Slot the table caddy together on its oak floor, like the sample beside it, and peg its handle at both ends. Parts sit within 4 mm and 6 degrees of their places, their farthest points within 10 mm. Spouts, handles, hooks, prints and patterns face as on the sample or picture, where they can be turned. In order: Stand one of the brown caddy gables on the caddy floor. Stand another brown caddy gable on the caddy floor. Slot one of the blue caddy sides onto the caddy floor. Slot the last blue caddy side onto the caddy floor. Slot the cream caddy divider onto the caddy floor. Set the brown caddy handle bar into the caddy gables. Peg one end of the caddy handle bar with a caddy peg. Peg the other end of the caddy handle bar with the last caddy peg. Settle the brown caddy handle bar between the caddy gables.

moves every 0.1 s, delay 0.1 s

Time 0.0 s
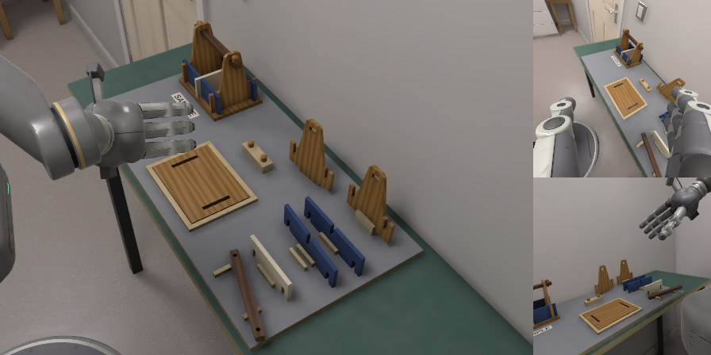C546 R445667440510563577599488497152t500408676i530590678m500590678r470590678e357572412

hold
B500500504
B502500514
B503500527
B505500540
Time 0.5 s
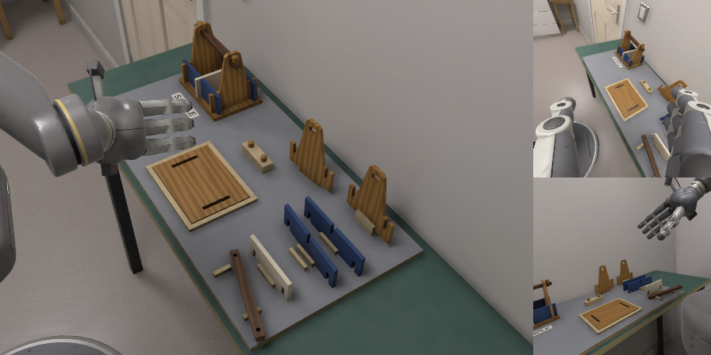C546 R444667443508563577599488500152t500408676i530590678m500590678r470590678e358572413

R500500501 B506500551
B507500561
R500500501 B507500567
R499500501 B508501572
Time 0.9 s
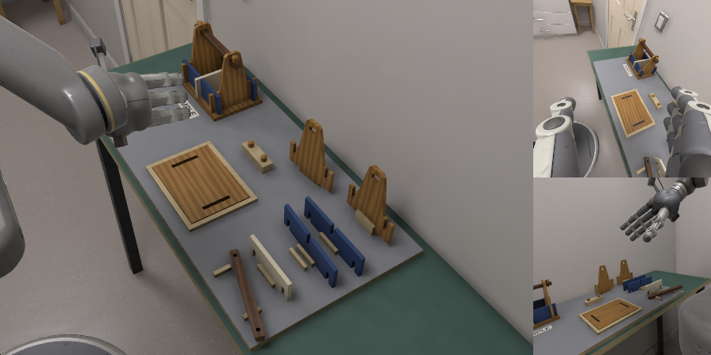C546 R439667459495563578598488516152t500408676i530590678m500590678r470590678e359572415

B509501573
B509501572
B508501568
B507500563
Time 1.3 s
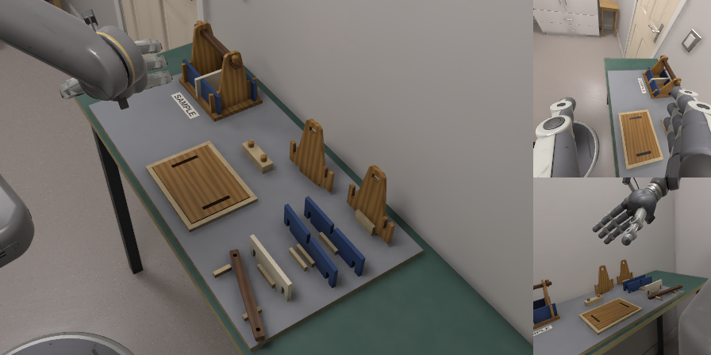C546 R428667481478563574592488537152t500408676i530590678m500590678r470590678e360572419

B506500555
B505500545
R501500499 B504500534
B503500521
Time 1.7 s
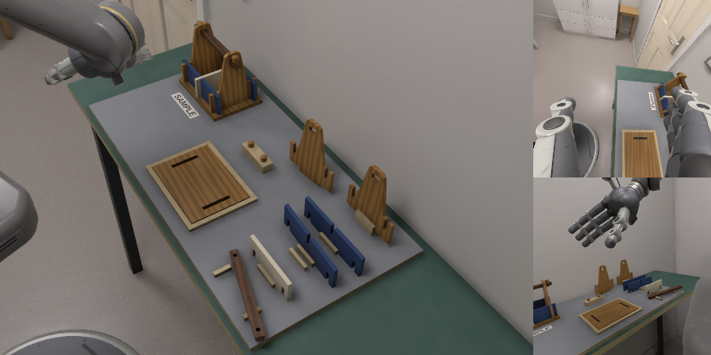C546 R418667493466563570585488551152t500408676i530590678m500590678r470590678e360572422

hold
hold
hold
hold
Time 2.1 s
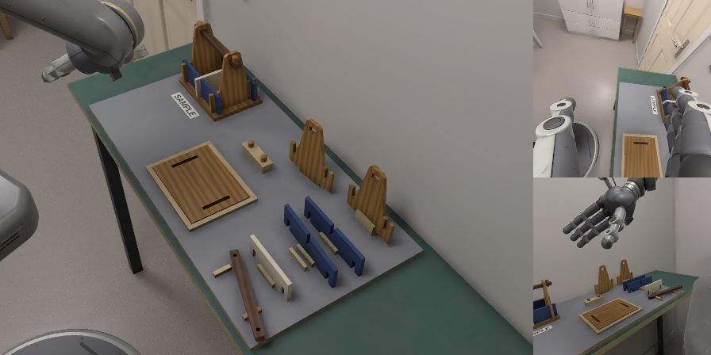C546 R416667495465563569584488554152t500408676i530590678m500590678r470590678e360572423

hold
R506501500499500500500t500505500i500495500m500495500r500495500
R514503499498500499500t500512500i500488500m500488500r500488500
R525505499497500498500i500489500m500489500r500489500
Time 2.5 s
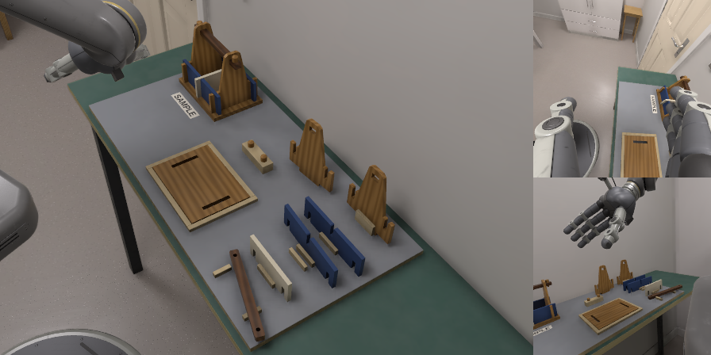C546 R418667495465564569584489554152t500411677i530587679m500587679r470587679e361572423

R535507500497500498500t500509499i500490499m500490499r500490499
R543509499496499498500t500508499i500490499m500490499r500490499
R548510499495499497500t500507500i500489500m500489500r500489500
R550510499494500496500t500507500i500488500m500488500r500488500
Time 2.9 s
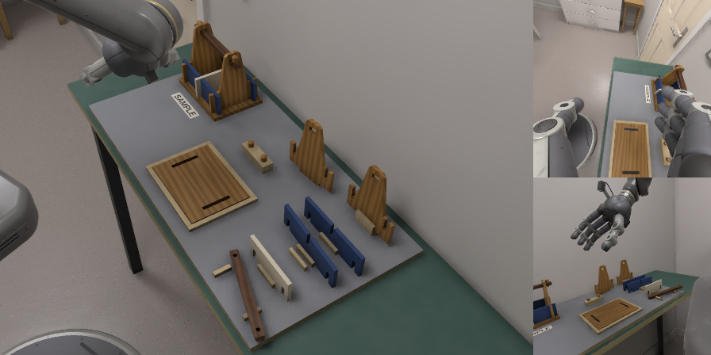C546 R435671494466569564583489555124t500423676i530571678m500571678r470571678e374572427

R549510499494501496500t500507500i500488500m500488500r500488500
R549510498494500496500t500508500i500488500m500488500r500488500
R550511498495500496500t500508499i500488500m500488500r500488500
R550511499495500496500t500509499i500488500m500488500r500488500
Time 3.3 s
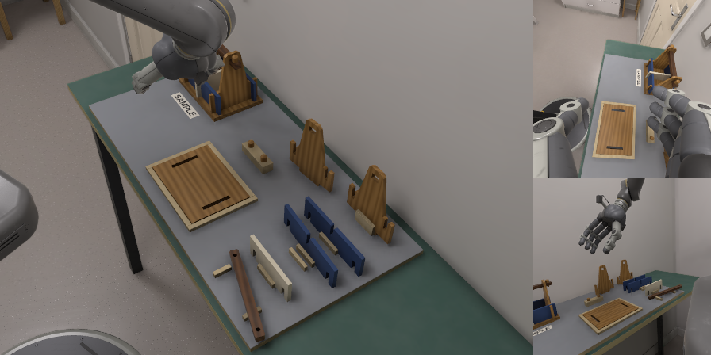C546 R457676493469576557581490557102t500431676i530557678m500557678r470557678e391576432

R550510499494500496500t500510500i500488500m500488500r500488500
R550509499494500496500t500511500i500488500m500488500r500488500
R549510499495501496500t500511500i500488500m500488500r500488500
R550510499495501496500t500511500i500488500m500488500r500488500
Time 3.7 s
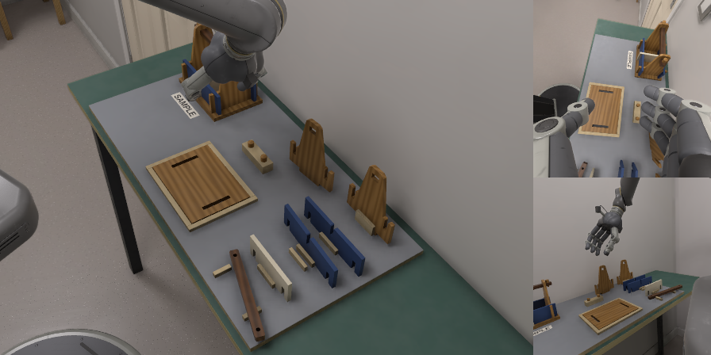C546 R479680493472582550581492559076t500442676i530542678m500542678r470542678e408583437

R550510499494500496500t500512500i500488500m500488500r500488500
R550510499494500496500t500512500i500488500m500488500r500488500
R550511499495500496500t500512500i500488500m500488500r500488500
R549510499495500495500t500512500i500495500m500495500r500495500
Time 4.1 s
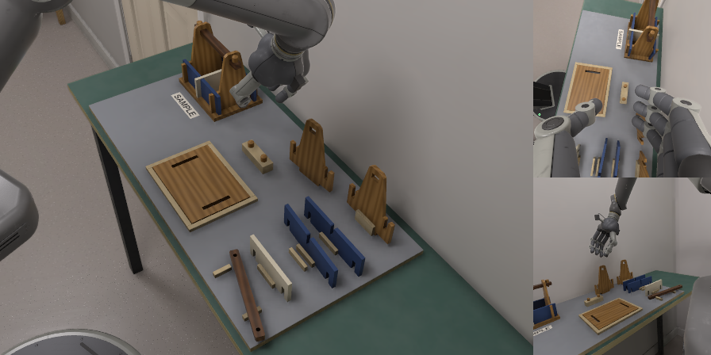C546 R501685492476587543580493560049t500456676i530528678m500528678r470528678e424594442

R548510499495500495500t500512500i500496500m500496500r500496500
R544509500495500496500t500512500i500498500m500498500r500498500
R538508500496500497500t500512500
R527505500497500497500t500505498i500496499m500496499r500496499
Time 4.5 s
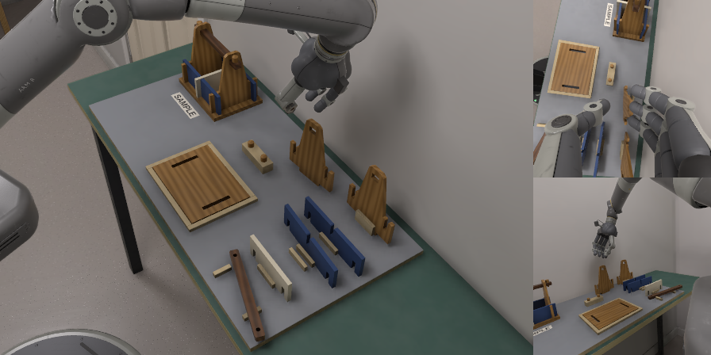C546 R521690491480591535579494561030t500469676i530522678m500522678r470522678e438610446

R515502499t500503500i500499500m500499500r500499500
R507500500t500504499i500498500m500498500r500498500
R504500500t500511497i500495498m500495498r500495498
Rt500501500i500500499m500500499r500500499
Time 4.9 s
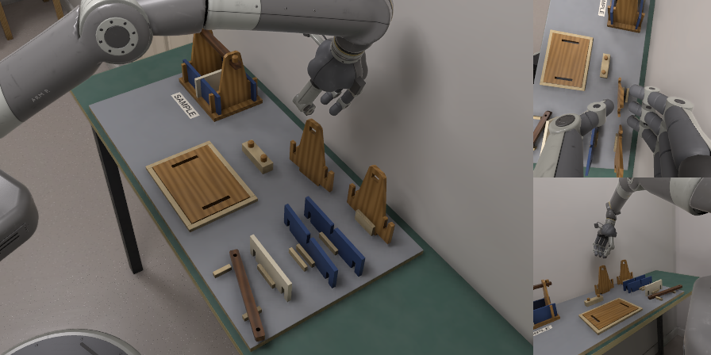C546 R528691491482592534579494561021t500475675i530520678m500520678r470520678e444619447

Rt500499501i500502500m500502500r500502500
R500499500t500497502
Ri500502501m500502501r500502501
R500501500
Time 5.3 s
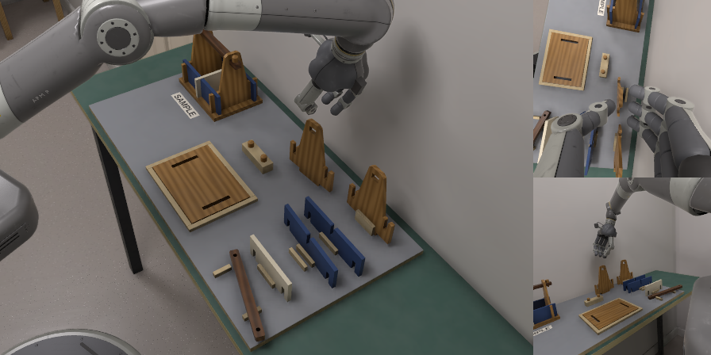C546 R528691491482592534579493561021t500476676i530521677m500521677r470521677e444619447

R499507501
R499515501
R499527502
R499537503
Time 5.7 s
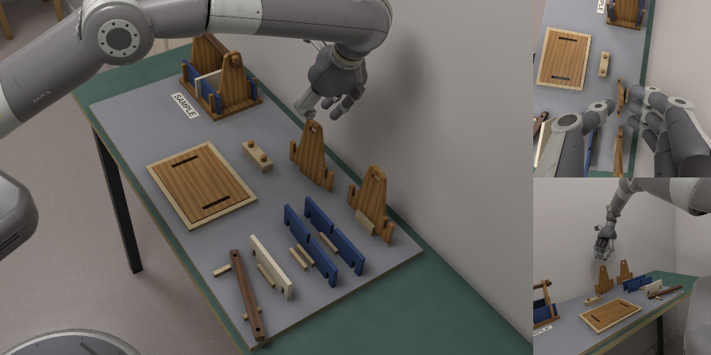C546 R528696491482592534579493561021t500476676i530521678m500521678r470521678e445620447

R498543503
R498545503
R499544503
R499540502
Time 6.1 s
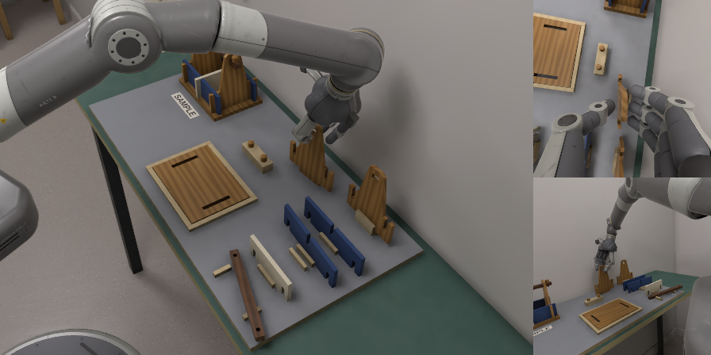C546 R527715493481592534579494561021t500476676i530521678m500521678r470521678e447624448

R499530501
R499519501
R499508501
hold
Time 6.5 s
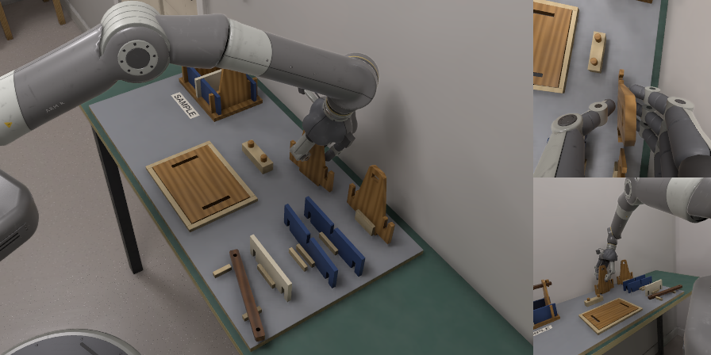C546 R527727493482592534579493561021t500476676i530521678m500521678r470521678e449629449

hold
Rt500504500i500496500m500496500r500496500
Rt500505500
Rt500505500i500496500m500496500r500496500
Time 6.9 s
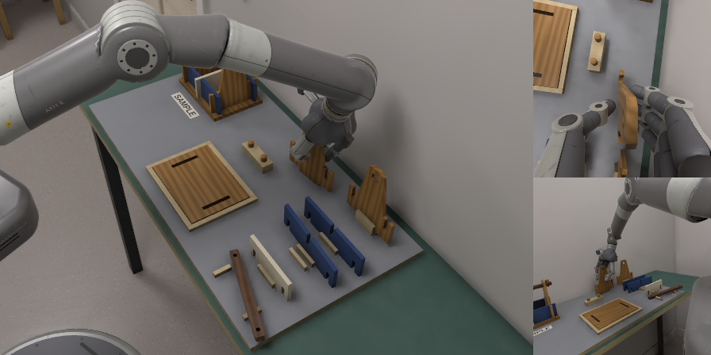C546 R527727493482592534579493561018t500478676i530520678m500520678r470520678e449629449

Rt500505500i500495500m500495500r500495500
Rt500505500
Rt500505500i500495500m500495500r500495500
Rt500505500i500495500m500495500r500495500
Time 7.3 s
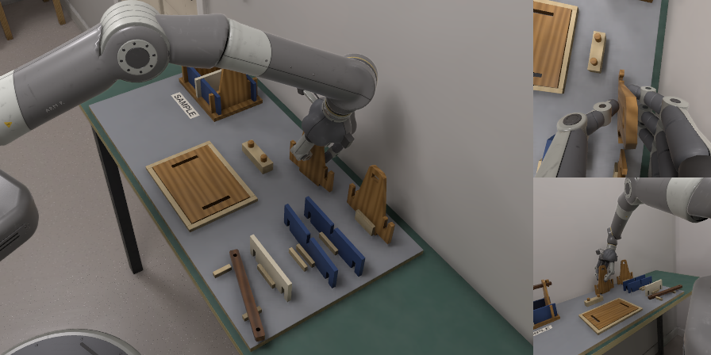C546 R527727493482592534579493561007t500483676i530514678m500514678r470514678e449629449

Rt500500499i500499500m500499500r500499500
Rt500504498i500499499m500499499r500499499
Rt500507497i500498499m500498499r500498499
Rt500510496i500496498m500496498r500496498
hold
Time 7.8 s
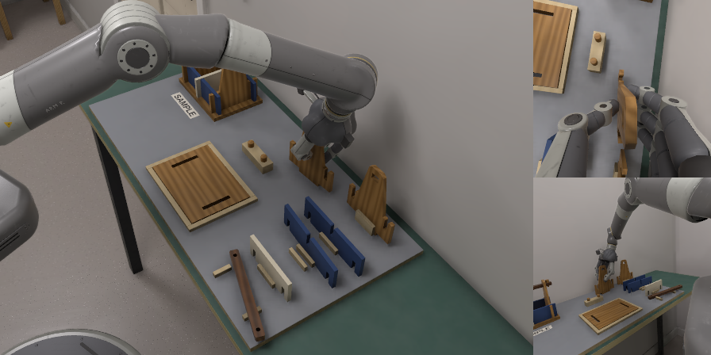C546 R527727493482592534579493561005t500484676i530513678m500513678r470513678e449629449

hold
R500493500
R499486500
R496476500499503500500
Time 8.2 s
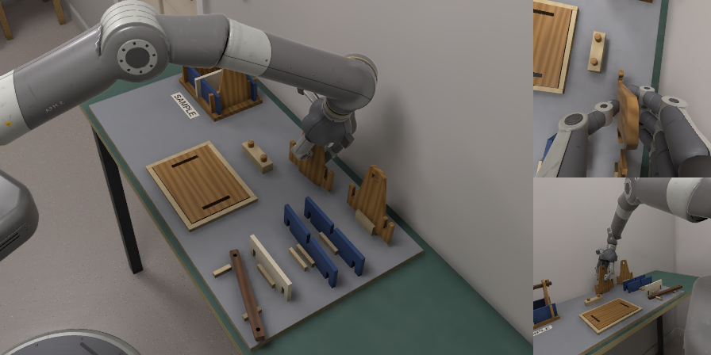C546 R527726493482592534579493561004t500485676i530513678m500513678r470513678e449629449

R490470501500506501500
R482475502500510501500
R475487501500514502500
R472493503500516502500
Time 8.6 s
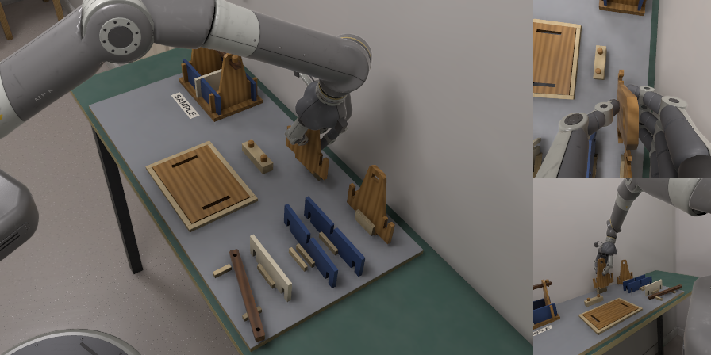C546 R523716494484592535584494553004t500485676i530513678m500513678r470513678e443618449

R472495502500517502500
R472496502500518502500
R472498502500518502500
R472498503500518503500
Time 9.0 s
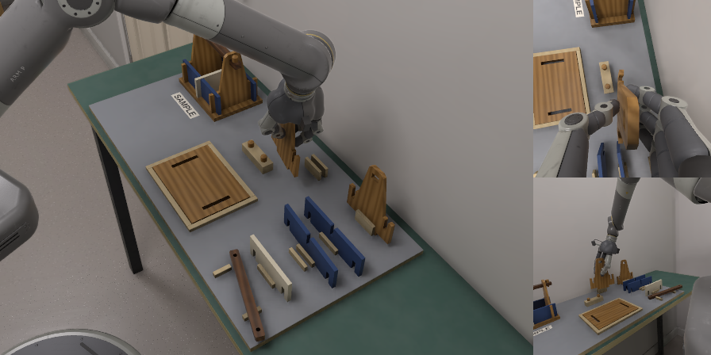C546 R510714495492592539596496529004t500485676i530513678m500513678r470513678e431603449

R472499503500518503500
R473499502500518502500
R472499502500518502500
R472500502500519502500
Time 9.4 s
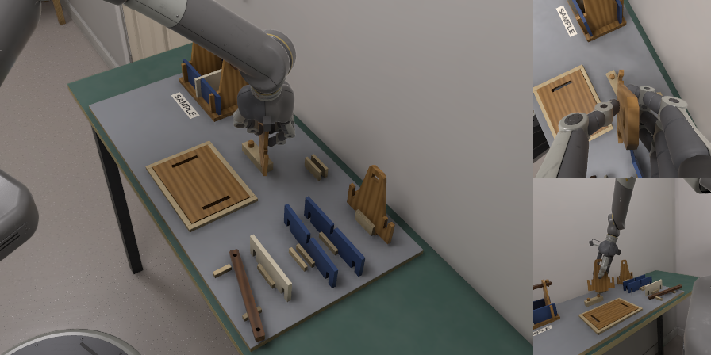C546 R498713496500591540600500501004t500485676i530513678m500513678r470513678e420593450

R472501503500519502500
R472501503501518503500
R473500503500518503500
R473501503500518502500
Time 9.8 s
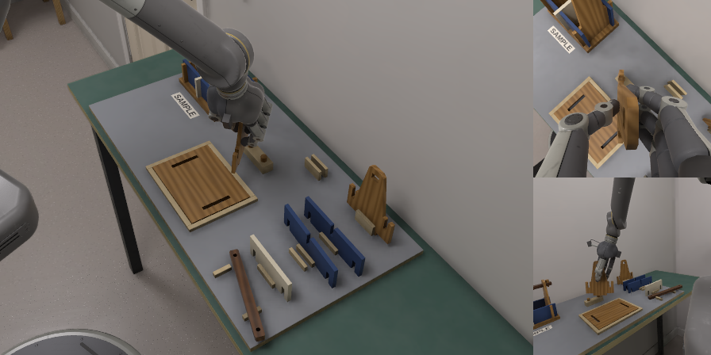C546 R486714497509591540596503472004t500485676i530513678m500513678r470513678e408586450

R472501503500518502500
R472501503500518502500
R472501503500518502500
R473502503500518502500
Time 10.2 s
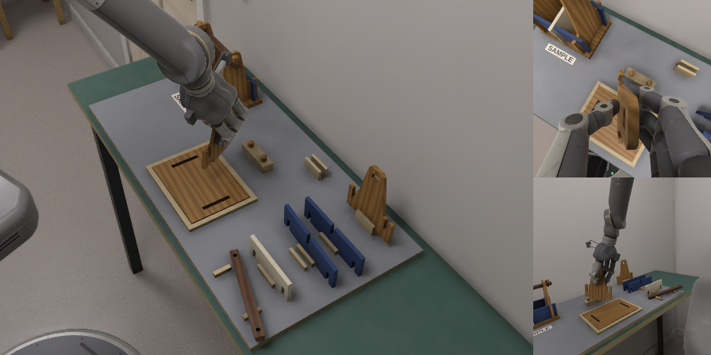C546 R474714498517592537584506446004t500485676i530513678m500513678r470513678e397581450

R473503503500518502500
R472503503500517502500
R473504503500516502500
R475508503500515502500
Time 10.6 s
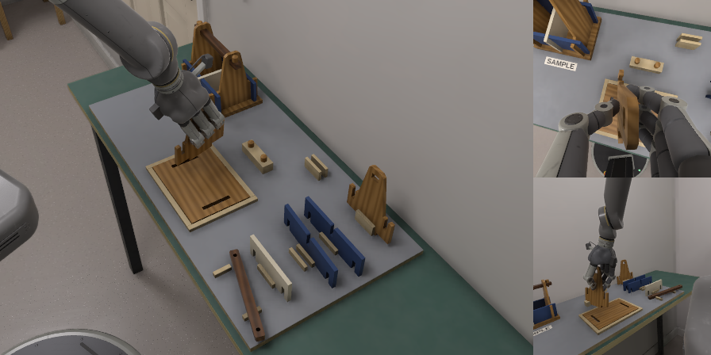C546 R462716500524592531566508425004t500485676i530513678m500513678r470513678e387578449

R478511503500514502500
R487513501500508501500
R495512500
R500508499
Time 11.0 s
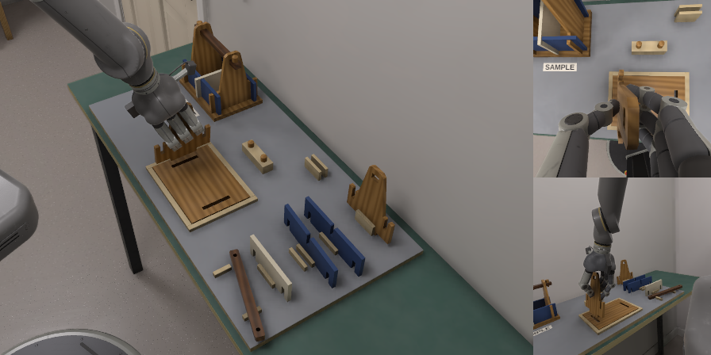C546 R453720501528592527551510414004t500485676i530513678m500513678r470513678e382578452

R501504500500500501500
hold
R499500501500500500500
hold
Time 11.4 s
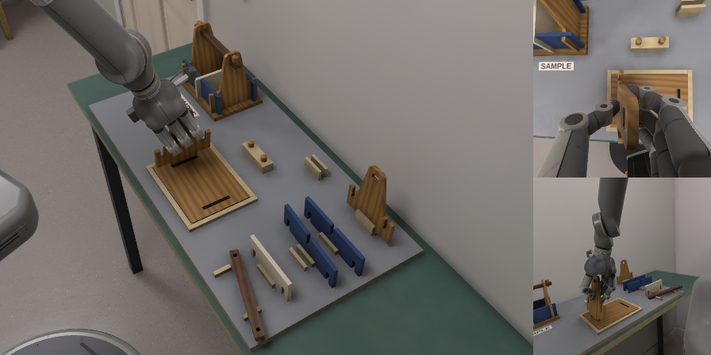C546 R453723501527593527550510414004t500485676i530513678m500513678r470513678e384578453

hold
R501502501t500510496i500494498m500494498r500494498
R502505501500500499500t500518492i500490496m500490496r500490496
R501505501t500524489i500487495m500487495r500487495
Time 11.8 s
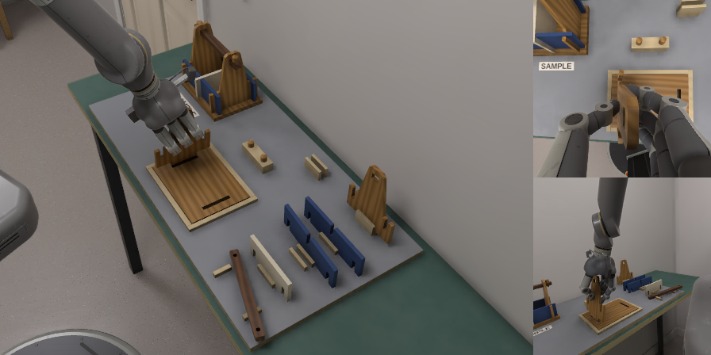C546 R453723501527593527550510414004t500485676i530513678m500513678r470513678e385579453

R500503500t500524488
R500502499
hold
R501500499
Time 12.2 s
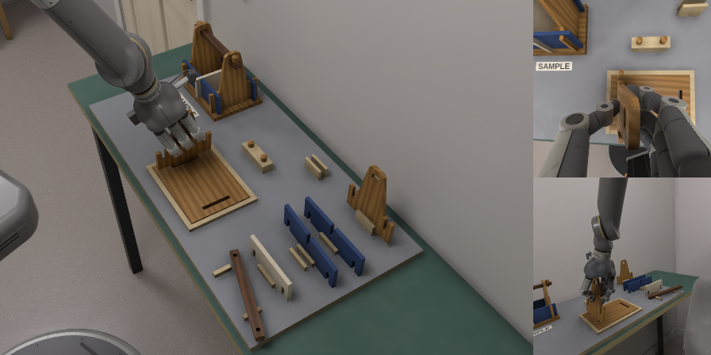C546 R453725501528592527550509414003t500487675i530513678m500513678r470513678e387579454

hold
R501500498
hold
R500501500499500499500
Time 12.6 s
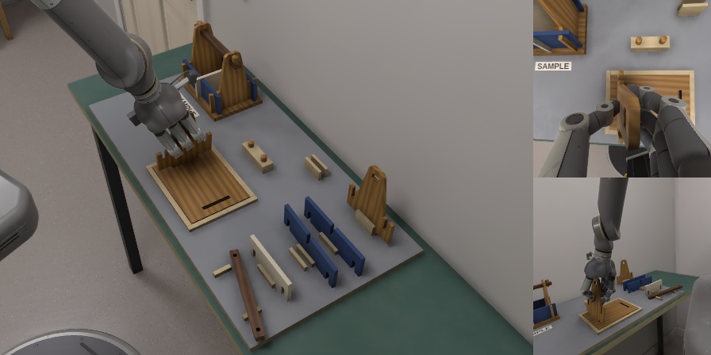C546 R454725501528592527550509414003t500487675i530513678m500513678r470513678e387579453

R498501502497500498500
R497502504495500498500
R496502506495500497500
R495503506494500496500
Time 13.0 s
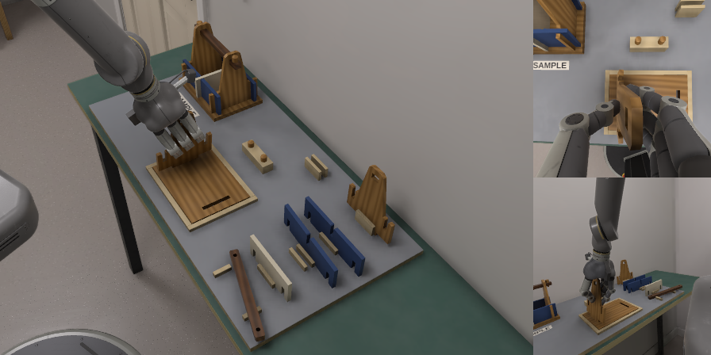C546 R453725501530593523551505414002t500487675i530513678m500513678r470513678e384580458

R495504506493500496500
R496504507494500496500e477510526
R497506505496500497500e487508519
R499508502497500499500e496506513
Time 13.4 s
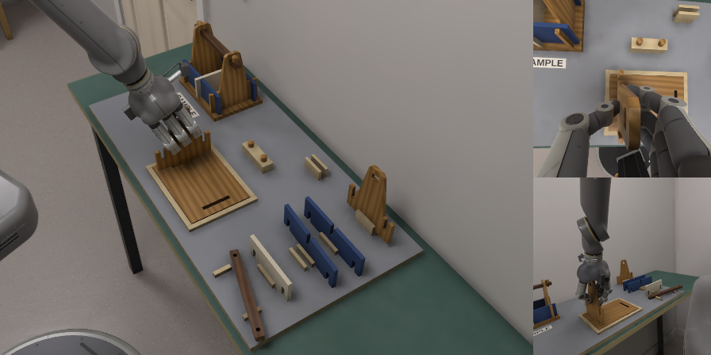C546 R452725504535592515551495414002t500487675i530513678m500513678r470513678e373583468

R499510501
R499511500
R499510499
hold
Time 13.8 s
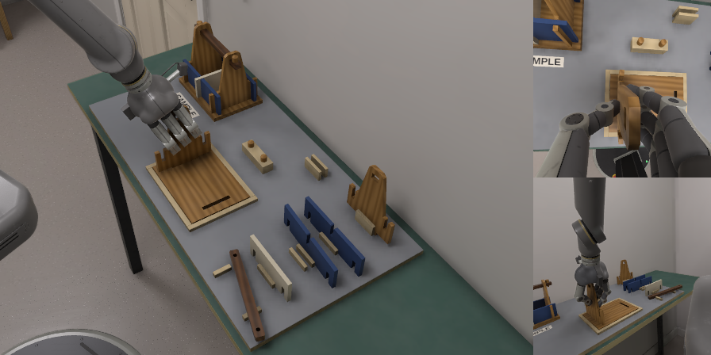C546 R452727504537592513551492414002t500487675i530513678m500513678r470513677e372584471

R499504500
R499502500
hold
hold
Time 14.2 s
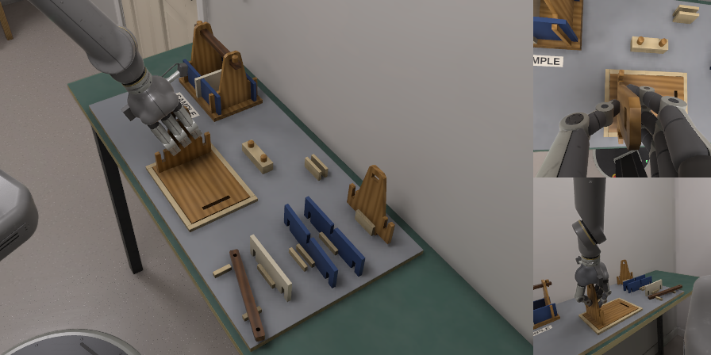C546 R452727504537592513551492414002t500487675i530513678m500513678r470513678e372584471

R499504500
R499506500
R499508500
R499509500
R499509500
hold
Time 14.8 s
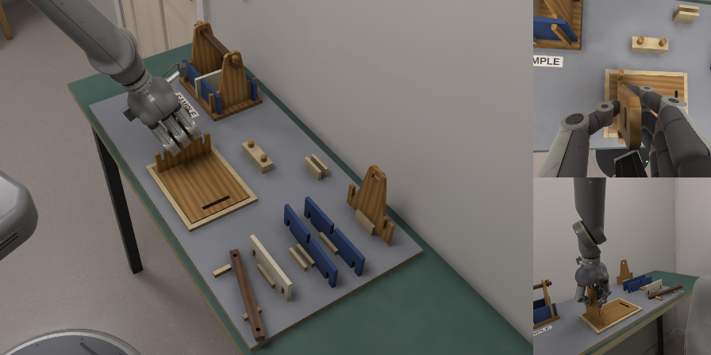C546 R452727504537592513551492414002t500487675i530513678m500513678r470513678e373584472

R500505500
R500503500
R499502500
hold
hold
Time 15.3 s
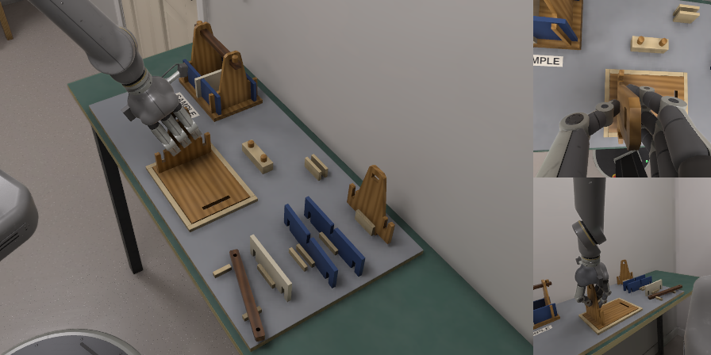C546 R452727504537592513551492414002t500487675i530513678m500513678r470513678e372584472

R500502500t500518491i500490496m500490496r500490496
R500501500t500506498i500497499m500497499r500497499
Rt500499500i500501500m500501500r500501500
Rt500498500i500502500m500502500r500502500
Rt500497500i500503500m500503500r500503500
Rt500496500i500504500m500504500r500504500
Rt500492500i500506500m500506500r500506500
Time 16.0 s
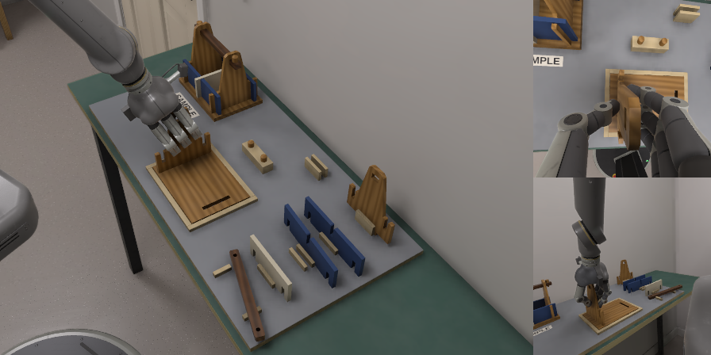C546 R452727504536592513551492414008t500484675i530515678m500515678r470515678e372584472

hold
hold
R500494500
R500487500
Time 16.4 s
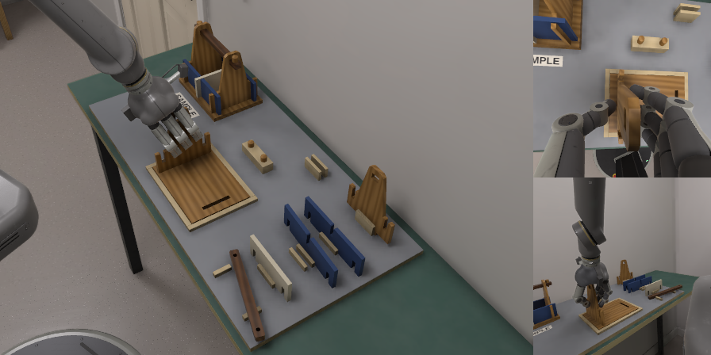C546 R452728504536592513551492414020t500477676i530521678m500521678r470521678e372584472

R499475500
R500464500
R501456500500501500500e477488473
R504452498500502500500e485486465
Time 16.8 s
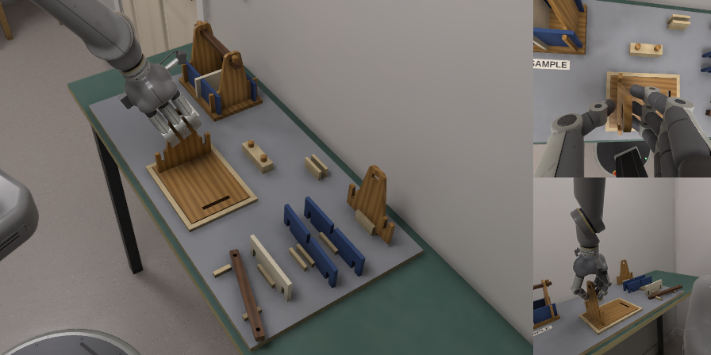C546 R451717504536592513551492414021t500476675i530521678m500521678r470521678e365581466

R515456493500506500500e492490474
R526463489499510500500e496497492
R534473487499514499500e500503509
R538482485500516499500e505507521
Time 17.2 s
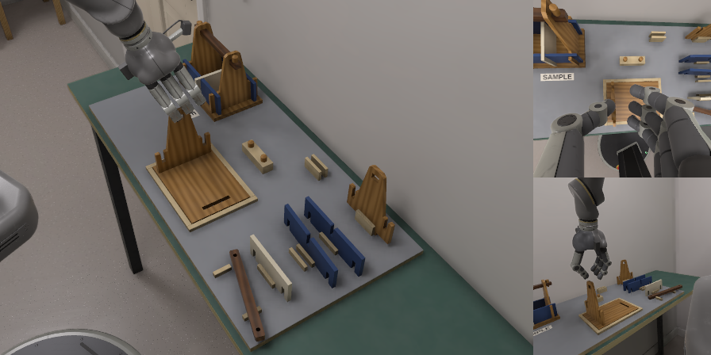C546 R457698501537592510543493410021t500476675i530521678m500521678r470521678e361577456

R540489483500517500500e510511528
R540493483500517500500e514513530
R540496483500517499500e517515531
R540498483500517499500e520518531
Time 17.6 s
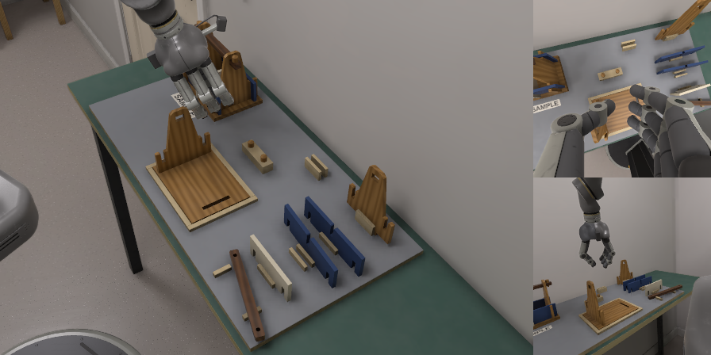C546 R474692494538592501519493402021t500476675i530521678m500521678r470521678e365581466

R539500483500517499500e523520531
R540501483500518499500e526521529
R540502484500518499500
R539502484500518499500
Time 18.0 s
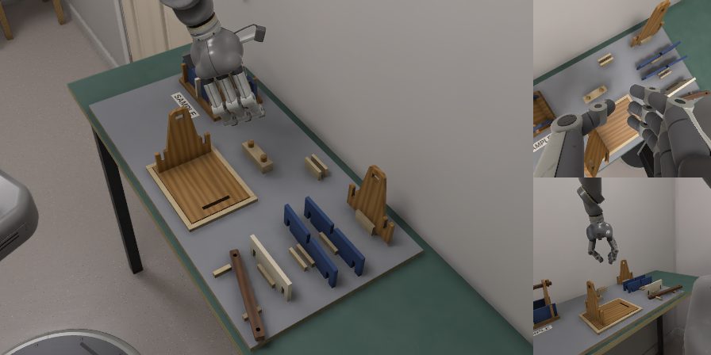C546 R492692486538592490492493401021t500476675i530521678m500521678r470521678e376590480

R539503483500518499500
R540503483500518499500
R540503483500517499500
R540503483500517499500
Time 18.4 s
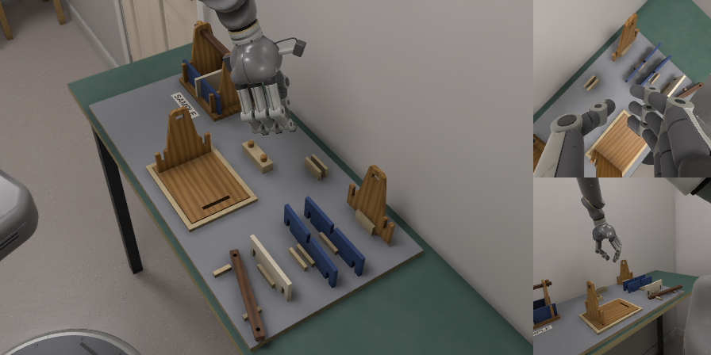C546 R509693479534592480465492407021t500476675i530521678m500521678r470521678e391602490

R540504483501517499500
R540504483501517499500
R540504482500517500500
R539503483500517500500
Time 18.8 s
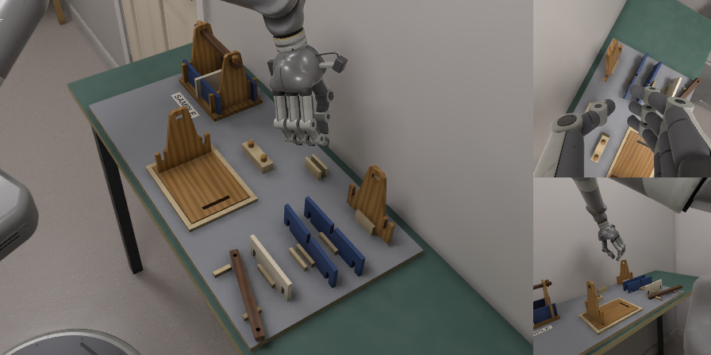C546 R527695471528592472441493420021t500476675i530521678m500521678r470521678e410616492

R539503484500516499500
R537503484500514498500
R533503486501513499500
R529502488501511499500
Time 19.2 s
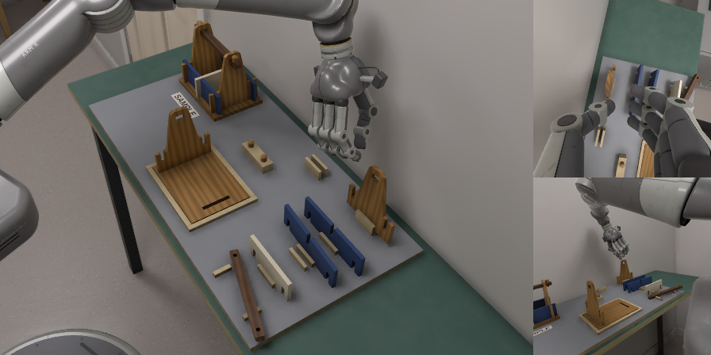C546 R544696463520592465423493437021t500476675i530521678m500521678r470521678e431632484

R524501490501508499500
R516501494500505499500
R509500497500503499500
R504500499
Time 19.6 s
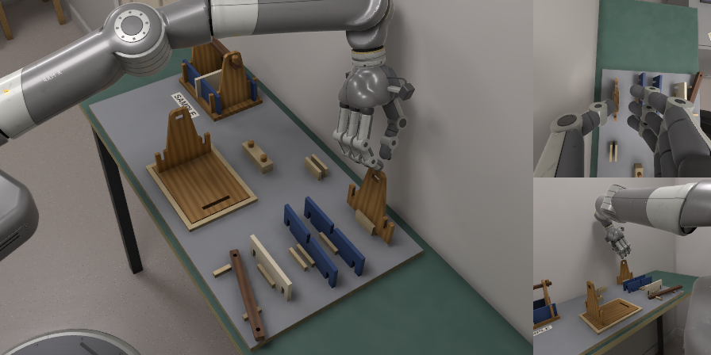C546 R554697459515592463415493448021t500476675i530521678m500521678r470521678e446643469

hold
hold
hold
hold
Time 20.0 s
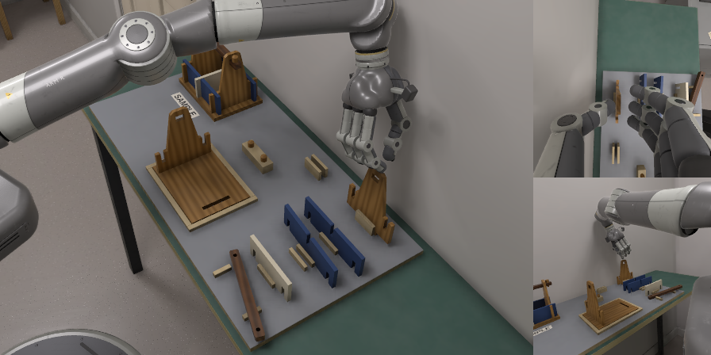C546 R555697458515592463414494449021t500476675i530521678m500521678r470521678e448644467

R500505500
R500512500
R500522500
R500531501
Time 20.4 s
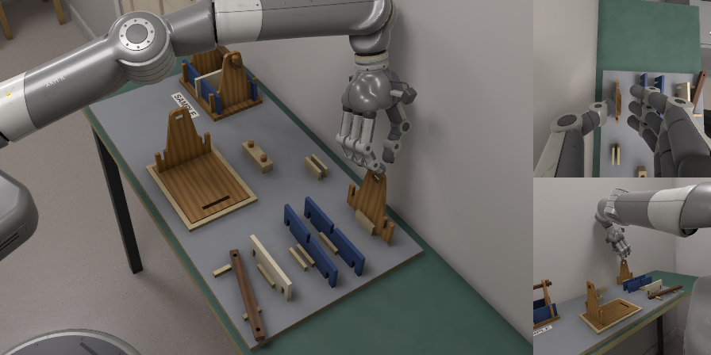C546 R555700458515592463414494449021t500476675i530521678m500521678r470521678e447645468

R500537501
R500538500
R500537500
R500533500501500500500
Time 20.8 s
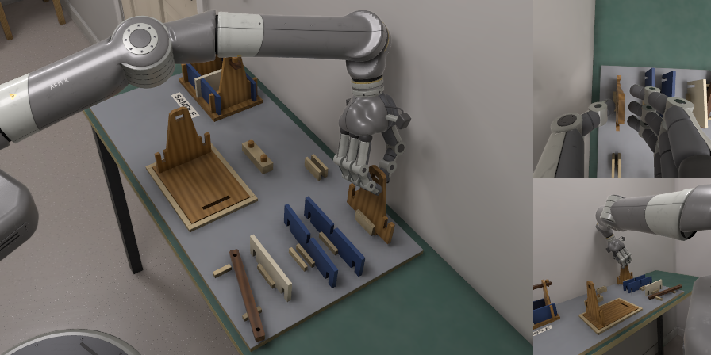C546 R555715458515592463414493449021t500476675i530521678m500521678r470521678e447650472

R500525500
R500515500
R500507501
hold
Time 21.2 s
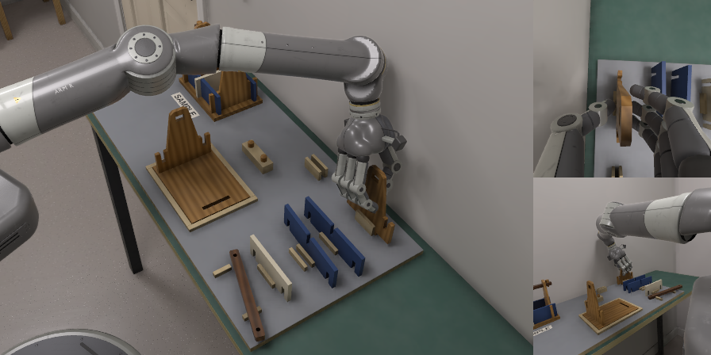C546 R555727458515592464414494449021t500476675i530521678m500521678r470521678e447655473

R500499500
Rt500503500i500496500m500496500r500496500
Rt500504500i500495500m500495500r500495500
Ri500495500
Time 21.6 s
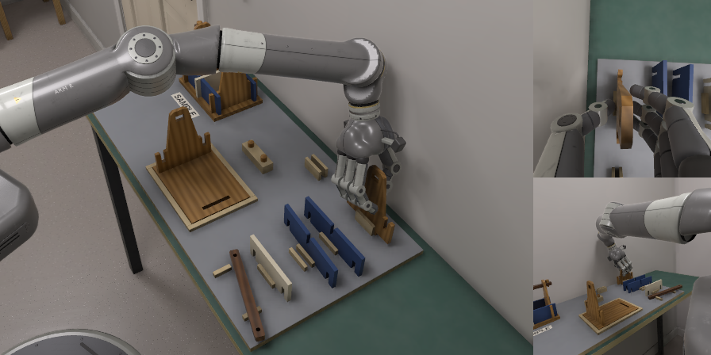C546 R555727458515592464414494449020t500477675i530520678m500520678r470520678e447655473

Rt500504500i500495500m500495500r500495500
Rt500504500i500495500m500495500r500495500
Rt500504500i500495500m500495500r500495500
Rt500504500i500495500m500495500r500495500
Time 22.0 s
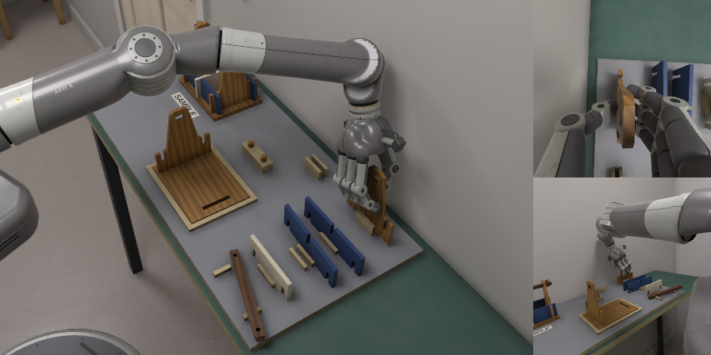C546 R555727459515592464414494449009t500481675i530514678m500514678r470514678e447655473

Rt500499500i500495500m500495500r500495500
Rt500501500i500499500m500499500r500499500
Rt500505498i500499499m500499499r500499499
Rt500510496i500498498m500498498r500498498
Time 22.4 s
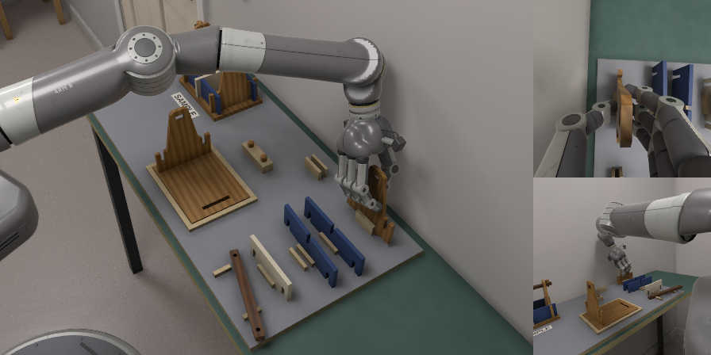C546 R555727459515592464414494449006t500481676i530510679m500511679r470511679e447655473

Ri500497498m500497498r500497498
Rt500509497i500496498m500496498r500496498
hold
hold
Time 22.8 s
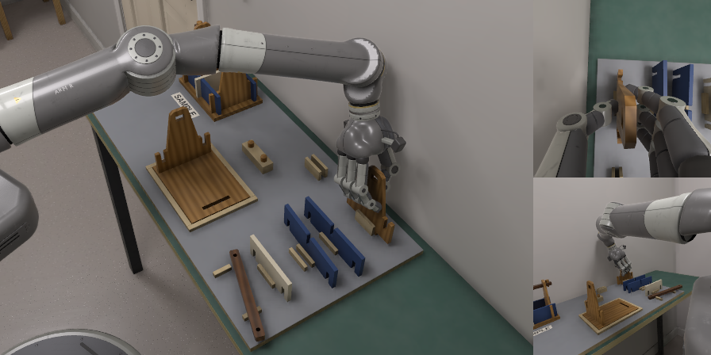C546 R555727459515592464414494449004t500484675i530511678m500511678r470511678e447655473

hold
R500493500
R500485500
R499472500
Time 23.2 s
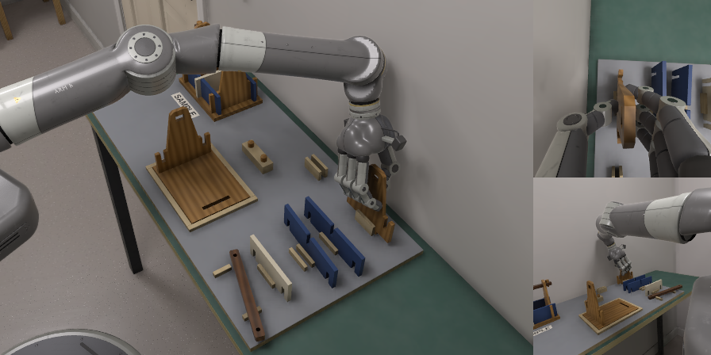C546 R555725459515592464414494449004t500484675i530511678m500511678r470511678e447654473

R497463500500499500500
R490466501500495500500
R481477502501491500500
R476483503501489500500
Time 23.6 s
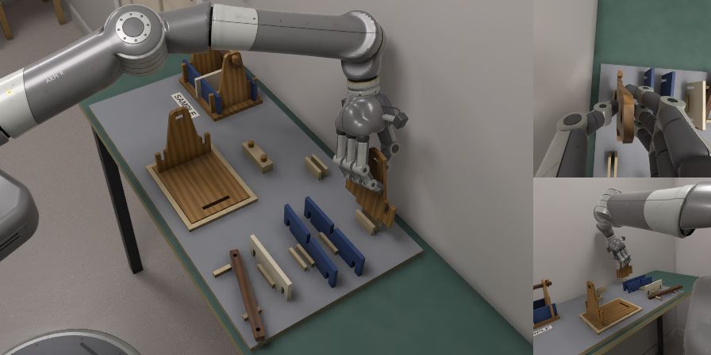C546 R552712459517592465417494445004t500484676i530511678m500511678r470511678e444645475

R472487503501487500500
R469491503501485500500e462463520
R467494503502483500500e462464515
R467495503502482500500e464462507
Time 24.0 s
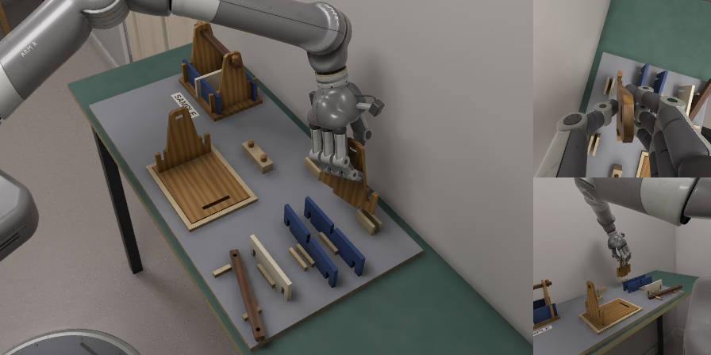C546 R540707460525593472431496428004t500484676i530511678m500511678r470511678e428628485

R467497502501483500500e466461499
R467499503501483500500
R467499503502482500500
R467499503502482500500
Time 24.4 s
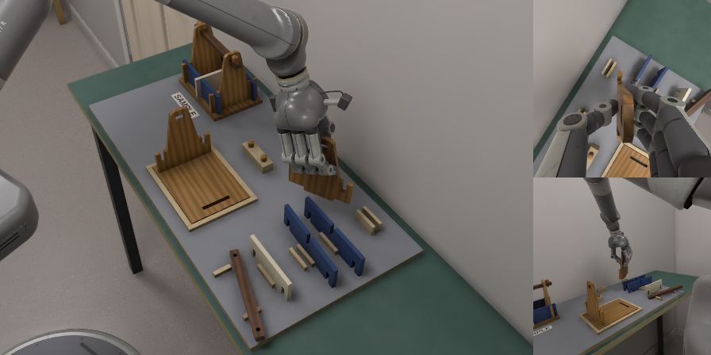C546 R525706462532593482454499411004t500484676i530511678m500511678r470511678e412611486

R467500502502482500500
R467501503502481500500
R467501503502481500500
R468500502502482500500
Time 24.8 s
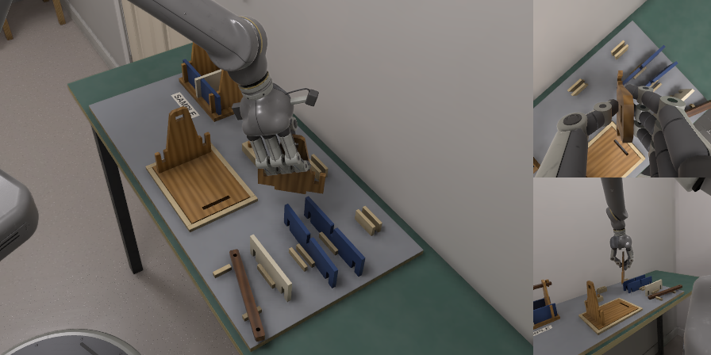C546 R511706464536593495482502402004t500484676i530511678m500511678r470511678e401595476

R468501503502482501500
R468502503502482501500
R468503502502482500500
R468503502502482500500
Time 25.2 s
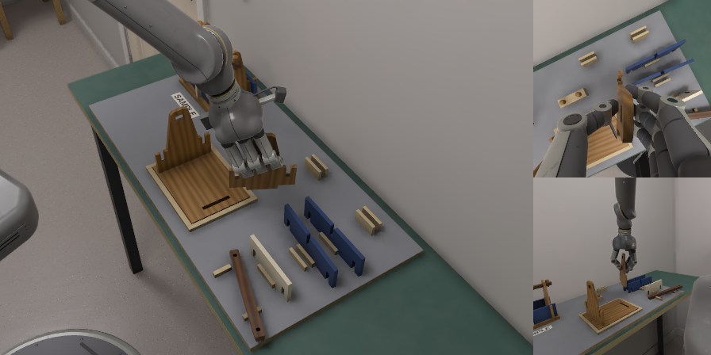C546 R496707465536593508510505401004t500484676i530511678m500511678r470511678e394584460

R468504503502483500500
R469505503503483500500
R469508503502483501500
R470512502502484501500
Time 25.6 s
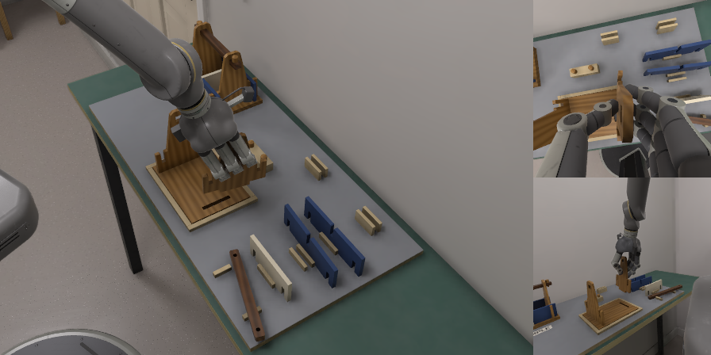C546 R482709467533592520536508407004t500484676i530511678m500511678r470511678e389577446

R478522502502488500500
R487528501501493500500
R494524501
R498514500
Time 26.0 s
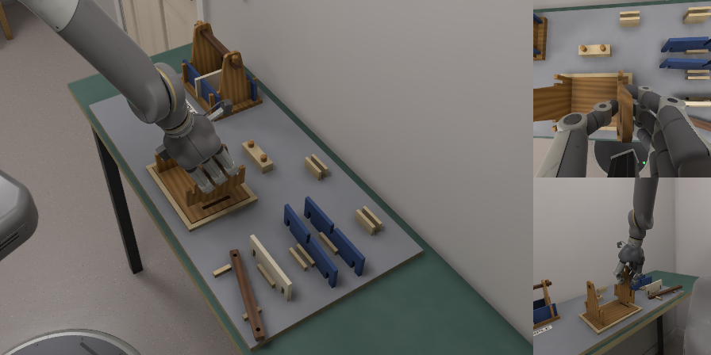C546 R474719468529592527550509414004t500484676i530511678m500511678r470511678e392577442

R499507499
R500503500
hold
R500500500
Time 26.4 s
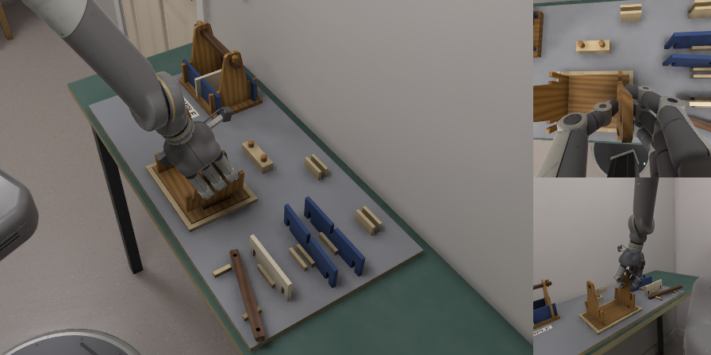C546 R474722468529592527550509414004t500484676i530511678m500511678r470511678e396579443

hold
hold
R502499499501499501500t500511495i500494498m500495498r500494498
R503499499t500518491i500490496m500491496r500490496
R503500499t500524488i500487495m500487495r500487495
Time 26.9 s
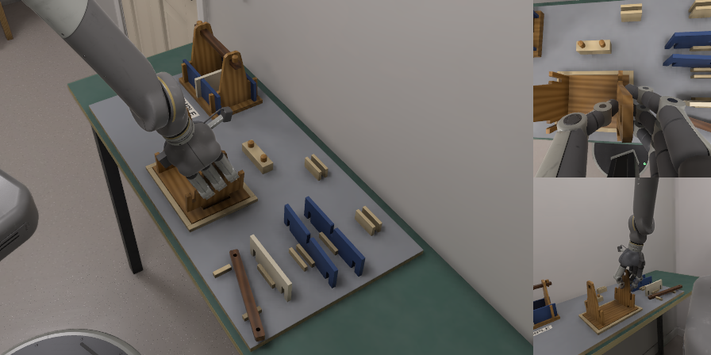C546 R474722468528592528550510414004t500484675i530511678m500511678r470511678e396579443

R501502500
R500502500
R500501499
R500500498
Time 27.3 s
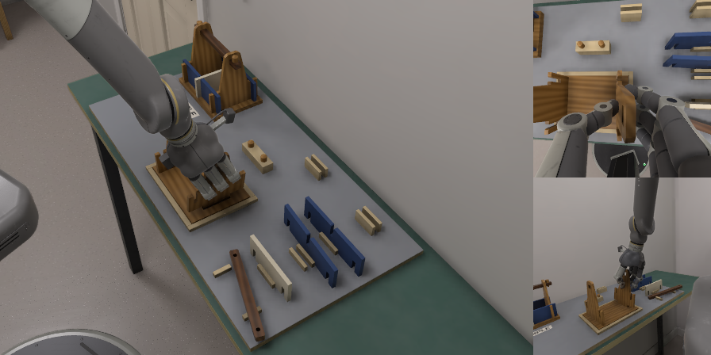C546 R475723468528592528550511414003t500485675i530511678m500511678r470511678e397579443

R500500498
R501500499
R501500499
R500500500499500499500
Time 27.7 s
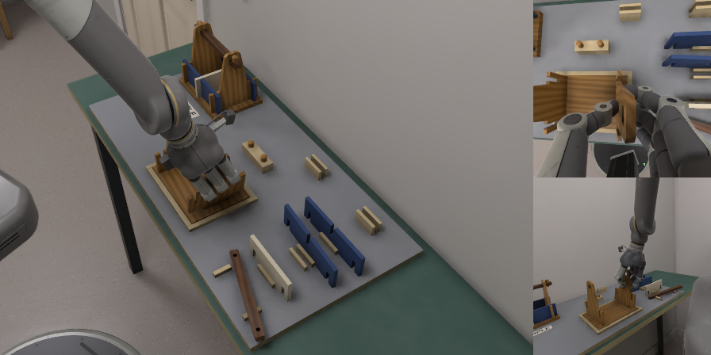C546 R475723467528592528550511414002t500485675i530511678m500511678r470511678e397580443

R498501502497500498500
R496501505495500498500
R495501507494500497500
R495503508493500496500
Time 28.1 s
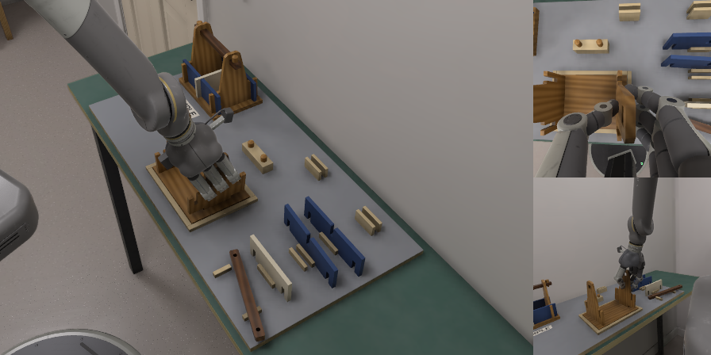C546 R474723468530592524551506414002t500485675i530511678m500511678r470511678e396579444

R495504508492500495500
R496505506494500496500
R497507504
R499508501499500500500
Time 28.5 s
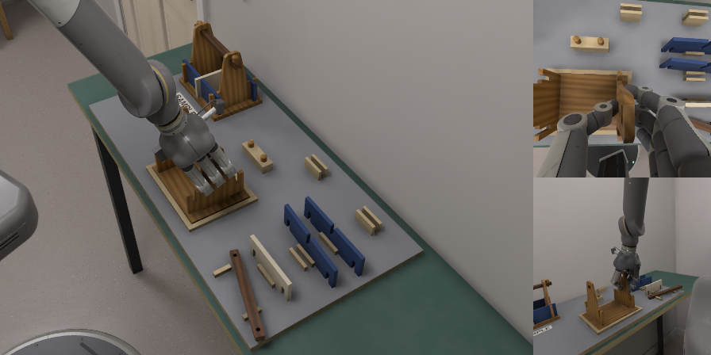C546 R472724471536592515551494414002t500485675i530510678m500511678r470511678e392579449

R500509500
R499508502
R500506501
R500504501
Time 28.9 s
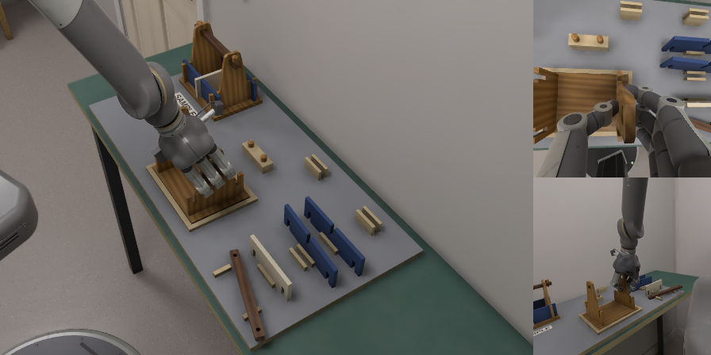C546 R472725471537592514550493414002t500485675i530510678m500511678r470511678e393580450

R500501500
hold
hold
hold
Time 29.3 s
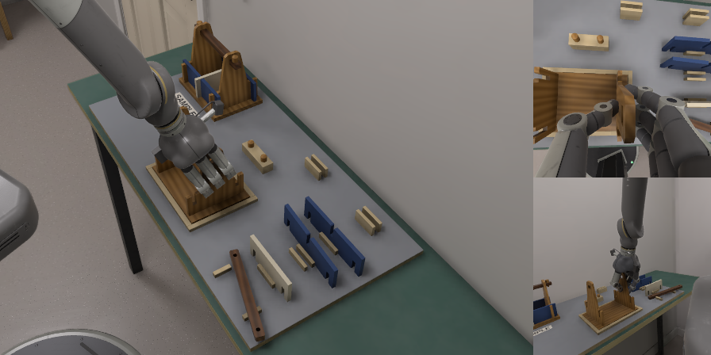C546 R472725471537592514551493414002t500485675i530510678m500511678r470511678e393580450

R499501501499500500500
R499501502498500499500t500517492i500490496m500490496r500490496
R499501502t500506498i500497499m500497499r500497499
R499500501t500499500i500501500m500501500r500501500
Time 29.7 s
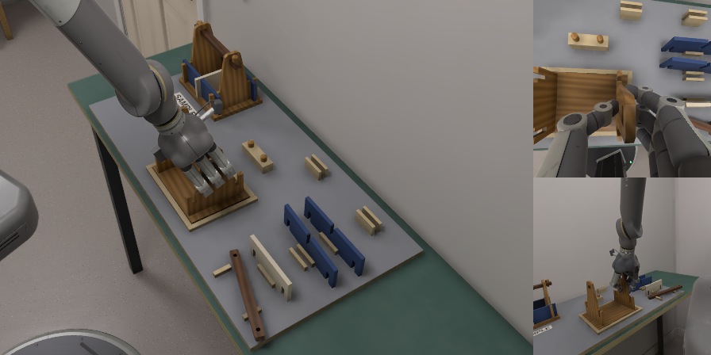C546 R472725471538592513550491414003t500484675i530511678m500511678r470511678e392580452

R500500500t500498500i500502500m500502500r500502500
Rt500497500i500503500m500503500r500503500
Rt500496500i500504500m500504500r500504500
Rt500493500i500509500m500508500r500508500
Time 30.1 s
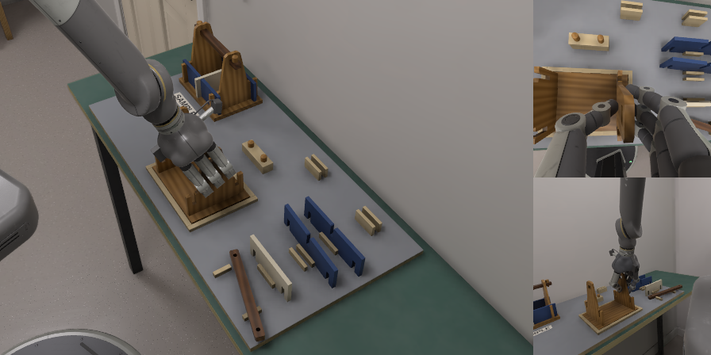C546 R472725471537592512551491414009t500481675i530513678m500513678r470514678e391580452

Rt500495500m500507500
Rt500498500i500505500
hold
R500496500m500501500r500501500
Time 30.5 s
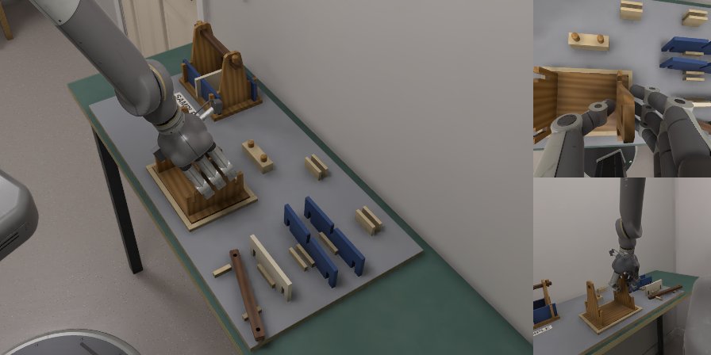C546 R472725471537592512550491414021t500476675i530521678m500521678r470521678e392580452

R500489500
R500480501
R500472500e476492493
R500467500e476491484
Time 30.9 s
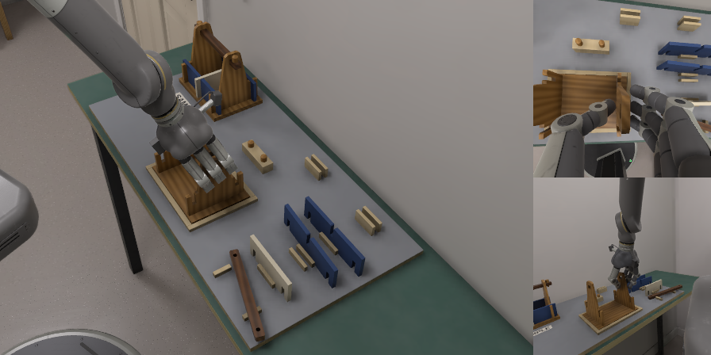C546 R472719472537592513551491414021t500477675i530521678m500521678r470521678e386579453

R503464498500502501500e478491479
R505462497500504501500e481492475
R509468494500507501500t500501500i500499500m500499500r500499500
R515481490500512501500t500504499i500497499m500498499r500497499
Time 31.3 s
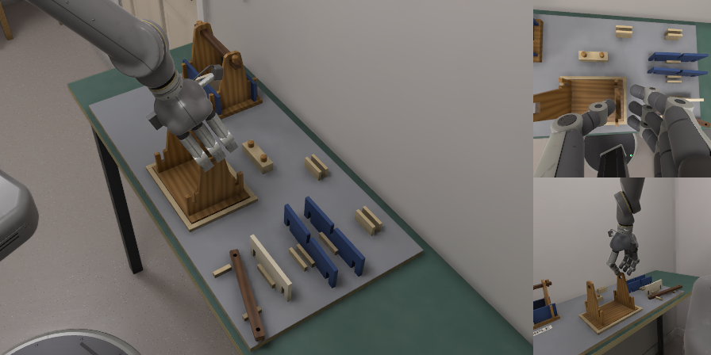C546 R473703470537592512547492412021t500477675i530521678m500521678r470521678e376574443

R520494488501516502500t500501500i500499500m500499500r500499500
R521504488501518502500
R520510487501518502500t500499501
R520512487501517502500
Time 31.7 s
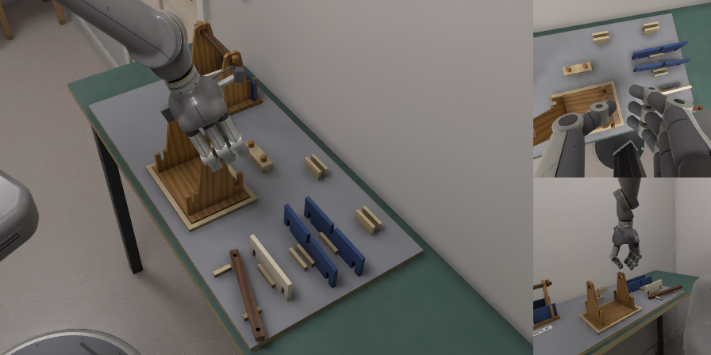C546 R482701465536593504524495403019t500478675i530520678m500520678r470520678e378576449

R521512487501518502500
R521511487501519502500
R520511487501518501500
R520511487501518501500
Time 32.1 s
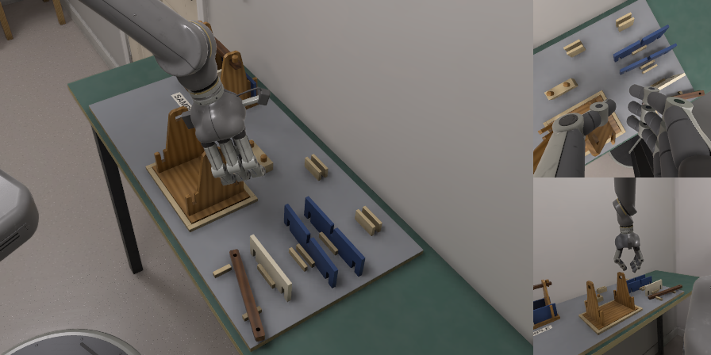C546 R491706459533594496496497400019t500477676i530520678m500520678r470520678e386582462

R520511487501519502500
R520512487501519502500
R520512487501519502500
R520511486502519502500
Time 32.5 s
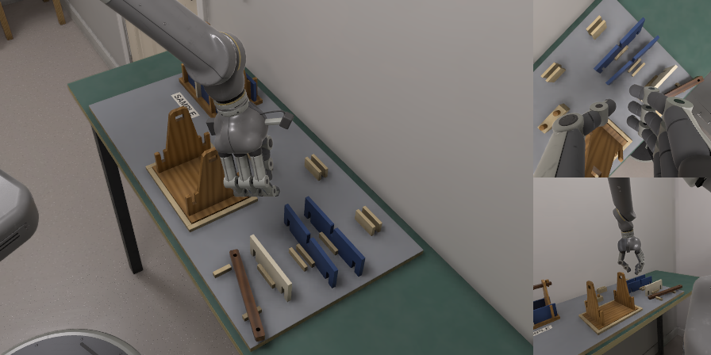C546 R499711453527595488468498405019t500477676i530520678m500520678r470520678e396592473

R521511486502518501500
R521511486501518501500
R520511487501518502500
R520512487501518502500
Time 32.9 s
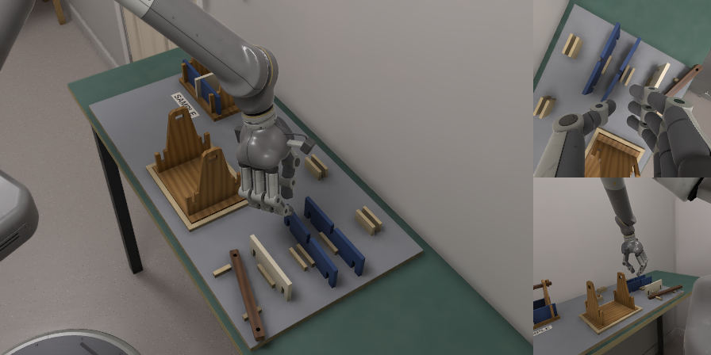C546 R508716446521596484442498419019t500477676i530520678m500520678r470520678e408603480

R521512486501518502500
R521511487501517502500
R520511487501516501500
R519511487501516501500
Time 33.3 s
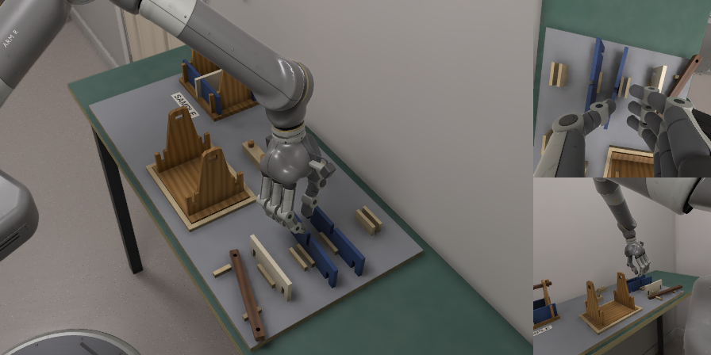C546 R517722441512597480422497437019t500477676i530520678m500520678r470520678e421615482

R516509488501514501500
R512506491501509500500
R506503495501505500500
R502501499
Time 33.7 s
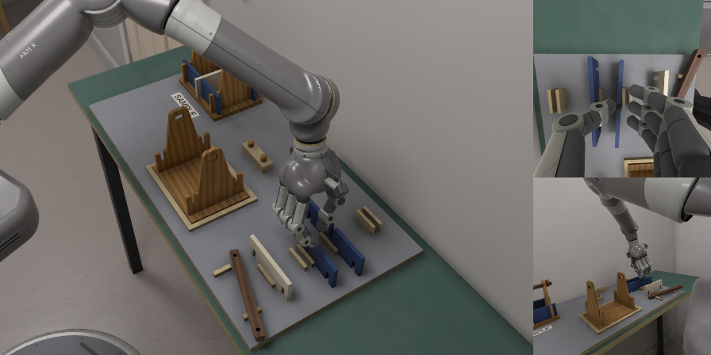C546 R524725436507598480412497452019t500477676i530520678m500520678r470520678e430624480

hold
hold
hold
hold
R500504500
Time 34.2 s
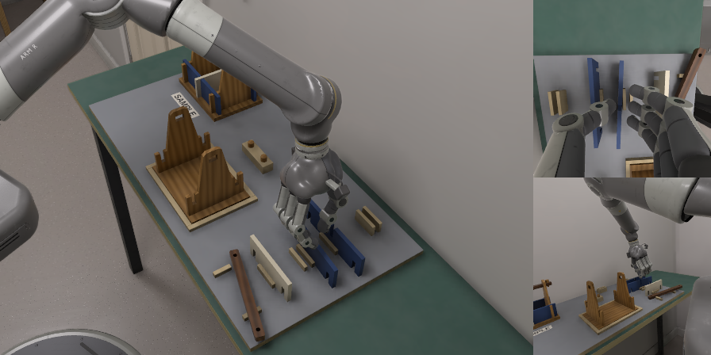C546 R524726436507598480412497453019t500477676i530520678m500520678r470520678e431625479

R500511500
R500519500
R500524500
R500521500
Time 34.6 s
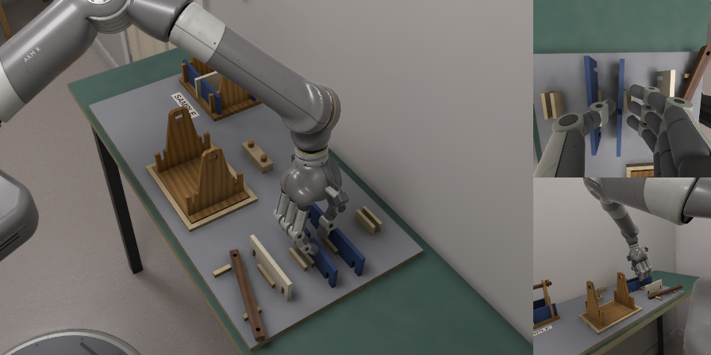C546 R524732436507598480412497453019t500477676i530520678m500520678r470520678e432627480

R500514500
R499506500
hold
hold
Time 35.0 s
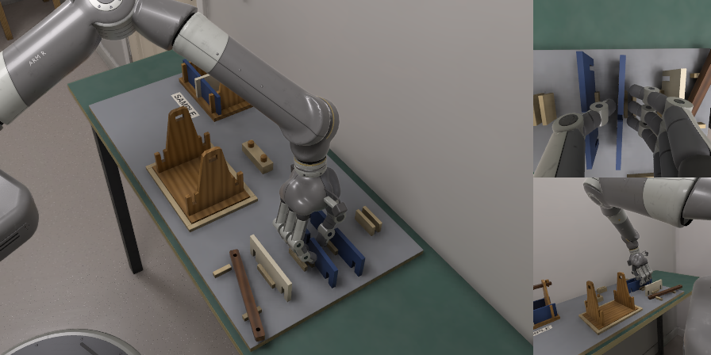C546 R524737436507598480412497453019t500477676i530520678m500520678r470520678e434631480

Rt500505500i500496500m500496500r500496500
Ri500495500m500495500r500495500
Rt500505500i500495500m500495500r500495500
Rt500505500i500495500m500495500r500495500
Rt500505500i500495500m500495500r500495500
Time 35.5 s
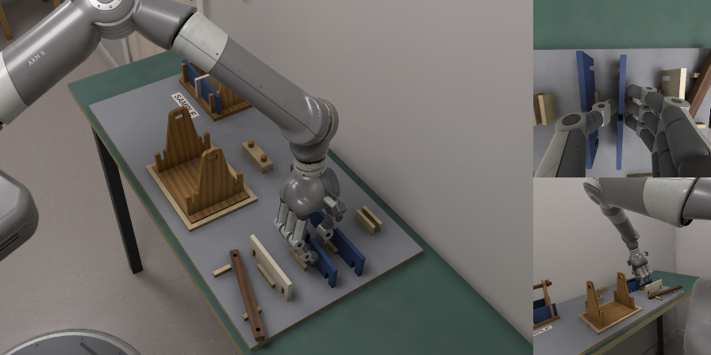C546 R524737436507598480412497453011t500482676i530516678m500516678r470516678e433631480

Rt500505500i500495500m500495500r500495500
Rt500501500i500499500m500499500r500499500
Rt500504498i500499499m500499499r500499499
Rt500508496i500497498m500497498r500497498
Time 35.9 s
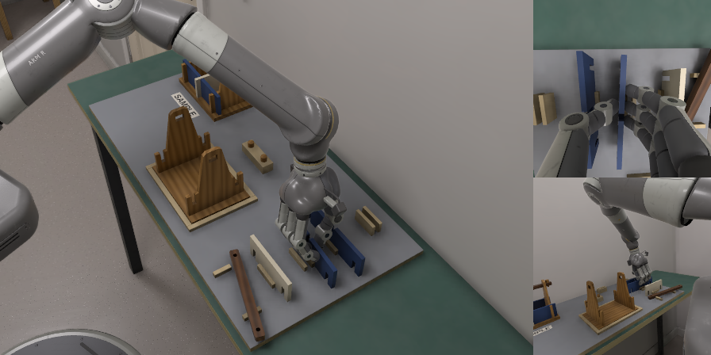C546 R524737436507598480412497453006t500484677i530513679m500513679r470513679e433631480

Rt500510495i500495498m500496498r500495498
Rt500509496
Rm500495498
hold
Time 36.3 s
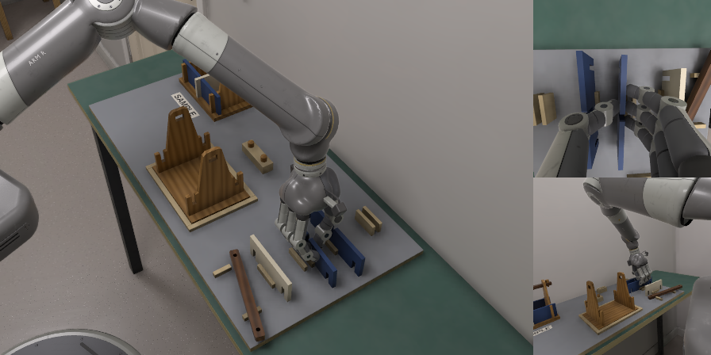C546 R524737436507598480412497453004t500485676i530513678m500513678r470513678e433631480

hold
R500493500
R499485502
R491479514
R483477529499499501500
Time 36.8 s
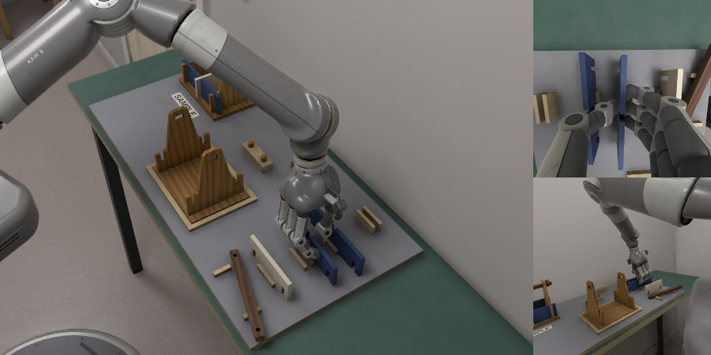C546 R524734436507598480412497453004t500485676i530513678m500513678r470513678e433629480

R477479540
R473482544499499501500
R472484546
R473484546499499502500
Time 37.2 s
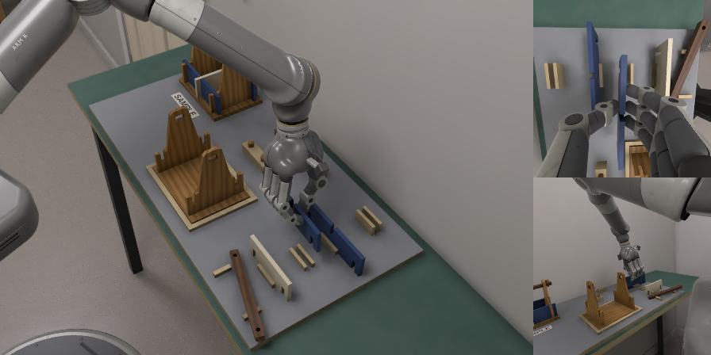C546 R514725452507598480412496452004t500485676i530513678m500513678r470513678e420622489

R472485547
R472486546500499502500
R471487545500498502500
R470488545
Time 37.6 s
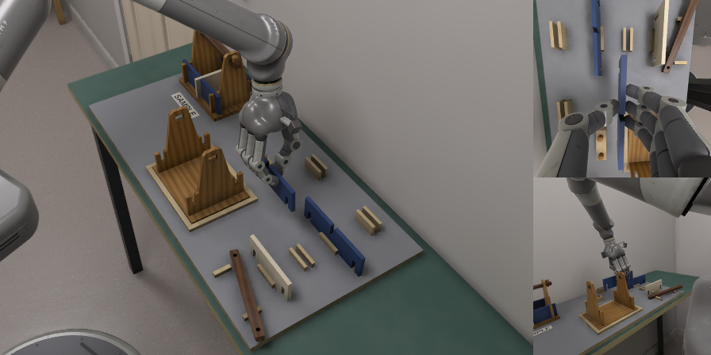C546 R502718473505598479413494451004t500485676i530513678m500513678r470513678e405618496

R468489545499499501500
R466491540499499502500
R464500525
R466509508
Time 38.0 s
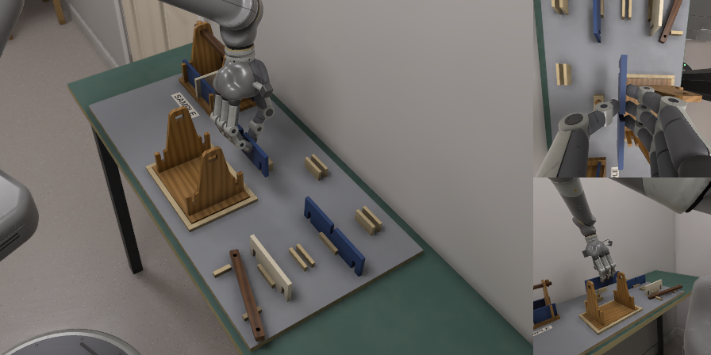C546 R488713492504597478414492449004t500485676i530513678m500513678r470513678e391616501

R475510499
R486507496
R494505496
R497502497
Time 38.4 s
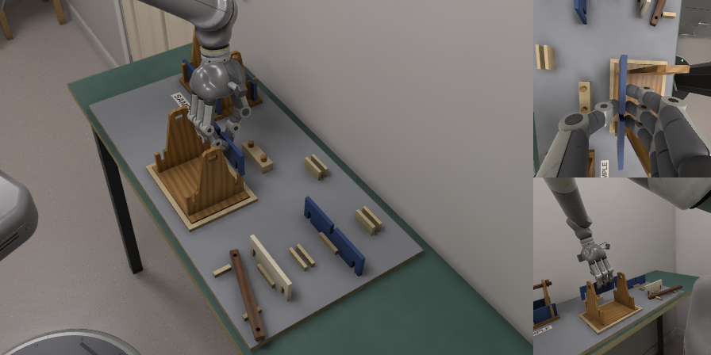C546 R476717493504598478414492449004t500485676i530513678m500513678r470513678e382614502

hold
R500500500
hold
hold
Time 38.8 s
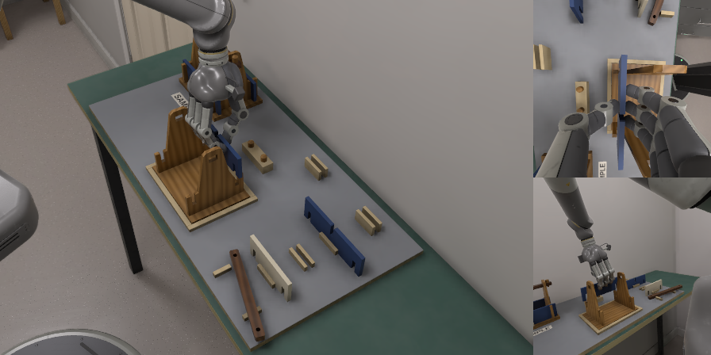C546 R476718493504598478414492449004t500485676i530513678m500513678r470513678e381614502

R499505500499499501500t500510496i500494498m500494498r500494498
R499511500t500516493i500490496m500491497r500490496
R500517500t500520491i500489495m500489496r500488495
R500520500e505506503
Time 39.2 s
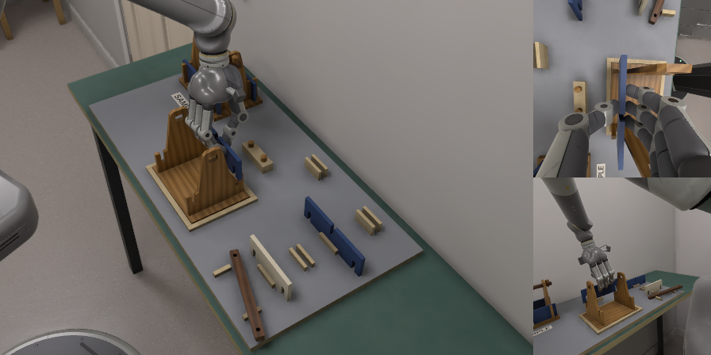C546 R475720493503597477415490448003t500485676i530512678m500512678r470512678e382616503

R500518499
R500516499
R500517500
R500519500
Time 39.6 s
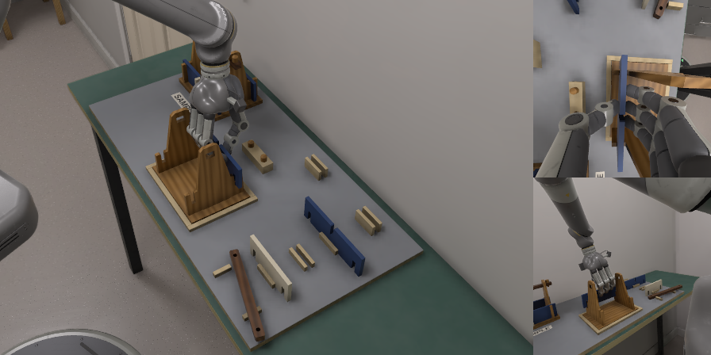C546 R475726493503597478415490448003t500486675i530512678m500512678r470512677e384618504

R500521499
R500526499
R499521502
R499511500
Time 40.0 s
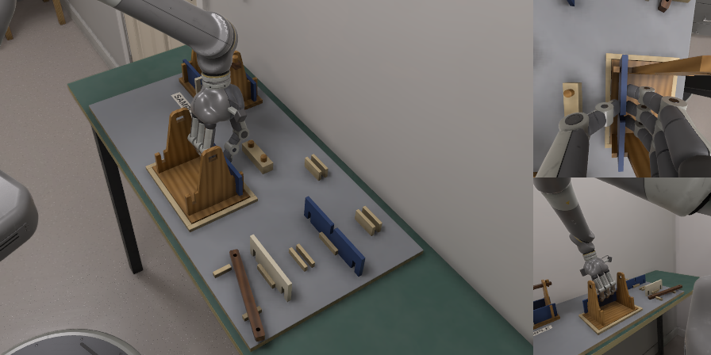C546 R476733493503597477415490448002t500487675i530513678m500513678r470513678e386621506

R499507500
hold
R499504500
R499501500
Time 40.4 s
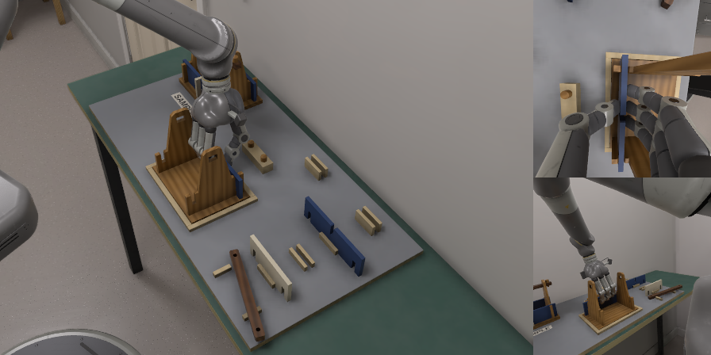C546 R476735493503597477415491448002t500487675i530513678m500513678r470513678e386622507

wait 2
R499500500t500510496i500494498m500494498r500494498
Rt500501500i500499500m500499500r500499500
Rt500499500i500501500m500501500r500501500
Rt500497500i500503500m500503500r500503500
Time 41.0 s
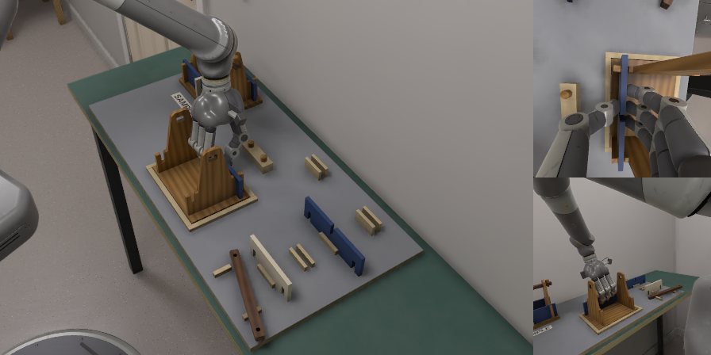C546 R476734493503597477415491448005t500485675i530514678m500513678r470513678e386622507

R500500500t500497499i500504499m500504499r500504499
Rt500494500i500506500m500506500r500506500
Rt500494500r500505500
hold
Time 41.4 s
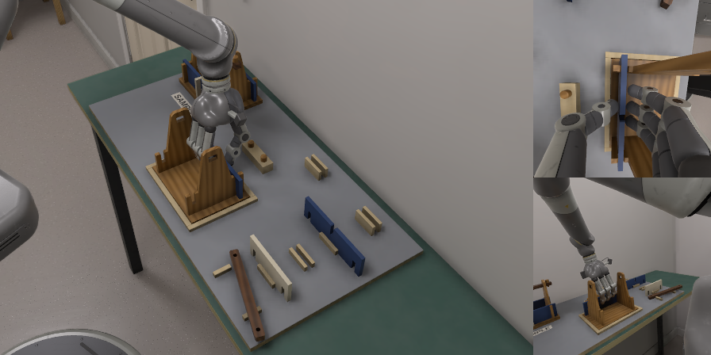C546 R475734493503597477415490448014t500481675i530518678m500518678r470518678e386622507

hold
hold
hold
R500494500
R500486500
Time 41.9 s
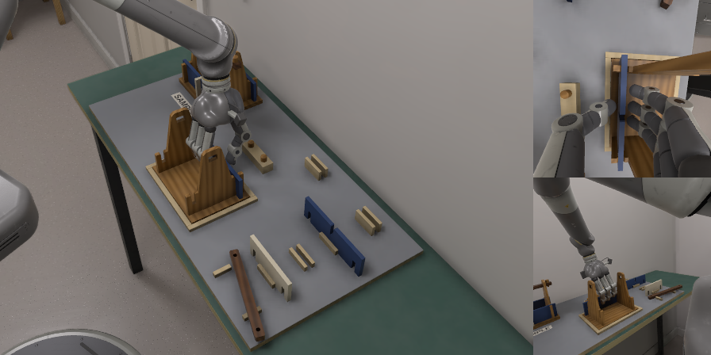C546 R476734493503597477415490448019t500477675i530520678m500520678r470520678e386622507

R500473500
R500461500
R500453500
R500449499
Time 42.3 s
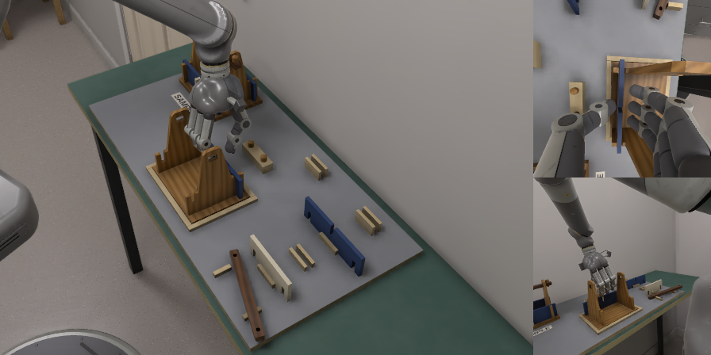C546 R476723493503597478415491448019t500477675i530520678m500520678r470520678e383616504

R505449496
R512453491
R524466481500500500500
R534482472
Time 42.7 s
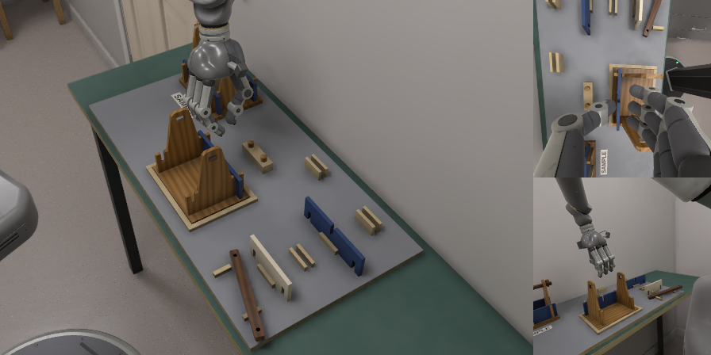C546 R478701491503597478415491448019t500477675i530520678m500520678r470520678e381607497

R539498467
R540509467
R539517468500500499500
R538520469
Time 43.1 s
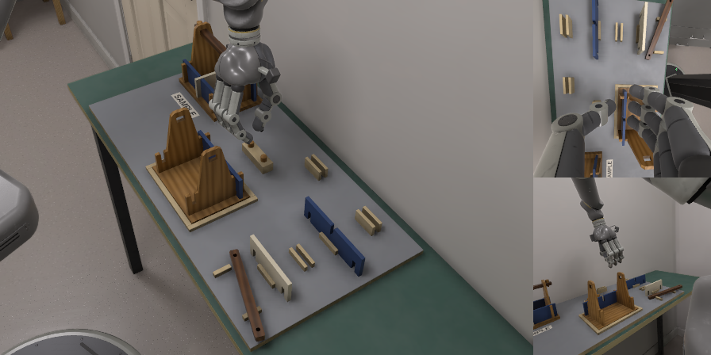C546 R494698478503597478415491448019t500477675i530520678m500520678r470520678e396608493

R537523470
R537524470
R537525470
R536525470501500498500
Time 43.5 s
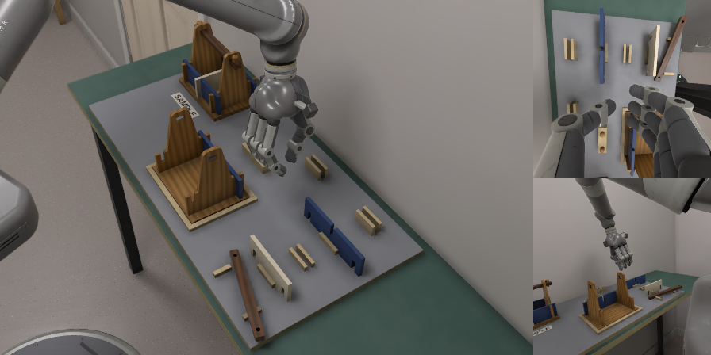C546 R510708464503597478415491448019t500477675i530520678m500520678r470520678e413616490

R536525470
R536525470
R534523473
R530520476
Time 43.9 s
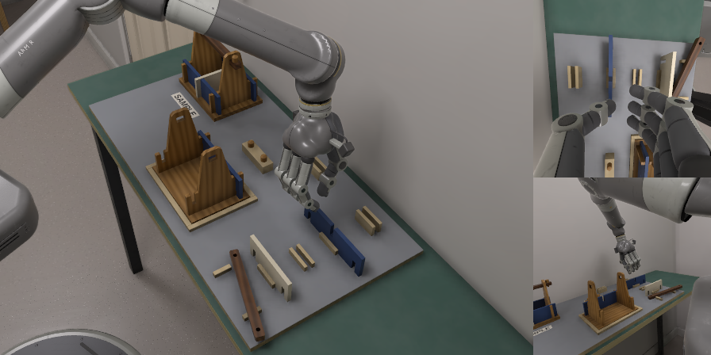C546 R526718451504598478415492449019t500477675i530520678m500520678r470520678e429626482

R521514483
R512509490
R506504496
hold
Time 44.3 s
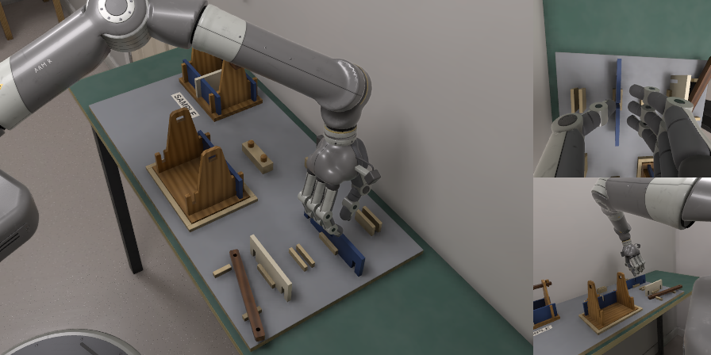C546 R536725442504598478415492448019t500477675i530520678m500520678r470520678e439634475

hold
hold
hold
hold
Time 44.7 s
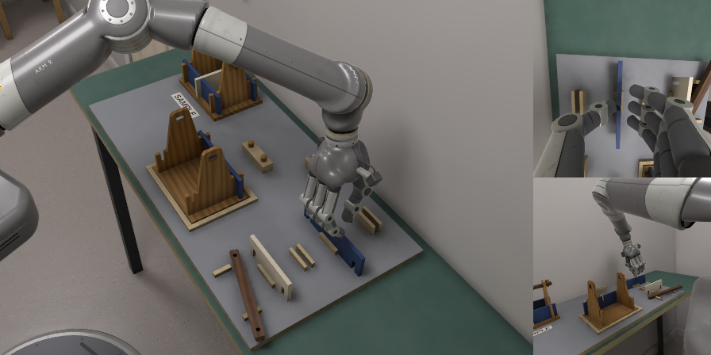C546 R537725442505598478415493448019t500477675i530520678m500520678r470520678e439634475

R500505500
R500511500
R500520500
R500524501
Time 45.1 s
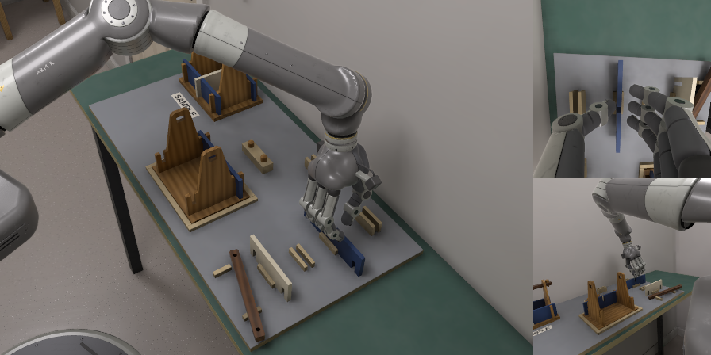C546 R537729442505598478415493448019t500477675i530520678m500520678r470520678e440635475

R499521500
R499514500
R500506500
hold
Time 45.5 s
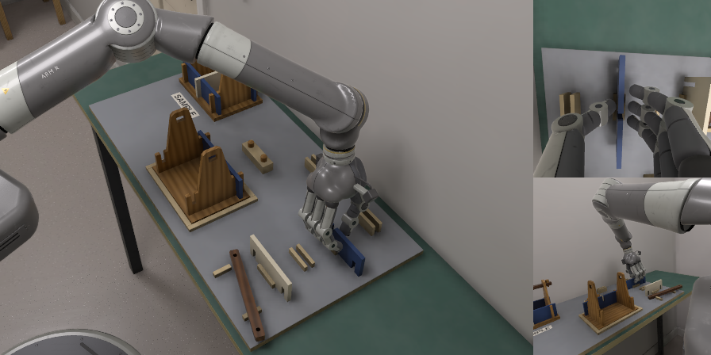C546 R537737442505598478415493448019t500477675i530520678m500520678r470520678e441640476

hold
Rt500503501i500496500m500495500r500496500
Rt500504501i500495500r500495500
Rt500504500m500494500r500495500
Rt500505500i500495500m500494500r500495500
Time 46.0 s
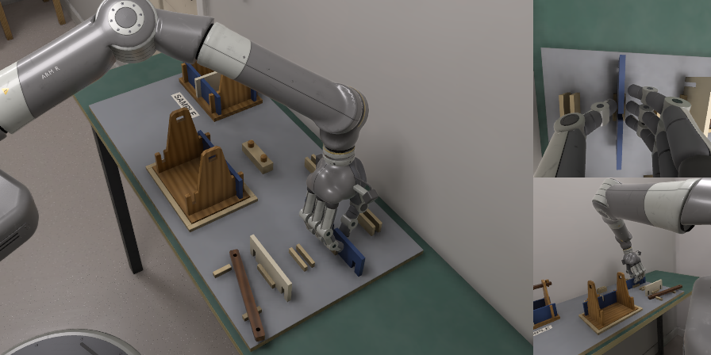C546 R537737442505598478415493448013t500480676i530517678m500516678r470517678e441640476

Rt500506500i500495500m500494500r500495500
Ri500495500m500494500r500495500
Rt500500499i500495500m500499500r500495500
Rt500503499i500499500m500498499r500499500
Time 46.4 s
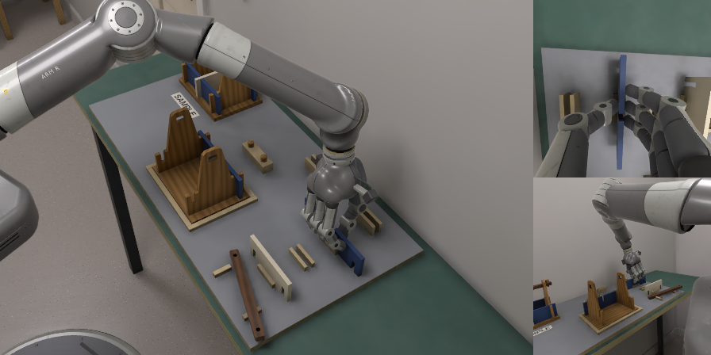C546 R537737442505598478415493448005t500483677i530512678m500512679r470512679e441640476

Rt500506498i500499499m500496498r500499499
Rt500510496i500498498m500495498r500498498
Rt500511496i500496498m500494498r500496498
hold
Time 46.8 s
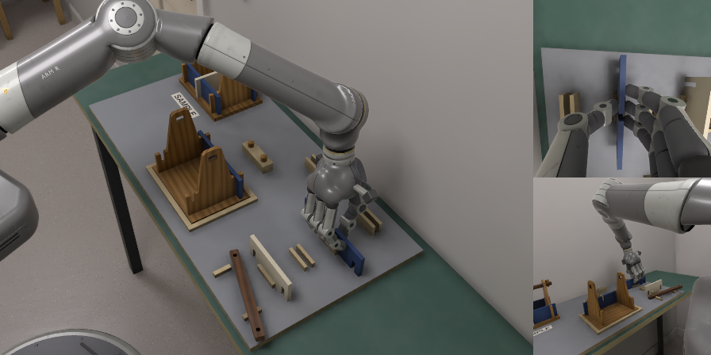C546 R537737442505598478415493448004t500484676i530512678m500511679r470512678e441640476

hold
R500493500
R500485500
R500472500
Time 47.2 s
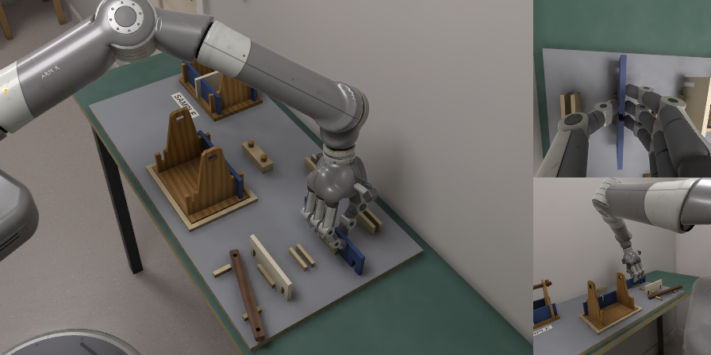C546 R537735442505598478415493448004t500484676i530512678m500511679r470512678e441639476

R499460501
R492454503
R484453507
R474458511500500500500
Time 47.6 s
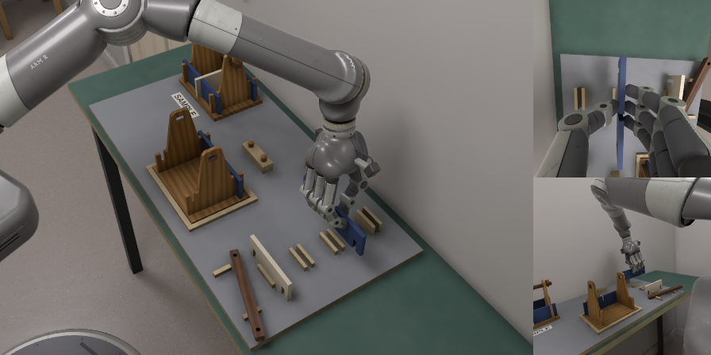C546 R534718443505598479415493448004t500484676i530512678m500511679r470512678e437631476

R465465515
R459470517
R456474519
R455478520
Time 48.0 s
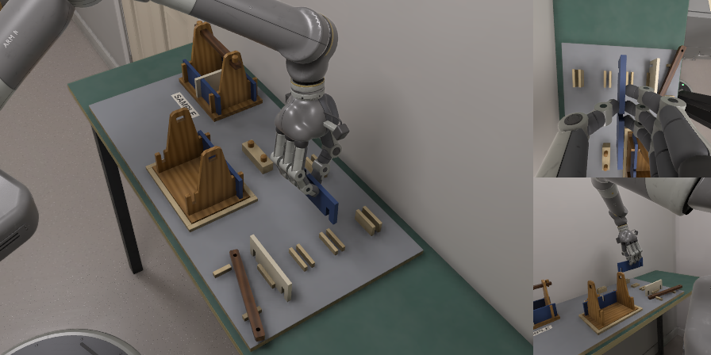C546 R519702450506598479415494448004t500484676i530512678m500511679r470512678e422616481

R454480520
R454481519
R453482519499500502500
R453484520
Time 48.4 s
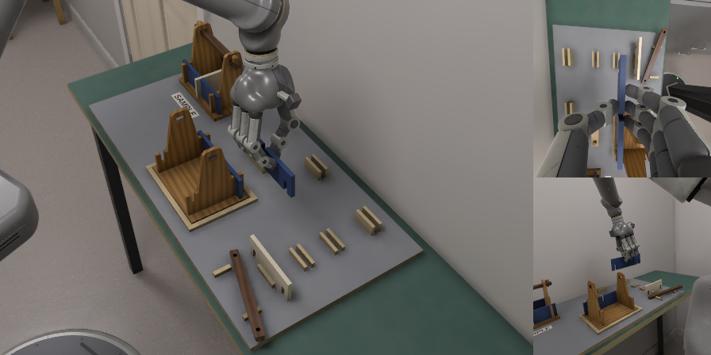C546 R499693459506598479415494448004t500484676i530512678m500511679r470512678e402604486

R453486521
R452487521
R451490521
R451494521
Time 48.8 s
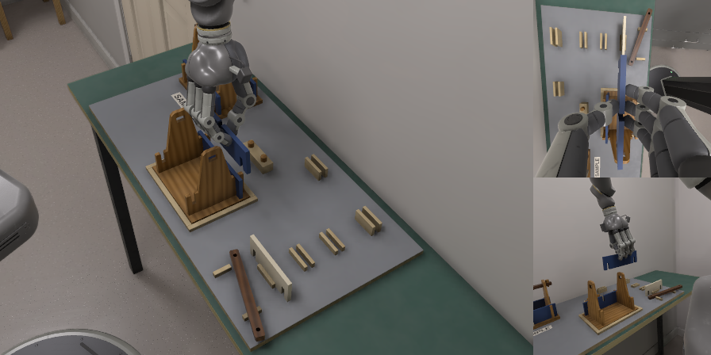C546 R478687468506598479415493448004t500484676i530512678m500511679r470512678e381596486

R452500521e458491494
R455512519
R461525516499500502500
R476539511
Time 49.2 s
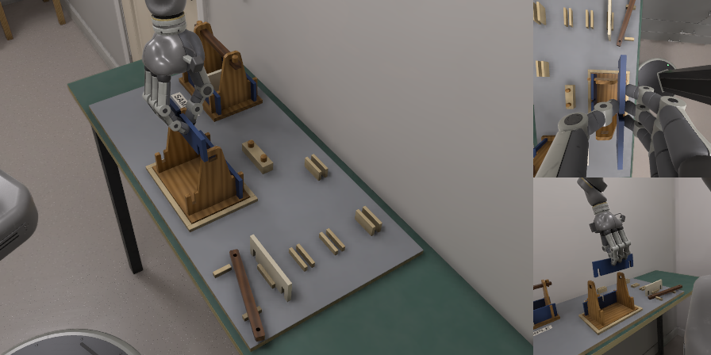C546 R457690476505597478415493448004t500484676i530512678m500511679r470512678e362592484

R491548505500500501500
R499549501
R500543499
R500529500
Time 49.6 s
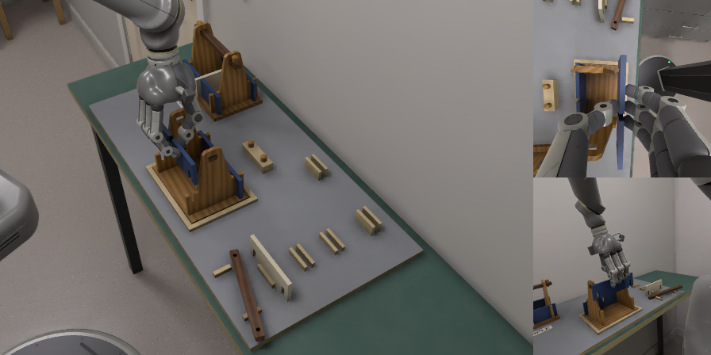C546 R453710478504597477415491448004t500484676i530512678m500511679r470512678e361599492

R500516500e505504503
R500507500e503500499
R500503500
R500501500
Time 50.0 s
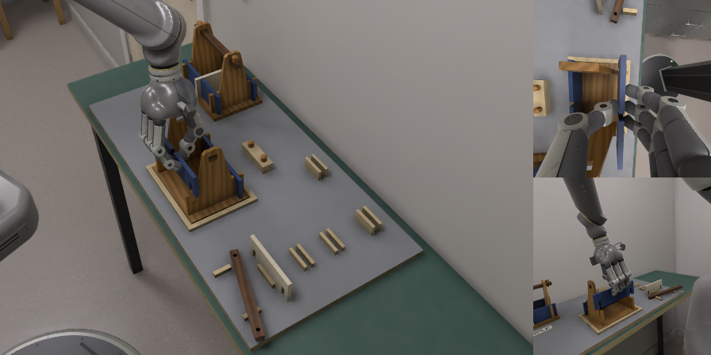C546 R453717478504597478415491448004t500484676i530512678m500511679r470512678e364602495

hold
hold
R500504500t500511496i500495498m500492497r500494498
R500510500499501501500t500517492i500491496m500489495r500491496
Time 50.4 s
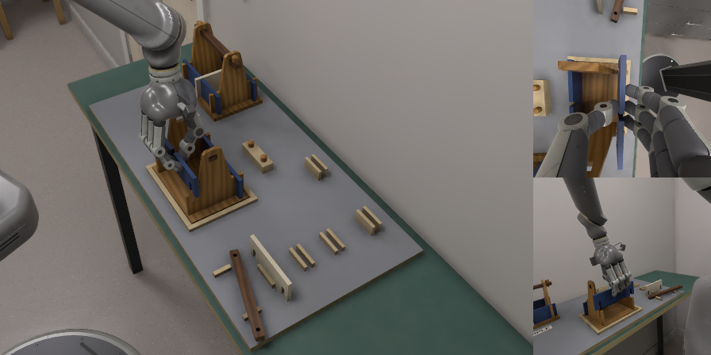C546 R453718478504597478415492448004t500484676i530512678m500511679r470512678e364602495

R500517500t500521490i500490496m500487494r500489495
R500520501i500490496
R499518500
R499516500r500490496
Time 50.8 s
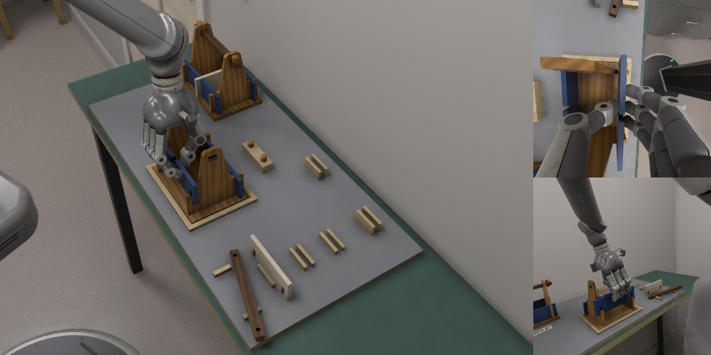C546 R453724479503597477415490448002t500485675i530511677m500511678r470511677e366606498

R500516499
R500518500
R500520499
R500519500
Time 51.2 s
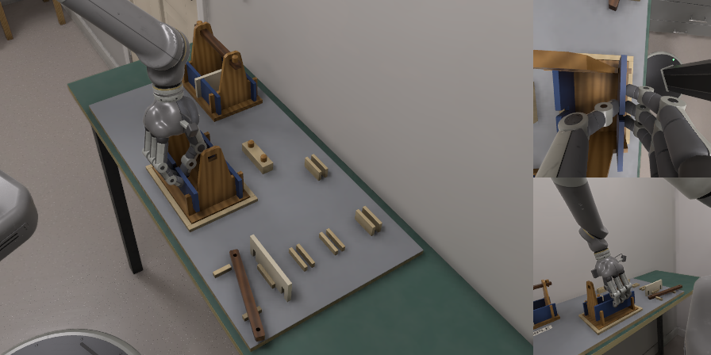C546 R453730478503597477415490449002t500485675i530512678m500511678r470511678e368608500

R499514500
R499510500
R500507500
hold
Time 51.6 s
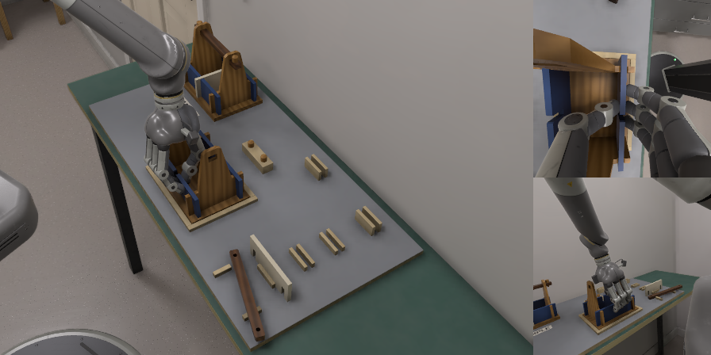C546 R453734479503597477415491449002t500486675i530512678m500511678r470511678e370611502

R500504500
R499501500
hold
R500501500
hold
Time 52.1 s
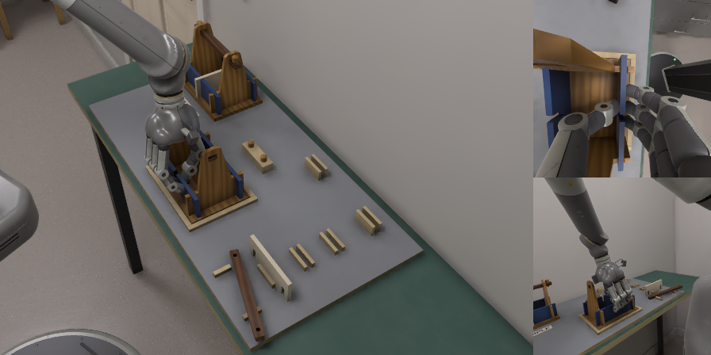C546 R453734479503597477415491449002t500486675i530512678m500511678r470511678e370611502

hold
R500500500t500510496i500495498m500494498r500495498
Rt500499500i500499500m500499500r500499500
R500500500t500499500i500501500m500501500r500501500
Rt500498500i500503500m500503500r500503500
R500500500t500497500i500504500m500504500r500504500
Rt500494500i500507500m500508500r500507500
Rt500494500m500506500
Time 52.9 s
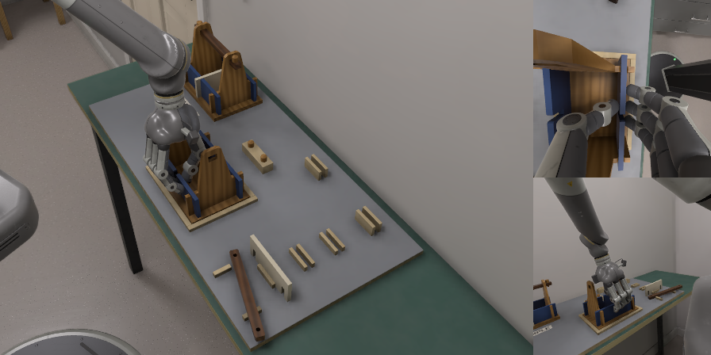C546 R453734479503597477415490448009t500482676i530515678m500515678r470515678e370611502

Rt500496500
hold
R500496500
R500489500
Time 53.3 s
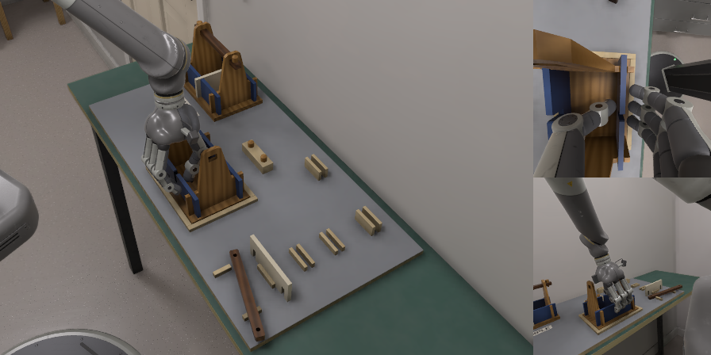C546 R453734479503597477415490448019t500477676i530520678m500520679r470520678e370611502

R500476500
R500462500
R500452500
R500447499e486475477
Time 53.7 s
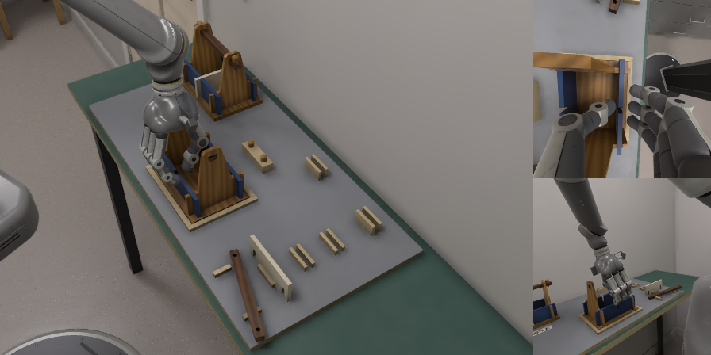C546 R453724479503597477415491448020t500477676i530521678m500520679r470520678e366606498

R504447495
R511450488
R521464478499500499500
R531483467499500498500
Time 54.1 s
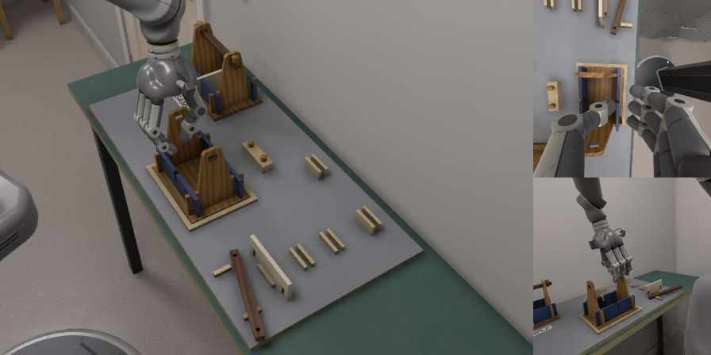C546 R455701476503597478415491448020t500477676i530521678m500520679r470520678e361596488

R536501461500500498500
R537513460500499498500
R535520462499499497500e539505499
R534524463499500497500
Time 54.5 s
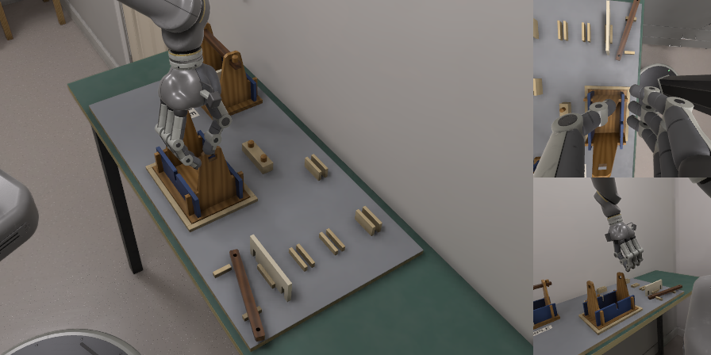C546 R469699460506597478415493448020t500477676i530521678m500520679r470520678e374595486

R533526464500499497500
R533527464500499496500
R533527463
R532527464500499497500
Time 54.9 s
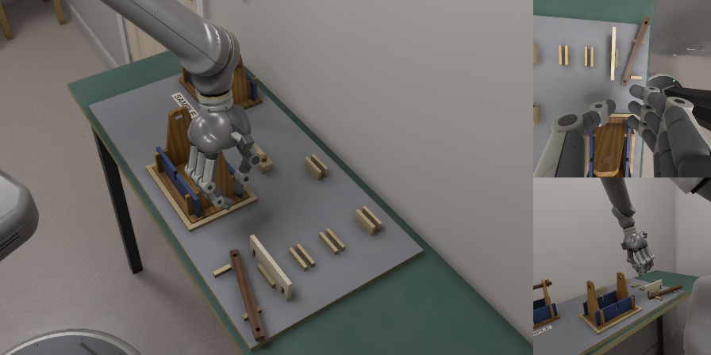C546 R484710444509597477415496447020t500477676i530521678m500520679r470520678e393599485

R532527466500499496500
R529525468
R523519475500500497500
R516513484
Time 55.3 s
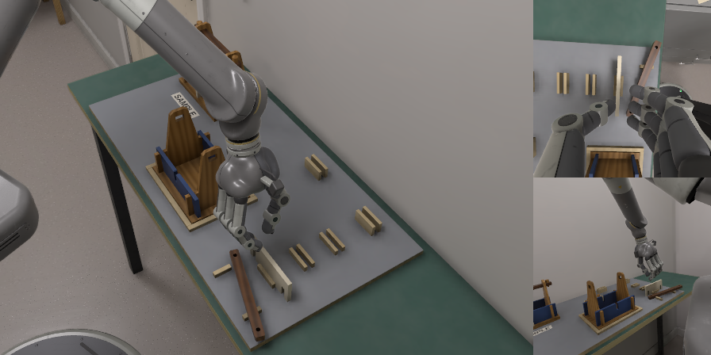C546 R498722429513596477415498447020t500477676i530521678m500520679r470520678e411606481

R507507492
R502502497
hold
hold
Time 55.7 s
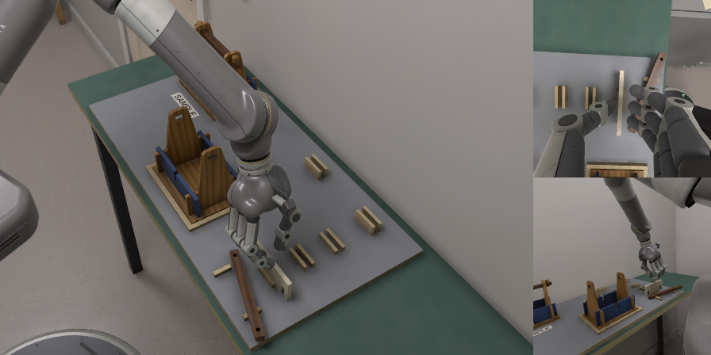C546 R502725424514596477415500447020t500477676i530521678m500520679r470520678e417608479

R500500501
hold
hold
R500500501
hold
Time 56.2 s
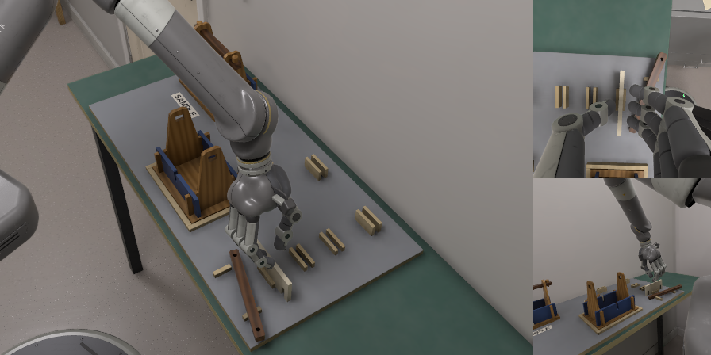C546 R502725424515596477415500447020t500477676i530521678m500520679r470520678e417608479

hold
R500501500
R500505500
R500511500
R500520500
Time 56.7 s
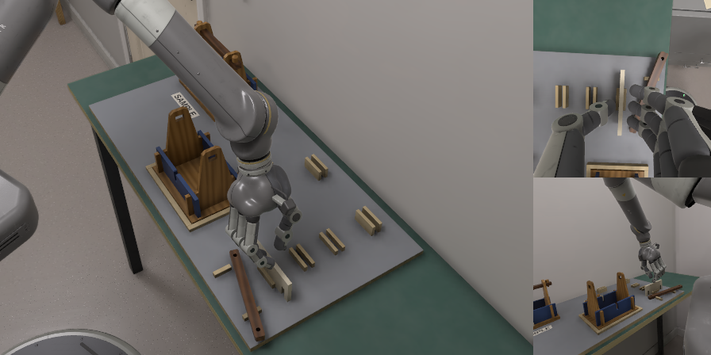C546 R502726424515596477415500447020t500477676i530521678m500520679r470520678e417609479

R500525499
R500522500
R500514500
R499507500
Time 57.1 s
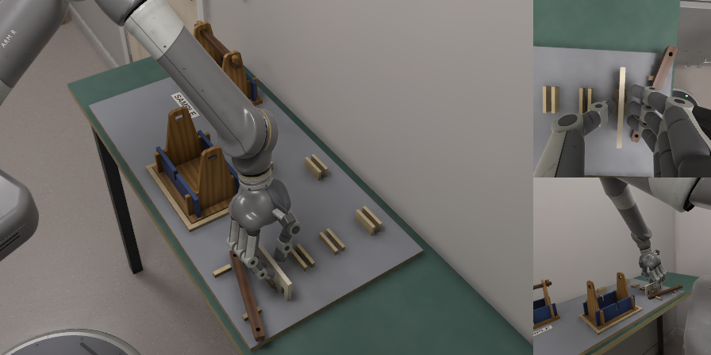C546 R502736424514596477415500447020t500477676i530521678m500520679r470520678e421613480

hold
hold
Rt500504500i500496500m500495499r500496500
Ri500495500m500494499r500495500
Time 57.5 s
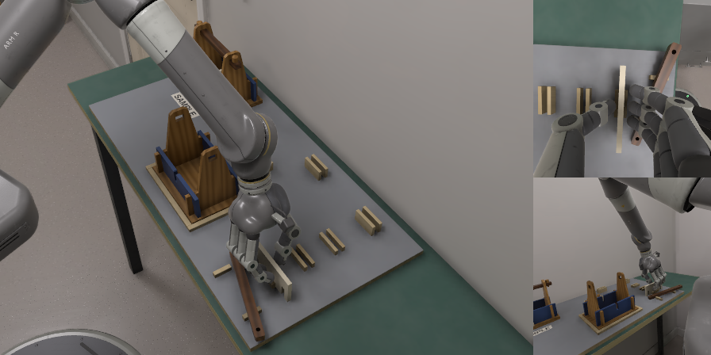C546 R502737424515596477415500447020t500477676i530521678m500520679r470520678e422614480

Rt500504500i500495500m500494500r500495500
Rt500504500i500495500m500495500r500495500
Rt500504500i500495500m500495500r500495500
Rt500504500i500495500m500495500r500495500
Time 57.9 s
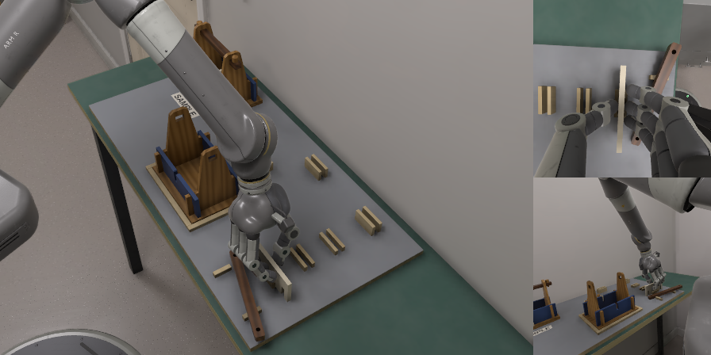C546 R502737424515596477415500447008t500482676i530514678m500513678r470514678e422614480

Rt500499500i500495500m500499500r500494500
Rt500501500i500499500m500499500r500499500
Rt500504498i500499499m500498499r500499499
Rt500509497i500498498m500496498r500498498
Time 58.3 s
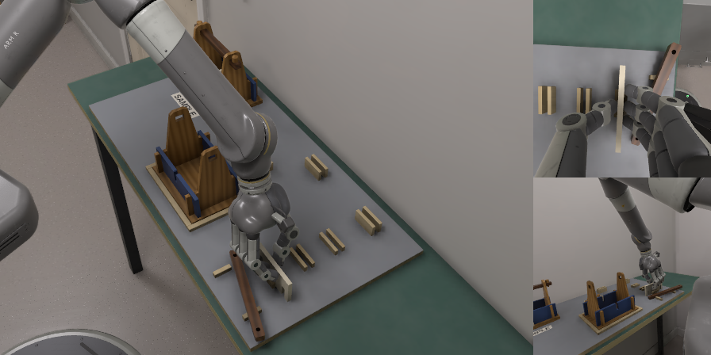C546 R502737424515596477415500447007t500482676i530511679m500512678r470511679e422614480

Rt500510496i500496498m500495498r500496498
hold
Rt500508497
hold
hold
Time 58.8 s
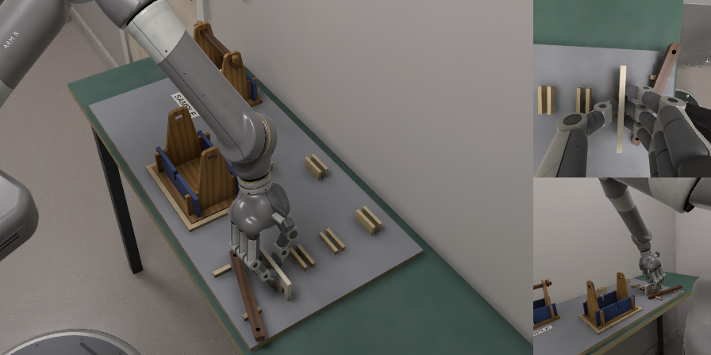C546 R502737424515596477415500447004t500484675i530512678m500511678r470511678e422614480

R500494500
R500486500
R500473500
R499464502500498500500
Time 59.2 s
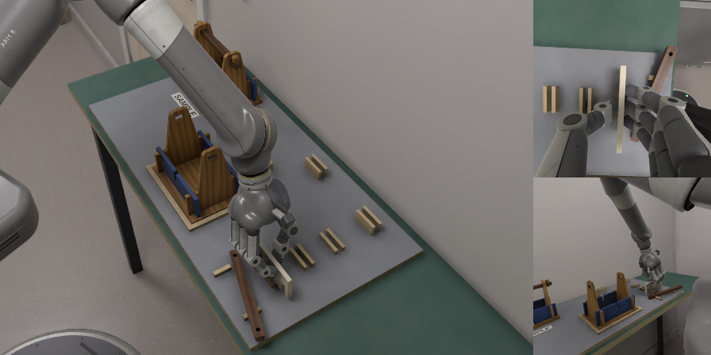C546 R502733424515596477415500447004t500484675i530512678m500511678r470511678e420612480

R495460509500494500500
R489462517500489500500
R485468522499486500500e466471492
R484474523499484500500e468474490
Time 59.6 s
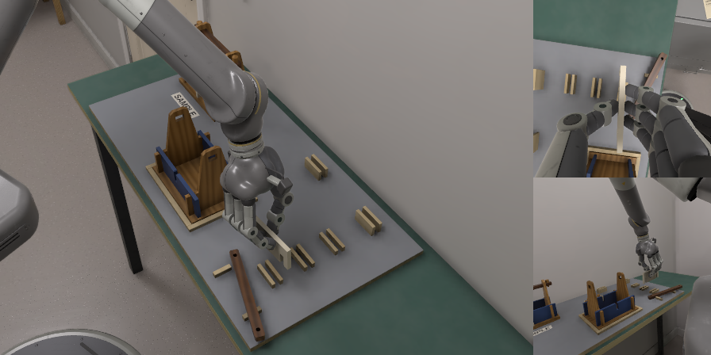C546 R499716429518596479423501437004t500484675i530512678m500511678r470511678e410602478

R485478523500484500500
R485481524500483501500
R484482524500483501500
R484483524500483500500
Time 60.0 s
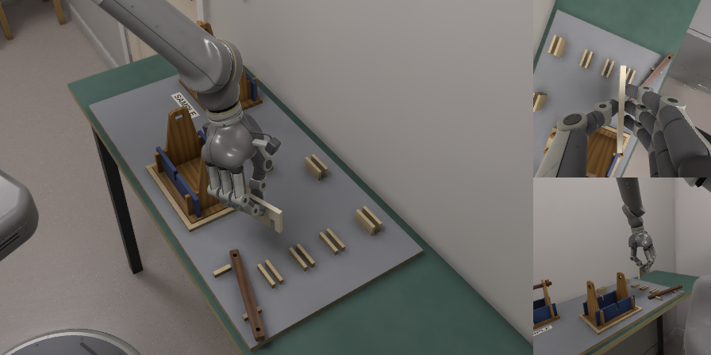C546 R492707440523596484441500419004t500484675i530512678m500511678r470511678e396591473

R485484524500482500500
R485484524499482501500
R485485524499482501500
R485486524500482500500
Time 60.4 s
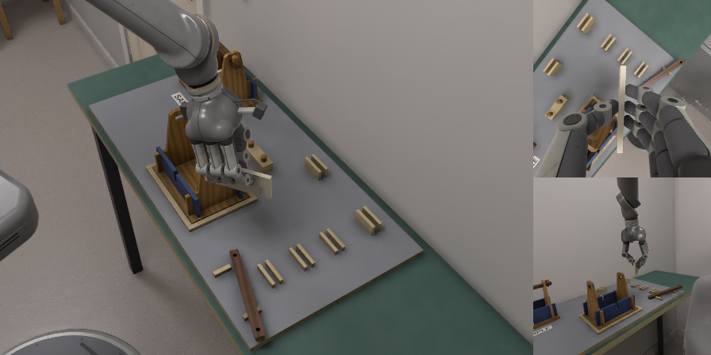C546 R485699451526596490466499406004t500484675i530512678m500511678r470511678e384583465

R485486523500483500500
R485487523500482501500
R485487524500482501500
R485488524500483500500
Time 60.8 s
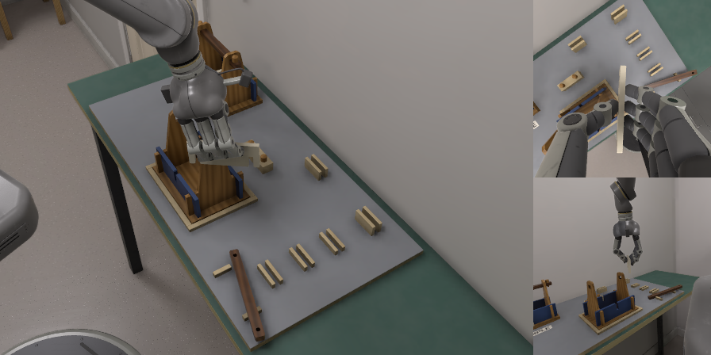C546 R479693462528596497493499400004t500484675i530512678m500511678r470511678e375577455

R484489524500483500500
R484491524500482501500
R485493524500482501500
R485495524500483500500
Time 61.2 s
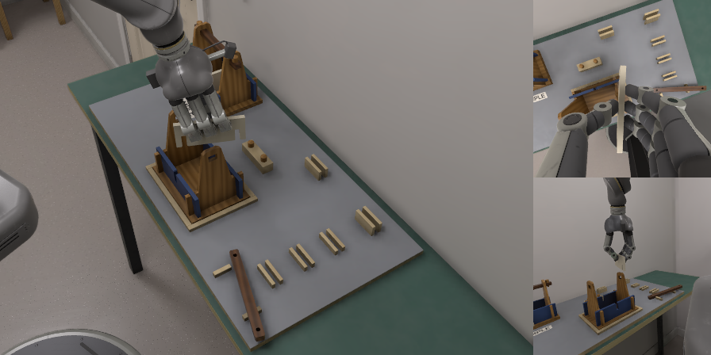C546 R472689473528596504520499402004t500484675i530512678m500511678r470511678e372574443

R485498524500483500500
R485502524500484501500
R486513523501485501500
R488525520501487500500
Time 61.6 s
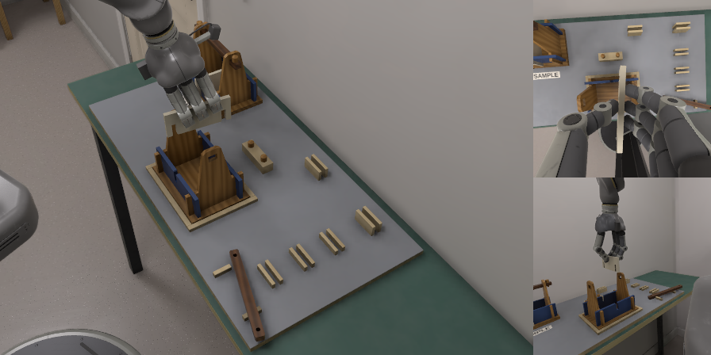C546 R465689484525596511544499410004t500484675i530512678m500511678r470511678e371573438

R492537512500492500500
R497546505500497500500
R500547500
R501541498501500500500
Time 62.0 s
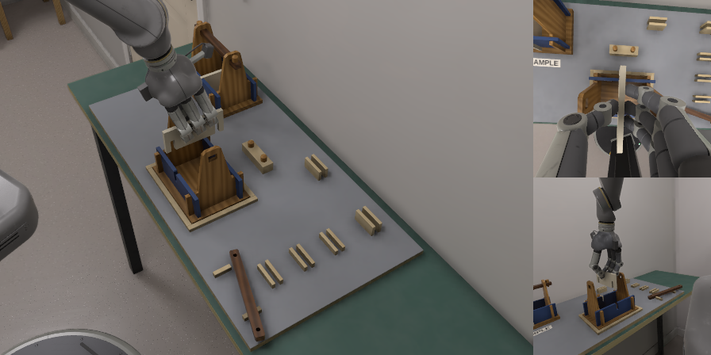C546 R462706489524596513554498416004t500484675i530512678m500511678r470511678e373576452

R500528498
R500516498
R500508499
R500504499
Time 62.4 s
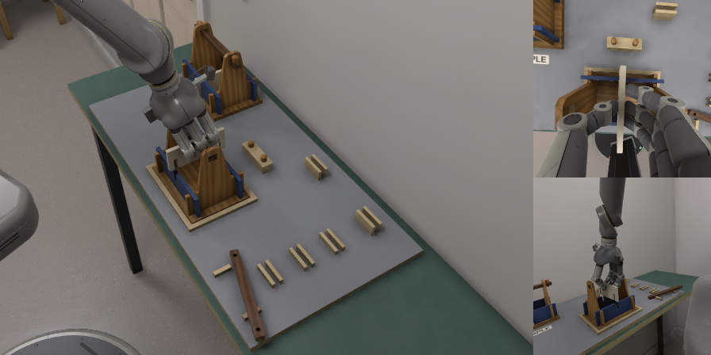C546 R462717488524596514554499416004t500484675i530512678m500511678r470511678e380580460

hold
hold
hold
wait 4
R500504498499501500500t500513495i500493497m500493497r500493497
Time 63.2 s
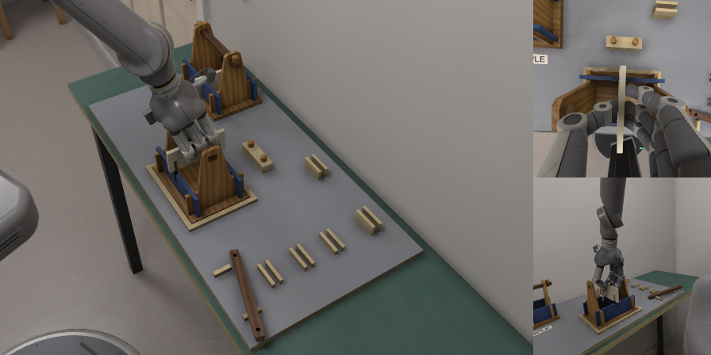C546 R463718488524596514554499416004t500484675i530512678m500511678r470511678e380580460

R500510497t500519492i500490496m500489496r500489496
R500517499t500519491m500489495r500489495
R500521500t500519491i500489495m500488495
R500518500
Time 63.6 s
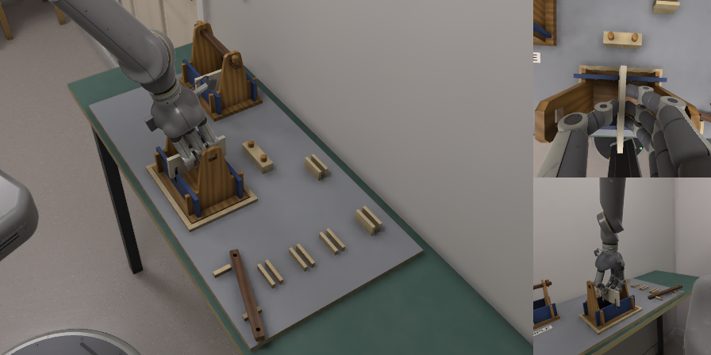C546 R463723487524596513553498415003t500485675i530512678m500511678r470511678e383582463

R499514500
R499514500
R499516500
R499517500
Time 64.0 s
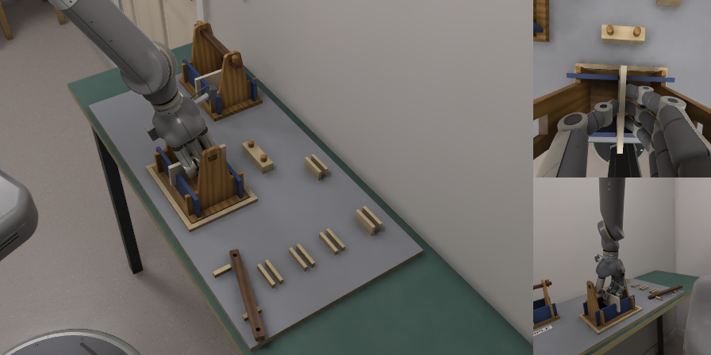C546 R463729488524596513553498415003t500485675i530511678m500511678r470511678e387584465

R499516499
R500513499
R500510499
R499508499
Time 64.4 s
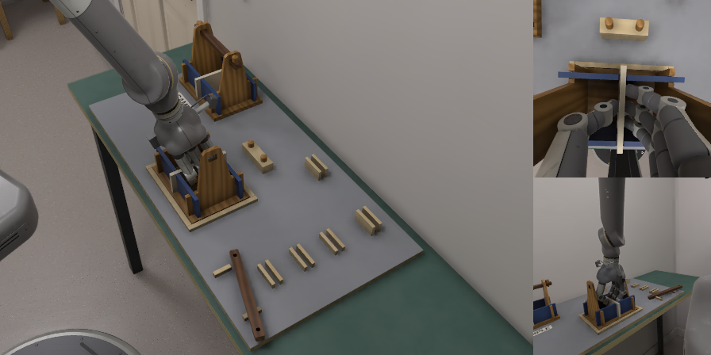C546 R463735488524596513553498415002t500485675i530511677m500511678r470511677e392586466

R499507499
R499504499
R499502499
R499501499
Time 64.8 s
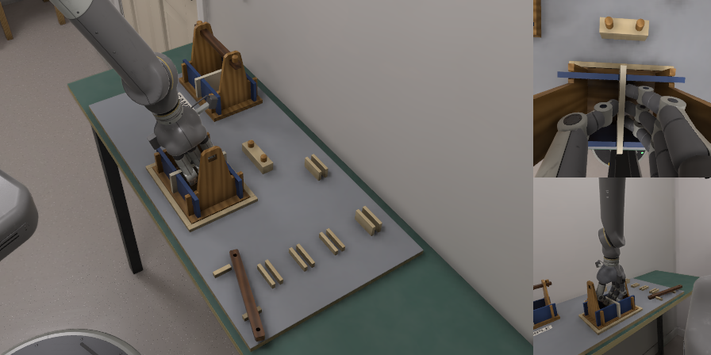C546 R463735488524596513553498415002t500485675i530511677m500511678r470510677e393586466

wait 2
Rt500510496i500495498m500495498r500495498
R500502499t500499500i500499500m500499500r500499500
Rt500499500i500501500m500501500r500501500
Rt500498500i500503500m500503500r500503500
Rt500498500
Rm500502500
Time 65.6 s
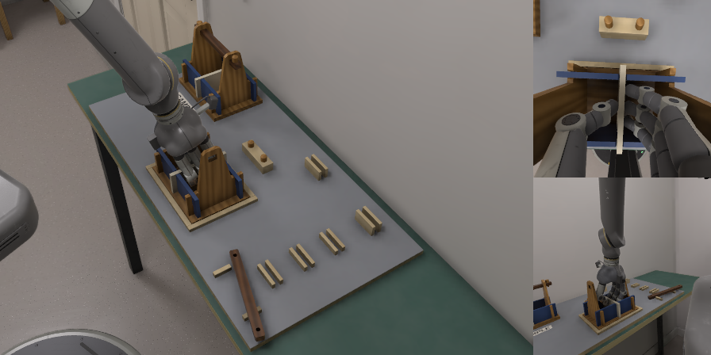C546 R463735488524596513553498415008t500482675i530513677m500513678r470513678e393586466

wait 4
R500500499
hold
hold
hold
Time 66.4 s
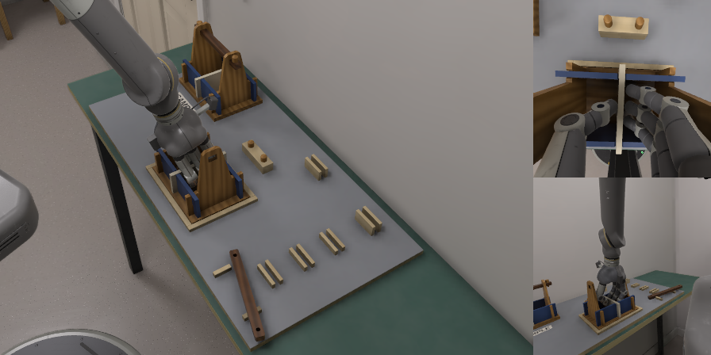C546 R463735487524596513553498415010t500480675i530514678m500514678r470514678e393586466

hold
Rt500501499
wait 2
R500494499
R500487499
R500476500
R500466500
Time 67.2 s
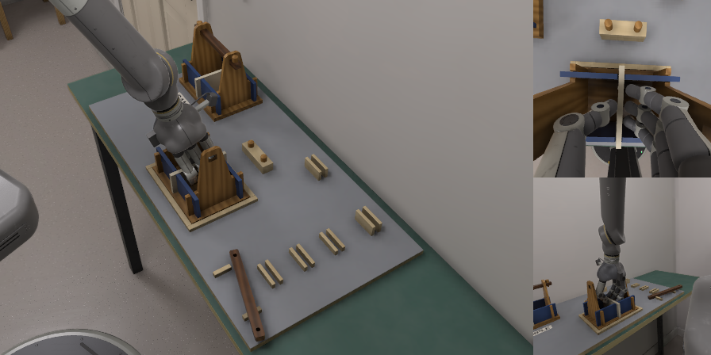C546 R463731487524596513553498415010t500480675i530514678m500514678r470514678e391585465

R500458499t500501500i500502500m500503500r500503500
R502453497499499501500t500501501
R504453491497497501500t500500501i500502500
R507456484496495501500t500499501r500502500
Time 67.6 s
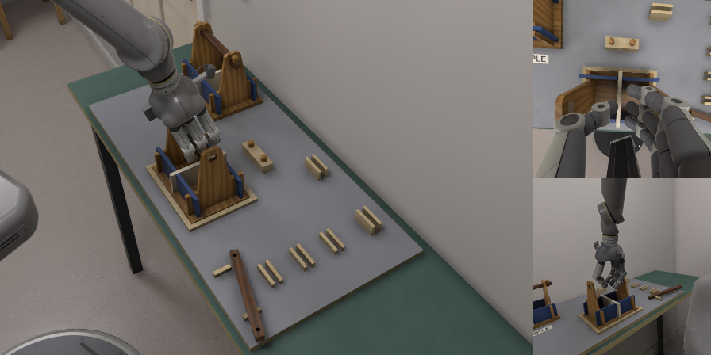C546 R463712486523596513554498416012t500481675i530516678m500516678r470516678e379579458

R510463476494492502500i500501500m500501500
R513470469491490503500
R513478469491489503500
R511484473493490503500
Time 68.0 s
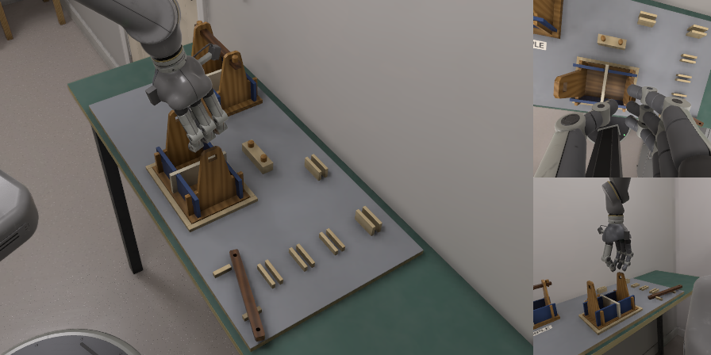C546 R467697475519598506565492424013t500481676i530517678m500517678r470517678e375575447

R508489481495493502500
R505493489496496501500
R502497495
hold
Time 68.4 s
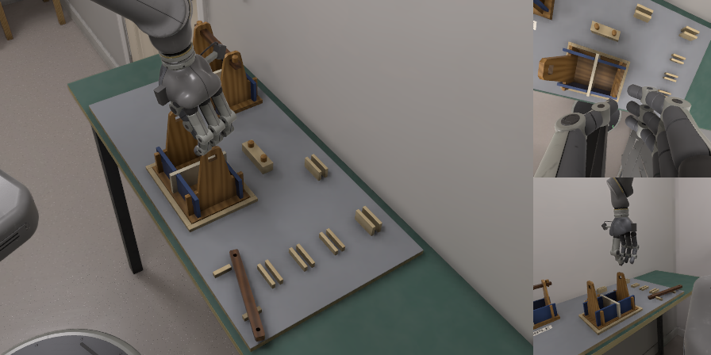C546 R470693467517599502572489431013t500481676i530517678m500518678r470518678e376575445

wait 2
Ri500501501r500501501
Rt500489504i500517505m500510503r500516505
Rt500469508i500553505m500534507r500550506
Rt500442504i500583492m500557503r500579494
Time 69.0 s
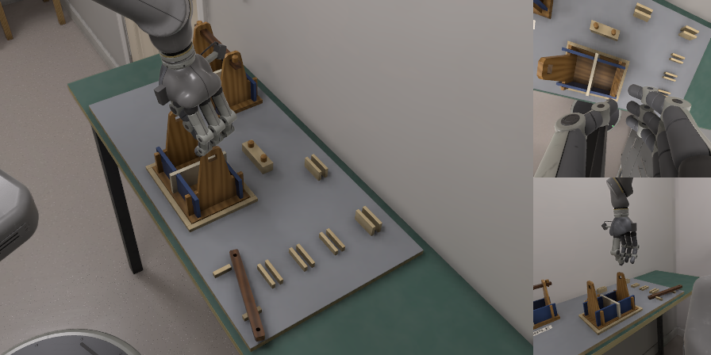C546 R470693467517599501572489431017t500479676i530521680m500520679r470522680e376575445

Rt500441498i500583477m500559497r500576482
Rt500455493i500555475m500541493r500550480
hold
Rt500488495i500511491r500515489
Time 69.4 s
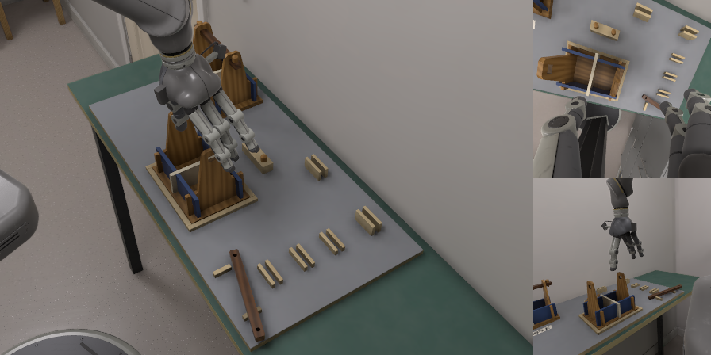C546 R470693467517599501572489431141t500419680i530613666m500584681r470607670e376575445

Rr500512491
R500501499t500501499m500496500
R502503495499498500500t500511500m500488500
R504507491497496501500t500511500
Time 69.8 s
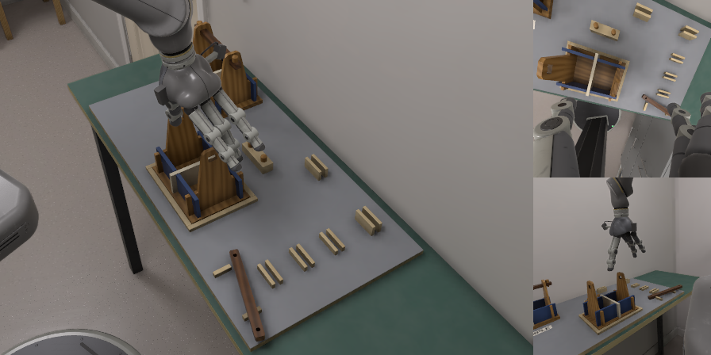C546 R470693467517599501572489431152t500409676i530624657m500589678r470624658e376575445

R507512483494492502500t500510499m500490499
R510517476492489502500t500507499m500489499
R511520471491487503500t500507500m500489500
R512522468490486503500t500506500m500488500
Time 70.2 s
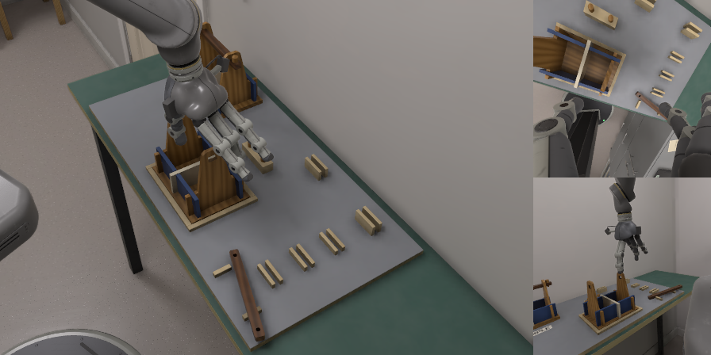C546 R473698460514599495579485441127t500422676i530624657m500573678r470625657e380577451

R512522468489485503500t500507499m500487500
R512522469489485503500t500507499m500488500
R512522469489485503500t500508500m500488500
R512522469489485502500t500509500m500488500
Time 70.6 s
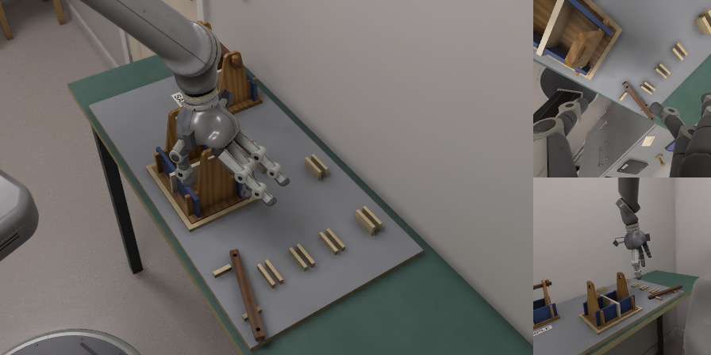C546 R478708445511598482591483463104t500430676i530624657m500558678r470625657e390582459

R512521469489485502500t500509500m500488500
R511522469489485503500t500510500m500488500
R511522468489485503500t500510500m500488500
R512522468489485502500t500510500m500488500
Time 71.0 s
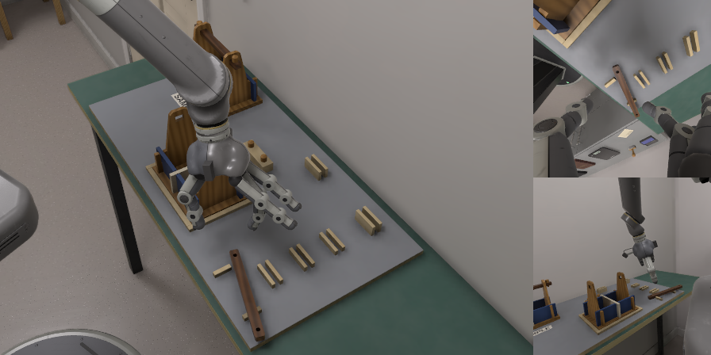C546 R483718431512594469598483489080t500440676i530624657m500544678r470625657e400589465

R511522469489486502500t500509500m500488500
R510522470489486502500t500511500m500494500
R511521470490486502500t500512500m500495500
R510518472491488502500t500512500m500496500
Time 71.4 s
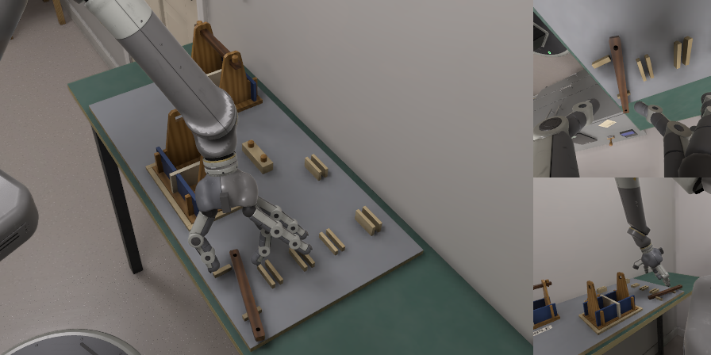C546 R488728417517589457598488514056t500451676i530624657m500530678r470625657e411597470

R507513480493491501500t500512500
R504508489496494501500t500512500
R501504495t500502499m500496499
Rt500508498i500497503m500486496r500497502
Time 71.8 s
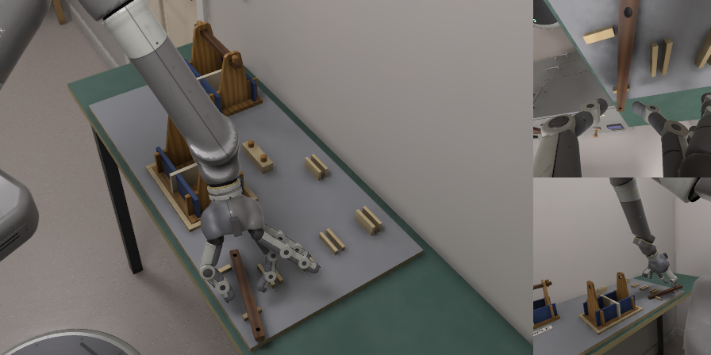C546 R492734407520584451596494529039t500465676i530624657m500527678r470625657e417603472

Rt500502500i500501500m500498500r500500499
Rt500509499i500497503m500492498r500499501
R500500500t500502501i500501499m500508502r500505496
R501504500
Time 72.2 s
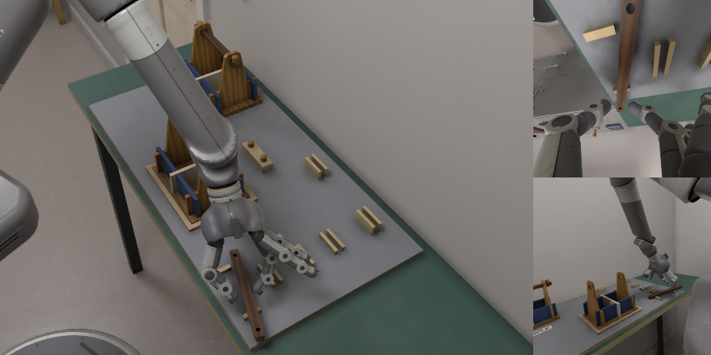C546 R492734407521584450595493529026t500470675i530624658m500520676r470620661e418604472

R500509500
R500517500
R500521500500500499500
R500518500
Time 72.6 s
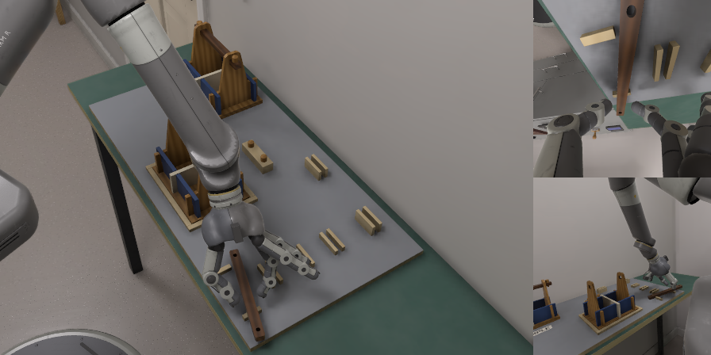C546 R492738407521584450596494529032t500471676i530624657m500526678r470623659e420607473

R500512500
R500506500
hold
hold
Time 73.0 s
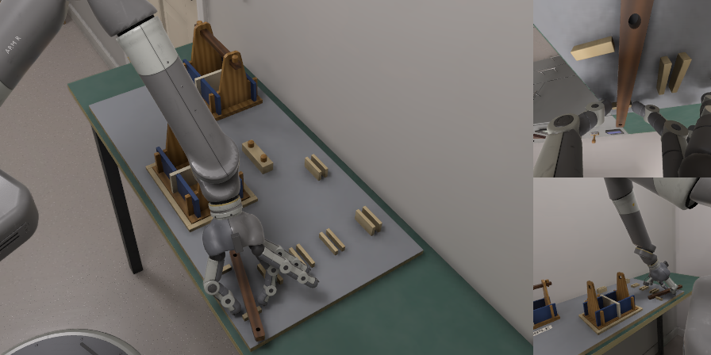C546 R492744407521584450595493529032t500471676i530624657m500526678r470623659e423611475

Rt500505500m500495500
hold
R500500500t500506500
Rt500506500m500495500
Rt500506500
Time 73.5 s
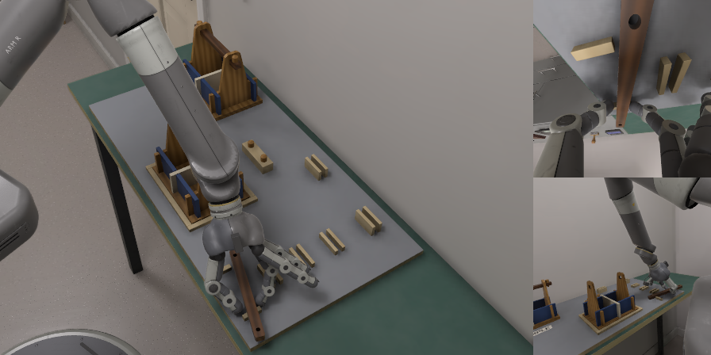C546 R492744407521584450595493529024t500475676i530624657m500522678r470623659e423611475

Rt500506500m500495500
Rt500506500m500495500
Rt500501499m500498499
Rt500509496i500497503m500484493r500499500
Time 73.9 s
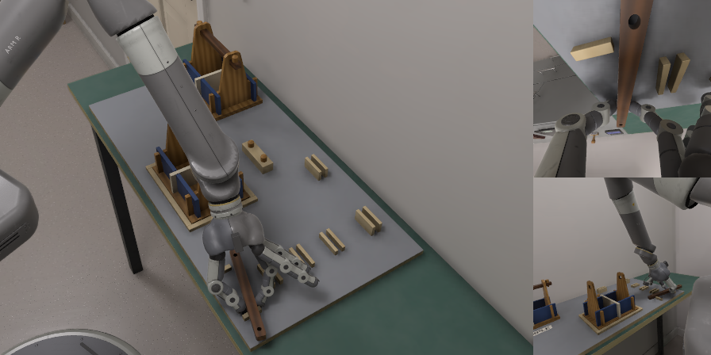C546 R492744407522584451595493529016t500480676i530624657m500520679r470623659e423611475

Rt500518491i500493506m500470485r500496503
Rt500524488i500493506m500461479r500493506
Ri500492506m500462480r500494505
Rt500522490i500492506r500495504
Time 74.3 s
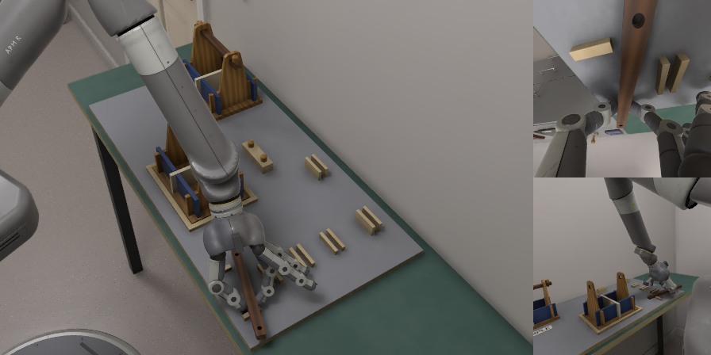C546 R493744407522584451595492529013t500483675i530619662m500519678r470616665e423611475

Rt500521490i500492506r500495503
Ri500492505r500496503
Ri500492505r500498501
Ri500492505
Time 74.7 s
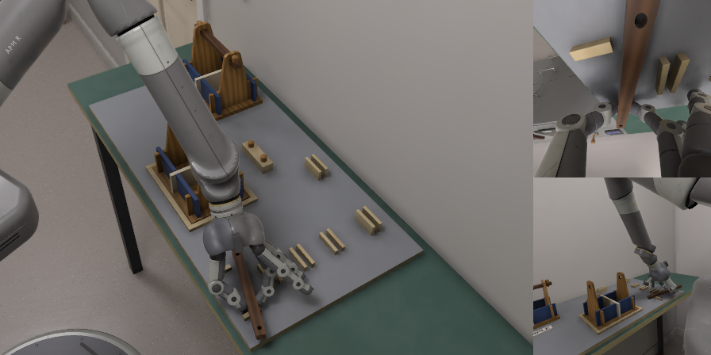C546 R492744407522584451595492529012t500483674i530610669m500519678r470607671e423611475

R498498501i500492505
R498495505501498501500
R499489513502496501500
R499481522504495501500t500519492i500499500m500465483
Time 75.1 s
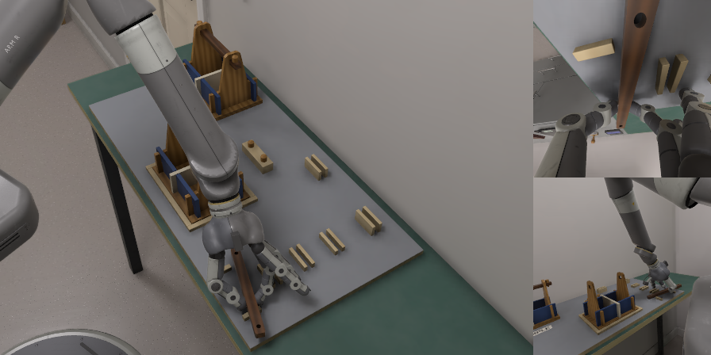C546 R492743408522585451595493530012t500483674i530600674m500519677r470603673e422609474

R499474530505493502500t500518492m500467483r500504497
R498470535507491503500t500514494i500499500m500472487
R498468537508490503500t500517493i500497501m500469485
R498467537507490502500t500519491m500466482r500506496
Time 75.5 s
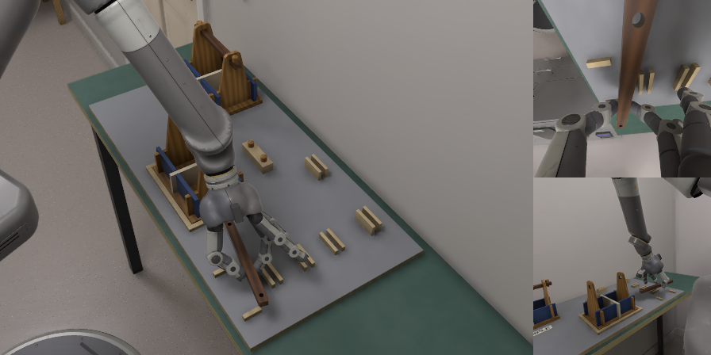C546 R491733421525589461591493540013t500483675i530599675m500519678r470602674e413597468

R499469536507491502500t500522490i500497501m500462480
R499473532506492502500
R500480523505493502500m500463480
R500488515503496502500
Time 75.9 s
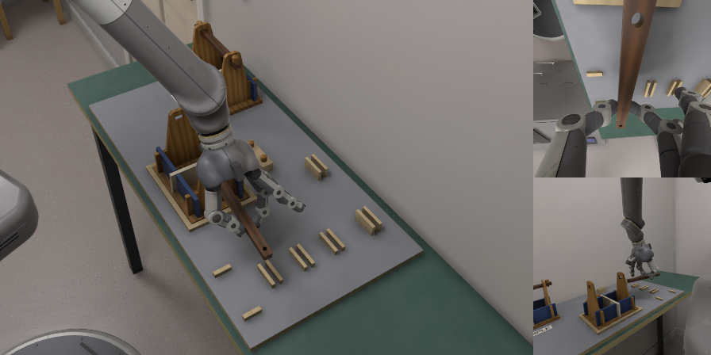C546 R491719436527593473585490552012t500483675i530595676m500518677r470602674e402586458

R500494508502498501500
R500497504t500520491i500499500m500466483
Rt500514494i500497501m500473488r500504498
Rt500509497i500496502m500482493r500503498
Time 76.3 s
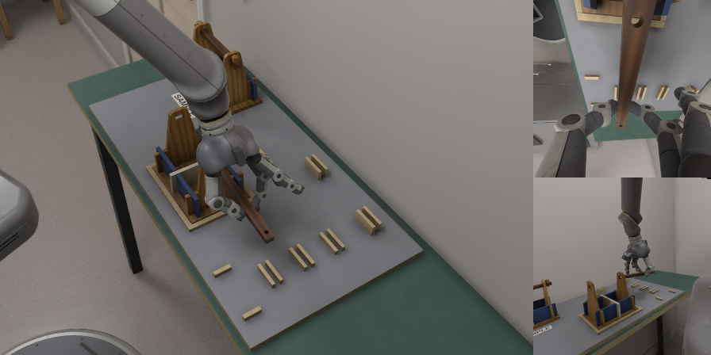C546 R491716441527594478583490555012t500482675i530594676m500518677r470602674e400584455

Ri500499501r500504498
Ri500501500
Ri500502499
R500499501500500501500
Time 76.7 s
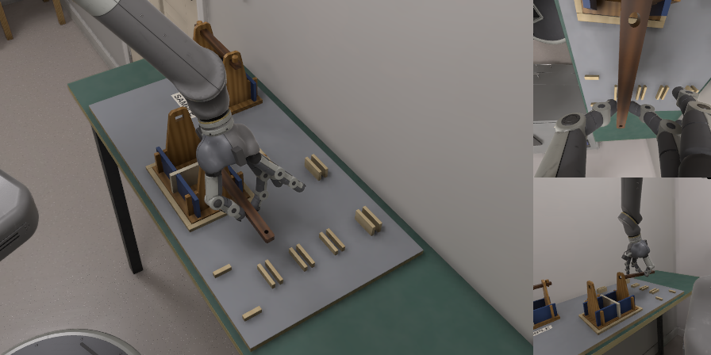C546 R491716441527594478583490555014t500481675i530592678m500518678r470606671e400584455

R500499503
R500499504501501502500i500501499r500503498
R499499504
R499499503500501502500
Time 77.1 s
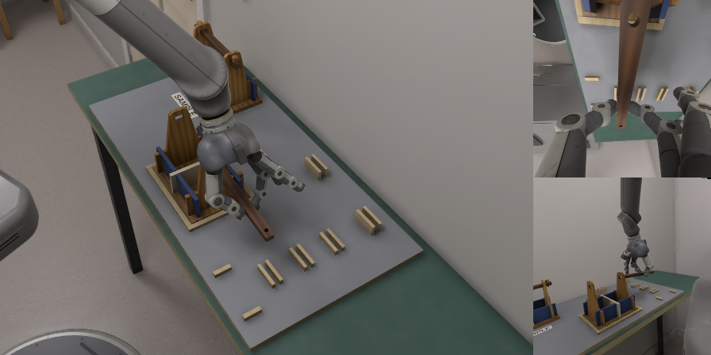C546 R491715442525594478583491555014t500481676i530593677m500518678r470605672e400584455

R498500503
R499501503500500500500
R499502501
R499501500
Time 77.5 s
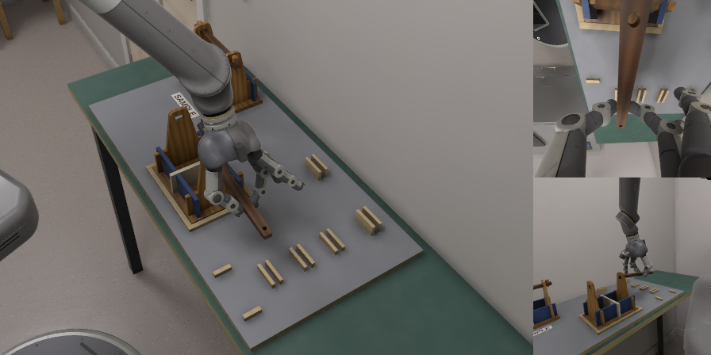C546 R490716444523595478584492554014t500481676i530594676m500518678r470605672e400584455

R499499501499500499500
R499497503497500498500
R498494504495500497500
R498494503496500498500
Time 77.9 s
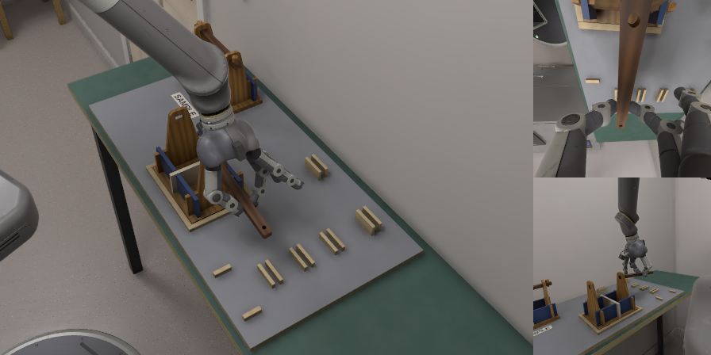C546 R490715444525594476584492554014t500481676i530594676m500518678r470605672e399584457

R498497501498500499500
R500499499
hold
hold
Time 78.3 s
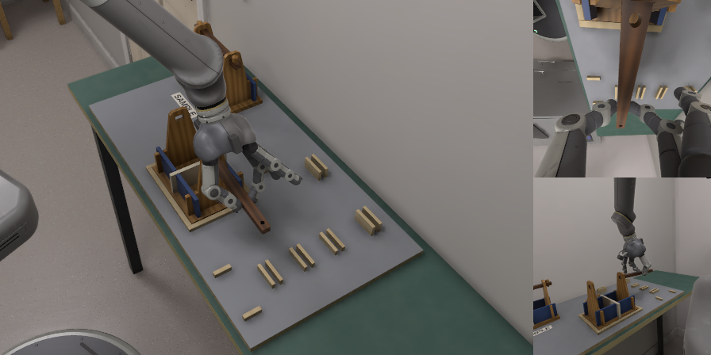C546 R489714445527592473583492555014t500481676i530594676m500518678r470605672e397584459

R498498504498500499500
R496496506497500499500
R495496509496500499500
R494495510495500499500
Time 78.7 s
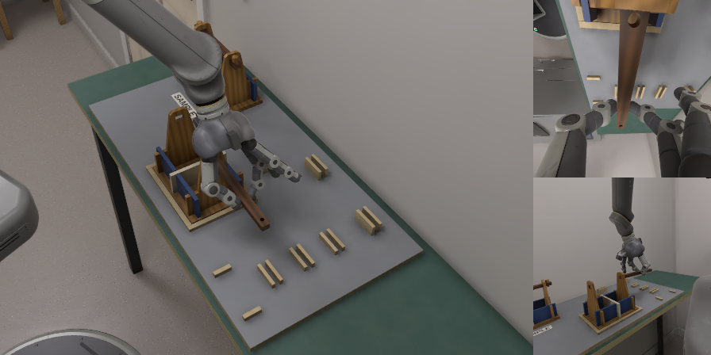C546 R489713446527591470583493555014t500481676i530594676m500518678r470605672e395584460

R493496512
R492498513498500500500
R491500514
R490500516
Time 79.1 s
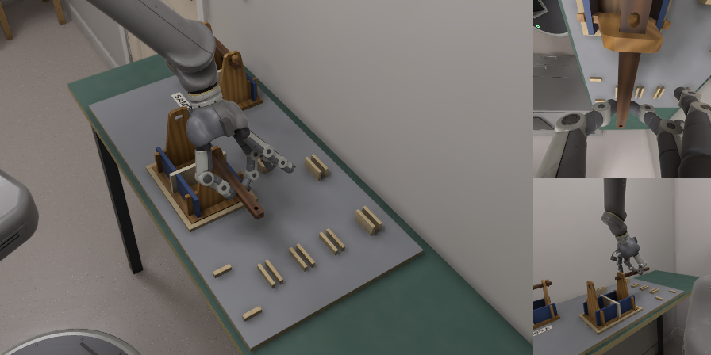C546 R486711451528590466583495555014t500481676i530594676m500518678r470605672e392585464

R489500516
R490500515
R491500515
R490500515
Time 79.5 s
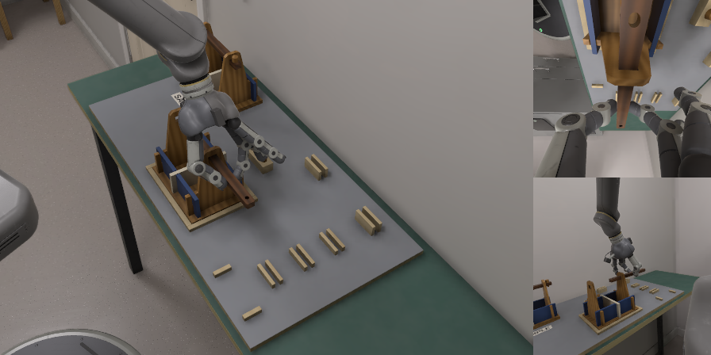C546 R481711458528589465583495555014t500481676i530594676m500518678r470605672e388585466

R490500516
R490500515
R492500514
R494500510
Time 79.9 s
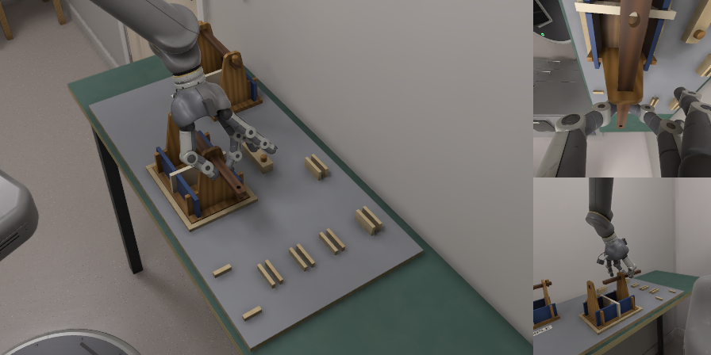C546 R477711465528589465583495555014t500481676i530594676m500518678r470605672e386585467

R496500506
hold
hold
hold
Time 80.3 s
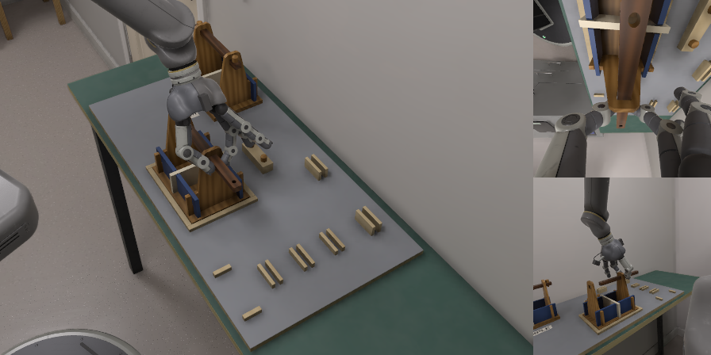C546 R475711468528589465583495555014t500481676i530594676m500518678r470605672e384585468

Rt500505498m500491497r500501499
Rt500501500m500499500r500501500
Rt500498500m500501500
Rt500497500m500502500r500501499
Rt500496500m500503500
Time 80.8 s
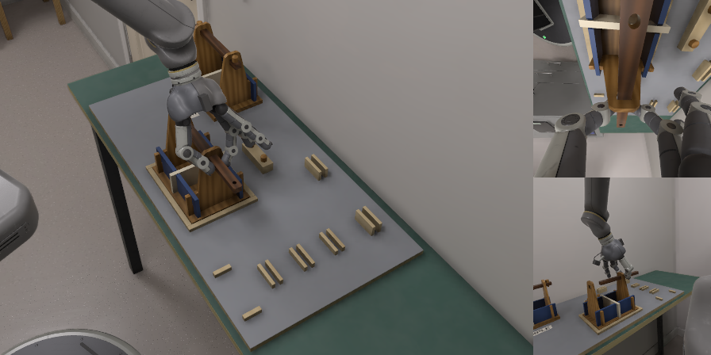C546 R475711468528590466583495555016t500480676i530594676m500520678r470605672e384585468

Rt500493500i500509496m500506500r500506497
Ri500516492m500505500r500513491
Ri500521488m500503500
Ri500519488r500510492
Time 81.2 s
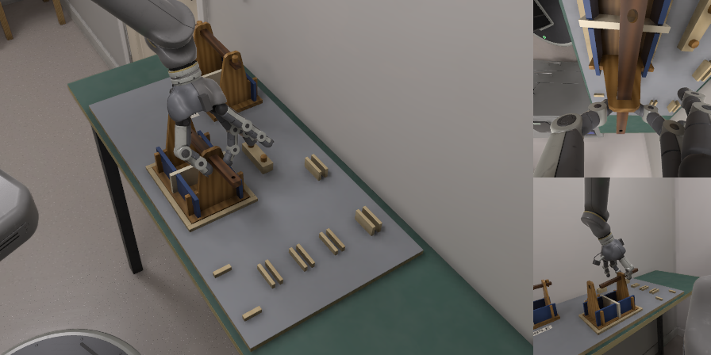C546 R475711468528590466583495555027t500474676i530602673m500525678r470611668e385585468

Ri500514490r500509492
Ri500508493
Ri500504496r500505496
Ri500503497r500503497
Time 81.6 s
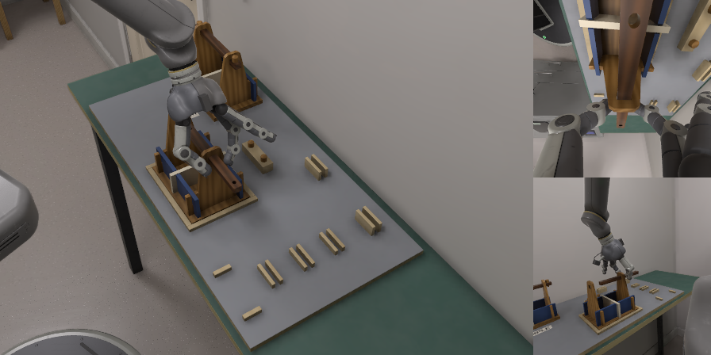C546 R475711468528590466583495555030t500472676i530622659m500526678r470619662e385585468

Rr500505496
hold
Ri500505496
Rr500501499
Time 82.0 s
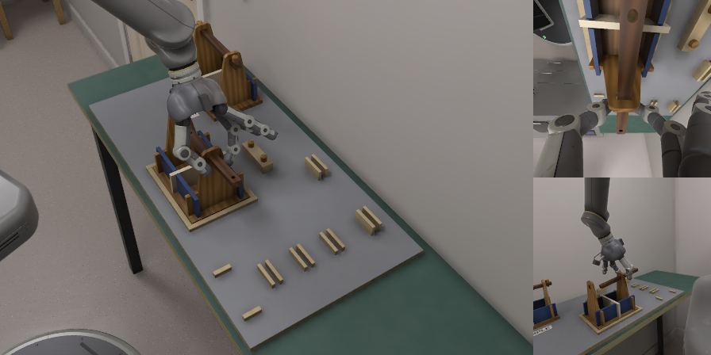C546 R475711468528590466583495555030t500472676i530621660m500526678r470623658e385585468

Ri500503497
R500498500
R500494500e496499500
R500488500
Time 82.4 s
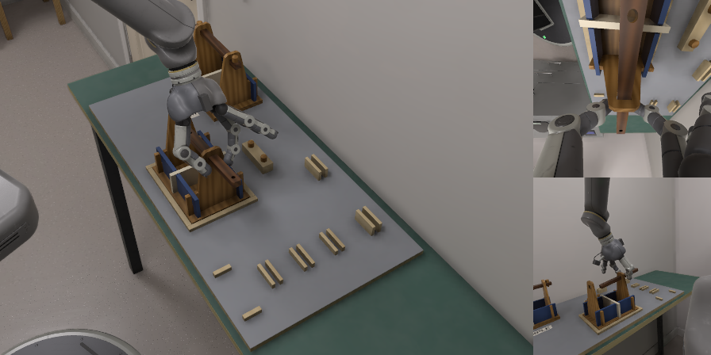C546 R475711468528590466583495555030t500472676i530625657m500526678r470624657e384585468

R499479501
R498475503
R492481511501500500500
R487492520501500501500
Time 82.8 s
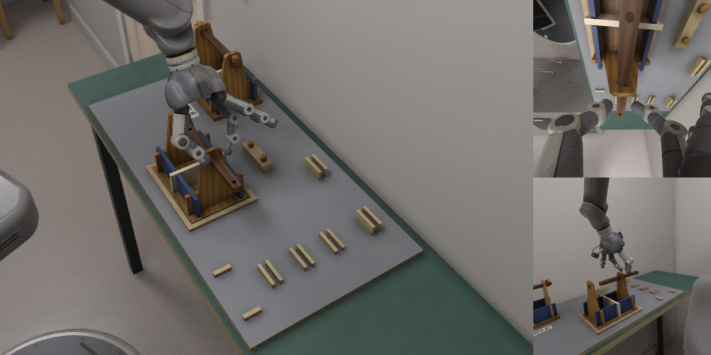C546 R475703468528590466583495555030t500472676i530625656m500526678r470624657e381582464

R485503524501499501500
R486512524501499501500
R487518520501500501500
R490520516501500501500
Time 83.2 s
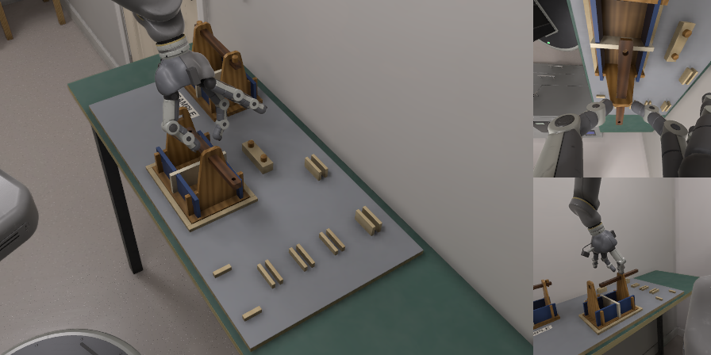C546 R468703478528591468583495556030t500472676i530625656m500526678r470624657e378582464

R495518508
R499512502
R500506499
hold
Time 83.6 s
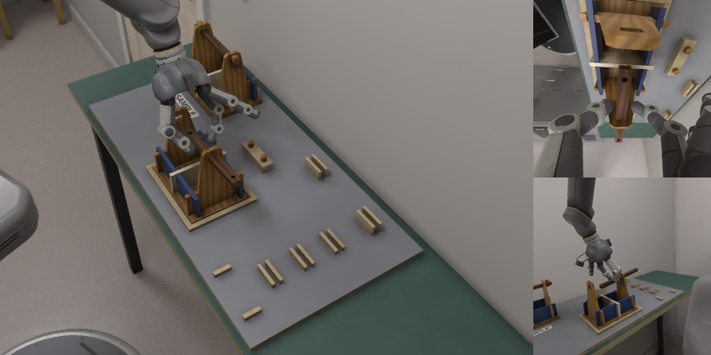C546 R466711482527591468583495556030t500472676i530625656m500526678r470624657e379584470

hold
Rt500505500m500495500
hold
Rt500505500m500495500
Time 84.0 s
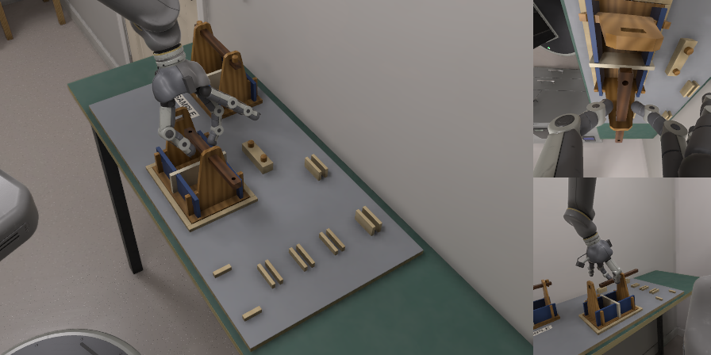C546 R466711482527591469583495556028t500473676i530625656m500525678r470624657e379584470

Rt500505500m500495500
Rt500505500m500495500
Rt500505500m500495500
Rt500503499i500499501m500495498
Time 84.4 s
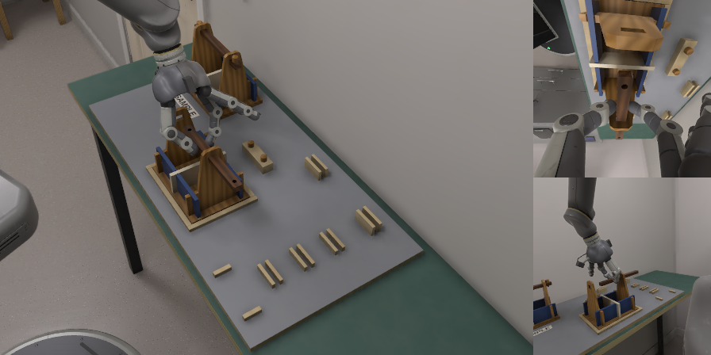C546 R466711482527591469583495556017t500479676i530625656m500519678r470624657e379584470

Rt500507497i500494505m500488495r500495504
Rt500512495i500493506m500480491r500493506
Rt500513494i500493506m500480491r500492506
Rt500513495i500492506m500479492r500492506
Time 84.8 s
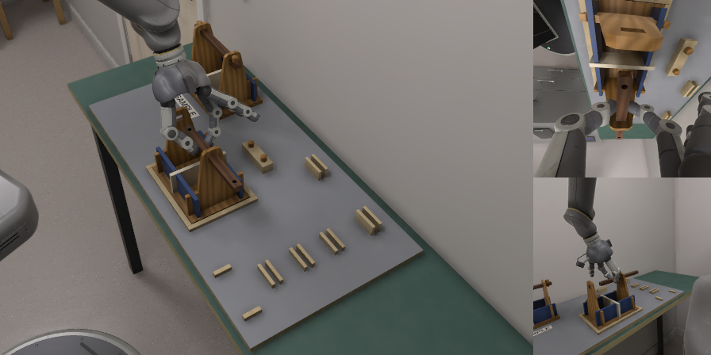C546 R466711482527591469583495556014t500480676i530621660m500518678r470621660e379584470

Ri500492506r500492506
Ri500492506r500492505
Ri500492505m500479491r500492505
Ri500492505r500492505
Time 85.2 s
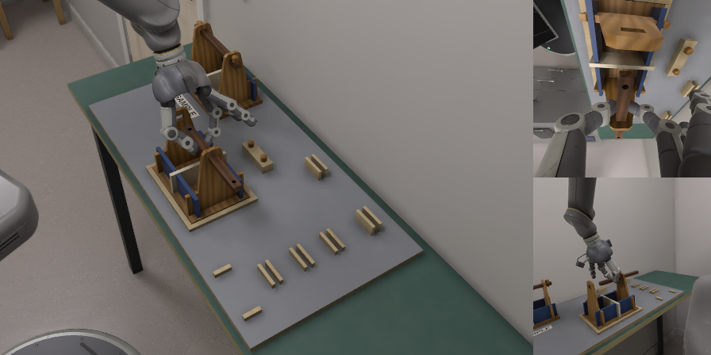C546 R466711482527591469583495556013t500481675i530612667m500517678r470611668e379584470

R500500501i500492505r500492505
R498500504501500500500i500492504r500492505
R495499508r500493504
R493499511501500499500
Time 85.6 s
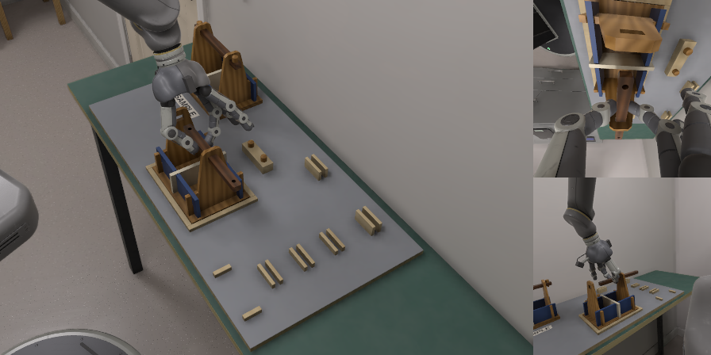C546 R465711483527591469583494556013t500481675i530602673m500517678r470601674e379584470

R492500513i500496502r500498501
R492500512
R494500509
R497500504
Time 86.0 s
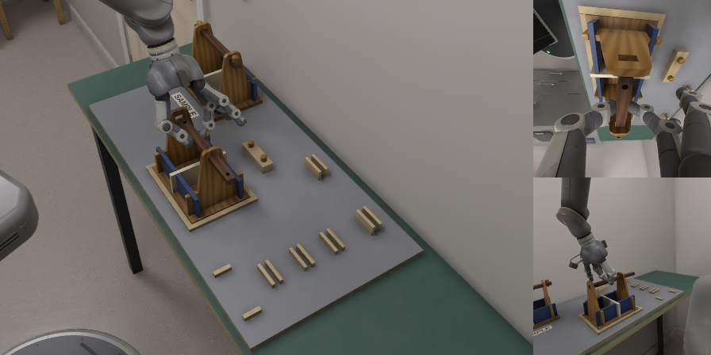C546 R462711488528591470583493556013t500481675i530596676m500517678r470597676e377585471

hold
R500500500
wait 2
R500500501499501500500
R499500502
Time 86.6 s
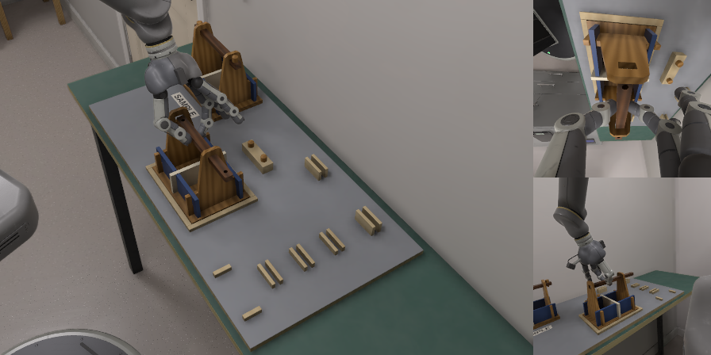C546 R461711489528591470583493556013t500481675i530595676m500517678r470597676e377585471

hold
R499500501
hold
R499500501
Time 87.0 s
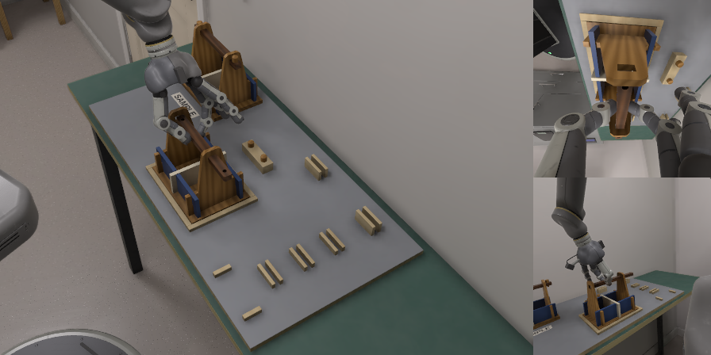C546 R461711490527591469583494555013t500481675i530595676m500517678r470597676e377585472

hold
R499500501
hold
R499500502
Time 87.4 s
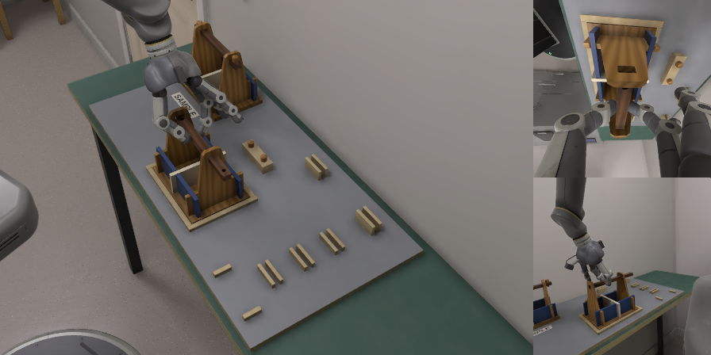C546 R461711490527591469583494555013t500481675i530595676m500517678r470597676e377585472

hold
hold
hold
R498500504
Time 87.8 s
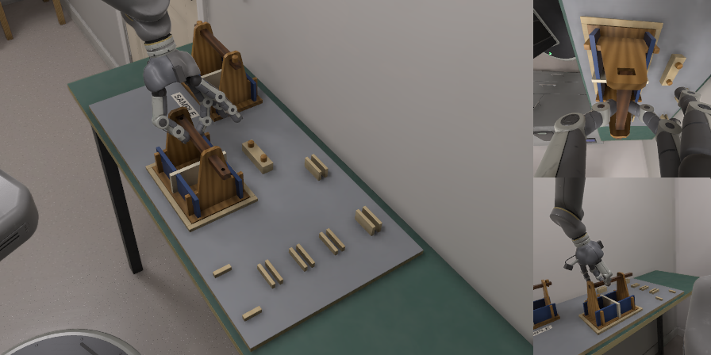C546 R460711491527591469583494555013t500481675i530595676m500517678r470597676e376585472

R495500508
R493500510
R493499511
R494499510
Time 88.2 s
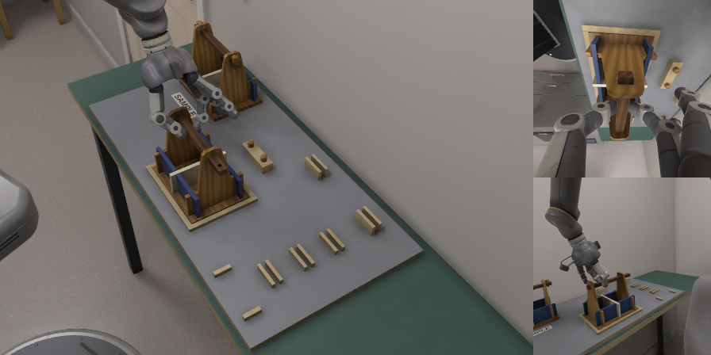C546 R458711494528591469583494555013t500481675i530595676m500517678r470597676e376586473

R494500509
hold
R499500502
hold
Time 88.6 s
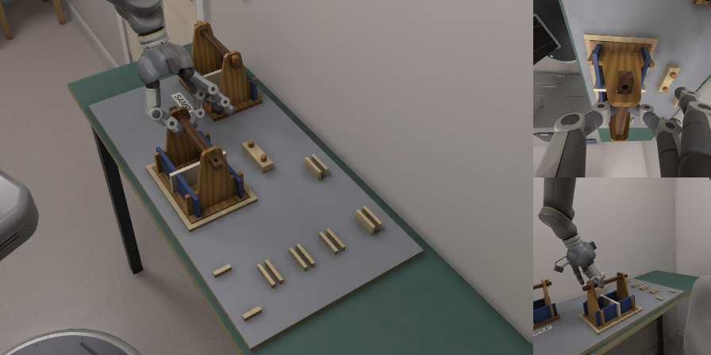C546 R456711498528591469583494555013t500481675i530595676m500517678r470597676e374586474

hold
Rt500509497m500484494
Rt500503499m500494498
Rt500499500m500501500
Rt500498500m500502500
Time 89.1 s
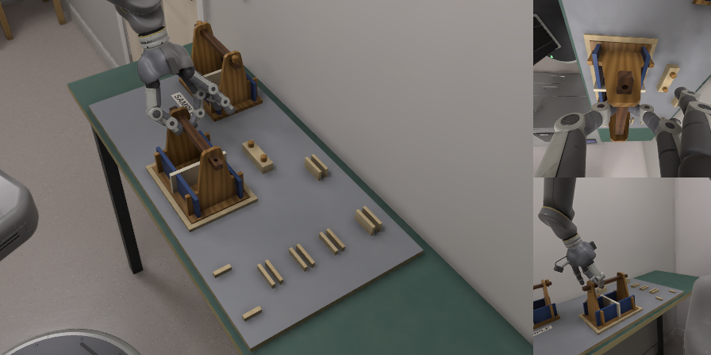C546 R456711498527591469583494555015t500480676i530595676m500518678r470597676e374586474

Rt500497500m500503500
Rt500496500m500504500
Rt500495500i500514492m500505500r500513492
Ri500522487r500517490
Ri500523486r500516490
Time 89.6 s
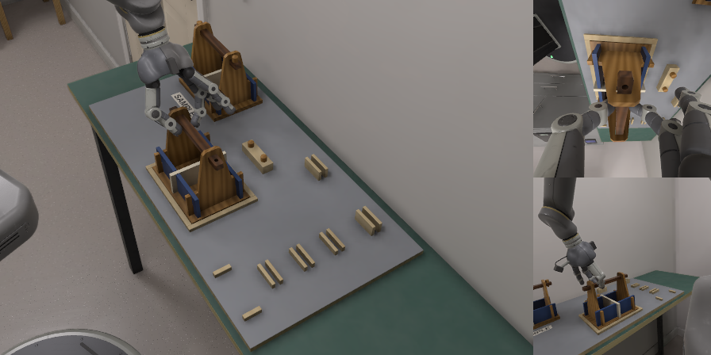C546 R456711498527591469583494555024t500475676i530598675m500523678r470600674e374586474

Ri500515489r500515489
Ri500508493r500511491
Ri500505496r500508493
Ri500503497
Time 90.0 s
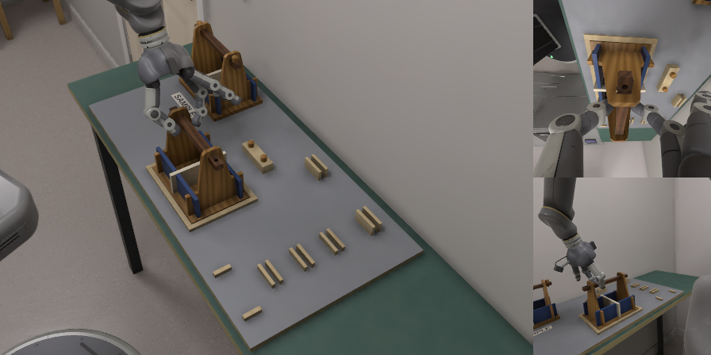C546 R456711498527591469583494555028t500473676i530619662m500525678r470620661e374586474

Ri500503497r500502498
Ri500505496
R500499500i500503497r500501499
R500493500i500503497
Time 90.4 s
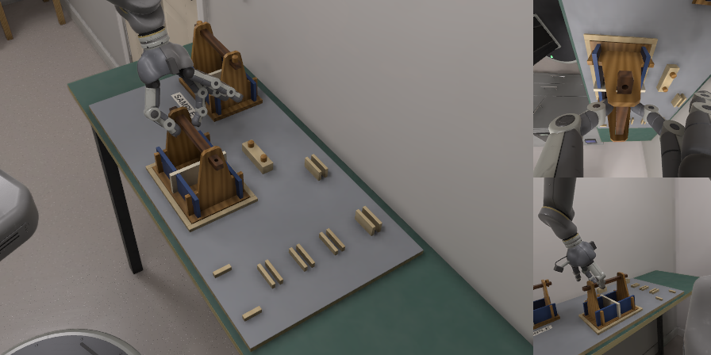C546 R456711498527591469583494555028t500473676i530619662m500525678r470624657e374586474

R501485500i500505496
R507477503
R517474509t500501500m500499500
R531490516499500500500i500505496
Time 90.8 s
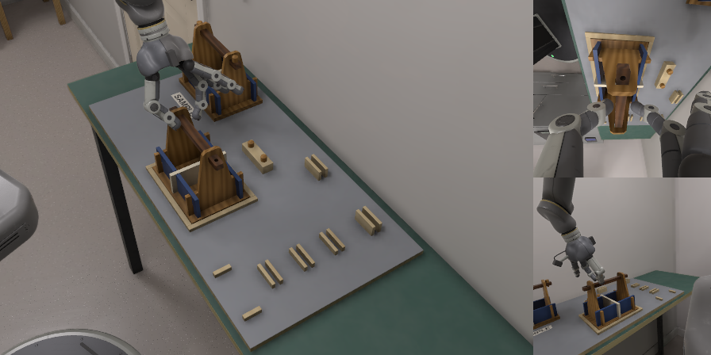C546 R457705498528591469583493555028t500473676i530621661m500525678r470624657e374584471

R541510522
R545522525499500500500i500502498
R544525523499500500500
R542529521
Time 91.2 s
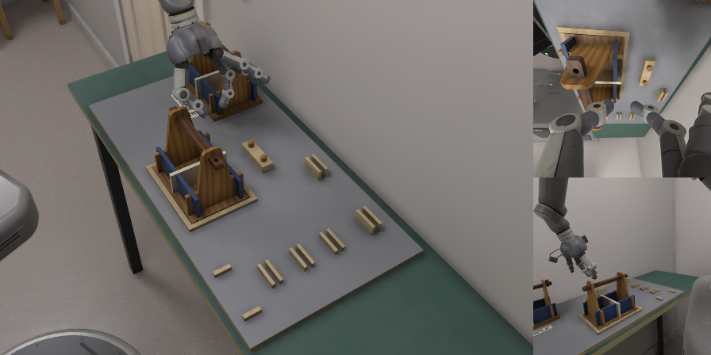C546 R474706507527591468583495555027t500474676i530625657m500524678r470624657e383593482

R538534520
R527540515
R515541508
R505530502
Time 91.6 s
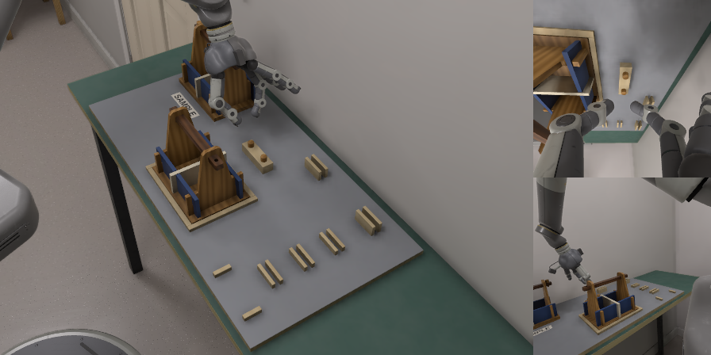C546 R489721515526590466583496555027t500474676i530625657m500524678r470624657e397610494

R501518500
R499509500
R499505500500500500500
hold
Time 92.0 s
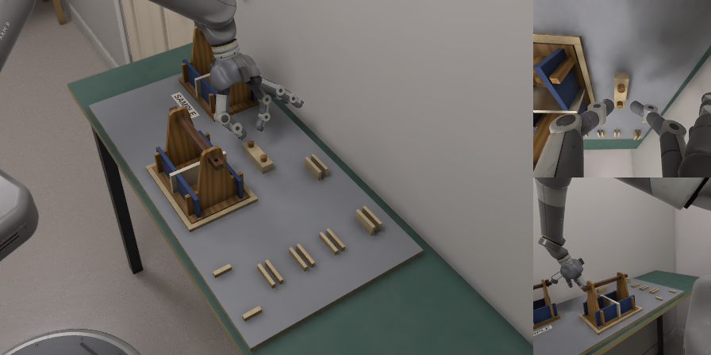C546 R491730516527590467583495555027t500474676i530625657m500524678r470624657e400615497

hold
hold
R500504500
R500509500
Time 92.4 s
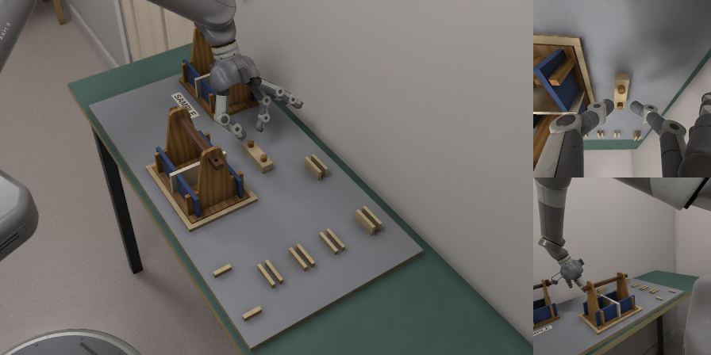C546 R491731516527590467583495555027t500474676i530625657m500524678r470624657e400615497

R500516500
R500520500
R500518500
R500512500
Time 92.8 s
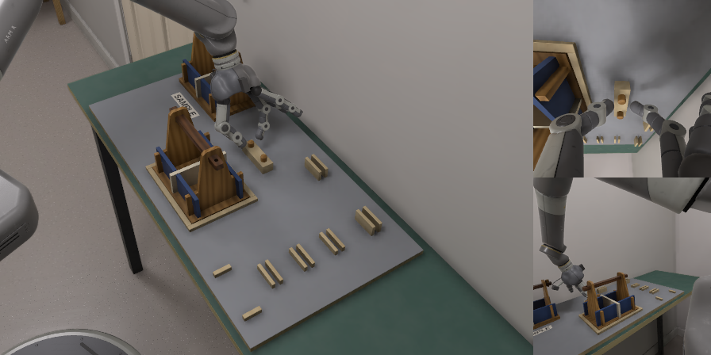C546 R491738516527590467583496555027t500474676i530625657m500524678r470624657e401618499

R500505500
hold
R500500500
Rt500505500m500494500
hold
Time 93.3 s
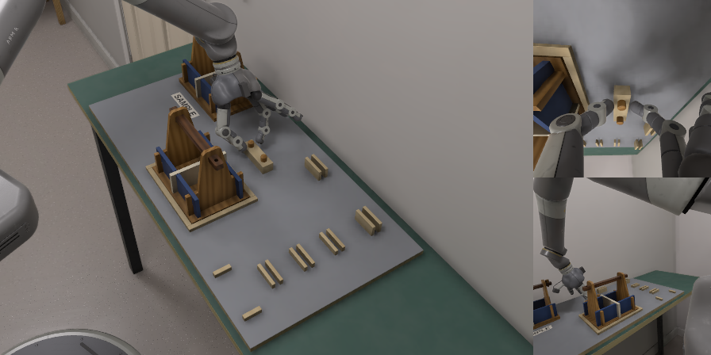C546 R491740516527590467583495555026t500474676i530625657m500524678r470624657e402620499

Rt500505500m500494500
Rt500505500m500494500
Rt500500499m500494500
Rt500499500m500494500
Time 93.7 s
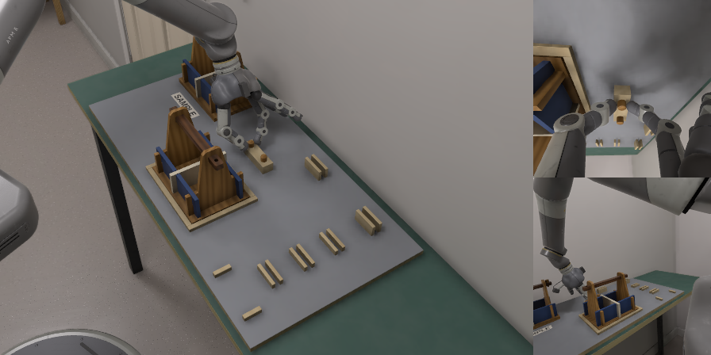C546 R491740516527590467583495555014t500479676i530625657m500517679r470624657e402620499

Rm500493499
Rm500492499
Rm500497499
Rt500504499i500498502m500493497r500499502
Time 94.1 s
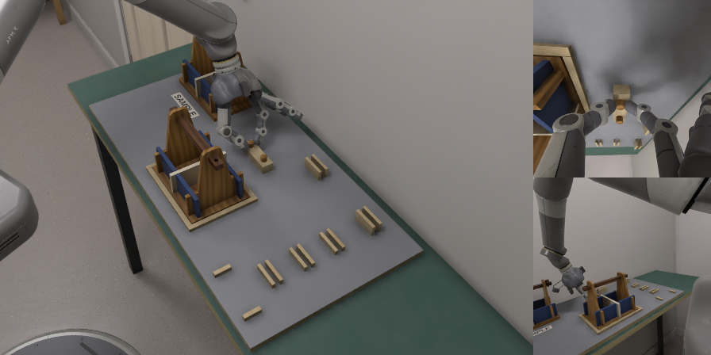C546 R491740516527590467583495555013t500478676i530625657m500514679r470624657e402620499

Rt500508497i500493506m500488494r500496504
Rt500509497m500484493r500493506
Ri500493506r500493506
Ri500492506r500492506
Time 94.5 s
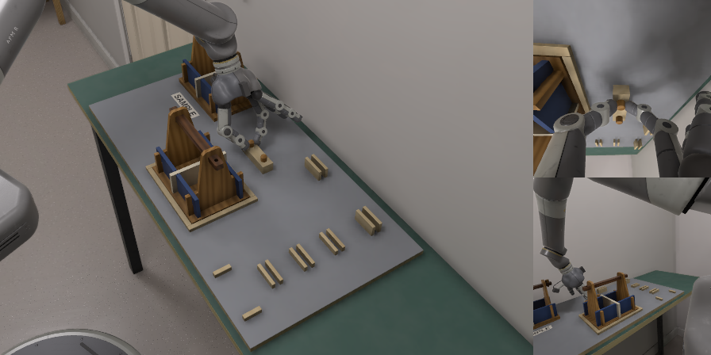C546 R491740516527590467583495555010t500480675i530619662m500514679r470620661e402620499

Ri500492506r500492506
Ri500492506r500492506
Ri500492505r500492505
R499498499i500494504r500492505
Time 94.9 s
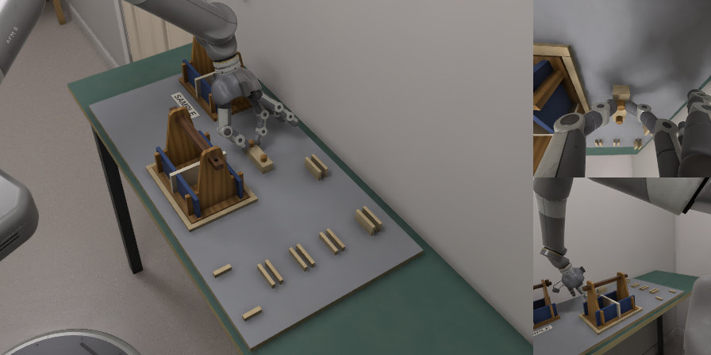C546 R491740516527590467583495555010t500480675i530610669m500514679r470611668e402620499

R499491499i500497502r500492504
R499479499i500497502r500492504
R498464499i500498501r500493503
R492456499t500504499i500499500m500489496r500493503
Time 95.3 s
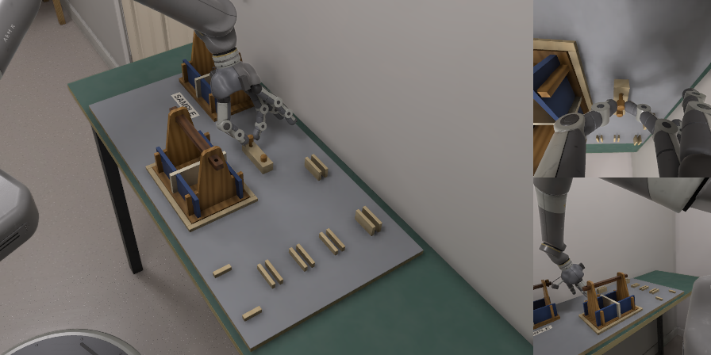C546 R491733516527590467583495555009t500480675i530605672m500513679r470600674e401618498

R482454499m500490496r500496502e477473489
R471457499t500505498i500499501
R462462499498500500500t500506498i500496502m500488495
R458467499t500507497i500497501m500487494
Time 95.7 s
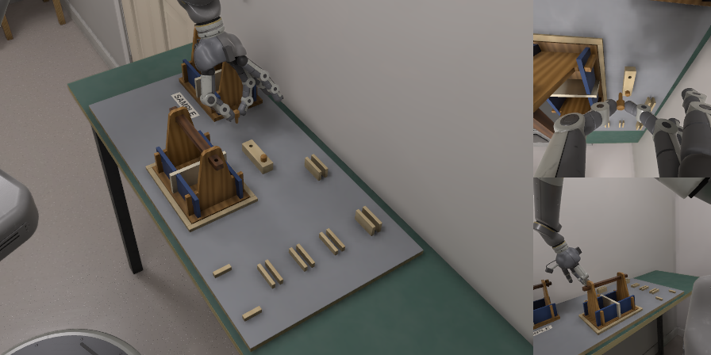C546 R481714516528591468583495555010t500479676i530604673m500513679r470596676e391605492

R455471499498501499500t500508497i500500499m500485494r500499500
R453473498498501499500i500498501
R452475497i500495502m500486494
R456481493498500500500
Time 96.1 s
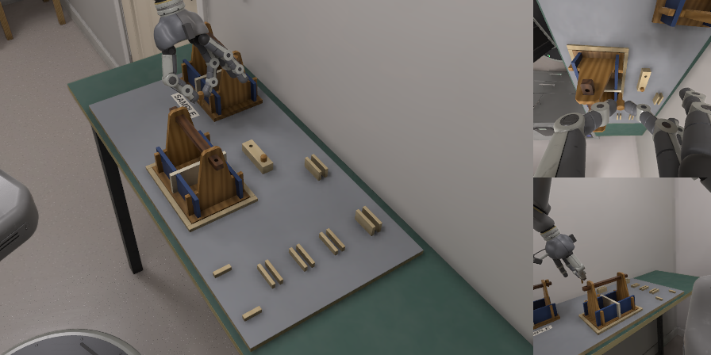C546 R461701515529590466583494555009t500480676i530600674m500513678r470594676e377593484

R465491489
R478501488498501500500i500498501
R493507490
R502508494t500506498m500488495
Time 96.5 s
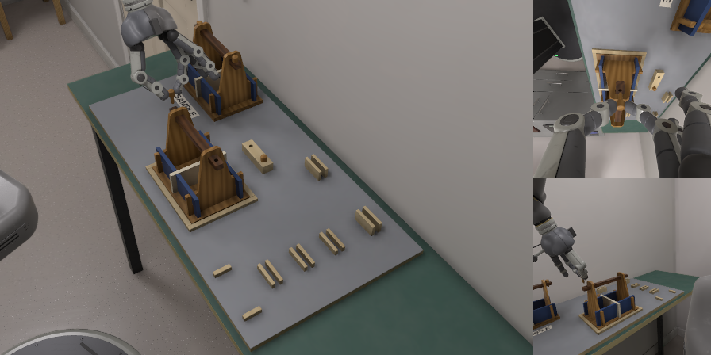C546 R448698510529589465583494556009t500480676i530595676m500513678r470594676e368586475

R503505497t500504499m500492497
R501502499t500503499i500504498m500493498r500504498
Ri500506497r500507497
Ri500507496m500493497r500508497
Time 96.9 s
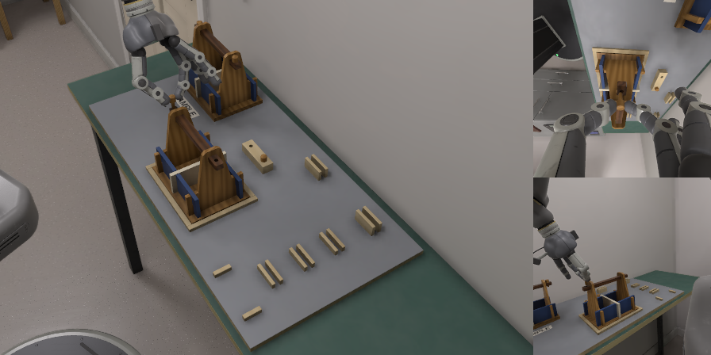C546 R449700509529589464583495555010t500479676i530597675m500513679r470596675e369587476

Ri500506497r500506497
hold
R501501500t500507497i500503498m500489495r500502499
R503503500499500500500t500511496i500499500m500483493r500499500
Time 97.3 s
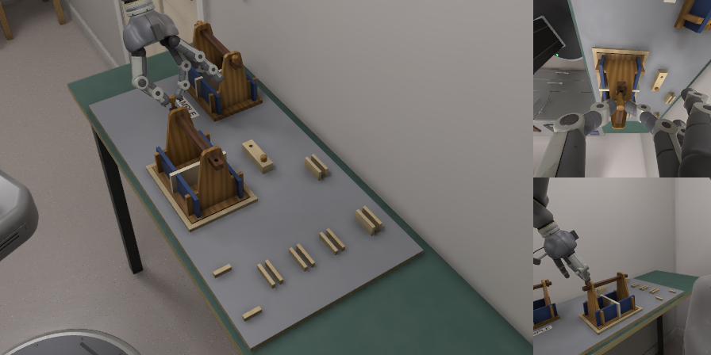C546 R449700509529589464583495555010t500479676i530604672m500513679r470603672e369587476

R503504500t500512496i500496502m500482492r500496502
R501504501t500511496i500494503r500494503
R500504500i500494503m500482492r500494503
R500504499i500495503
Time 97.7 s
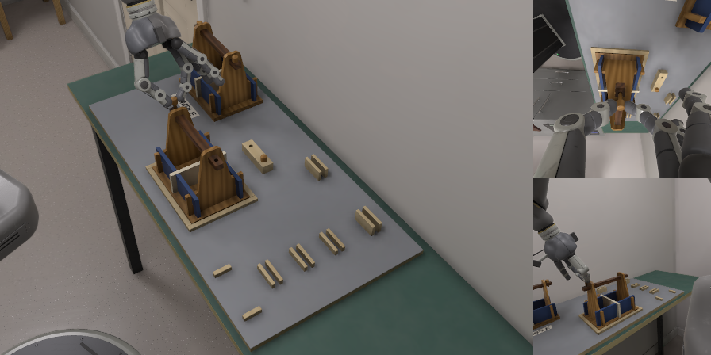C546 R450702509529588463583496555009t500480675i530599674m500512678r470600674e369588477

R500505499
R500506499t500512495i500498501m500480491r500498501
R500505499t500514494m500476488
Rt500517493m500472486
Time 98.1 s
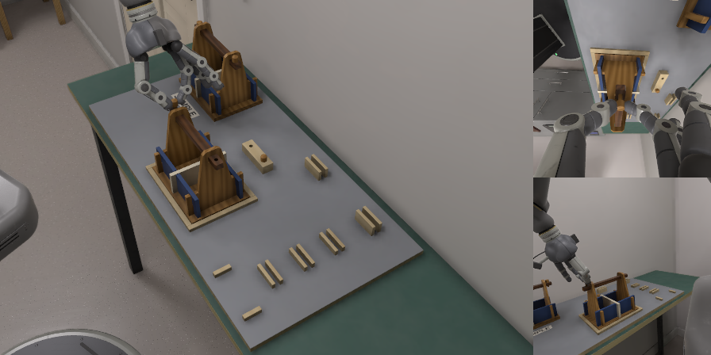C546 R450703509529588463583496555009t500480675i530595676m500513678r470596675e369588478

Rt500519492m500469484
Rt500521491m500466481
Rt500523489m500463478
Rt500512495m500480491
Rt500499500m500500501
R500501500t500498500m500501500
Rt500497500m500502500
Rt500496500m500503499
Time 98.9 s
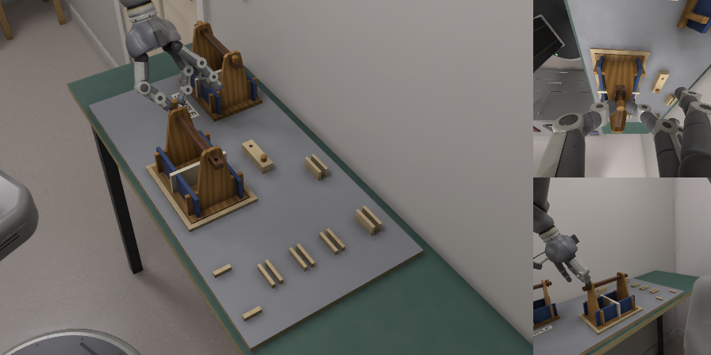C546 R450704509529588463583496555012t500479675i530595676m500514679r470595676e369588478

R500500500m500503499
R500498500m500503500
R501497500t500500501i500514493m500505500r500514493
Rt500501501i500520489r500520489
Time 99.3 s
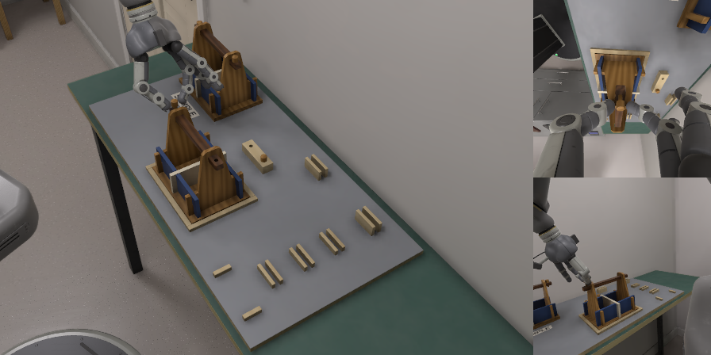C546 R450703509529588463583496555019t500476675i530596676m500518678r470596676e369588478

R500499499i500519488r500519488
Ri500515489r500514490
Ri500511491r500510492
Rr500507494
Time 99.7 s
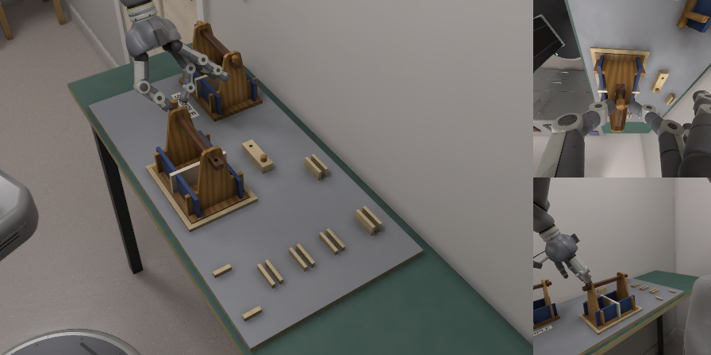C546 R450703509529588463583496555021t500476676i530619662m500521678r470619662e369588478

R500499500502500502500i500504497r500504496
R500497500505500503500
R501495498509500505500i500501499
R501494497513500507500
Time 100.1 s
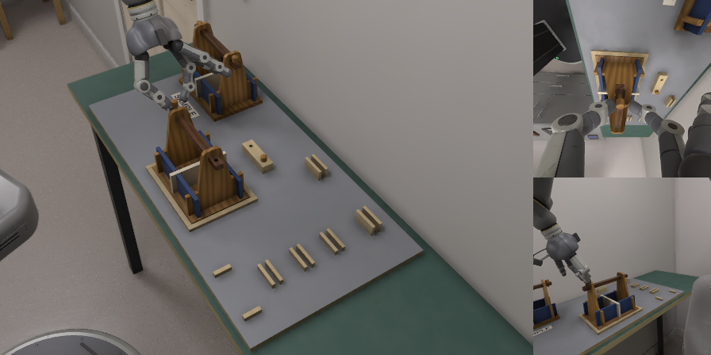C546 R450702509526591468583495555021t500477676i530625657m500521678r470624657e370587476

R501493497515500509500
R501492497516500509500i500503497
R500493497514500508500t500501500i500503497m500499500
R500495497511500506500t500507498i500502499m500490497r500498502
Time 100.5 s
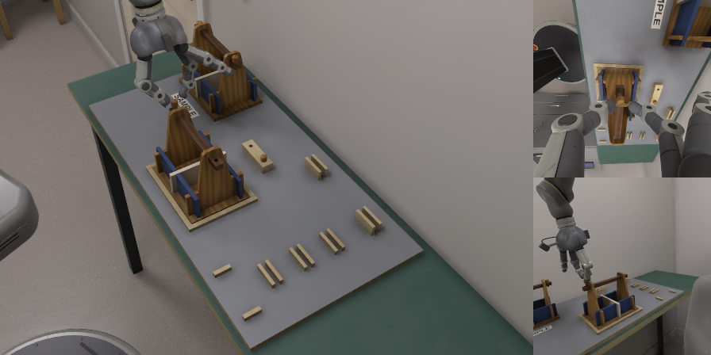C546 R450699508514598489584494554021t500477676i530622660m500521678r470624657e375580463

R500497499507500504500t500503500i500503497m500497500r500501500
R500499500t500506498i500502498m500492497r500499501
Rt500513495i500496503m500481492r500493506
Rt500501500i500501499m500498500r500499500
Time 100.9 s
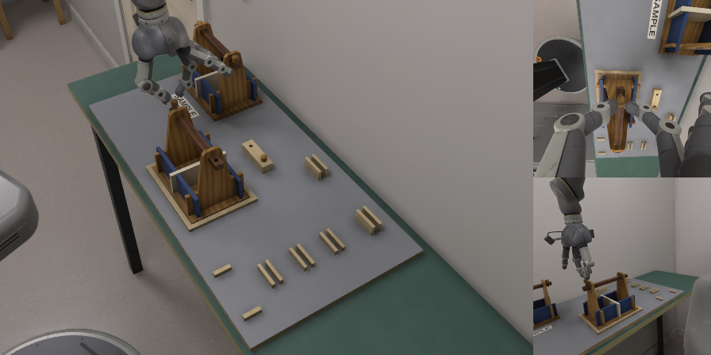C546 R450698508509600498584493554008t500482675i530623658m500513676r470623658e377578457

Rt500505499i500497503m500495499r500497502
Rt500499503i500504497m500504505r500505496
Rt500500502r500504497
Rt500501502i500502498m500501503
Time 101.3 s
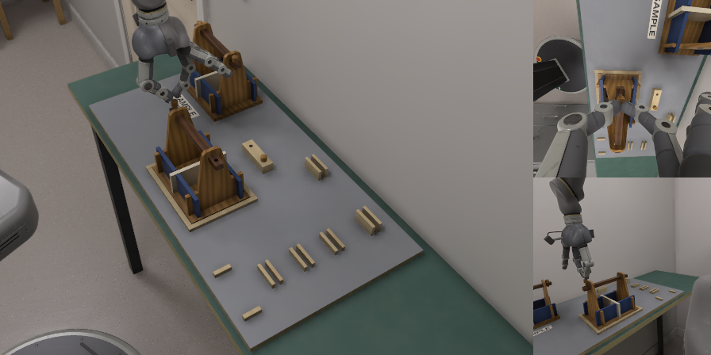C546 R450698508509600498584493553000t500486675i530623658m500509677r470623658e377578457

Rt500503501m500496501
Rt500504500m500496500
R500501500m500498499
R500504500t500511495i500500499m500483492r500496503
R500506500t500513494i500494505m500479489r500493506
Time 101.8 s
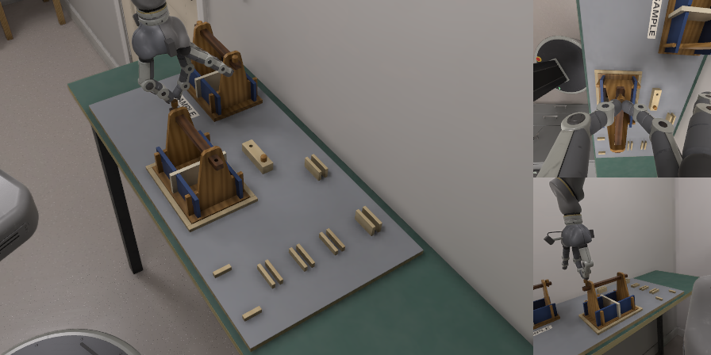C546 R450698508509600497584493553000t500488676i530622659m500508679r470625657e377578457

R500506500t500507497i500488509m500488495r500492506
R500507500t500505498m500491496r500492506
R500510500i500499500m500490496r500492506
R500510500t500506498i500507495m500489495r500494505
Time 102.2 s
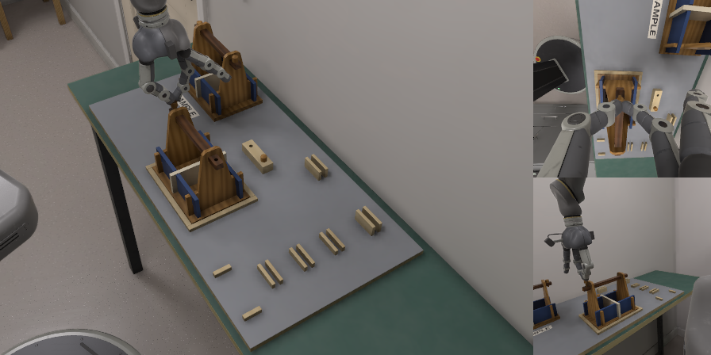C546 R450700508510600498584493553000t500489675i530608670m500507678r470616664e377579458

R500507500t500507498i500510493m500487495r500496503
Rt500508497i500509493m500486494r500499501
Rm500485494
Rt500509496m500484492
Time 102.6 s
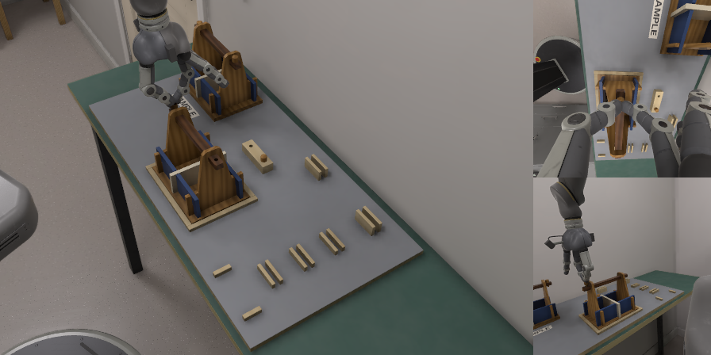C546 R450701508509600498584493553000t500489675i530613666m500507678r470610668e378579459

R500505500t500510496m500483492
R500507500i500505496m500482491r500500499
R501509500t500511495i500505496m500481491
R501511500t500512495i500504497m500480490r500498501
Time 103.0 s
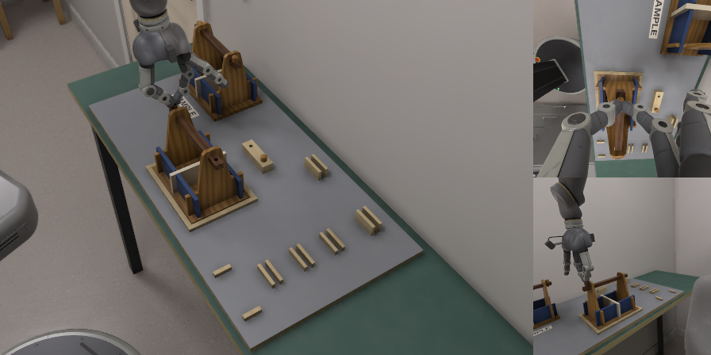C546 R450702508510600498584493553000t500489675i530611668m500507678r470611668e378579459

R500510500t500513494m500479489r500498502
R500508500m500478489r500497502
R500504500t500510495i500505496m500481490r500499500
R500498500t500500499i500505496m500495496r500507495
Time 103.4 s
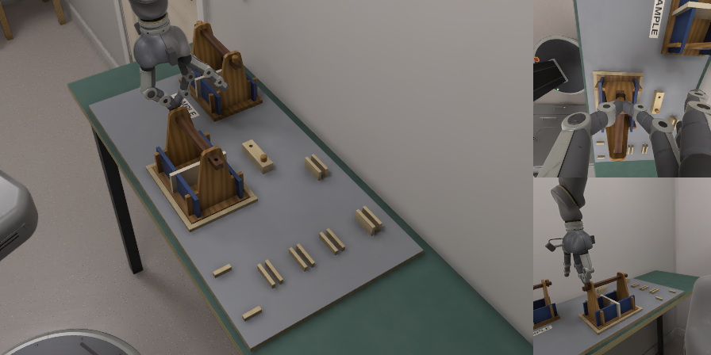C546 R450704508510600498584493553000t500490675i530612668m500507678r470609669e378580460

R500493500t500488500i500513489m500511499r500514490
R499489500t500485501m500517501r500515489
R499490500
R500494501i500508493m500509501
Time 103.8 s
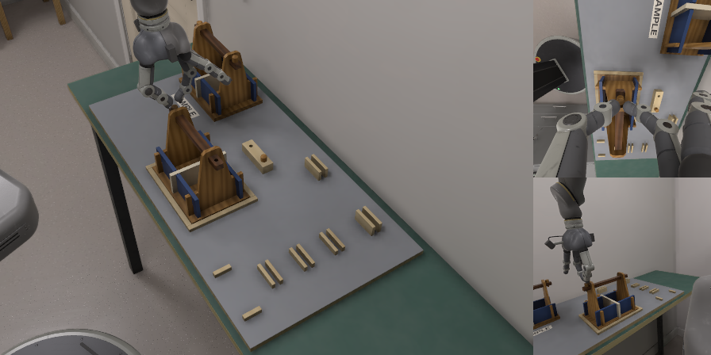C546 R450701508509600497584493553010t500482675i530618663m500515677r470620661e377579458

R501497501i500505496
Ri500504496
Ri500501499
hold
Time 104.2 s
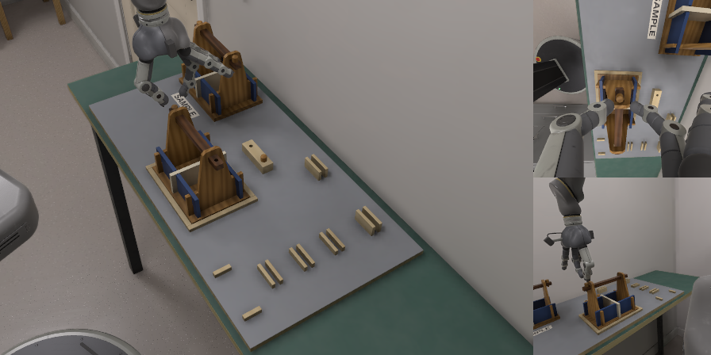C546 R450699508509600498584493553026t500474676i530624657m500524678r470624657e377579458

hold
R500494500
R502489499
R514492498498500499500
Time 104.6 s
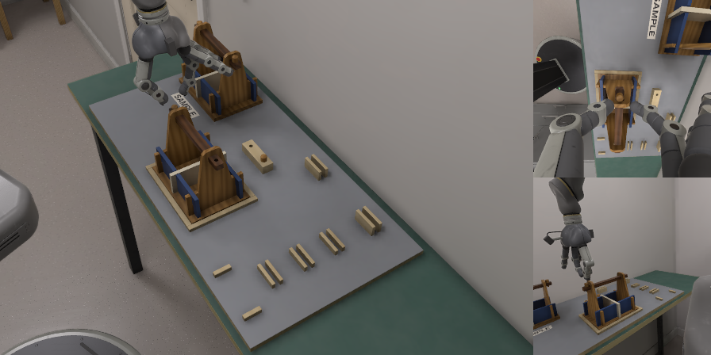C546 R450697508510600497584493554026t500474676i530625657m500524678r470624657e377578457

R528499498496500497500
R540509498494500496500
R545517496492500496500
R546521496492500496500
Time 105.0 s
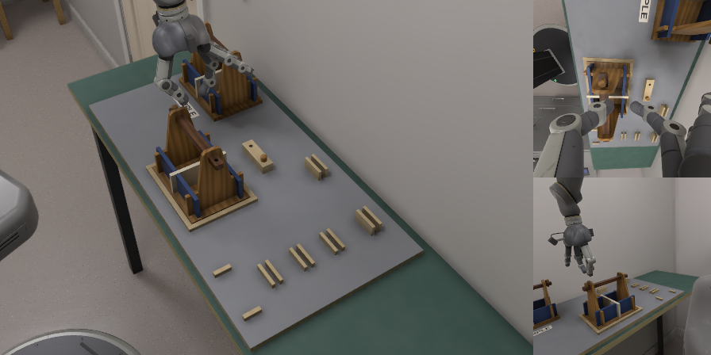C546 R463699507514599490584494554026t500474676i530625657m500524678r470624657e381582464

R546523496493500495500
R546524496493500495500
R545526496493500495500e523532532
R542529497494500495500e522534530
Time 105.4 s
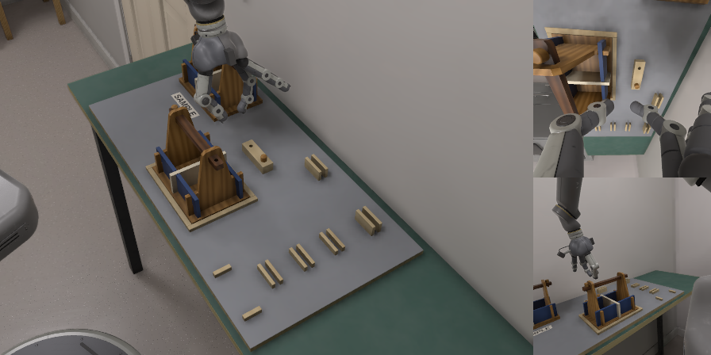C546 R484709505519596479584496554027t500474676i530625657m500524678r470624657e392593479

R538533497494500495500e522534525
R526536498496499496500e519529519
R513537499e513523514
R504527500
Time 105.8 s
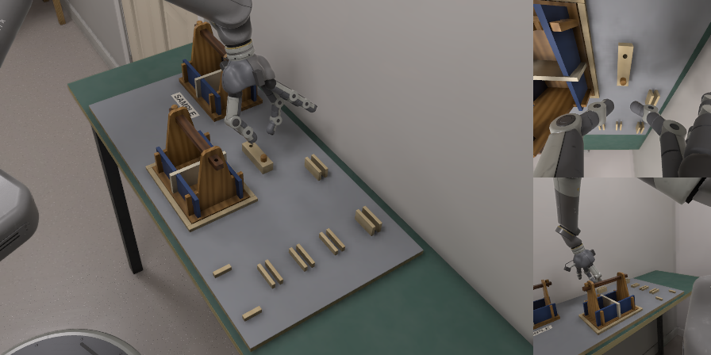C546 R498724503523593471584496555027t500474676i530625657m500524678r470624657e402608490

R501515500
R500507500500500499500
R500504500
R499502500
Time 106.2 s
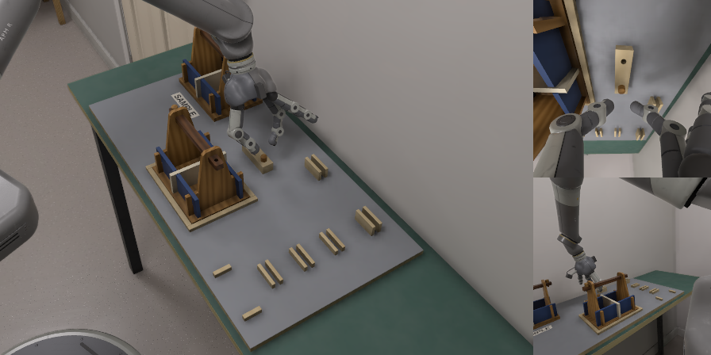C546 R499730503524593471583495555027t500474676i530625657m500524678r470624657e404613493

hold
hold
hold
R500504500
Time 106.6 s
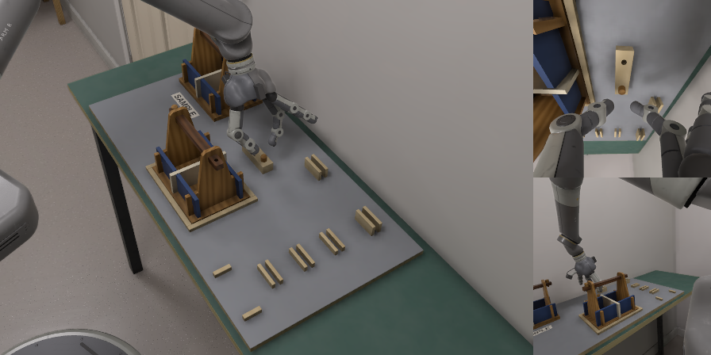C546 R498730503524593471583495555027t500474676i530625657m500524678r470624657e404613493

R500509500
R501516500
R501520500
R500518500
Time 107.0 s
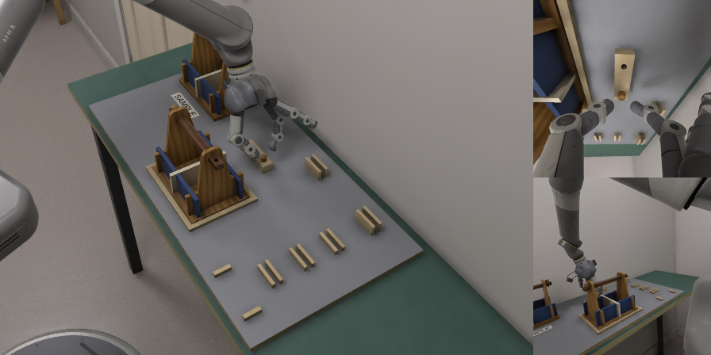C546 R499736503524593471584495555027t500474676i530625657m500524678r470624657e405615494

R500511501
R499505500
hold
hold
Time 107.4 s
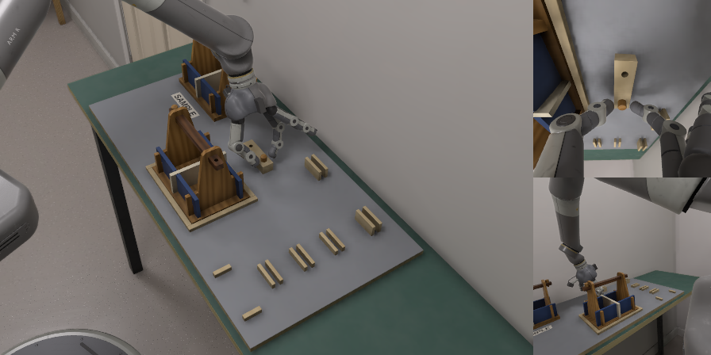C546 R499740503524593471583495555027t500474676i530625657m500524678r470624657e407618495

Rt500504500m500496500
Rt500505500m500495500
Rt500505500m500495500
R500500500t500505500m500495500
Rt500505500m500495500
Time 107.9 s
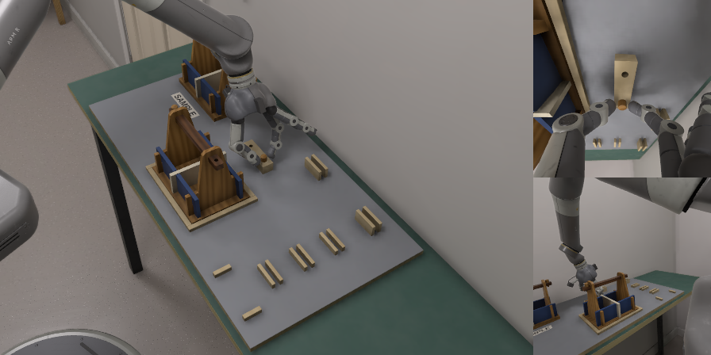C546 R499740503524593471583495555018t500478676i530625657m500520678r470624657e407618495

Rt500505500m500495500
Rt500506500m500495500
Rt500503498i500499501m500496498
Rt500505497i500496503m500491496r500497502
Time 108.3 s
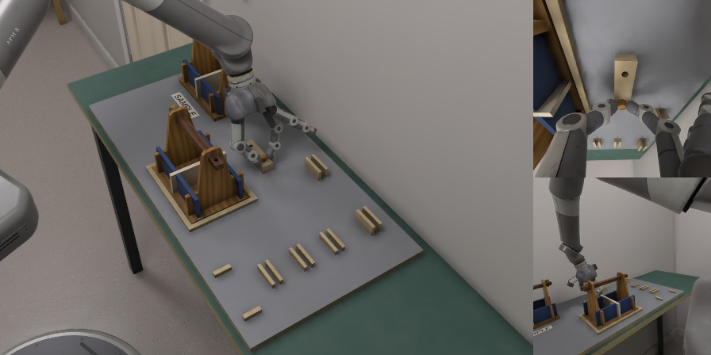C546 R499740503524593471583495555012t500481677i530625657m500517679r470624657e406618495

Rt500508496i500493506m500486494r500493506
Rt500507497i500493506m500488495r500493506
Rt500504499i500492506m500493497r500492506
Rt500502500i500492506m500494498r500492506
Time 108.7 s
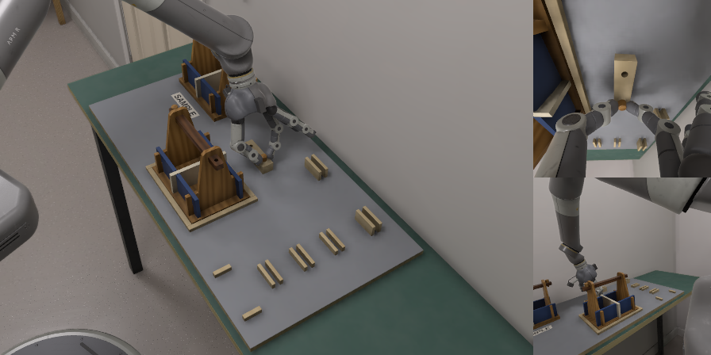C546 R499740503524593471583495555010t500482675i530619662m500516678r470619662e407618495

Ri500493505r500493505
Rt500503499i500494504r500493504
R500499500r500496503
R500494500r500496502
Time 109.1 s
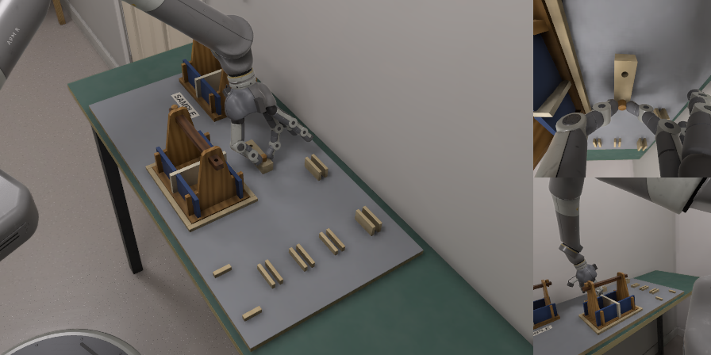C546 R499740503524593471583495555011t500482676i530610668m500516678r470610669e407618495

R500486500i500497501r500497502
R500472499r500499500
R499460497i500498501r500499500
R494454489i500499501
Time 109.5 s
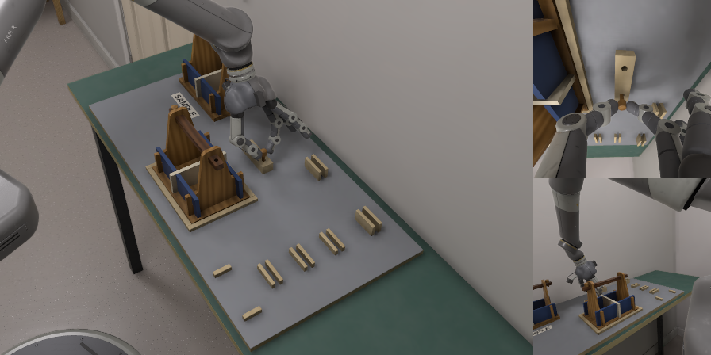C546 R499733503525593471583495555011t500482676i530606670m500516678r470606671e405614493

R490455478501500501500t500504499i500497502m500492497r500497502
R485460470t500505498i500494503m500490496r500495503
R482465464501500501500t500506498i500494503m500489496r500493504
R480469461t500507497i500494503m500488495r500494503
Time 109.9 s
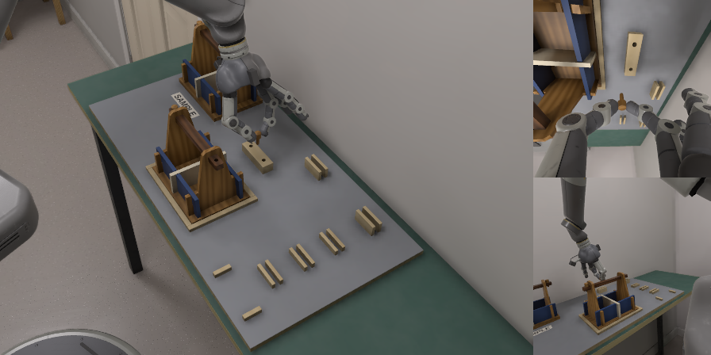C546 R494714495524593473583494555010t500482676i530603672m500516678r470603672e398600483

R480472458500501502500t500508497i500495502m500487495r500495502
R478474457501501502500i500496502
R477477459r500498501
R476486467501500501500r500499501
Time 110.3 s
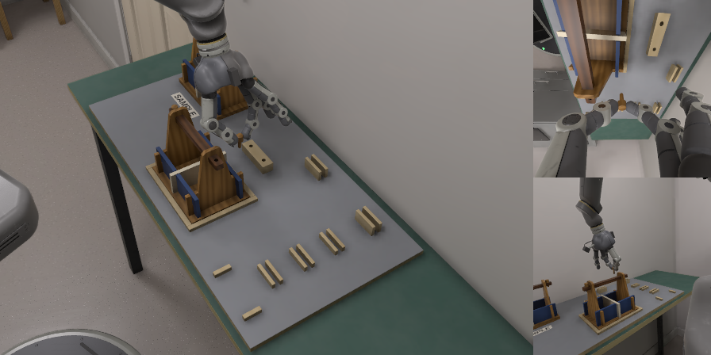C546 R485701477523594475583494555010t500482676i530596675m500515678r470596675e389585467

R477496479
R485504493t500506498i500499500m500489496
R492507502t500507497m500488495r500499500
R497506504t500506498m500489496
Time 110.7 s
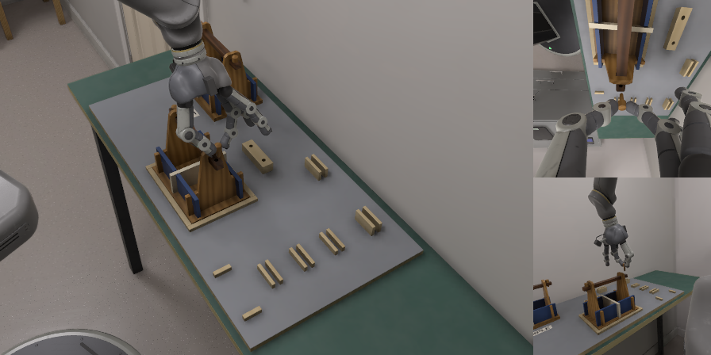C546 R476698467523595477583494555010t500482676i530595676m500515678r470595676e382579456

R499504503t500503499m500493498
R500502501500500501500i500504498m500495498r500504498
Ri500507497r500507497
Rt500503499i500508497r500508496
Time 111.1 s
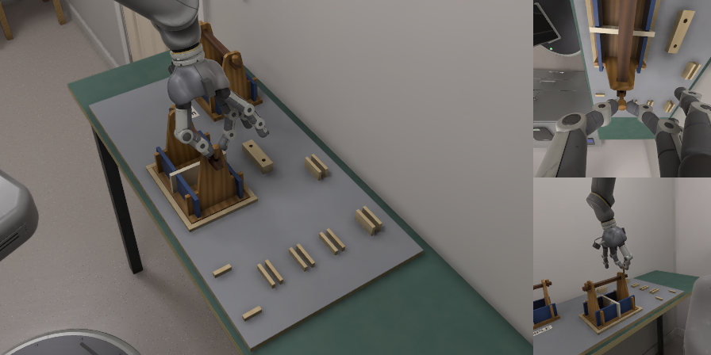C546 R475700468522595476583495555010t500482676i530595676m500516678r470595676e382580458

Ri500506497r500506497
Rt500504498i500504498m500492497r500505497
R499502501501500499500t500508497i500501499m500487495r500502499
R499503501502500499500t500511496i500497501m500483493r500497501
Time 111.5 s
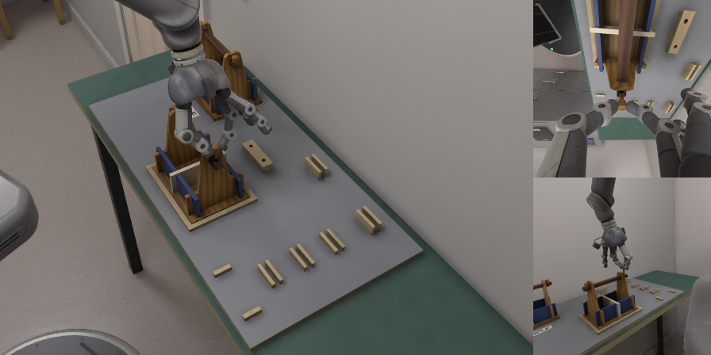C546 R475700468522595476583495555011t500482676i530603672m500516678r470603672e383580458

R499504500i500494503m500483493r500494503
R500504500501500500500i500494503m500483493r500493503
R501504500i500495503r500495503
R500505500r500496502
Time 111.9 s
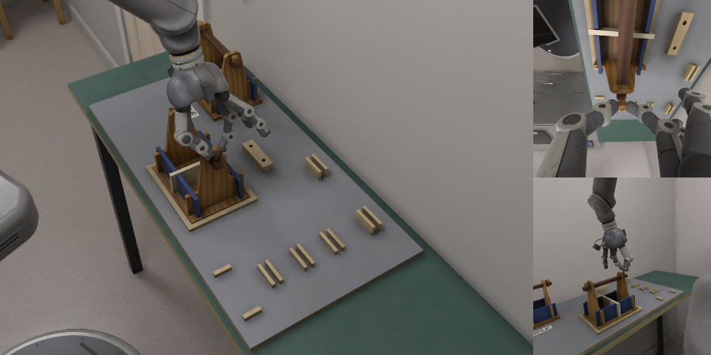C546 R475702469522595478583493555009t500483675i530599674m500515678r470599674e383580457

R500506500
R500506500t500513495i500498501m500479491
R500505500t500515493m500475488
Rt500518492m500472486
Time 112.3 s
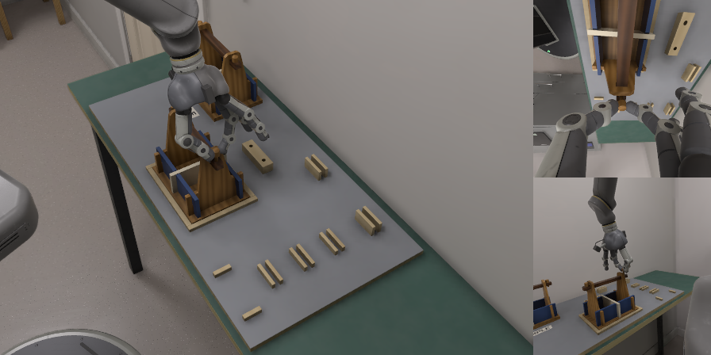C546 R475703469522595478583493555009t500483675i530596676m500515677r470595676e383580458

Rt500520491m500468483
Rt500521490m500465481
Rt500517492m500472486
R500502500t500506498m500490497
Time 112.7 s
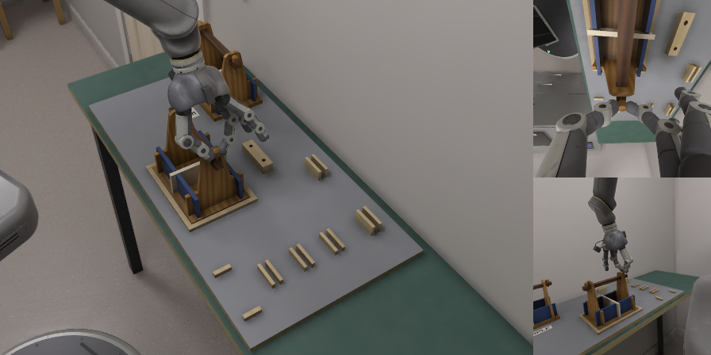C546 R475704469522595478583493555008t500484675i530595676m500515677r470595676e383580458

R500501500t500499500m500501500
Rt500498500m500502500
R500501500t500497500m500503500
R500500500t500497500
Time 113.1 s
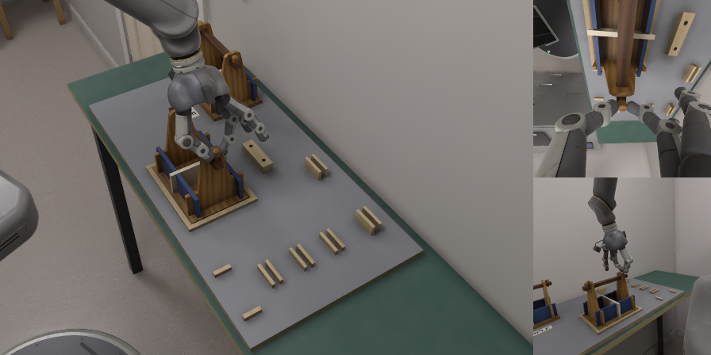C546 R475704469522595478583493555012t500482675i530595676m500517678r470595676e383580458

Rt500497500m500502500
R500498500i500505497r500505498
R500497500t500498500i500517491m500502500r500517491
Ri500520489r500520488
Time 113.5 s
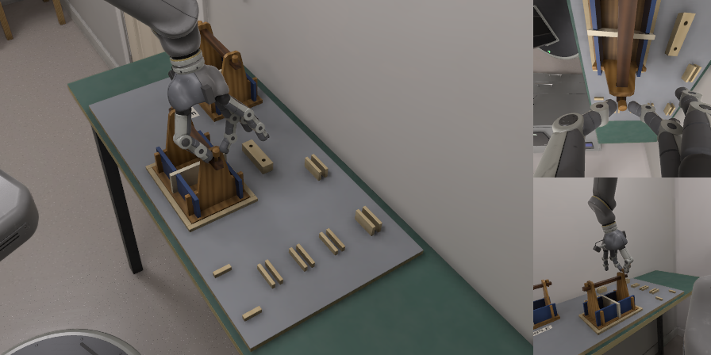C546 R475703469522595478583493555018t500479675i530598675m500520678r470598675e383580458

Rt500498501i500518488r500518488
Ri500511491r500514490
Ri500505496r500509493
R500499500i500506495r500505496
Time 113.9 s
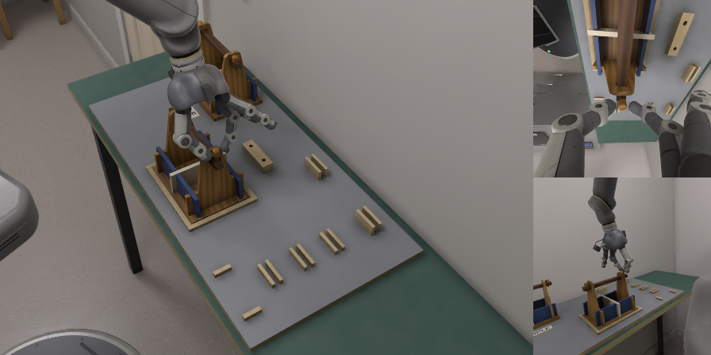C546 R475703469522595478583493555021t500477676i530616665m500521678r470621660e383580458

R500495500i500504497r500502498
R500491500t500504500i500507494m500496500r500502498
R500490500t500504499i500505495m500495499r500500499
R500491501t500511496i500501499m500484494r500495504
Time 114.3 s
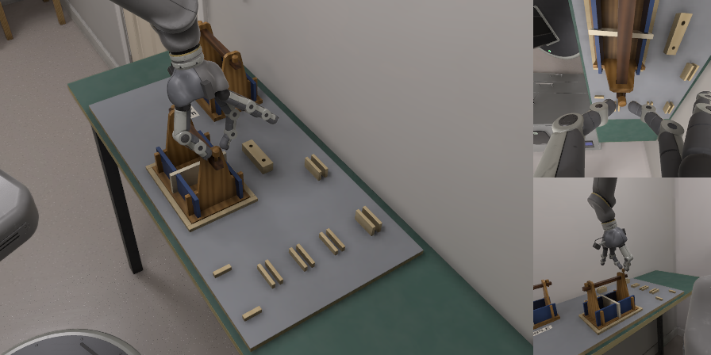C546 R475700469522595478583493555018t500478676i530622660m500519678r470624657e382579457

R500494501t500502499i500502498m500497499r500501500
Rt500508497i500497502m500489496r500497503
Rt500498502i500502498m500506504r500503498
Rt500501500i500499501m500498500r500499501
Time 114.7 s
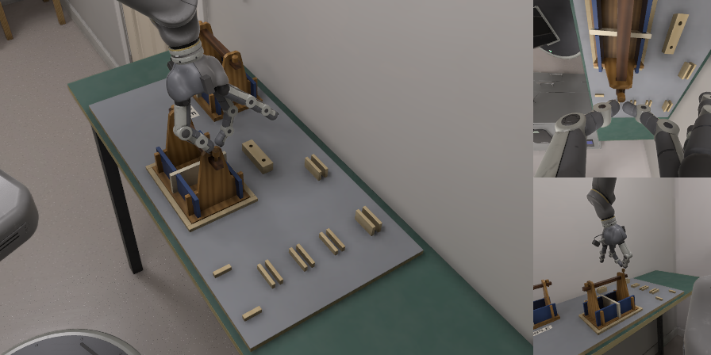C546 R475698469522595478583493555001t500485673i530621660m500509674r470622659e382579455

Rt500498502i500503497m500504503r500502498
Rt500502502m500499502
Rm500499502r500502498
Rt500504501i500501499m500496501
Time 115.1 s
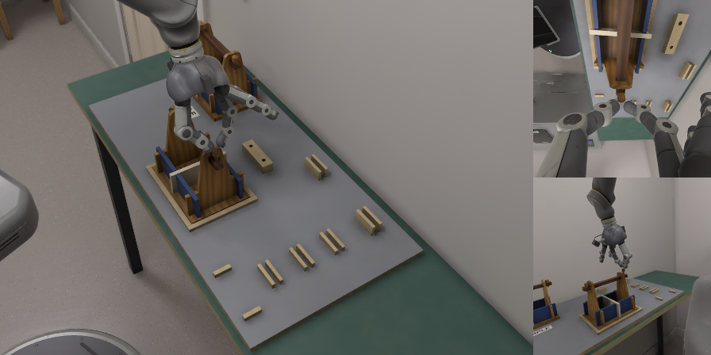C546 R475698469522595478583493555004t500484676i530624657m500512678r470624658e382579455

Rt500505500m500495500
R500501500t500503499m500497499
R500503500t500512495i500498502m500483492r500496504
R500505500t500520490i500495504m500470483r500493506
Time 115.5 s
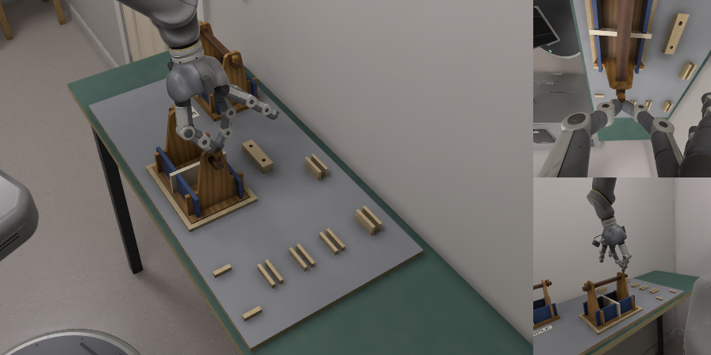C546 R475699469522595478583493555000t500488676i530624657m500508678r470625657e382579455

R500506499t500515493i500493506m500477488r500493506
R500507499t500508496i500492506m500487494r500492506
R501509499t500510496i500492506m500483492r500492506
R502510499t500511495i500492506m500481491r500492506
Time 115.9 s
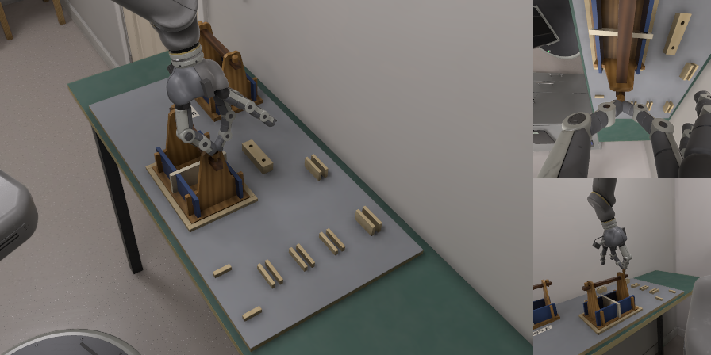C546 R475700469522595478583493555000t500490675i530616663m500507678r470616664e382579456

R502508499t500512495i500494504m500480490r500493505
Rt500513495i500494504m500479490r500496502
Rt500514494i500494504m500478489r500499500
Rm500477488r500499500
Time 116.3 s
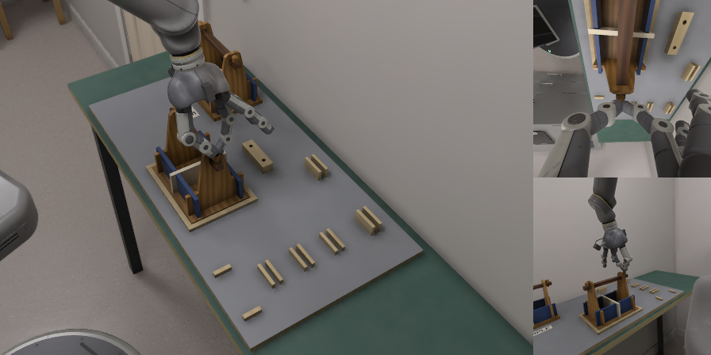C546 R475702468522595478583493555000t500490675i530609669m500507678r470608670e383580457

R501505501t500515493m500476487r500497502
R501507501i500498501m500475487
R501509500t500516493i500498501m500474486r500497502
R501509500t500517492i500498501m500473485r500497501
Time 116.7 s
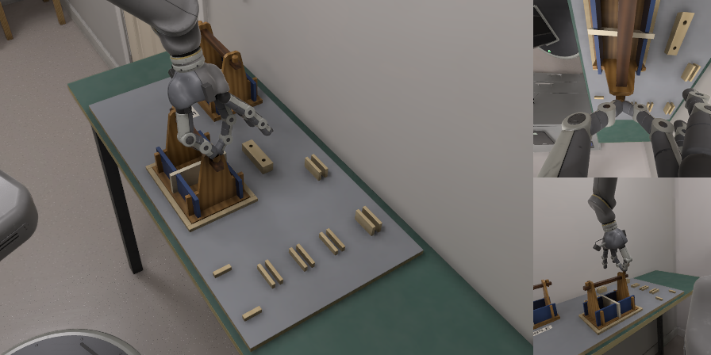C546 R475703469522595478583493555000t500490675i530605671m500507678r470605671e383580458

R501509500i500498501m500472484
R501508500t500518491i500498501m500471483r500498501
Ri500498501
R501501500t500510495i500505498m500481489r500505498
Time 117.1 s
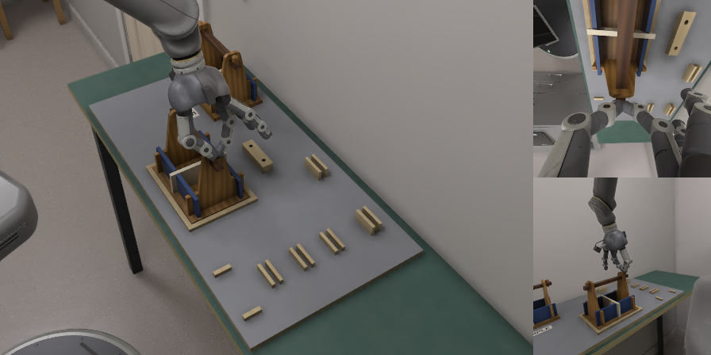C546 R475704468522595478583493555000t500490674i530602672m500507677r470602672e384580459

R500495501t500495499i500515491m500501497r500514491
R500491501t500485501i500519487m500515500r500516489
R500488500t500485501m500517501r500515489
R500491499i500509492r500511491
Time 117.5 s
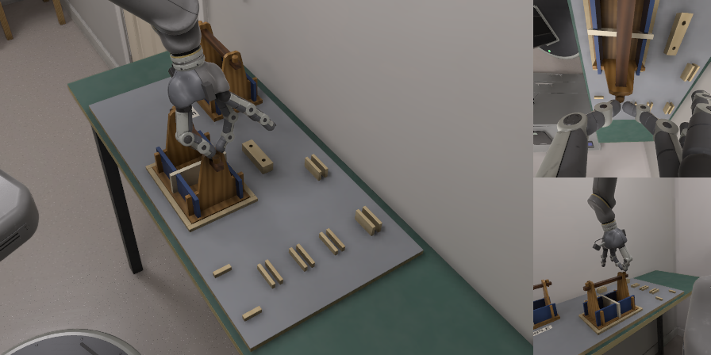C546 R475701469522595478583493555008t500482675i530618663m500514676r470616664e383580457

R501495500t500494501m500506501r500506495
hold
Rr500503497
Rr500501498
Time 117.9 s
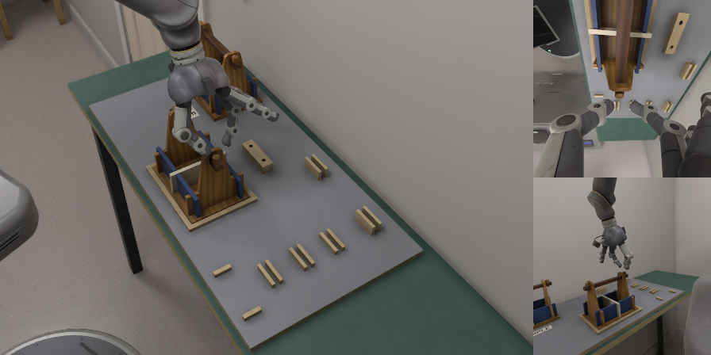C546 R475699469522595478583493555026t500474676i530624657m500524678r470624658e382579456

Rr500501499
R499501500t500499500m500501500r500503497
R496501505r500503497
R492502511r500504496
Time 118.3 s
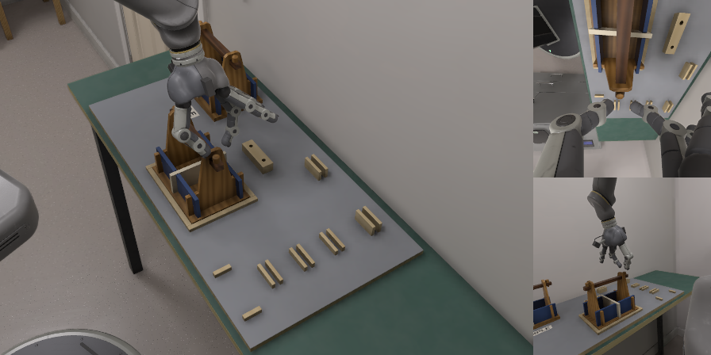C546 R475699469522595478583493555027t500474676i530624657m500524678r470622659e382579456

R487503519t500499500e493502509
R484504525499500500500r500503497
R482504528
R481505527499499500500
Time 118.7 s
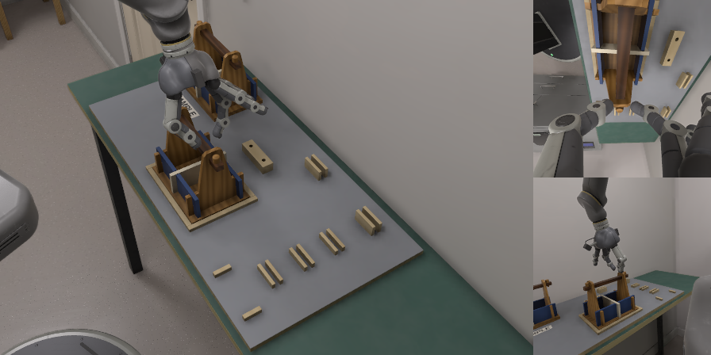C546 R469701478522595477583493555028t500473676i530624657m500525678r470621660e379579459

R481506527499500500500
R482508528499500500500r500503497
R484513525
R487517519499500500500
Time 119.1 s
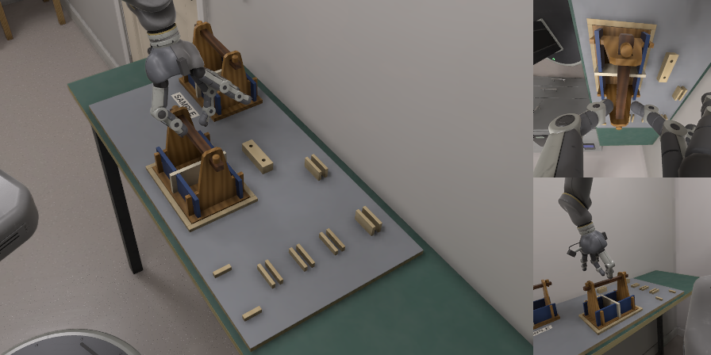C546 R461704490523594476583494555028t500473676i530624657m500525678r470620661e376581464

R492517511r500503497
R498514503
R500508499r500503497
Rr500507494
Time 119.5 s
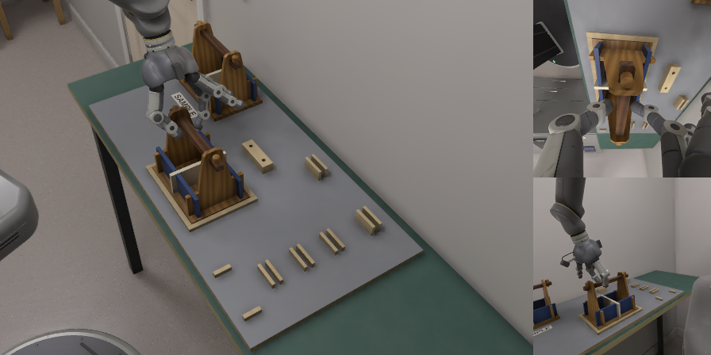C546 R458711494523594475583495555028t500473676i530624657m500525678r470618663e376584471

hold
Rt500505500m500496500
hold
Rt500505500m500496500
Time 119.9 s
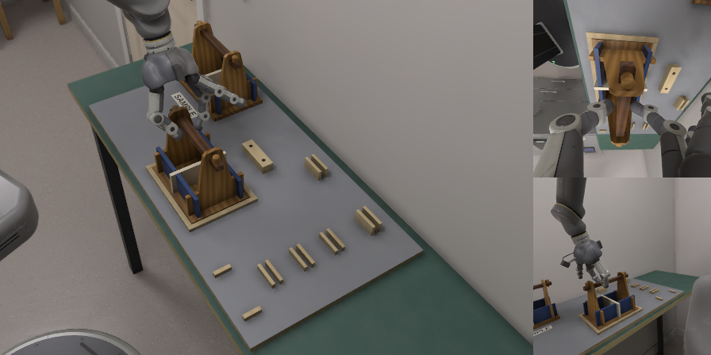C546 R458711494523594475583495555025t500475676i530624657m500523678r470624657e376584471

Rt500505500m500496500
Rt500505500m500496500
Rt500505500m500501500
Rt500502499m500497499
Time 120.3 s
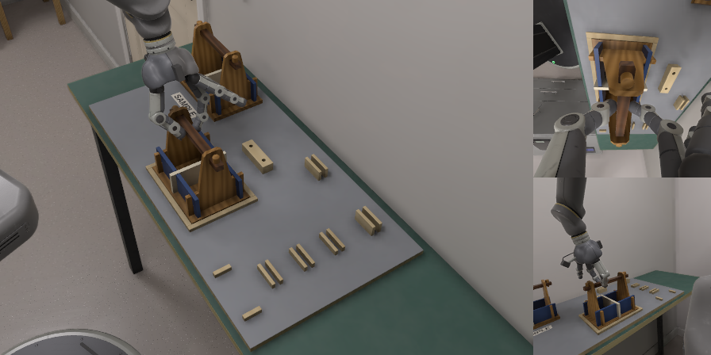C546 R458711494523594475583495555017t500480676i530624657m500520678r470625657e376584471

Rt500506497i500496503m500488496r500497502
Rt500510495i500494505m500480492r500493506
Rt500512495i500492506m500479492r500493506
Rt500513495i500492506m500480492r500492506
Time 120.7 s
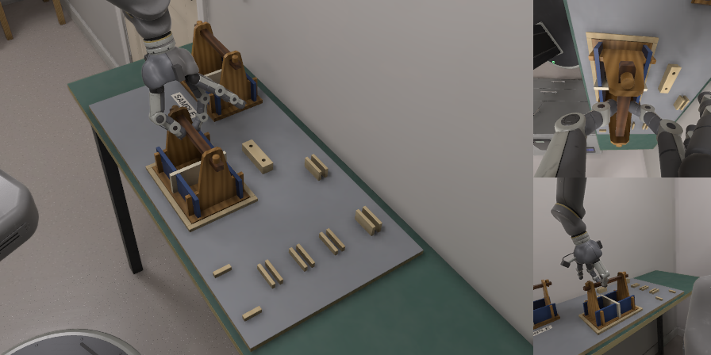C546 R458711494523594475583495555014t500481675i530620660m500518678r470620661e376584471

Ri500492506r500492506
Ri500492505r500492506
Ri500492505r500492505
Ri500492505r500492505
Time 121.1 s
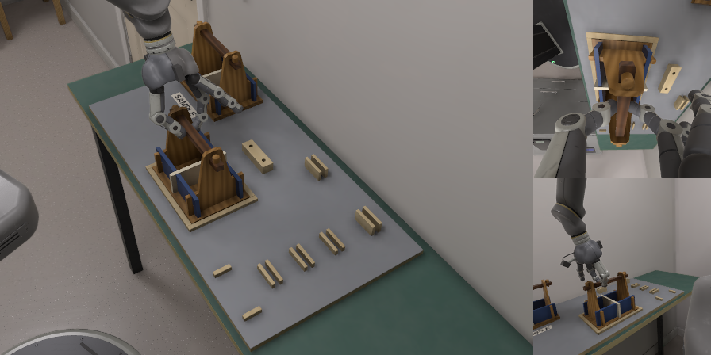C546 R458711494523594475583495555013t500481675i530610667m500518678r470611668e376584471

Ri500494504r500493504
Ri500494504r500493504
R499500501i500493504r500494503
R499500502i500493504r500495502
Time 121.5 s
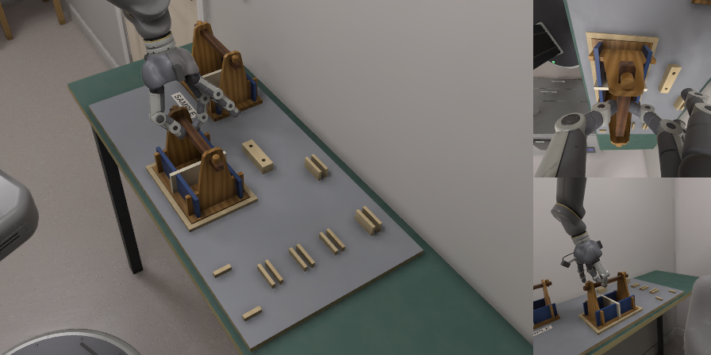C546 R458711494523594475583494555013t500481675i530602672m500518678r470602673e376584471

R499499502i500493503r500496502
Rr500496502
R500500500
hold
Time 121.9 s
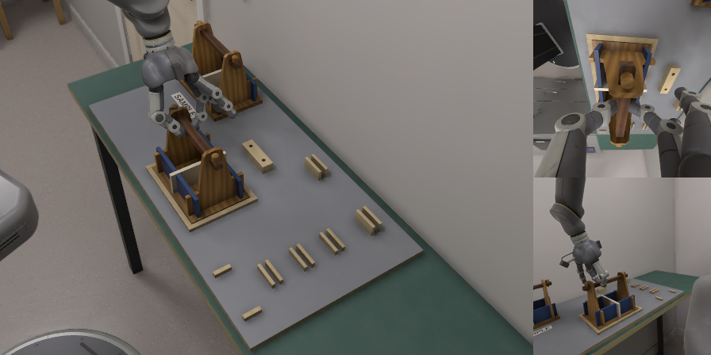C546 R457711495523594475583494555013t500481675i530594676m500518678r470596676e376584471

hold
Rt500509496m500485494
Rt500503499m500495498
Rt500499500m500501500
Rt500498500m500502500
Rt500497500m500503500
Rt500496500m500503500
Rt500494500i500514493m500504500r500514492
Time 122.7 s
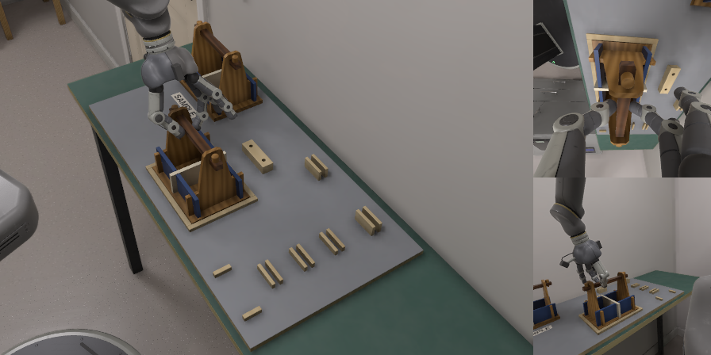C546 R457711495523594475583495555020t500479676i530594676m500522678r470595676e376584471

Ri500520489r500520488
Rr500520487
Ri500514490r500515489
Ri500511492r500511492
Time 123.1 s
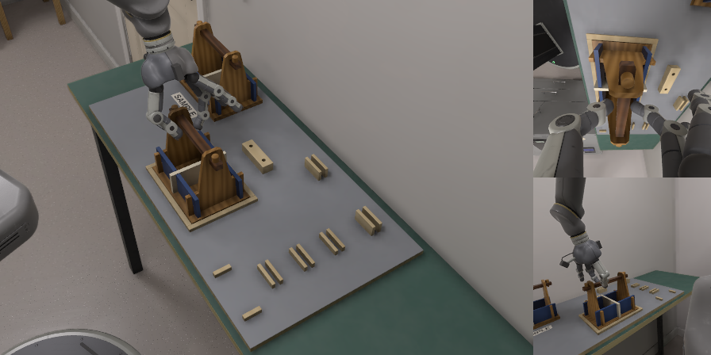C546 R458711495523594475583495555028t500473676i530613666m500525678r470615664e376584471

Ri500509493
Ri500506495r500504497
hold
hold
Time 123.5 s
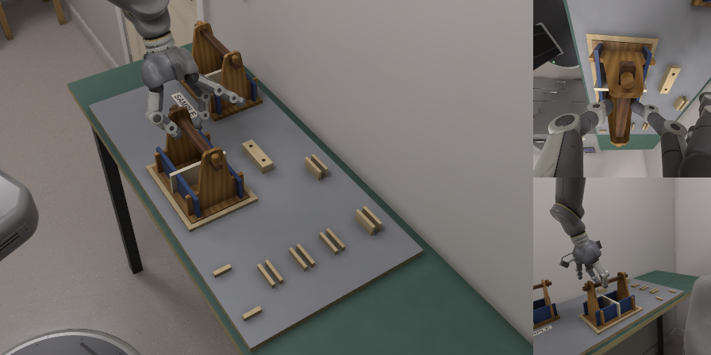C546 R458711495523594475583495555028t500473676i530623658m500525678r470625657e376584471

R500494500
R500486500t500495500m500505500
R499474500t500487500m500513500
R498464499t500479500m500520500
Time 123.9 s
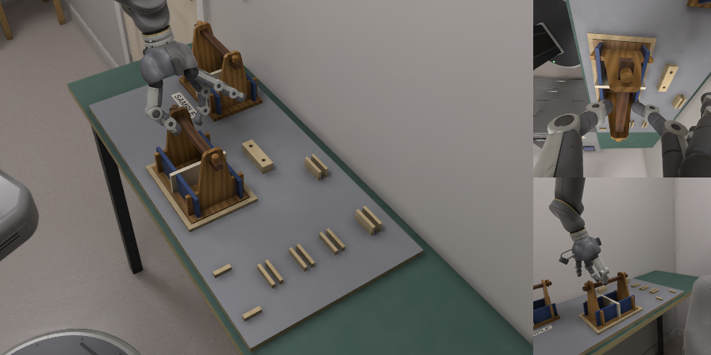C546 R457707495523594475583494555033t500471676i530624657m500528678r470625657e375583469

R495457495t500474500m500525500
R491455492t500480500m500519500
R488457490
R487464489
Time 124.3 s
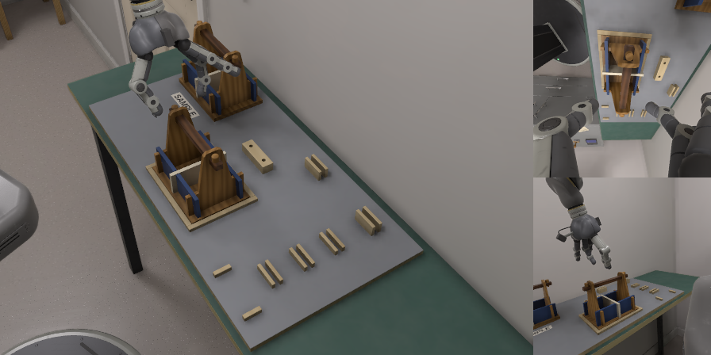C546 R455688493523594476583494555083t500446676i530624657m500553678r470625657e372577455

R491475492
R495486496
R497494499
R498497499
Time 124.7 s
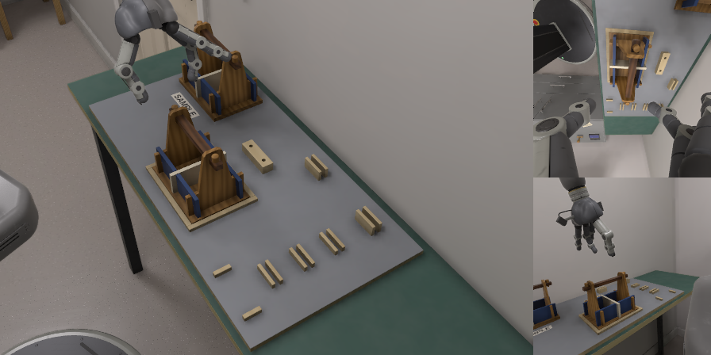C546 R451678490523594476583494555089t500443676i530624657m500555678r470625657e370574443

hold
hold
hold
hold
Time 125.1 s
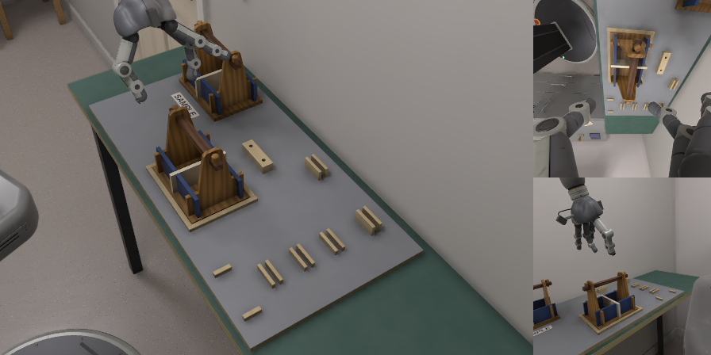C546 R451677489523594475583494555089t500443676i530624657m500555678r470625657e370574442

hold
hold
hold
hold
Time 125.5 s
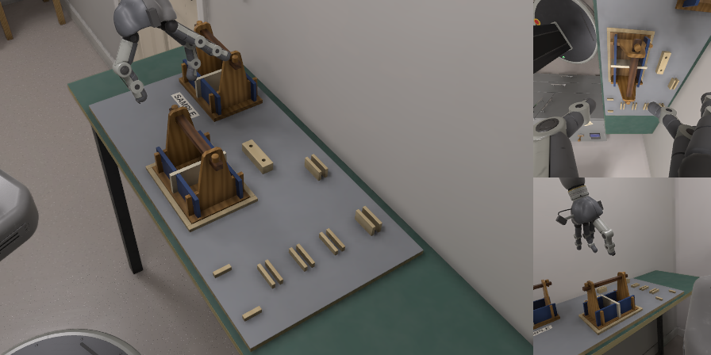C546 R451677489523594475583494555089t500443676i530624657m500555678r470625657e370574442

hold
hold
hold
hold
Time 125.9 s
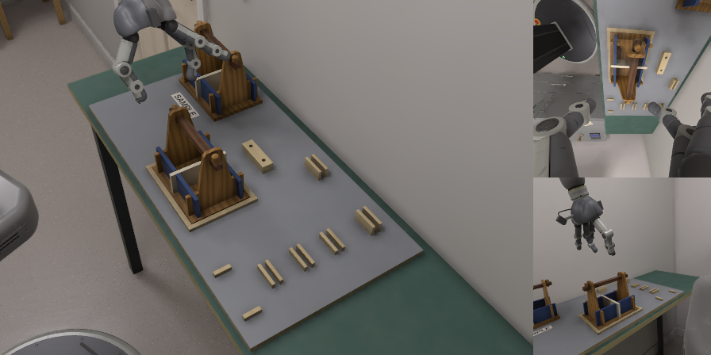C546 R451677489523594475583495555089t500443676i530624657m500555678r470625657e370574442

done
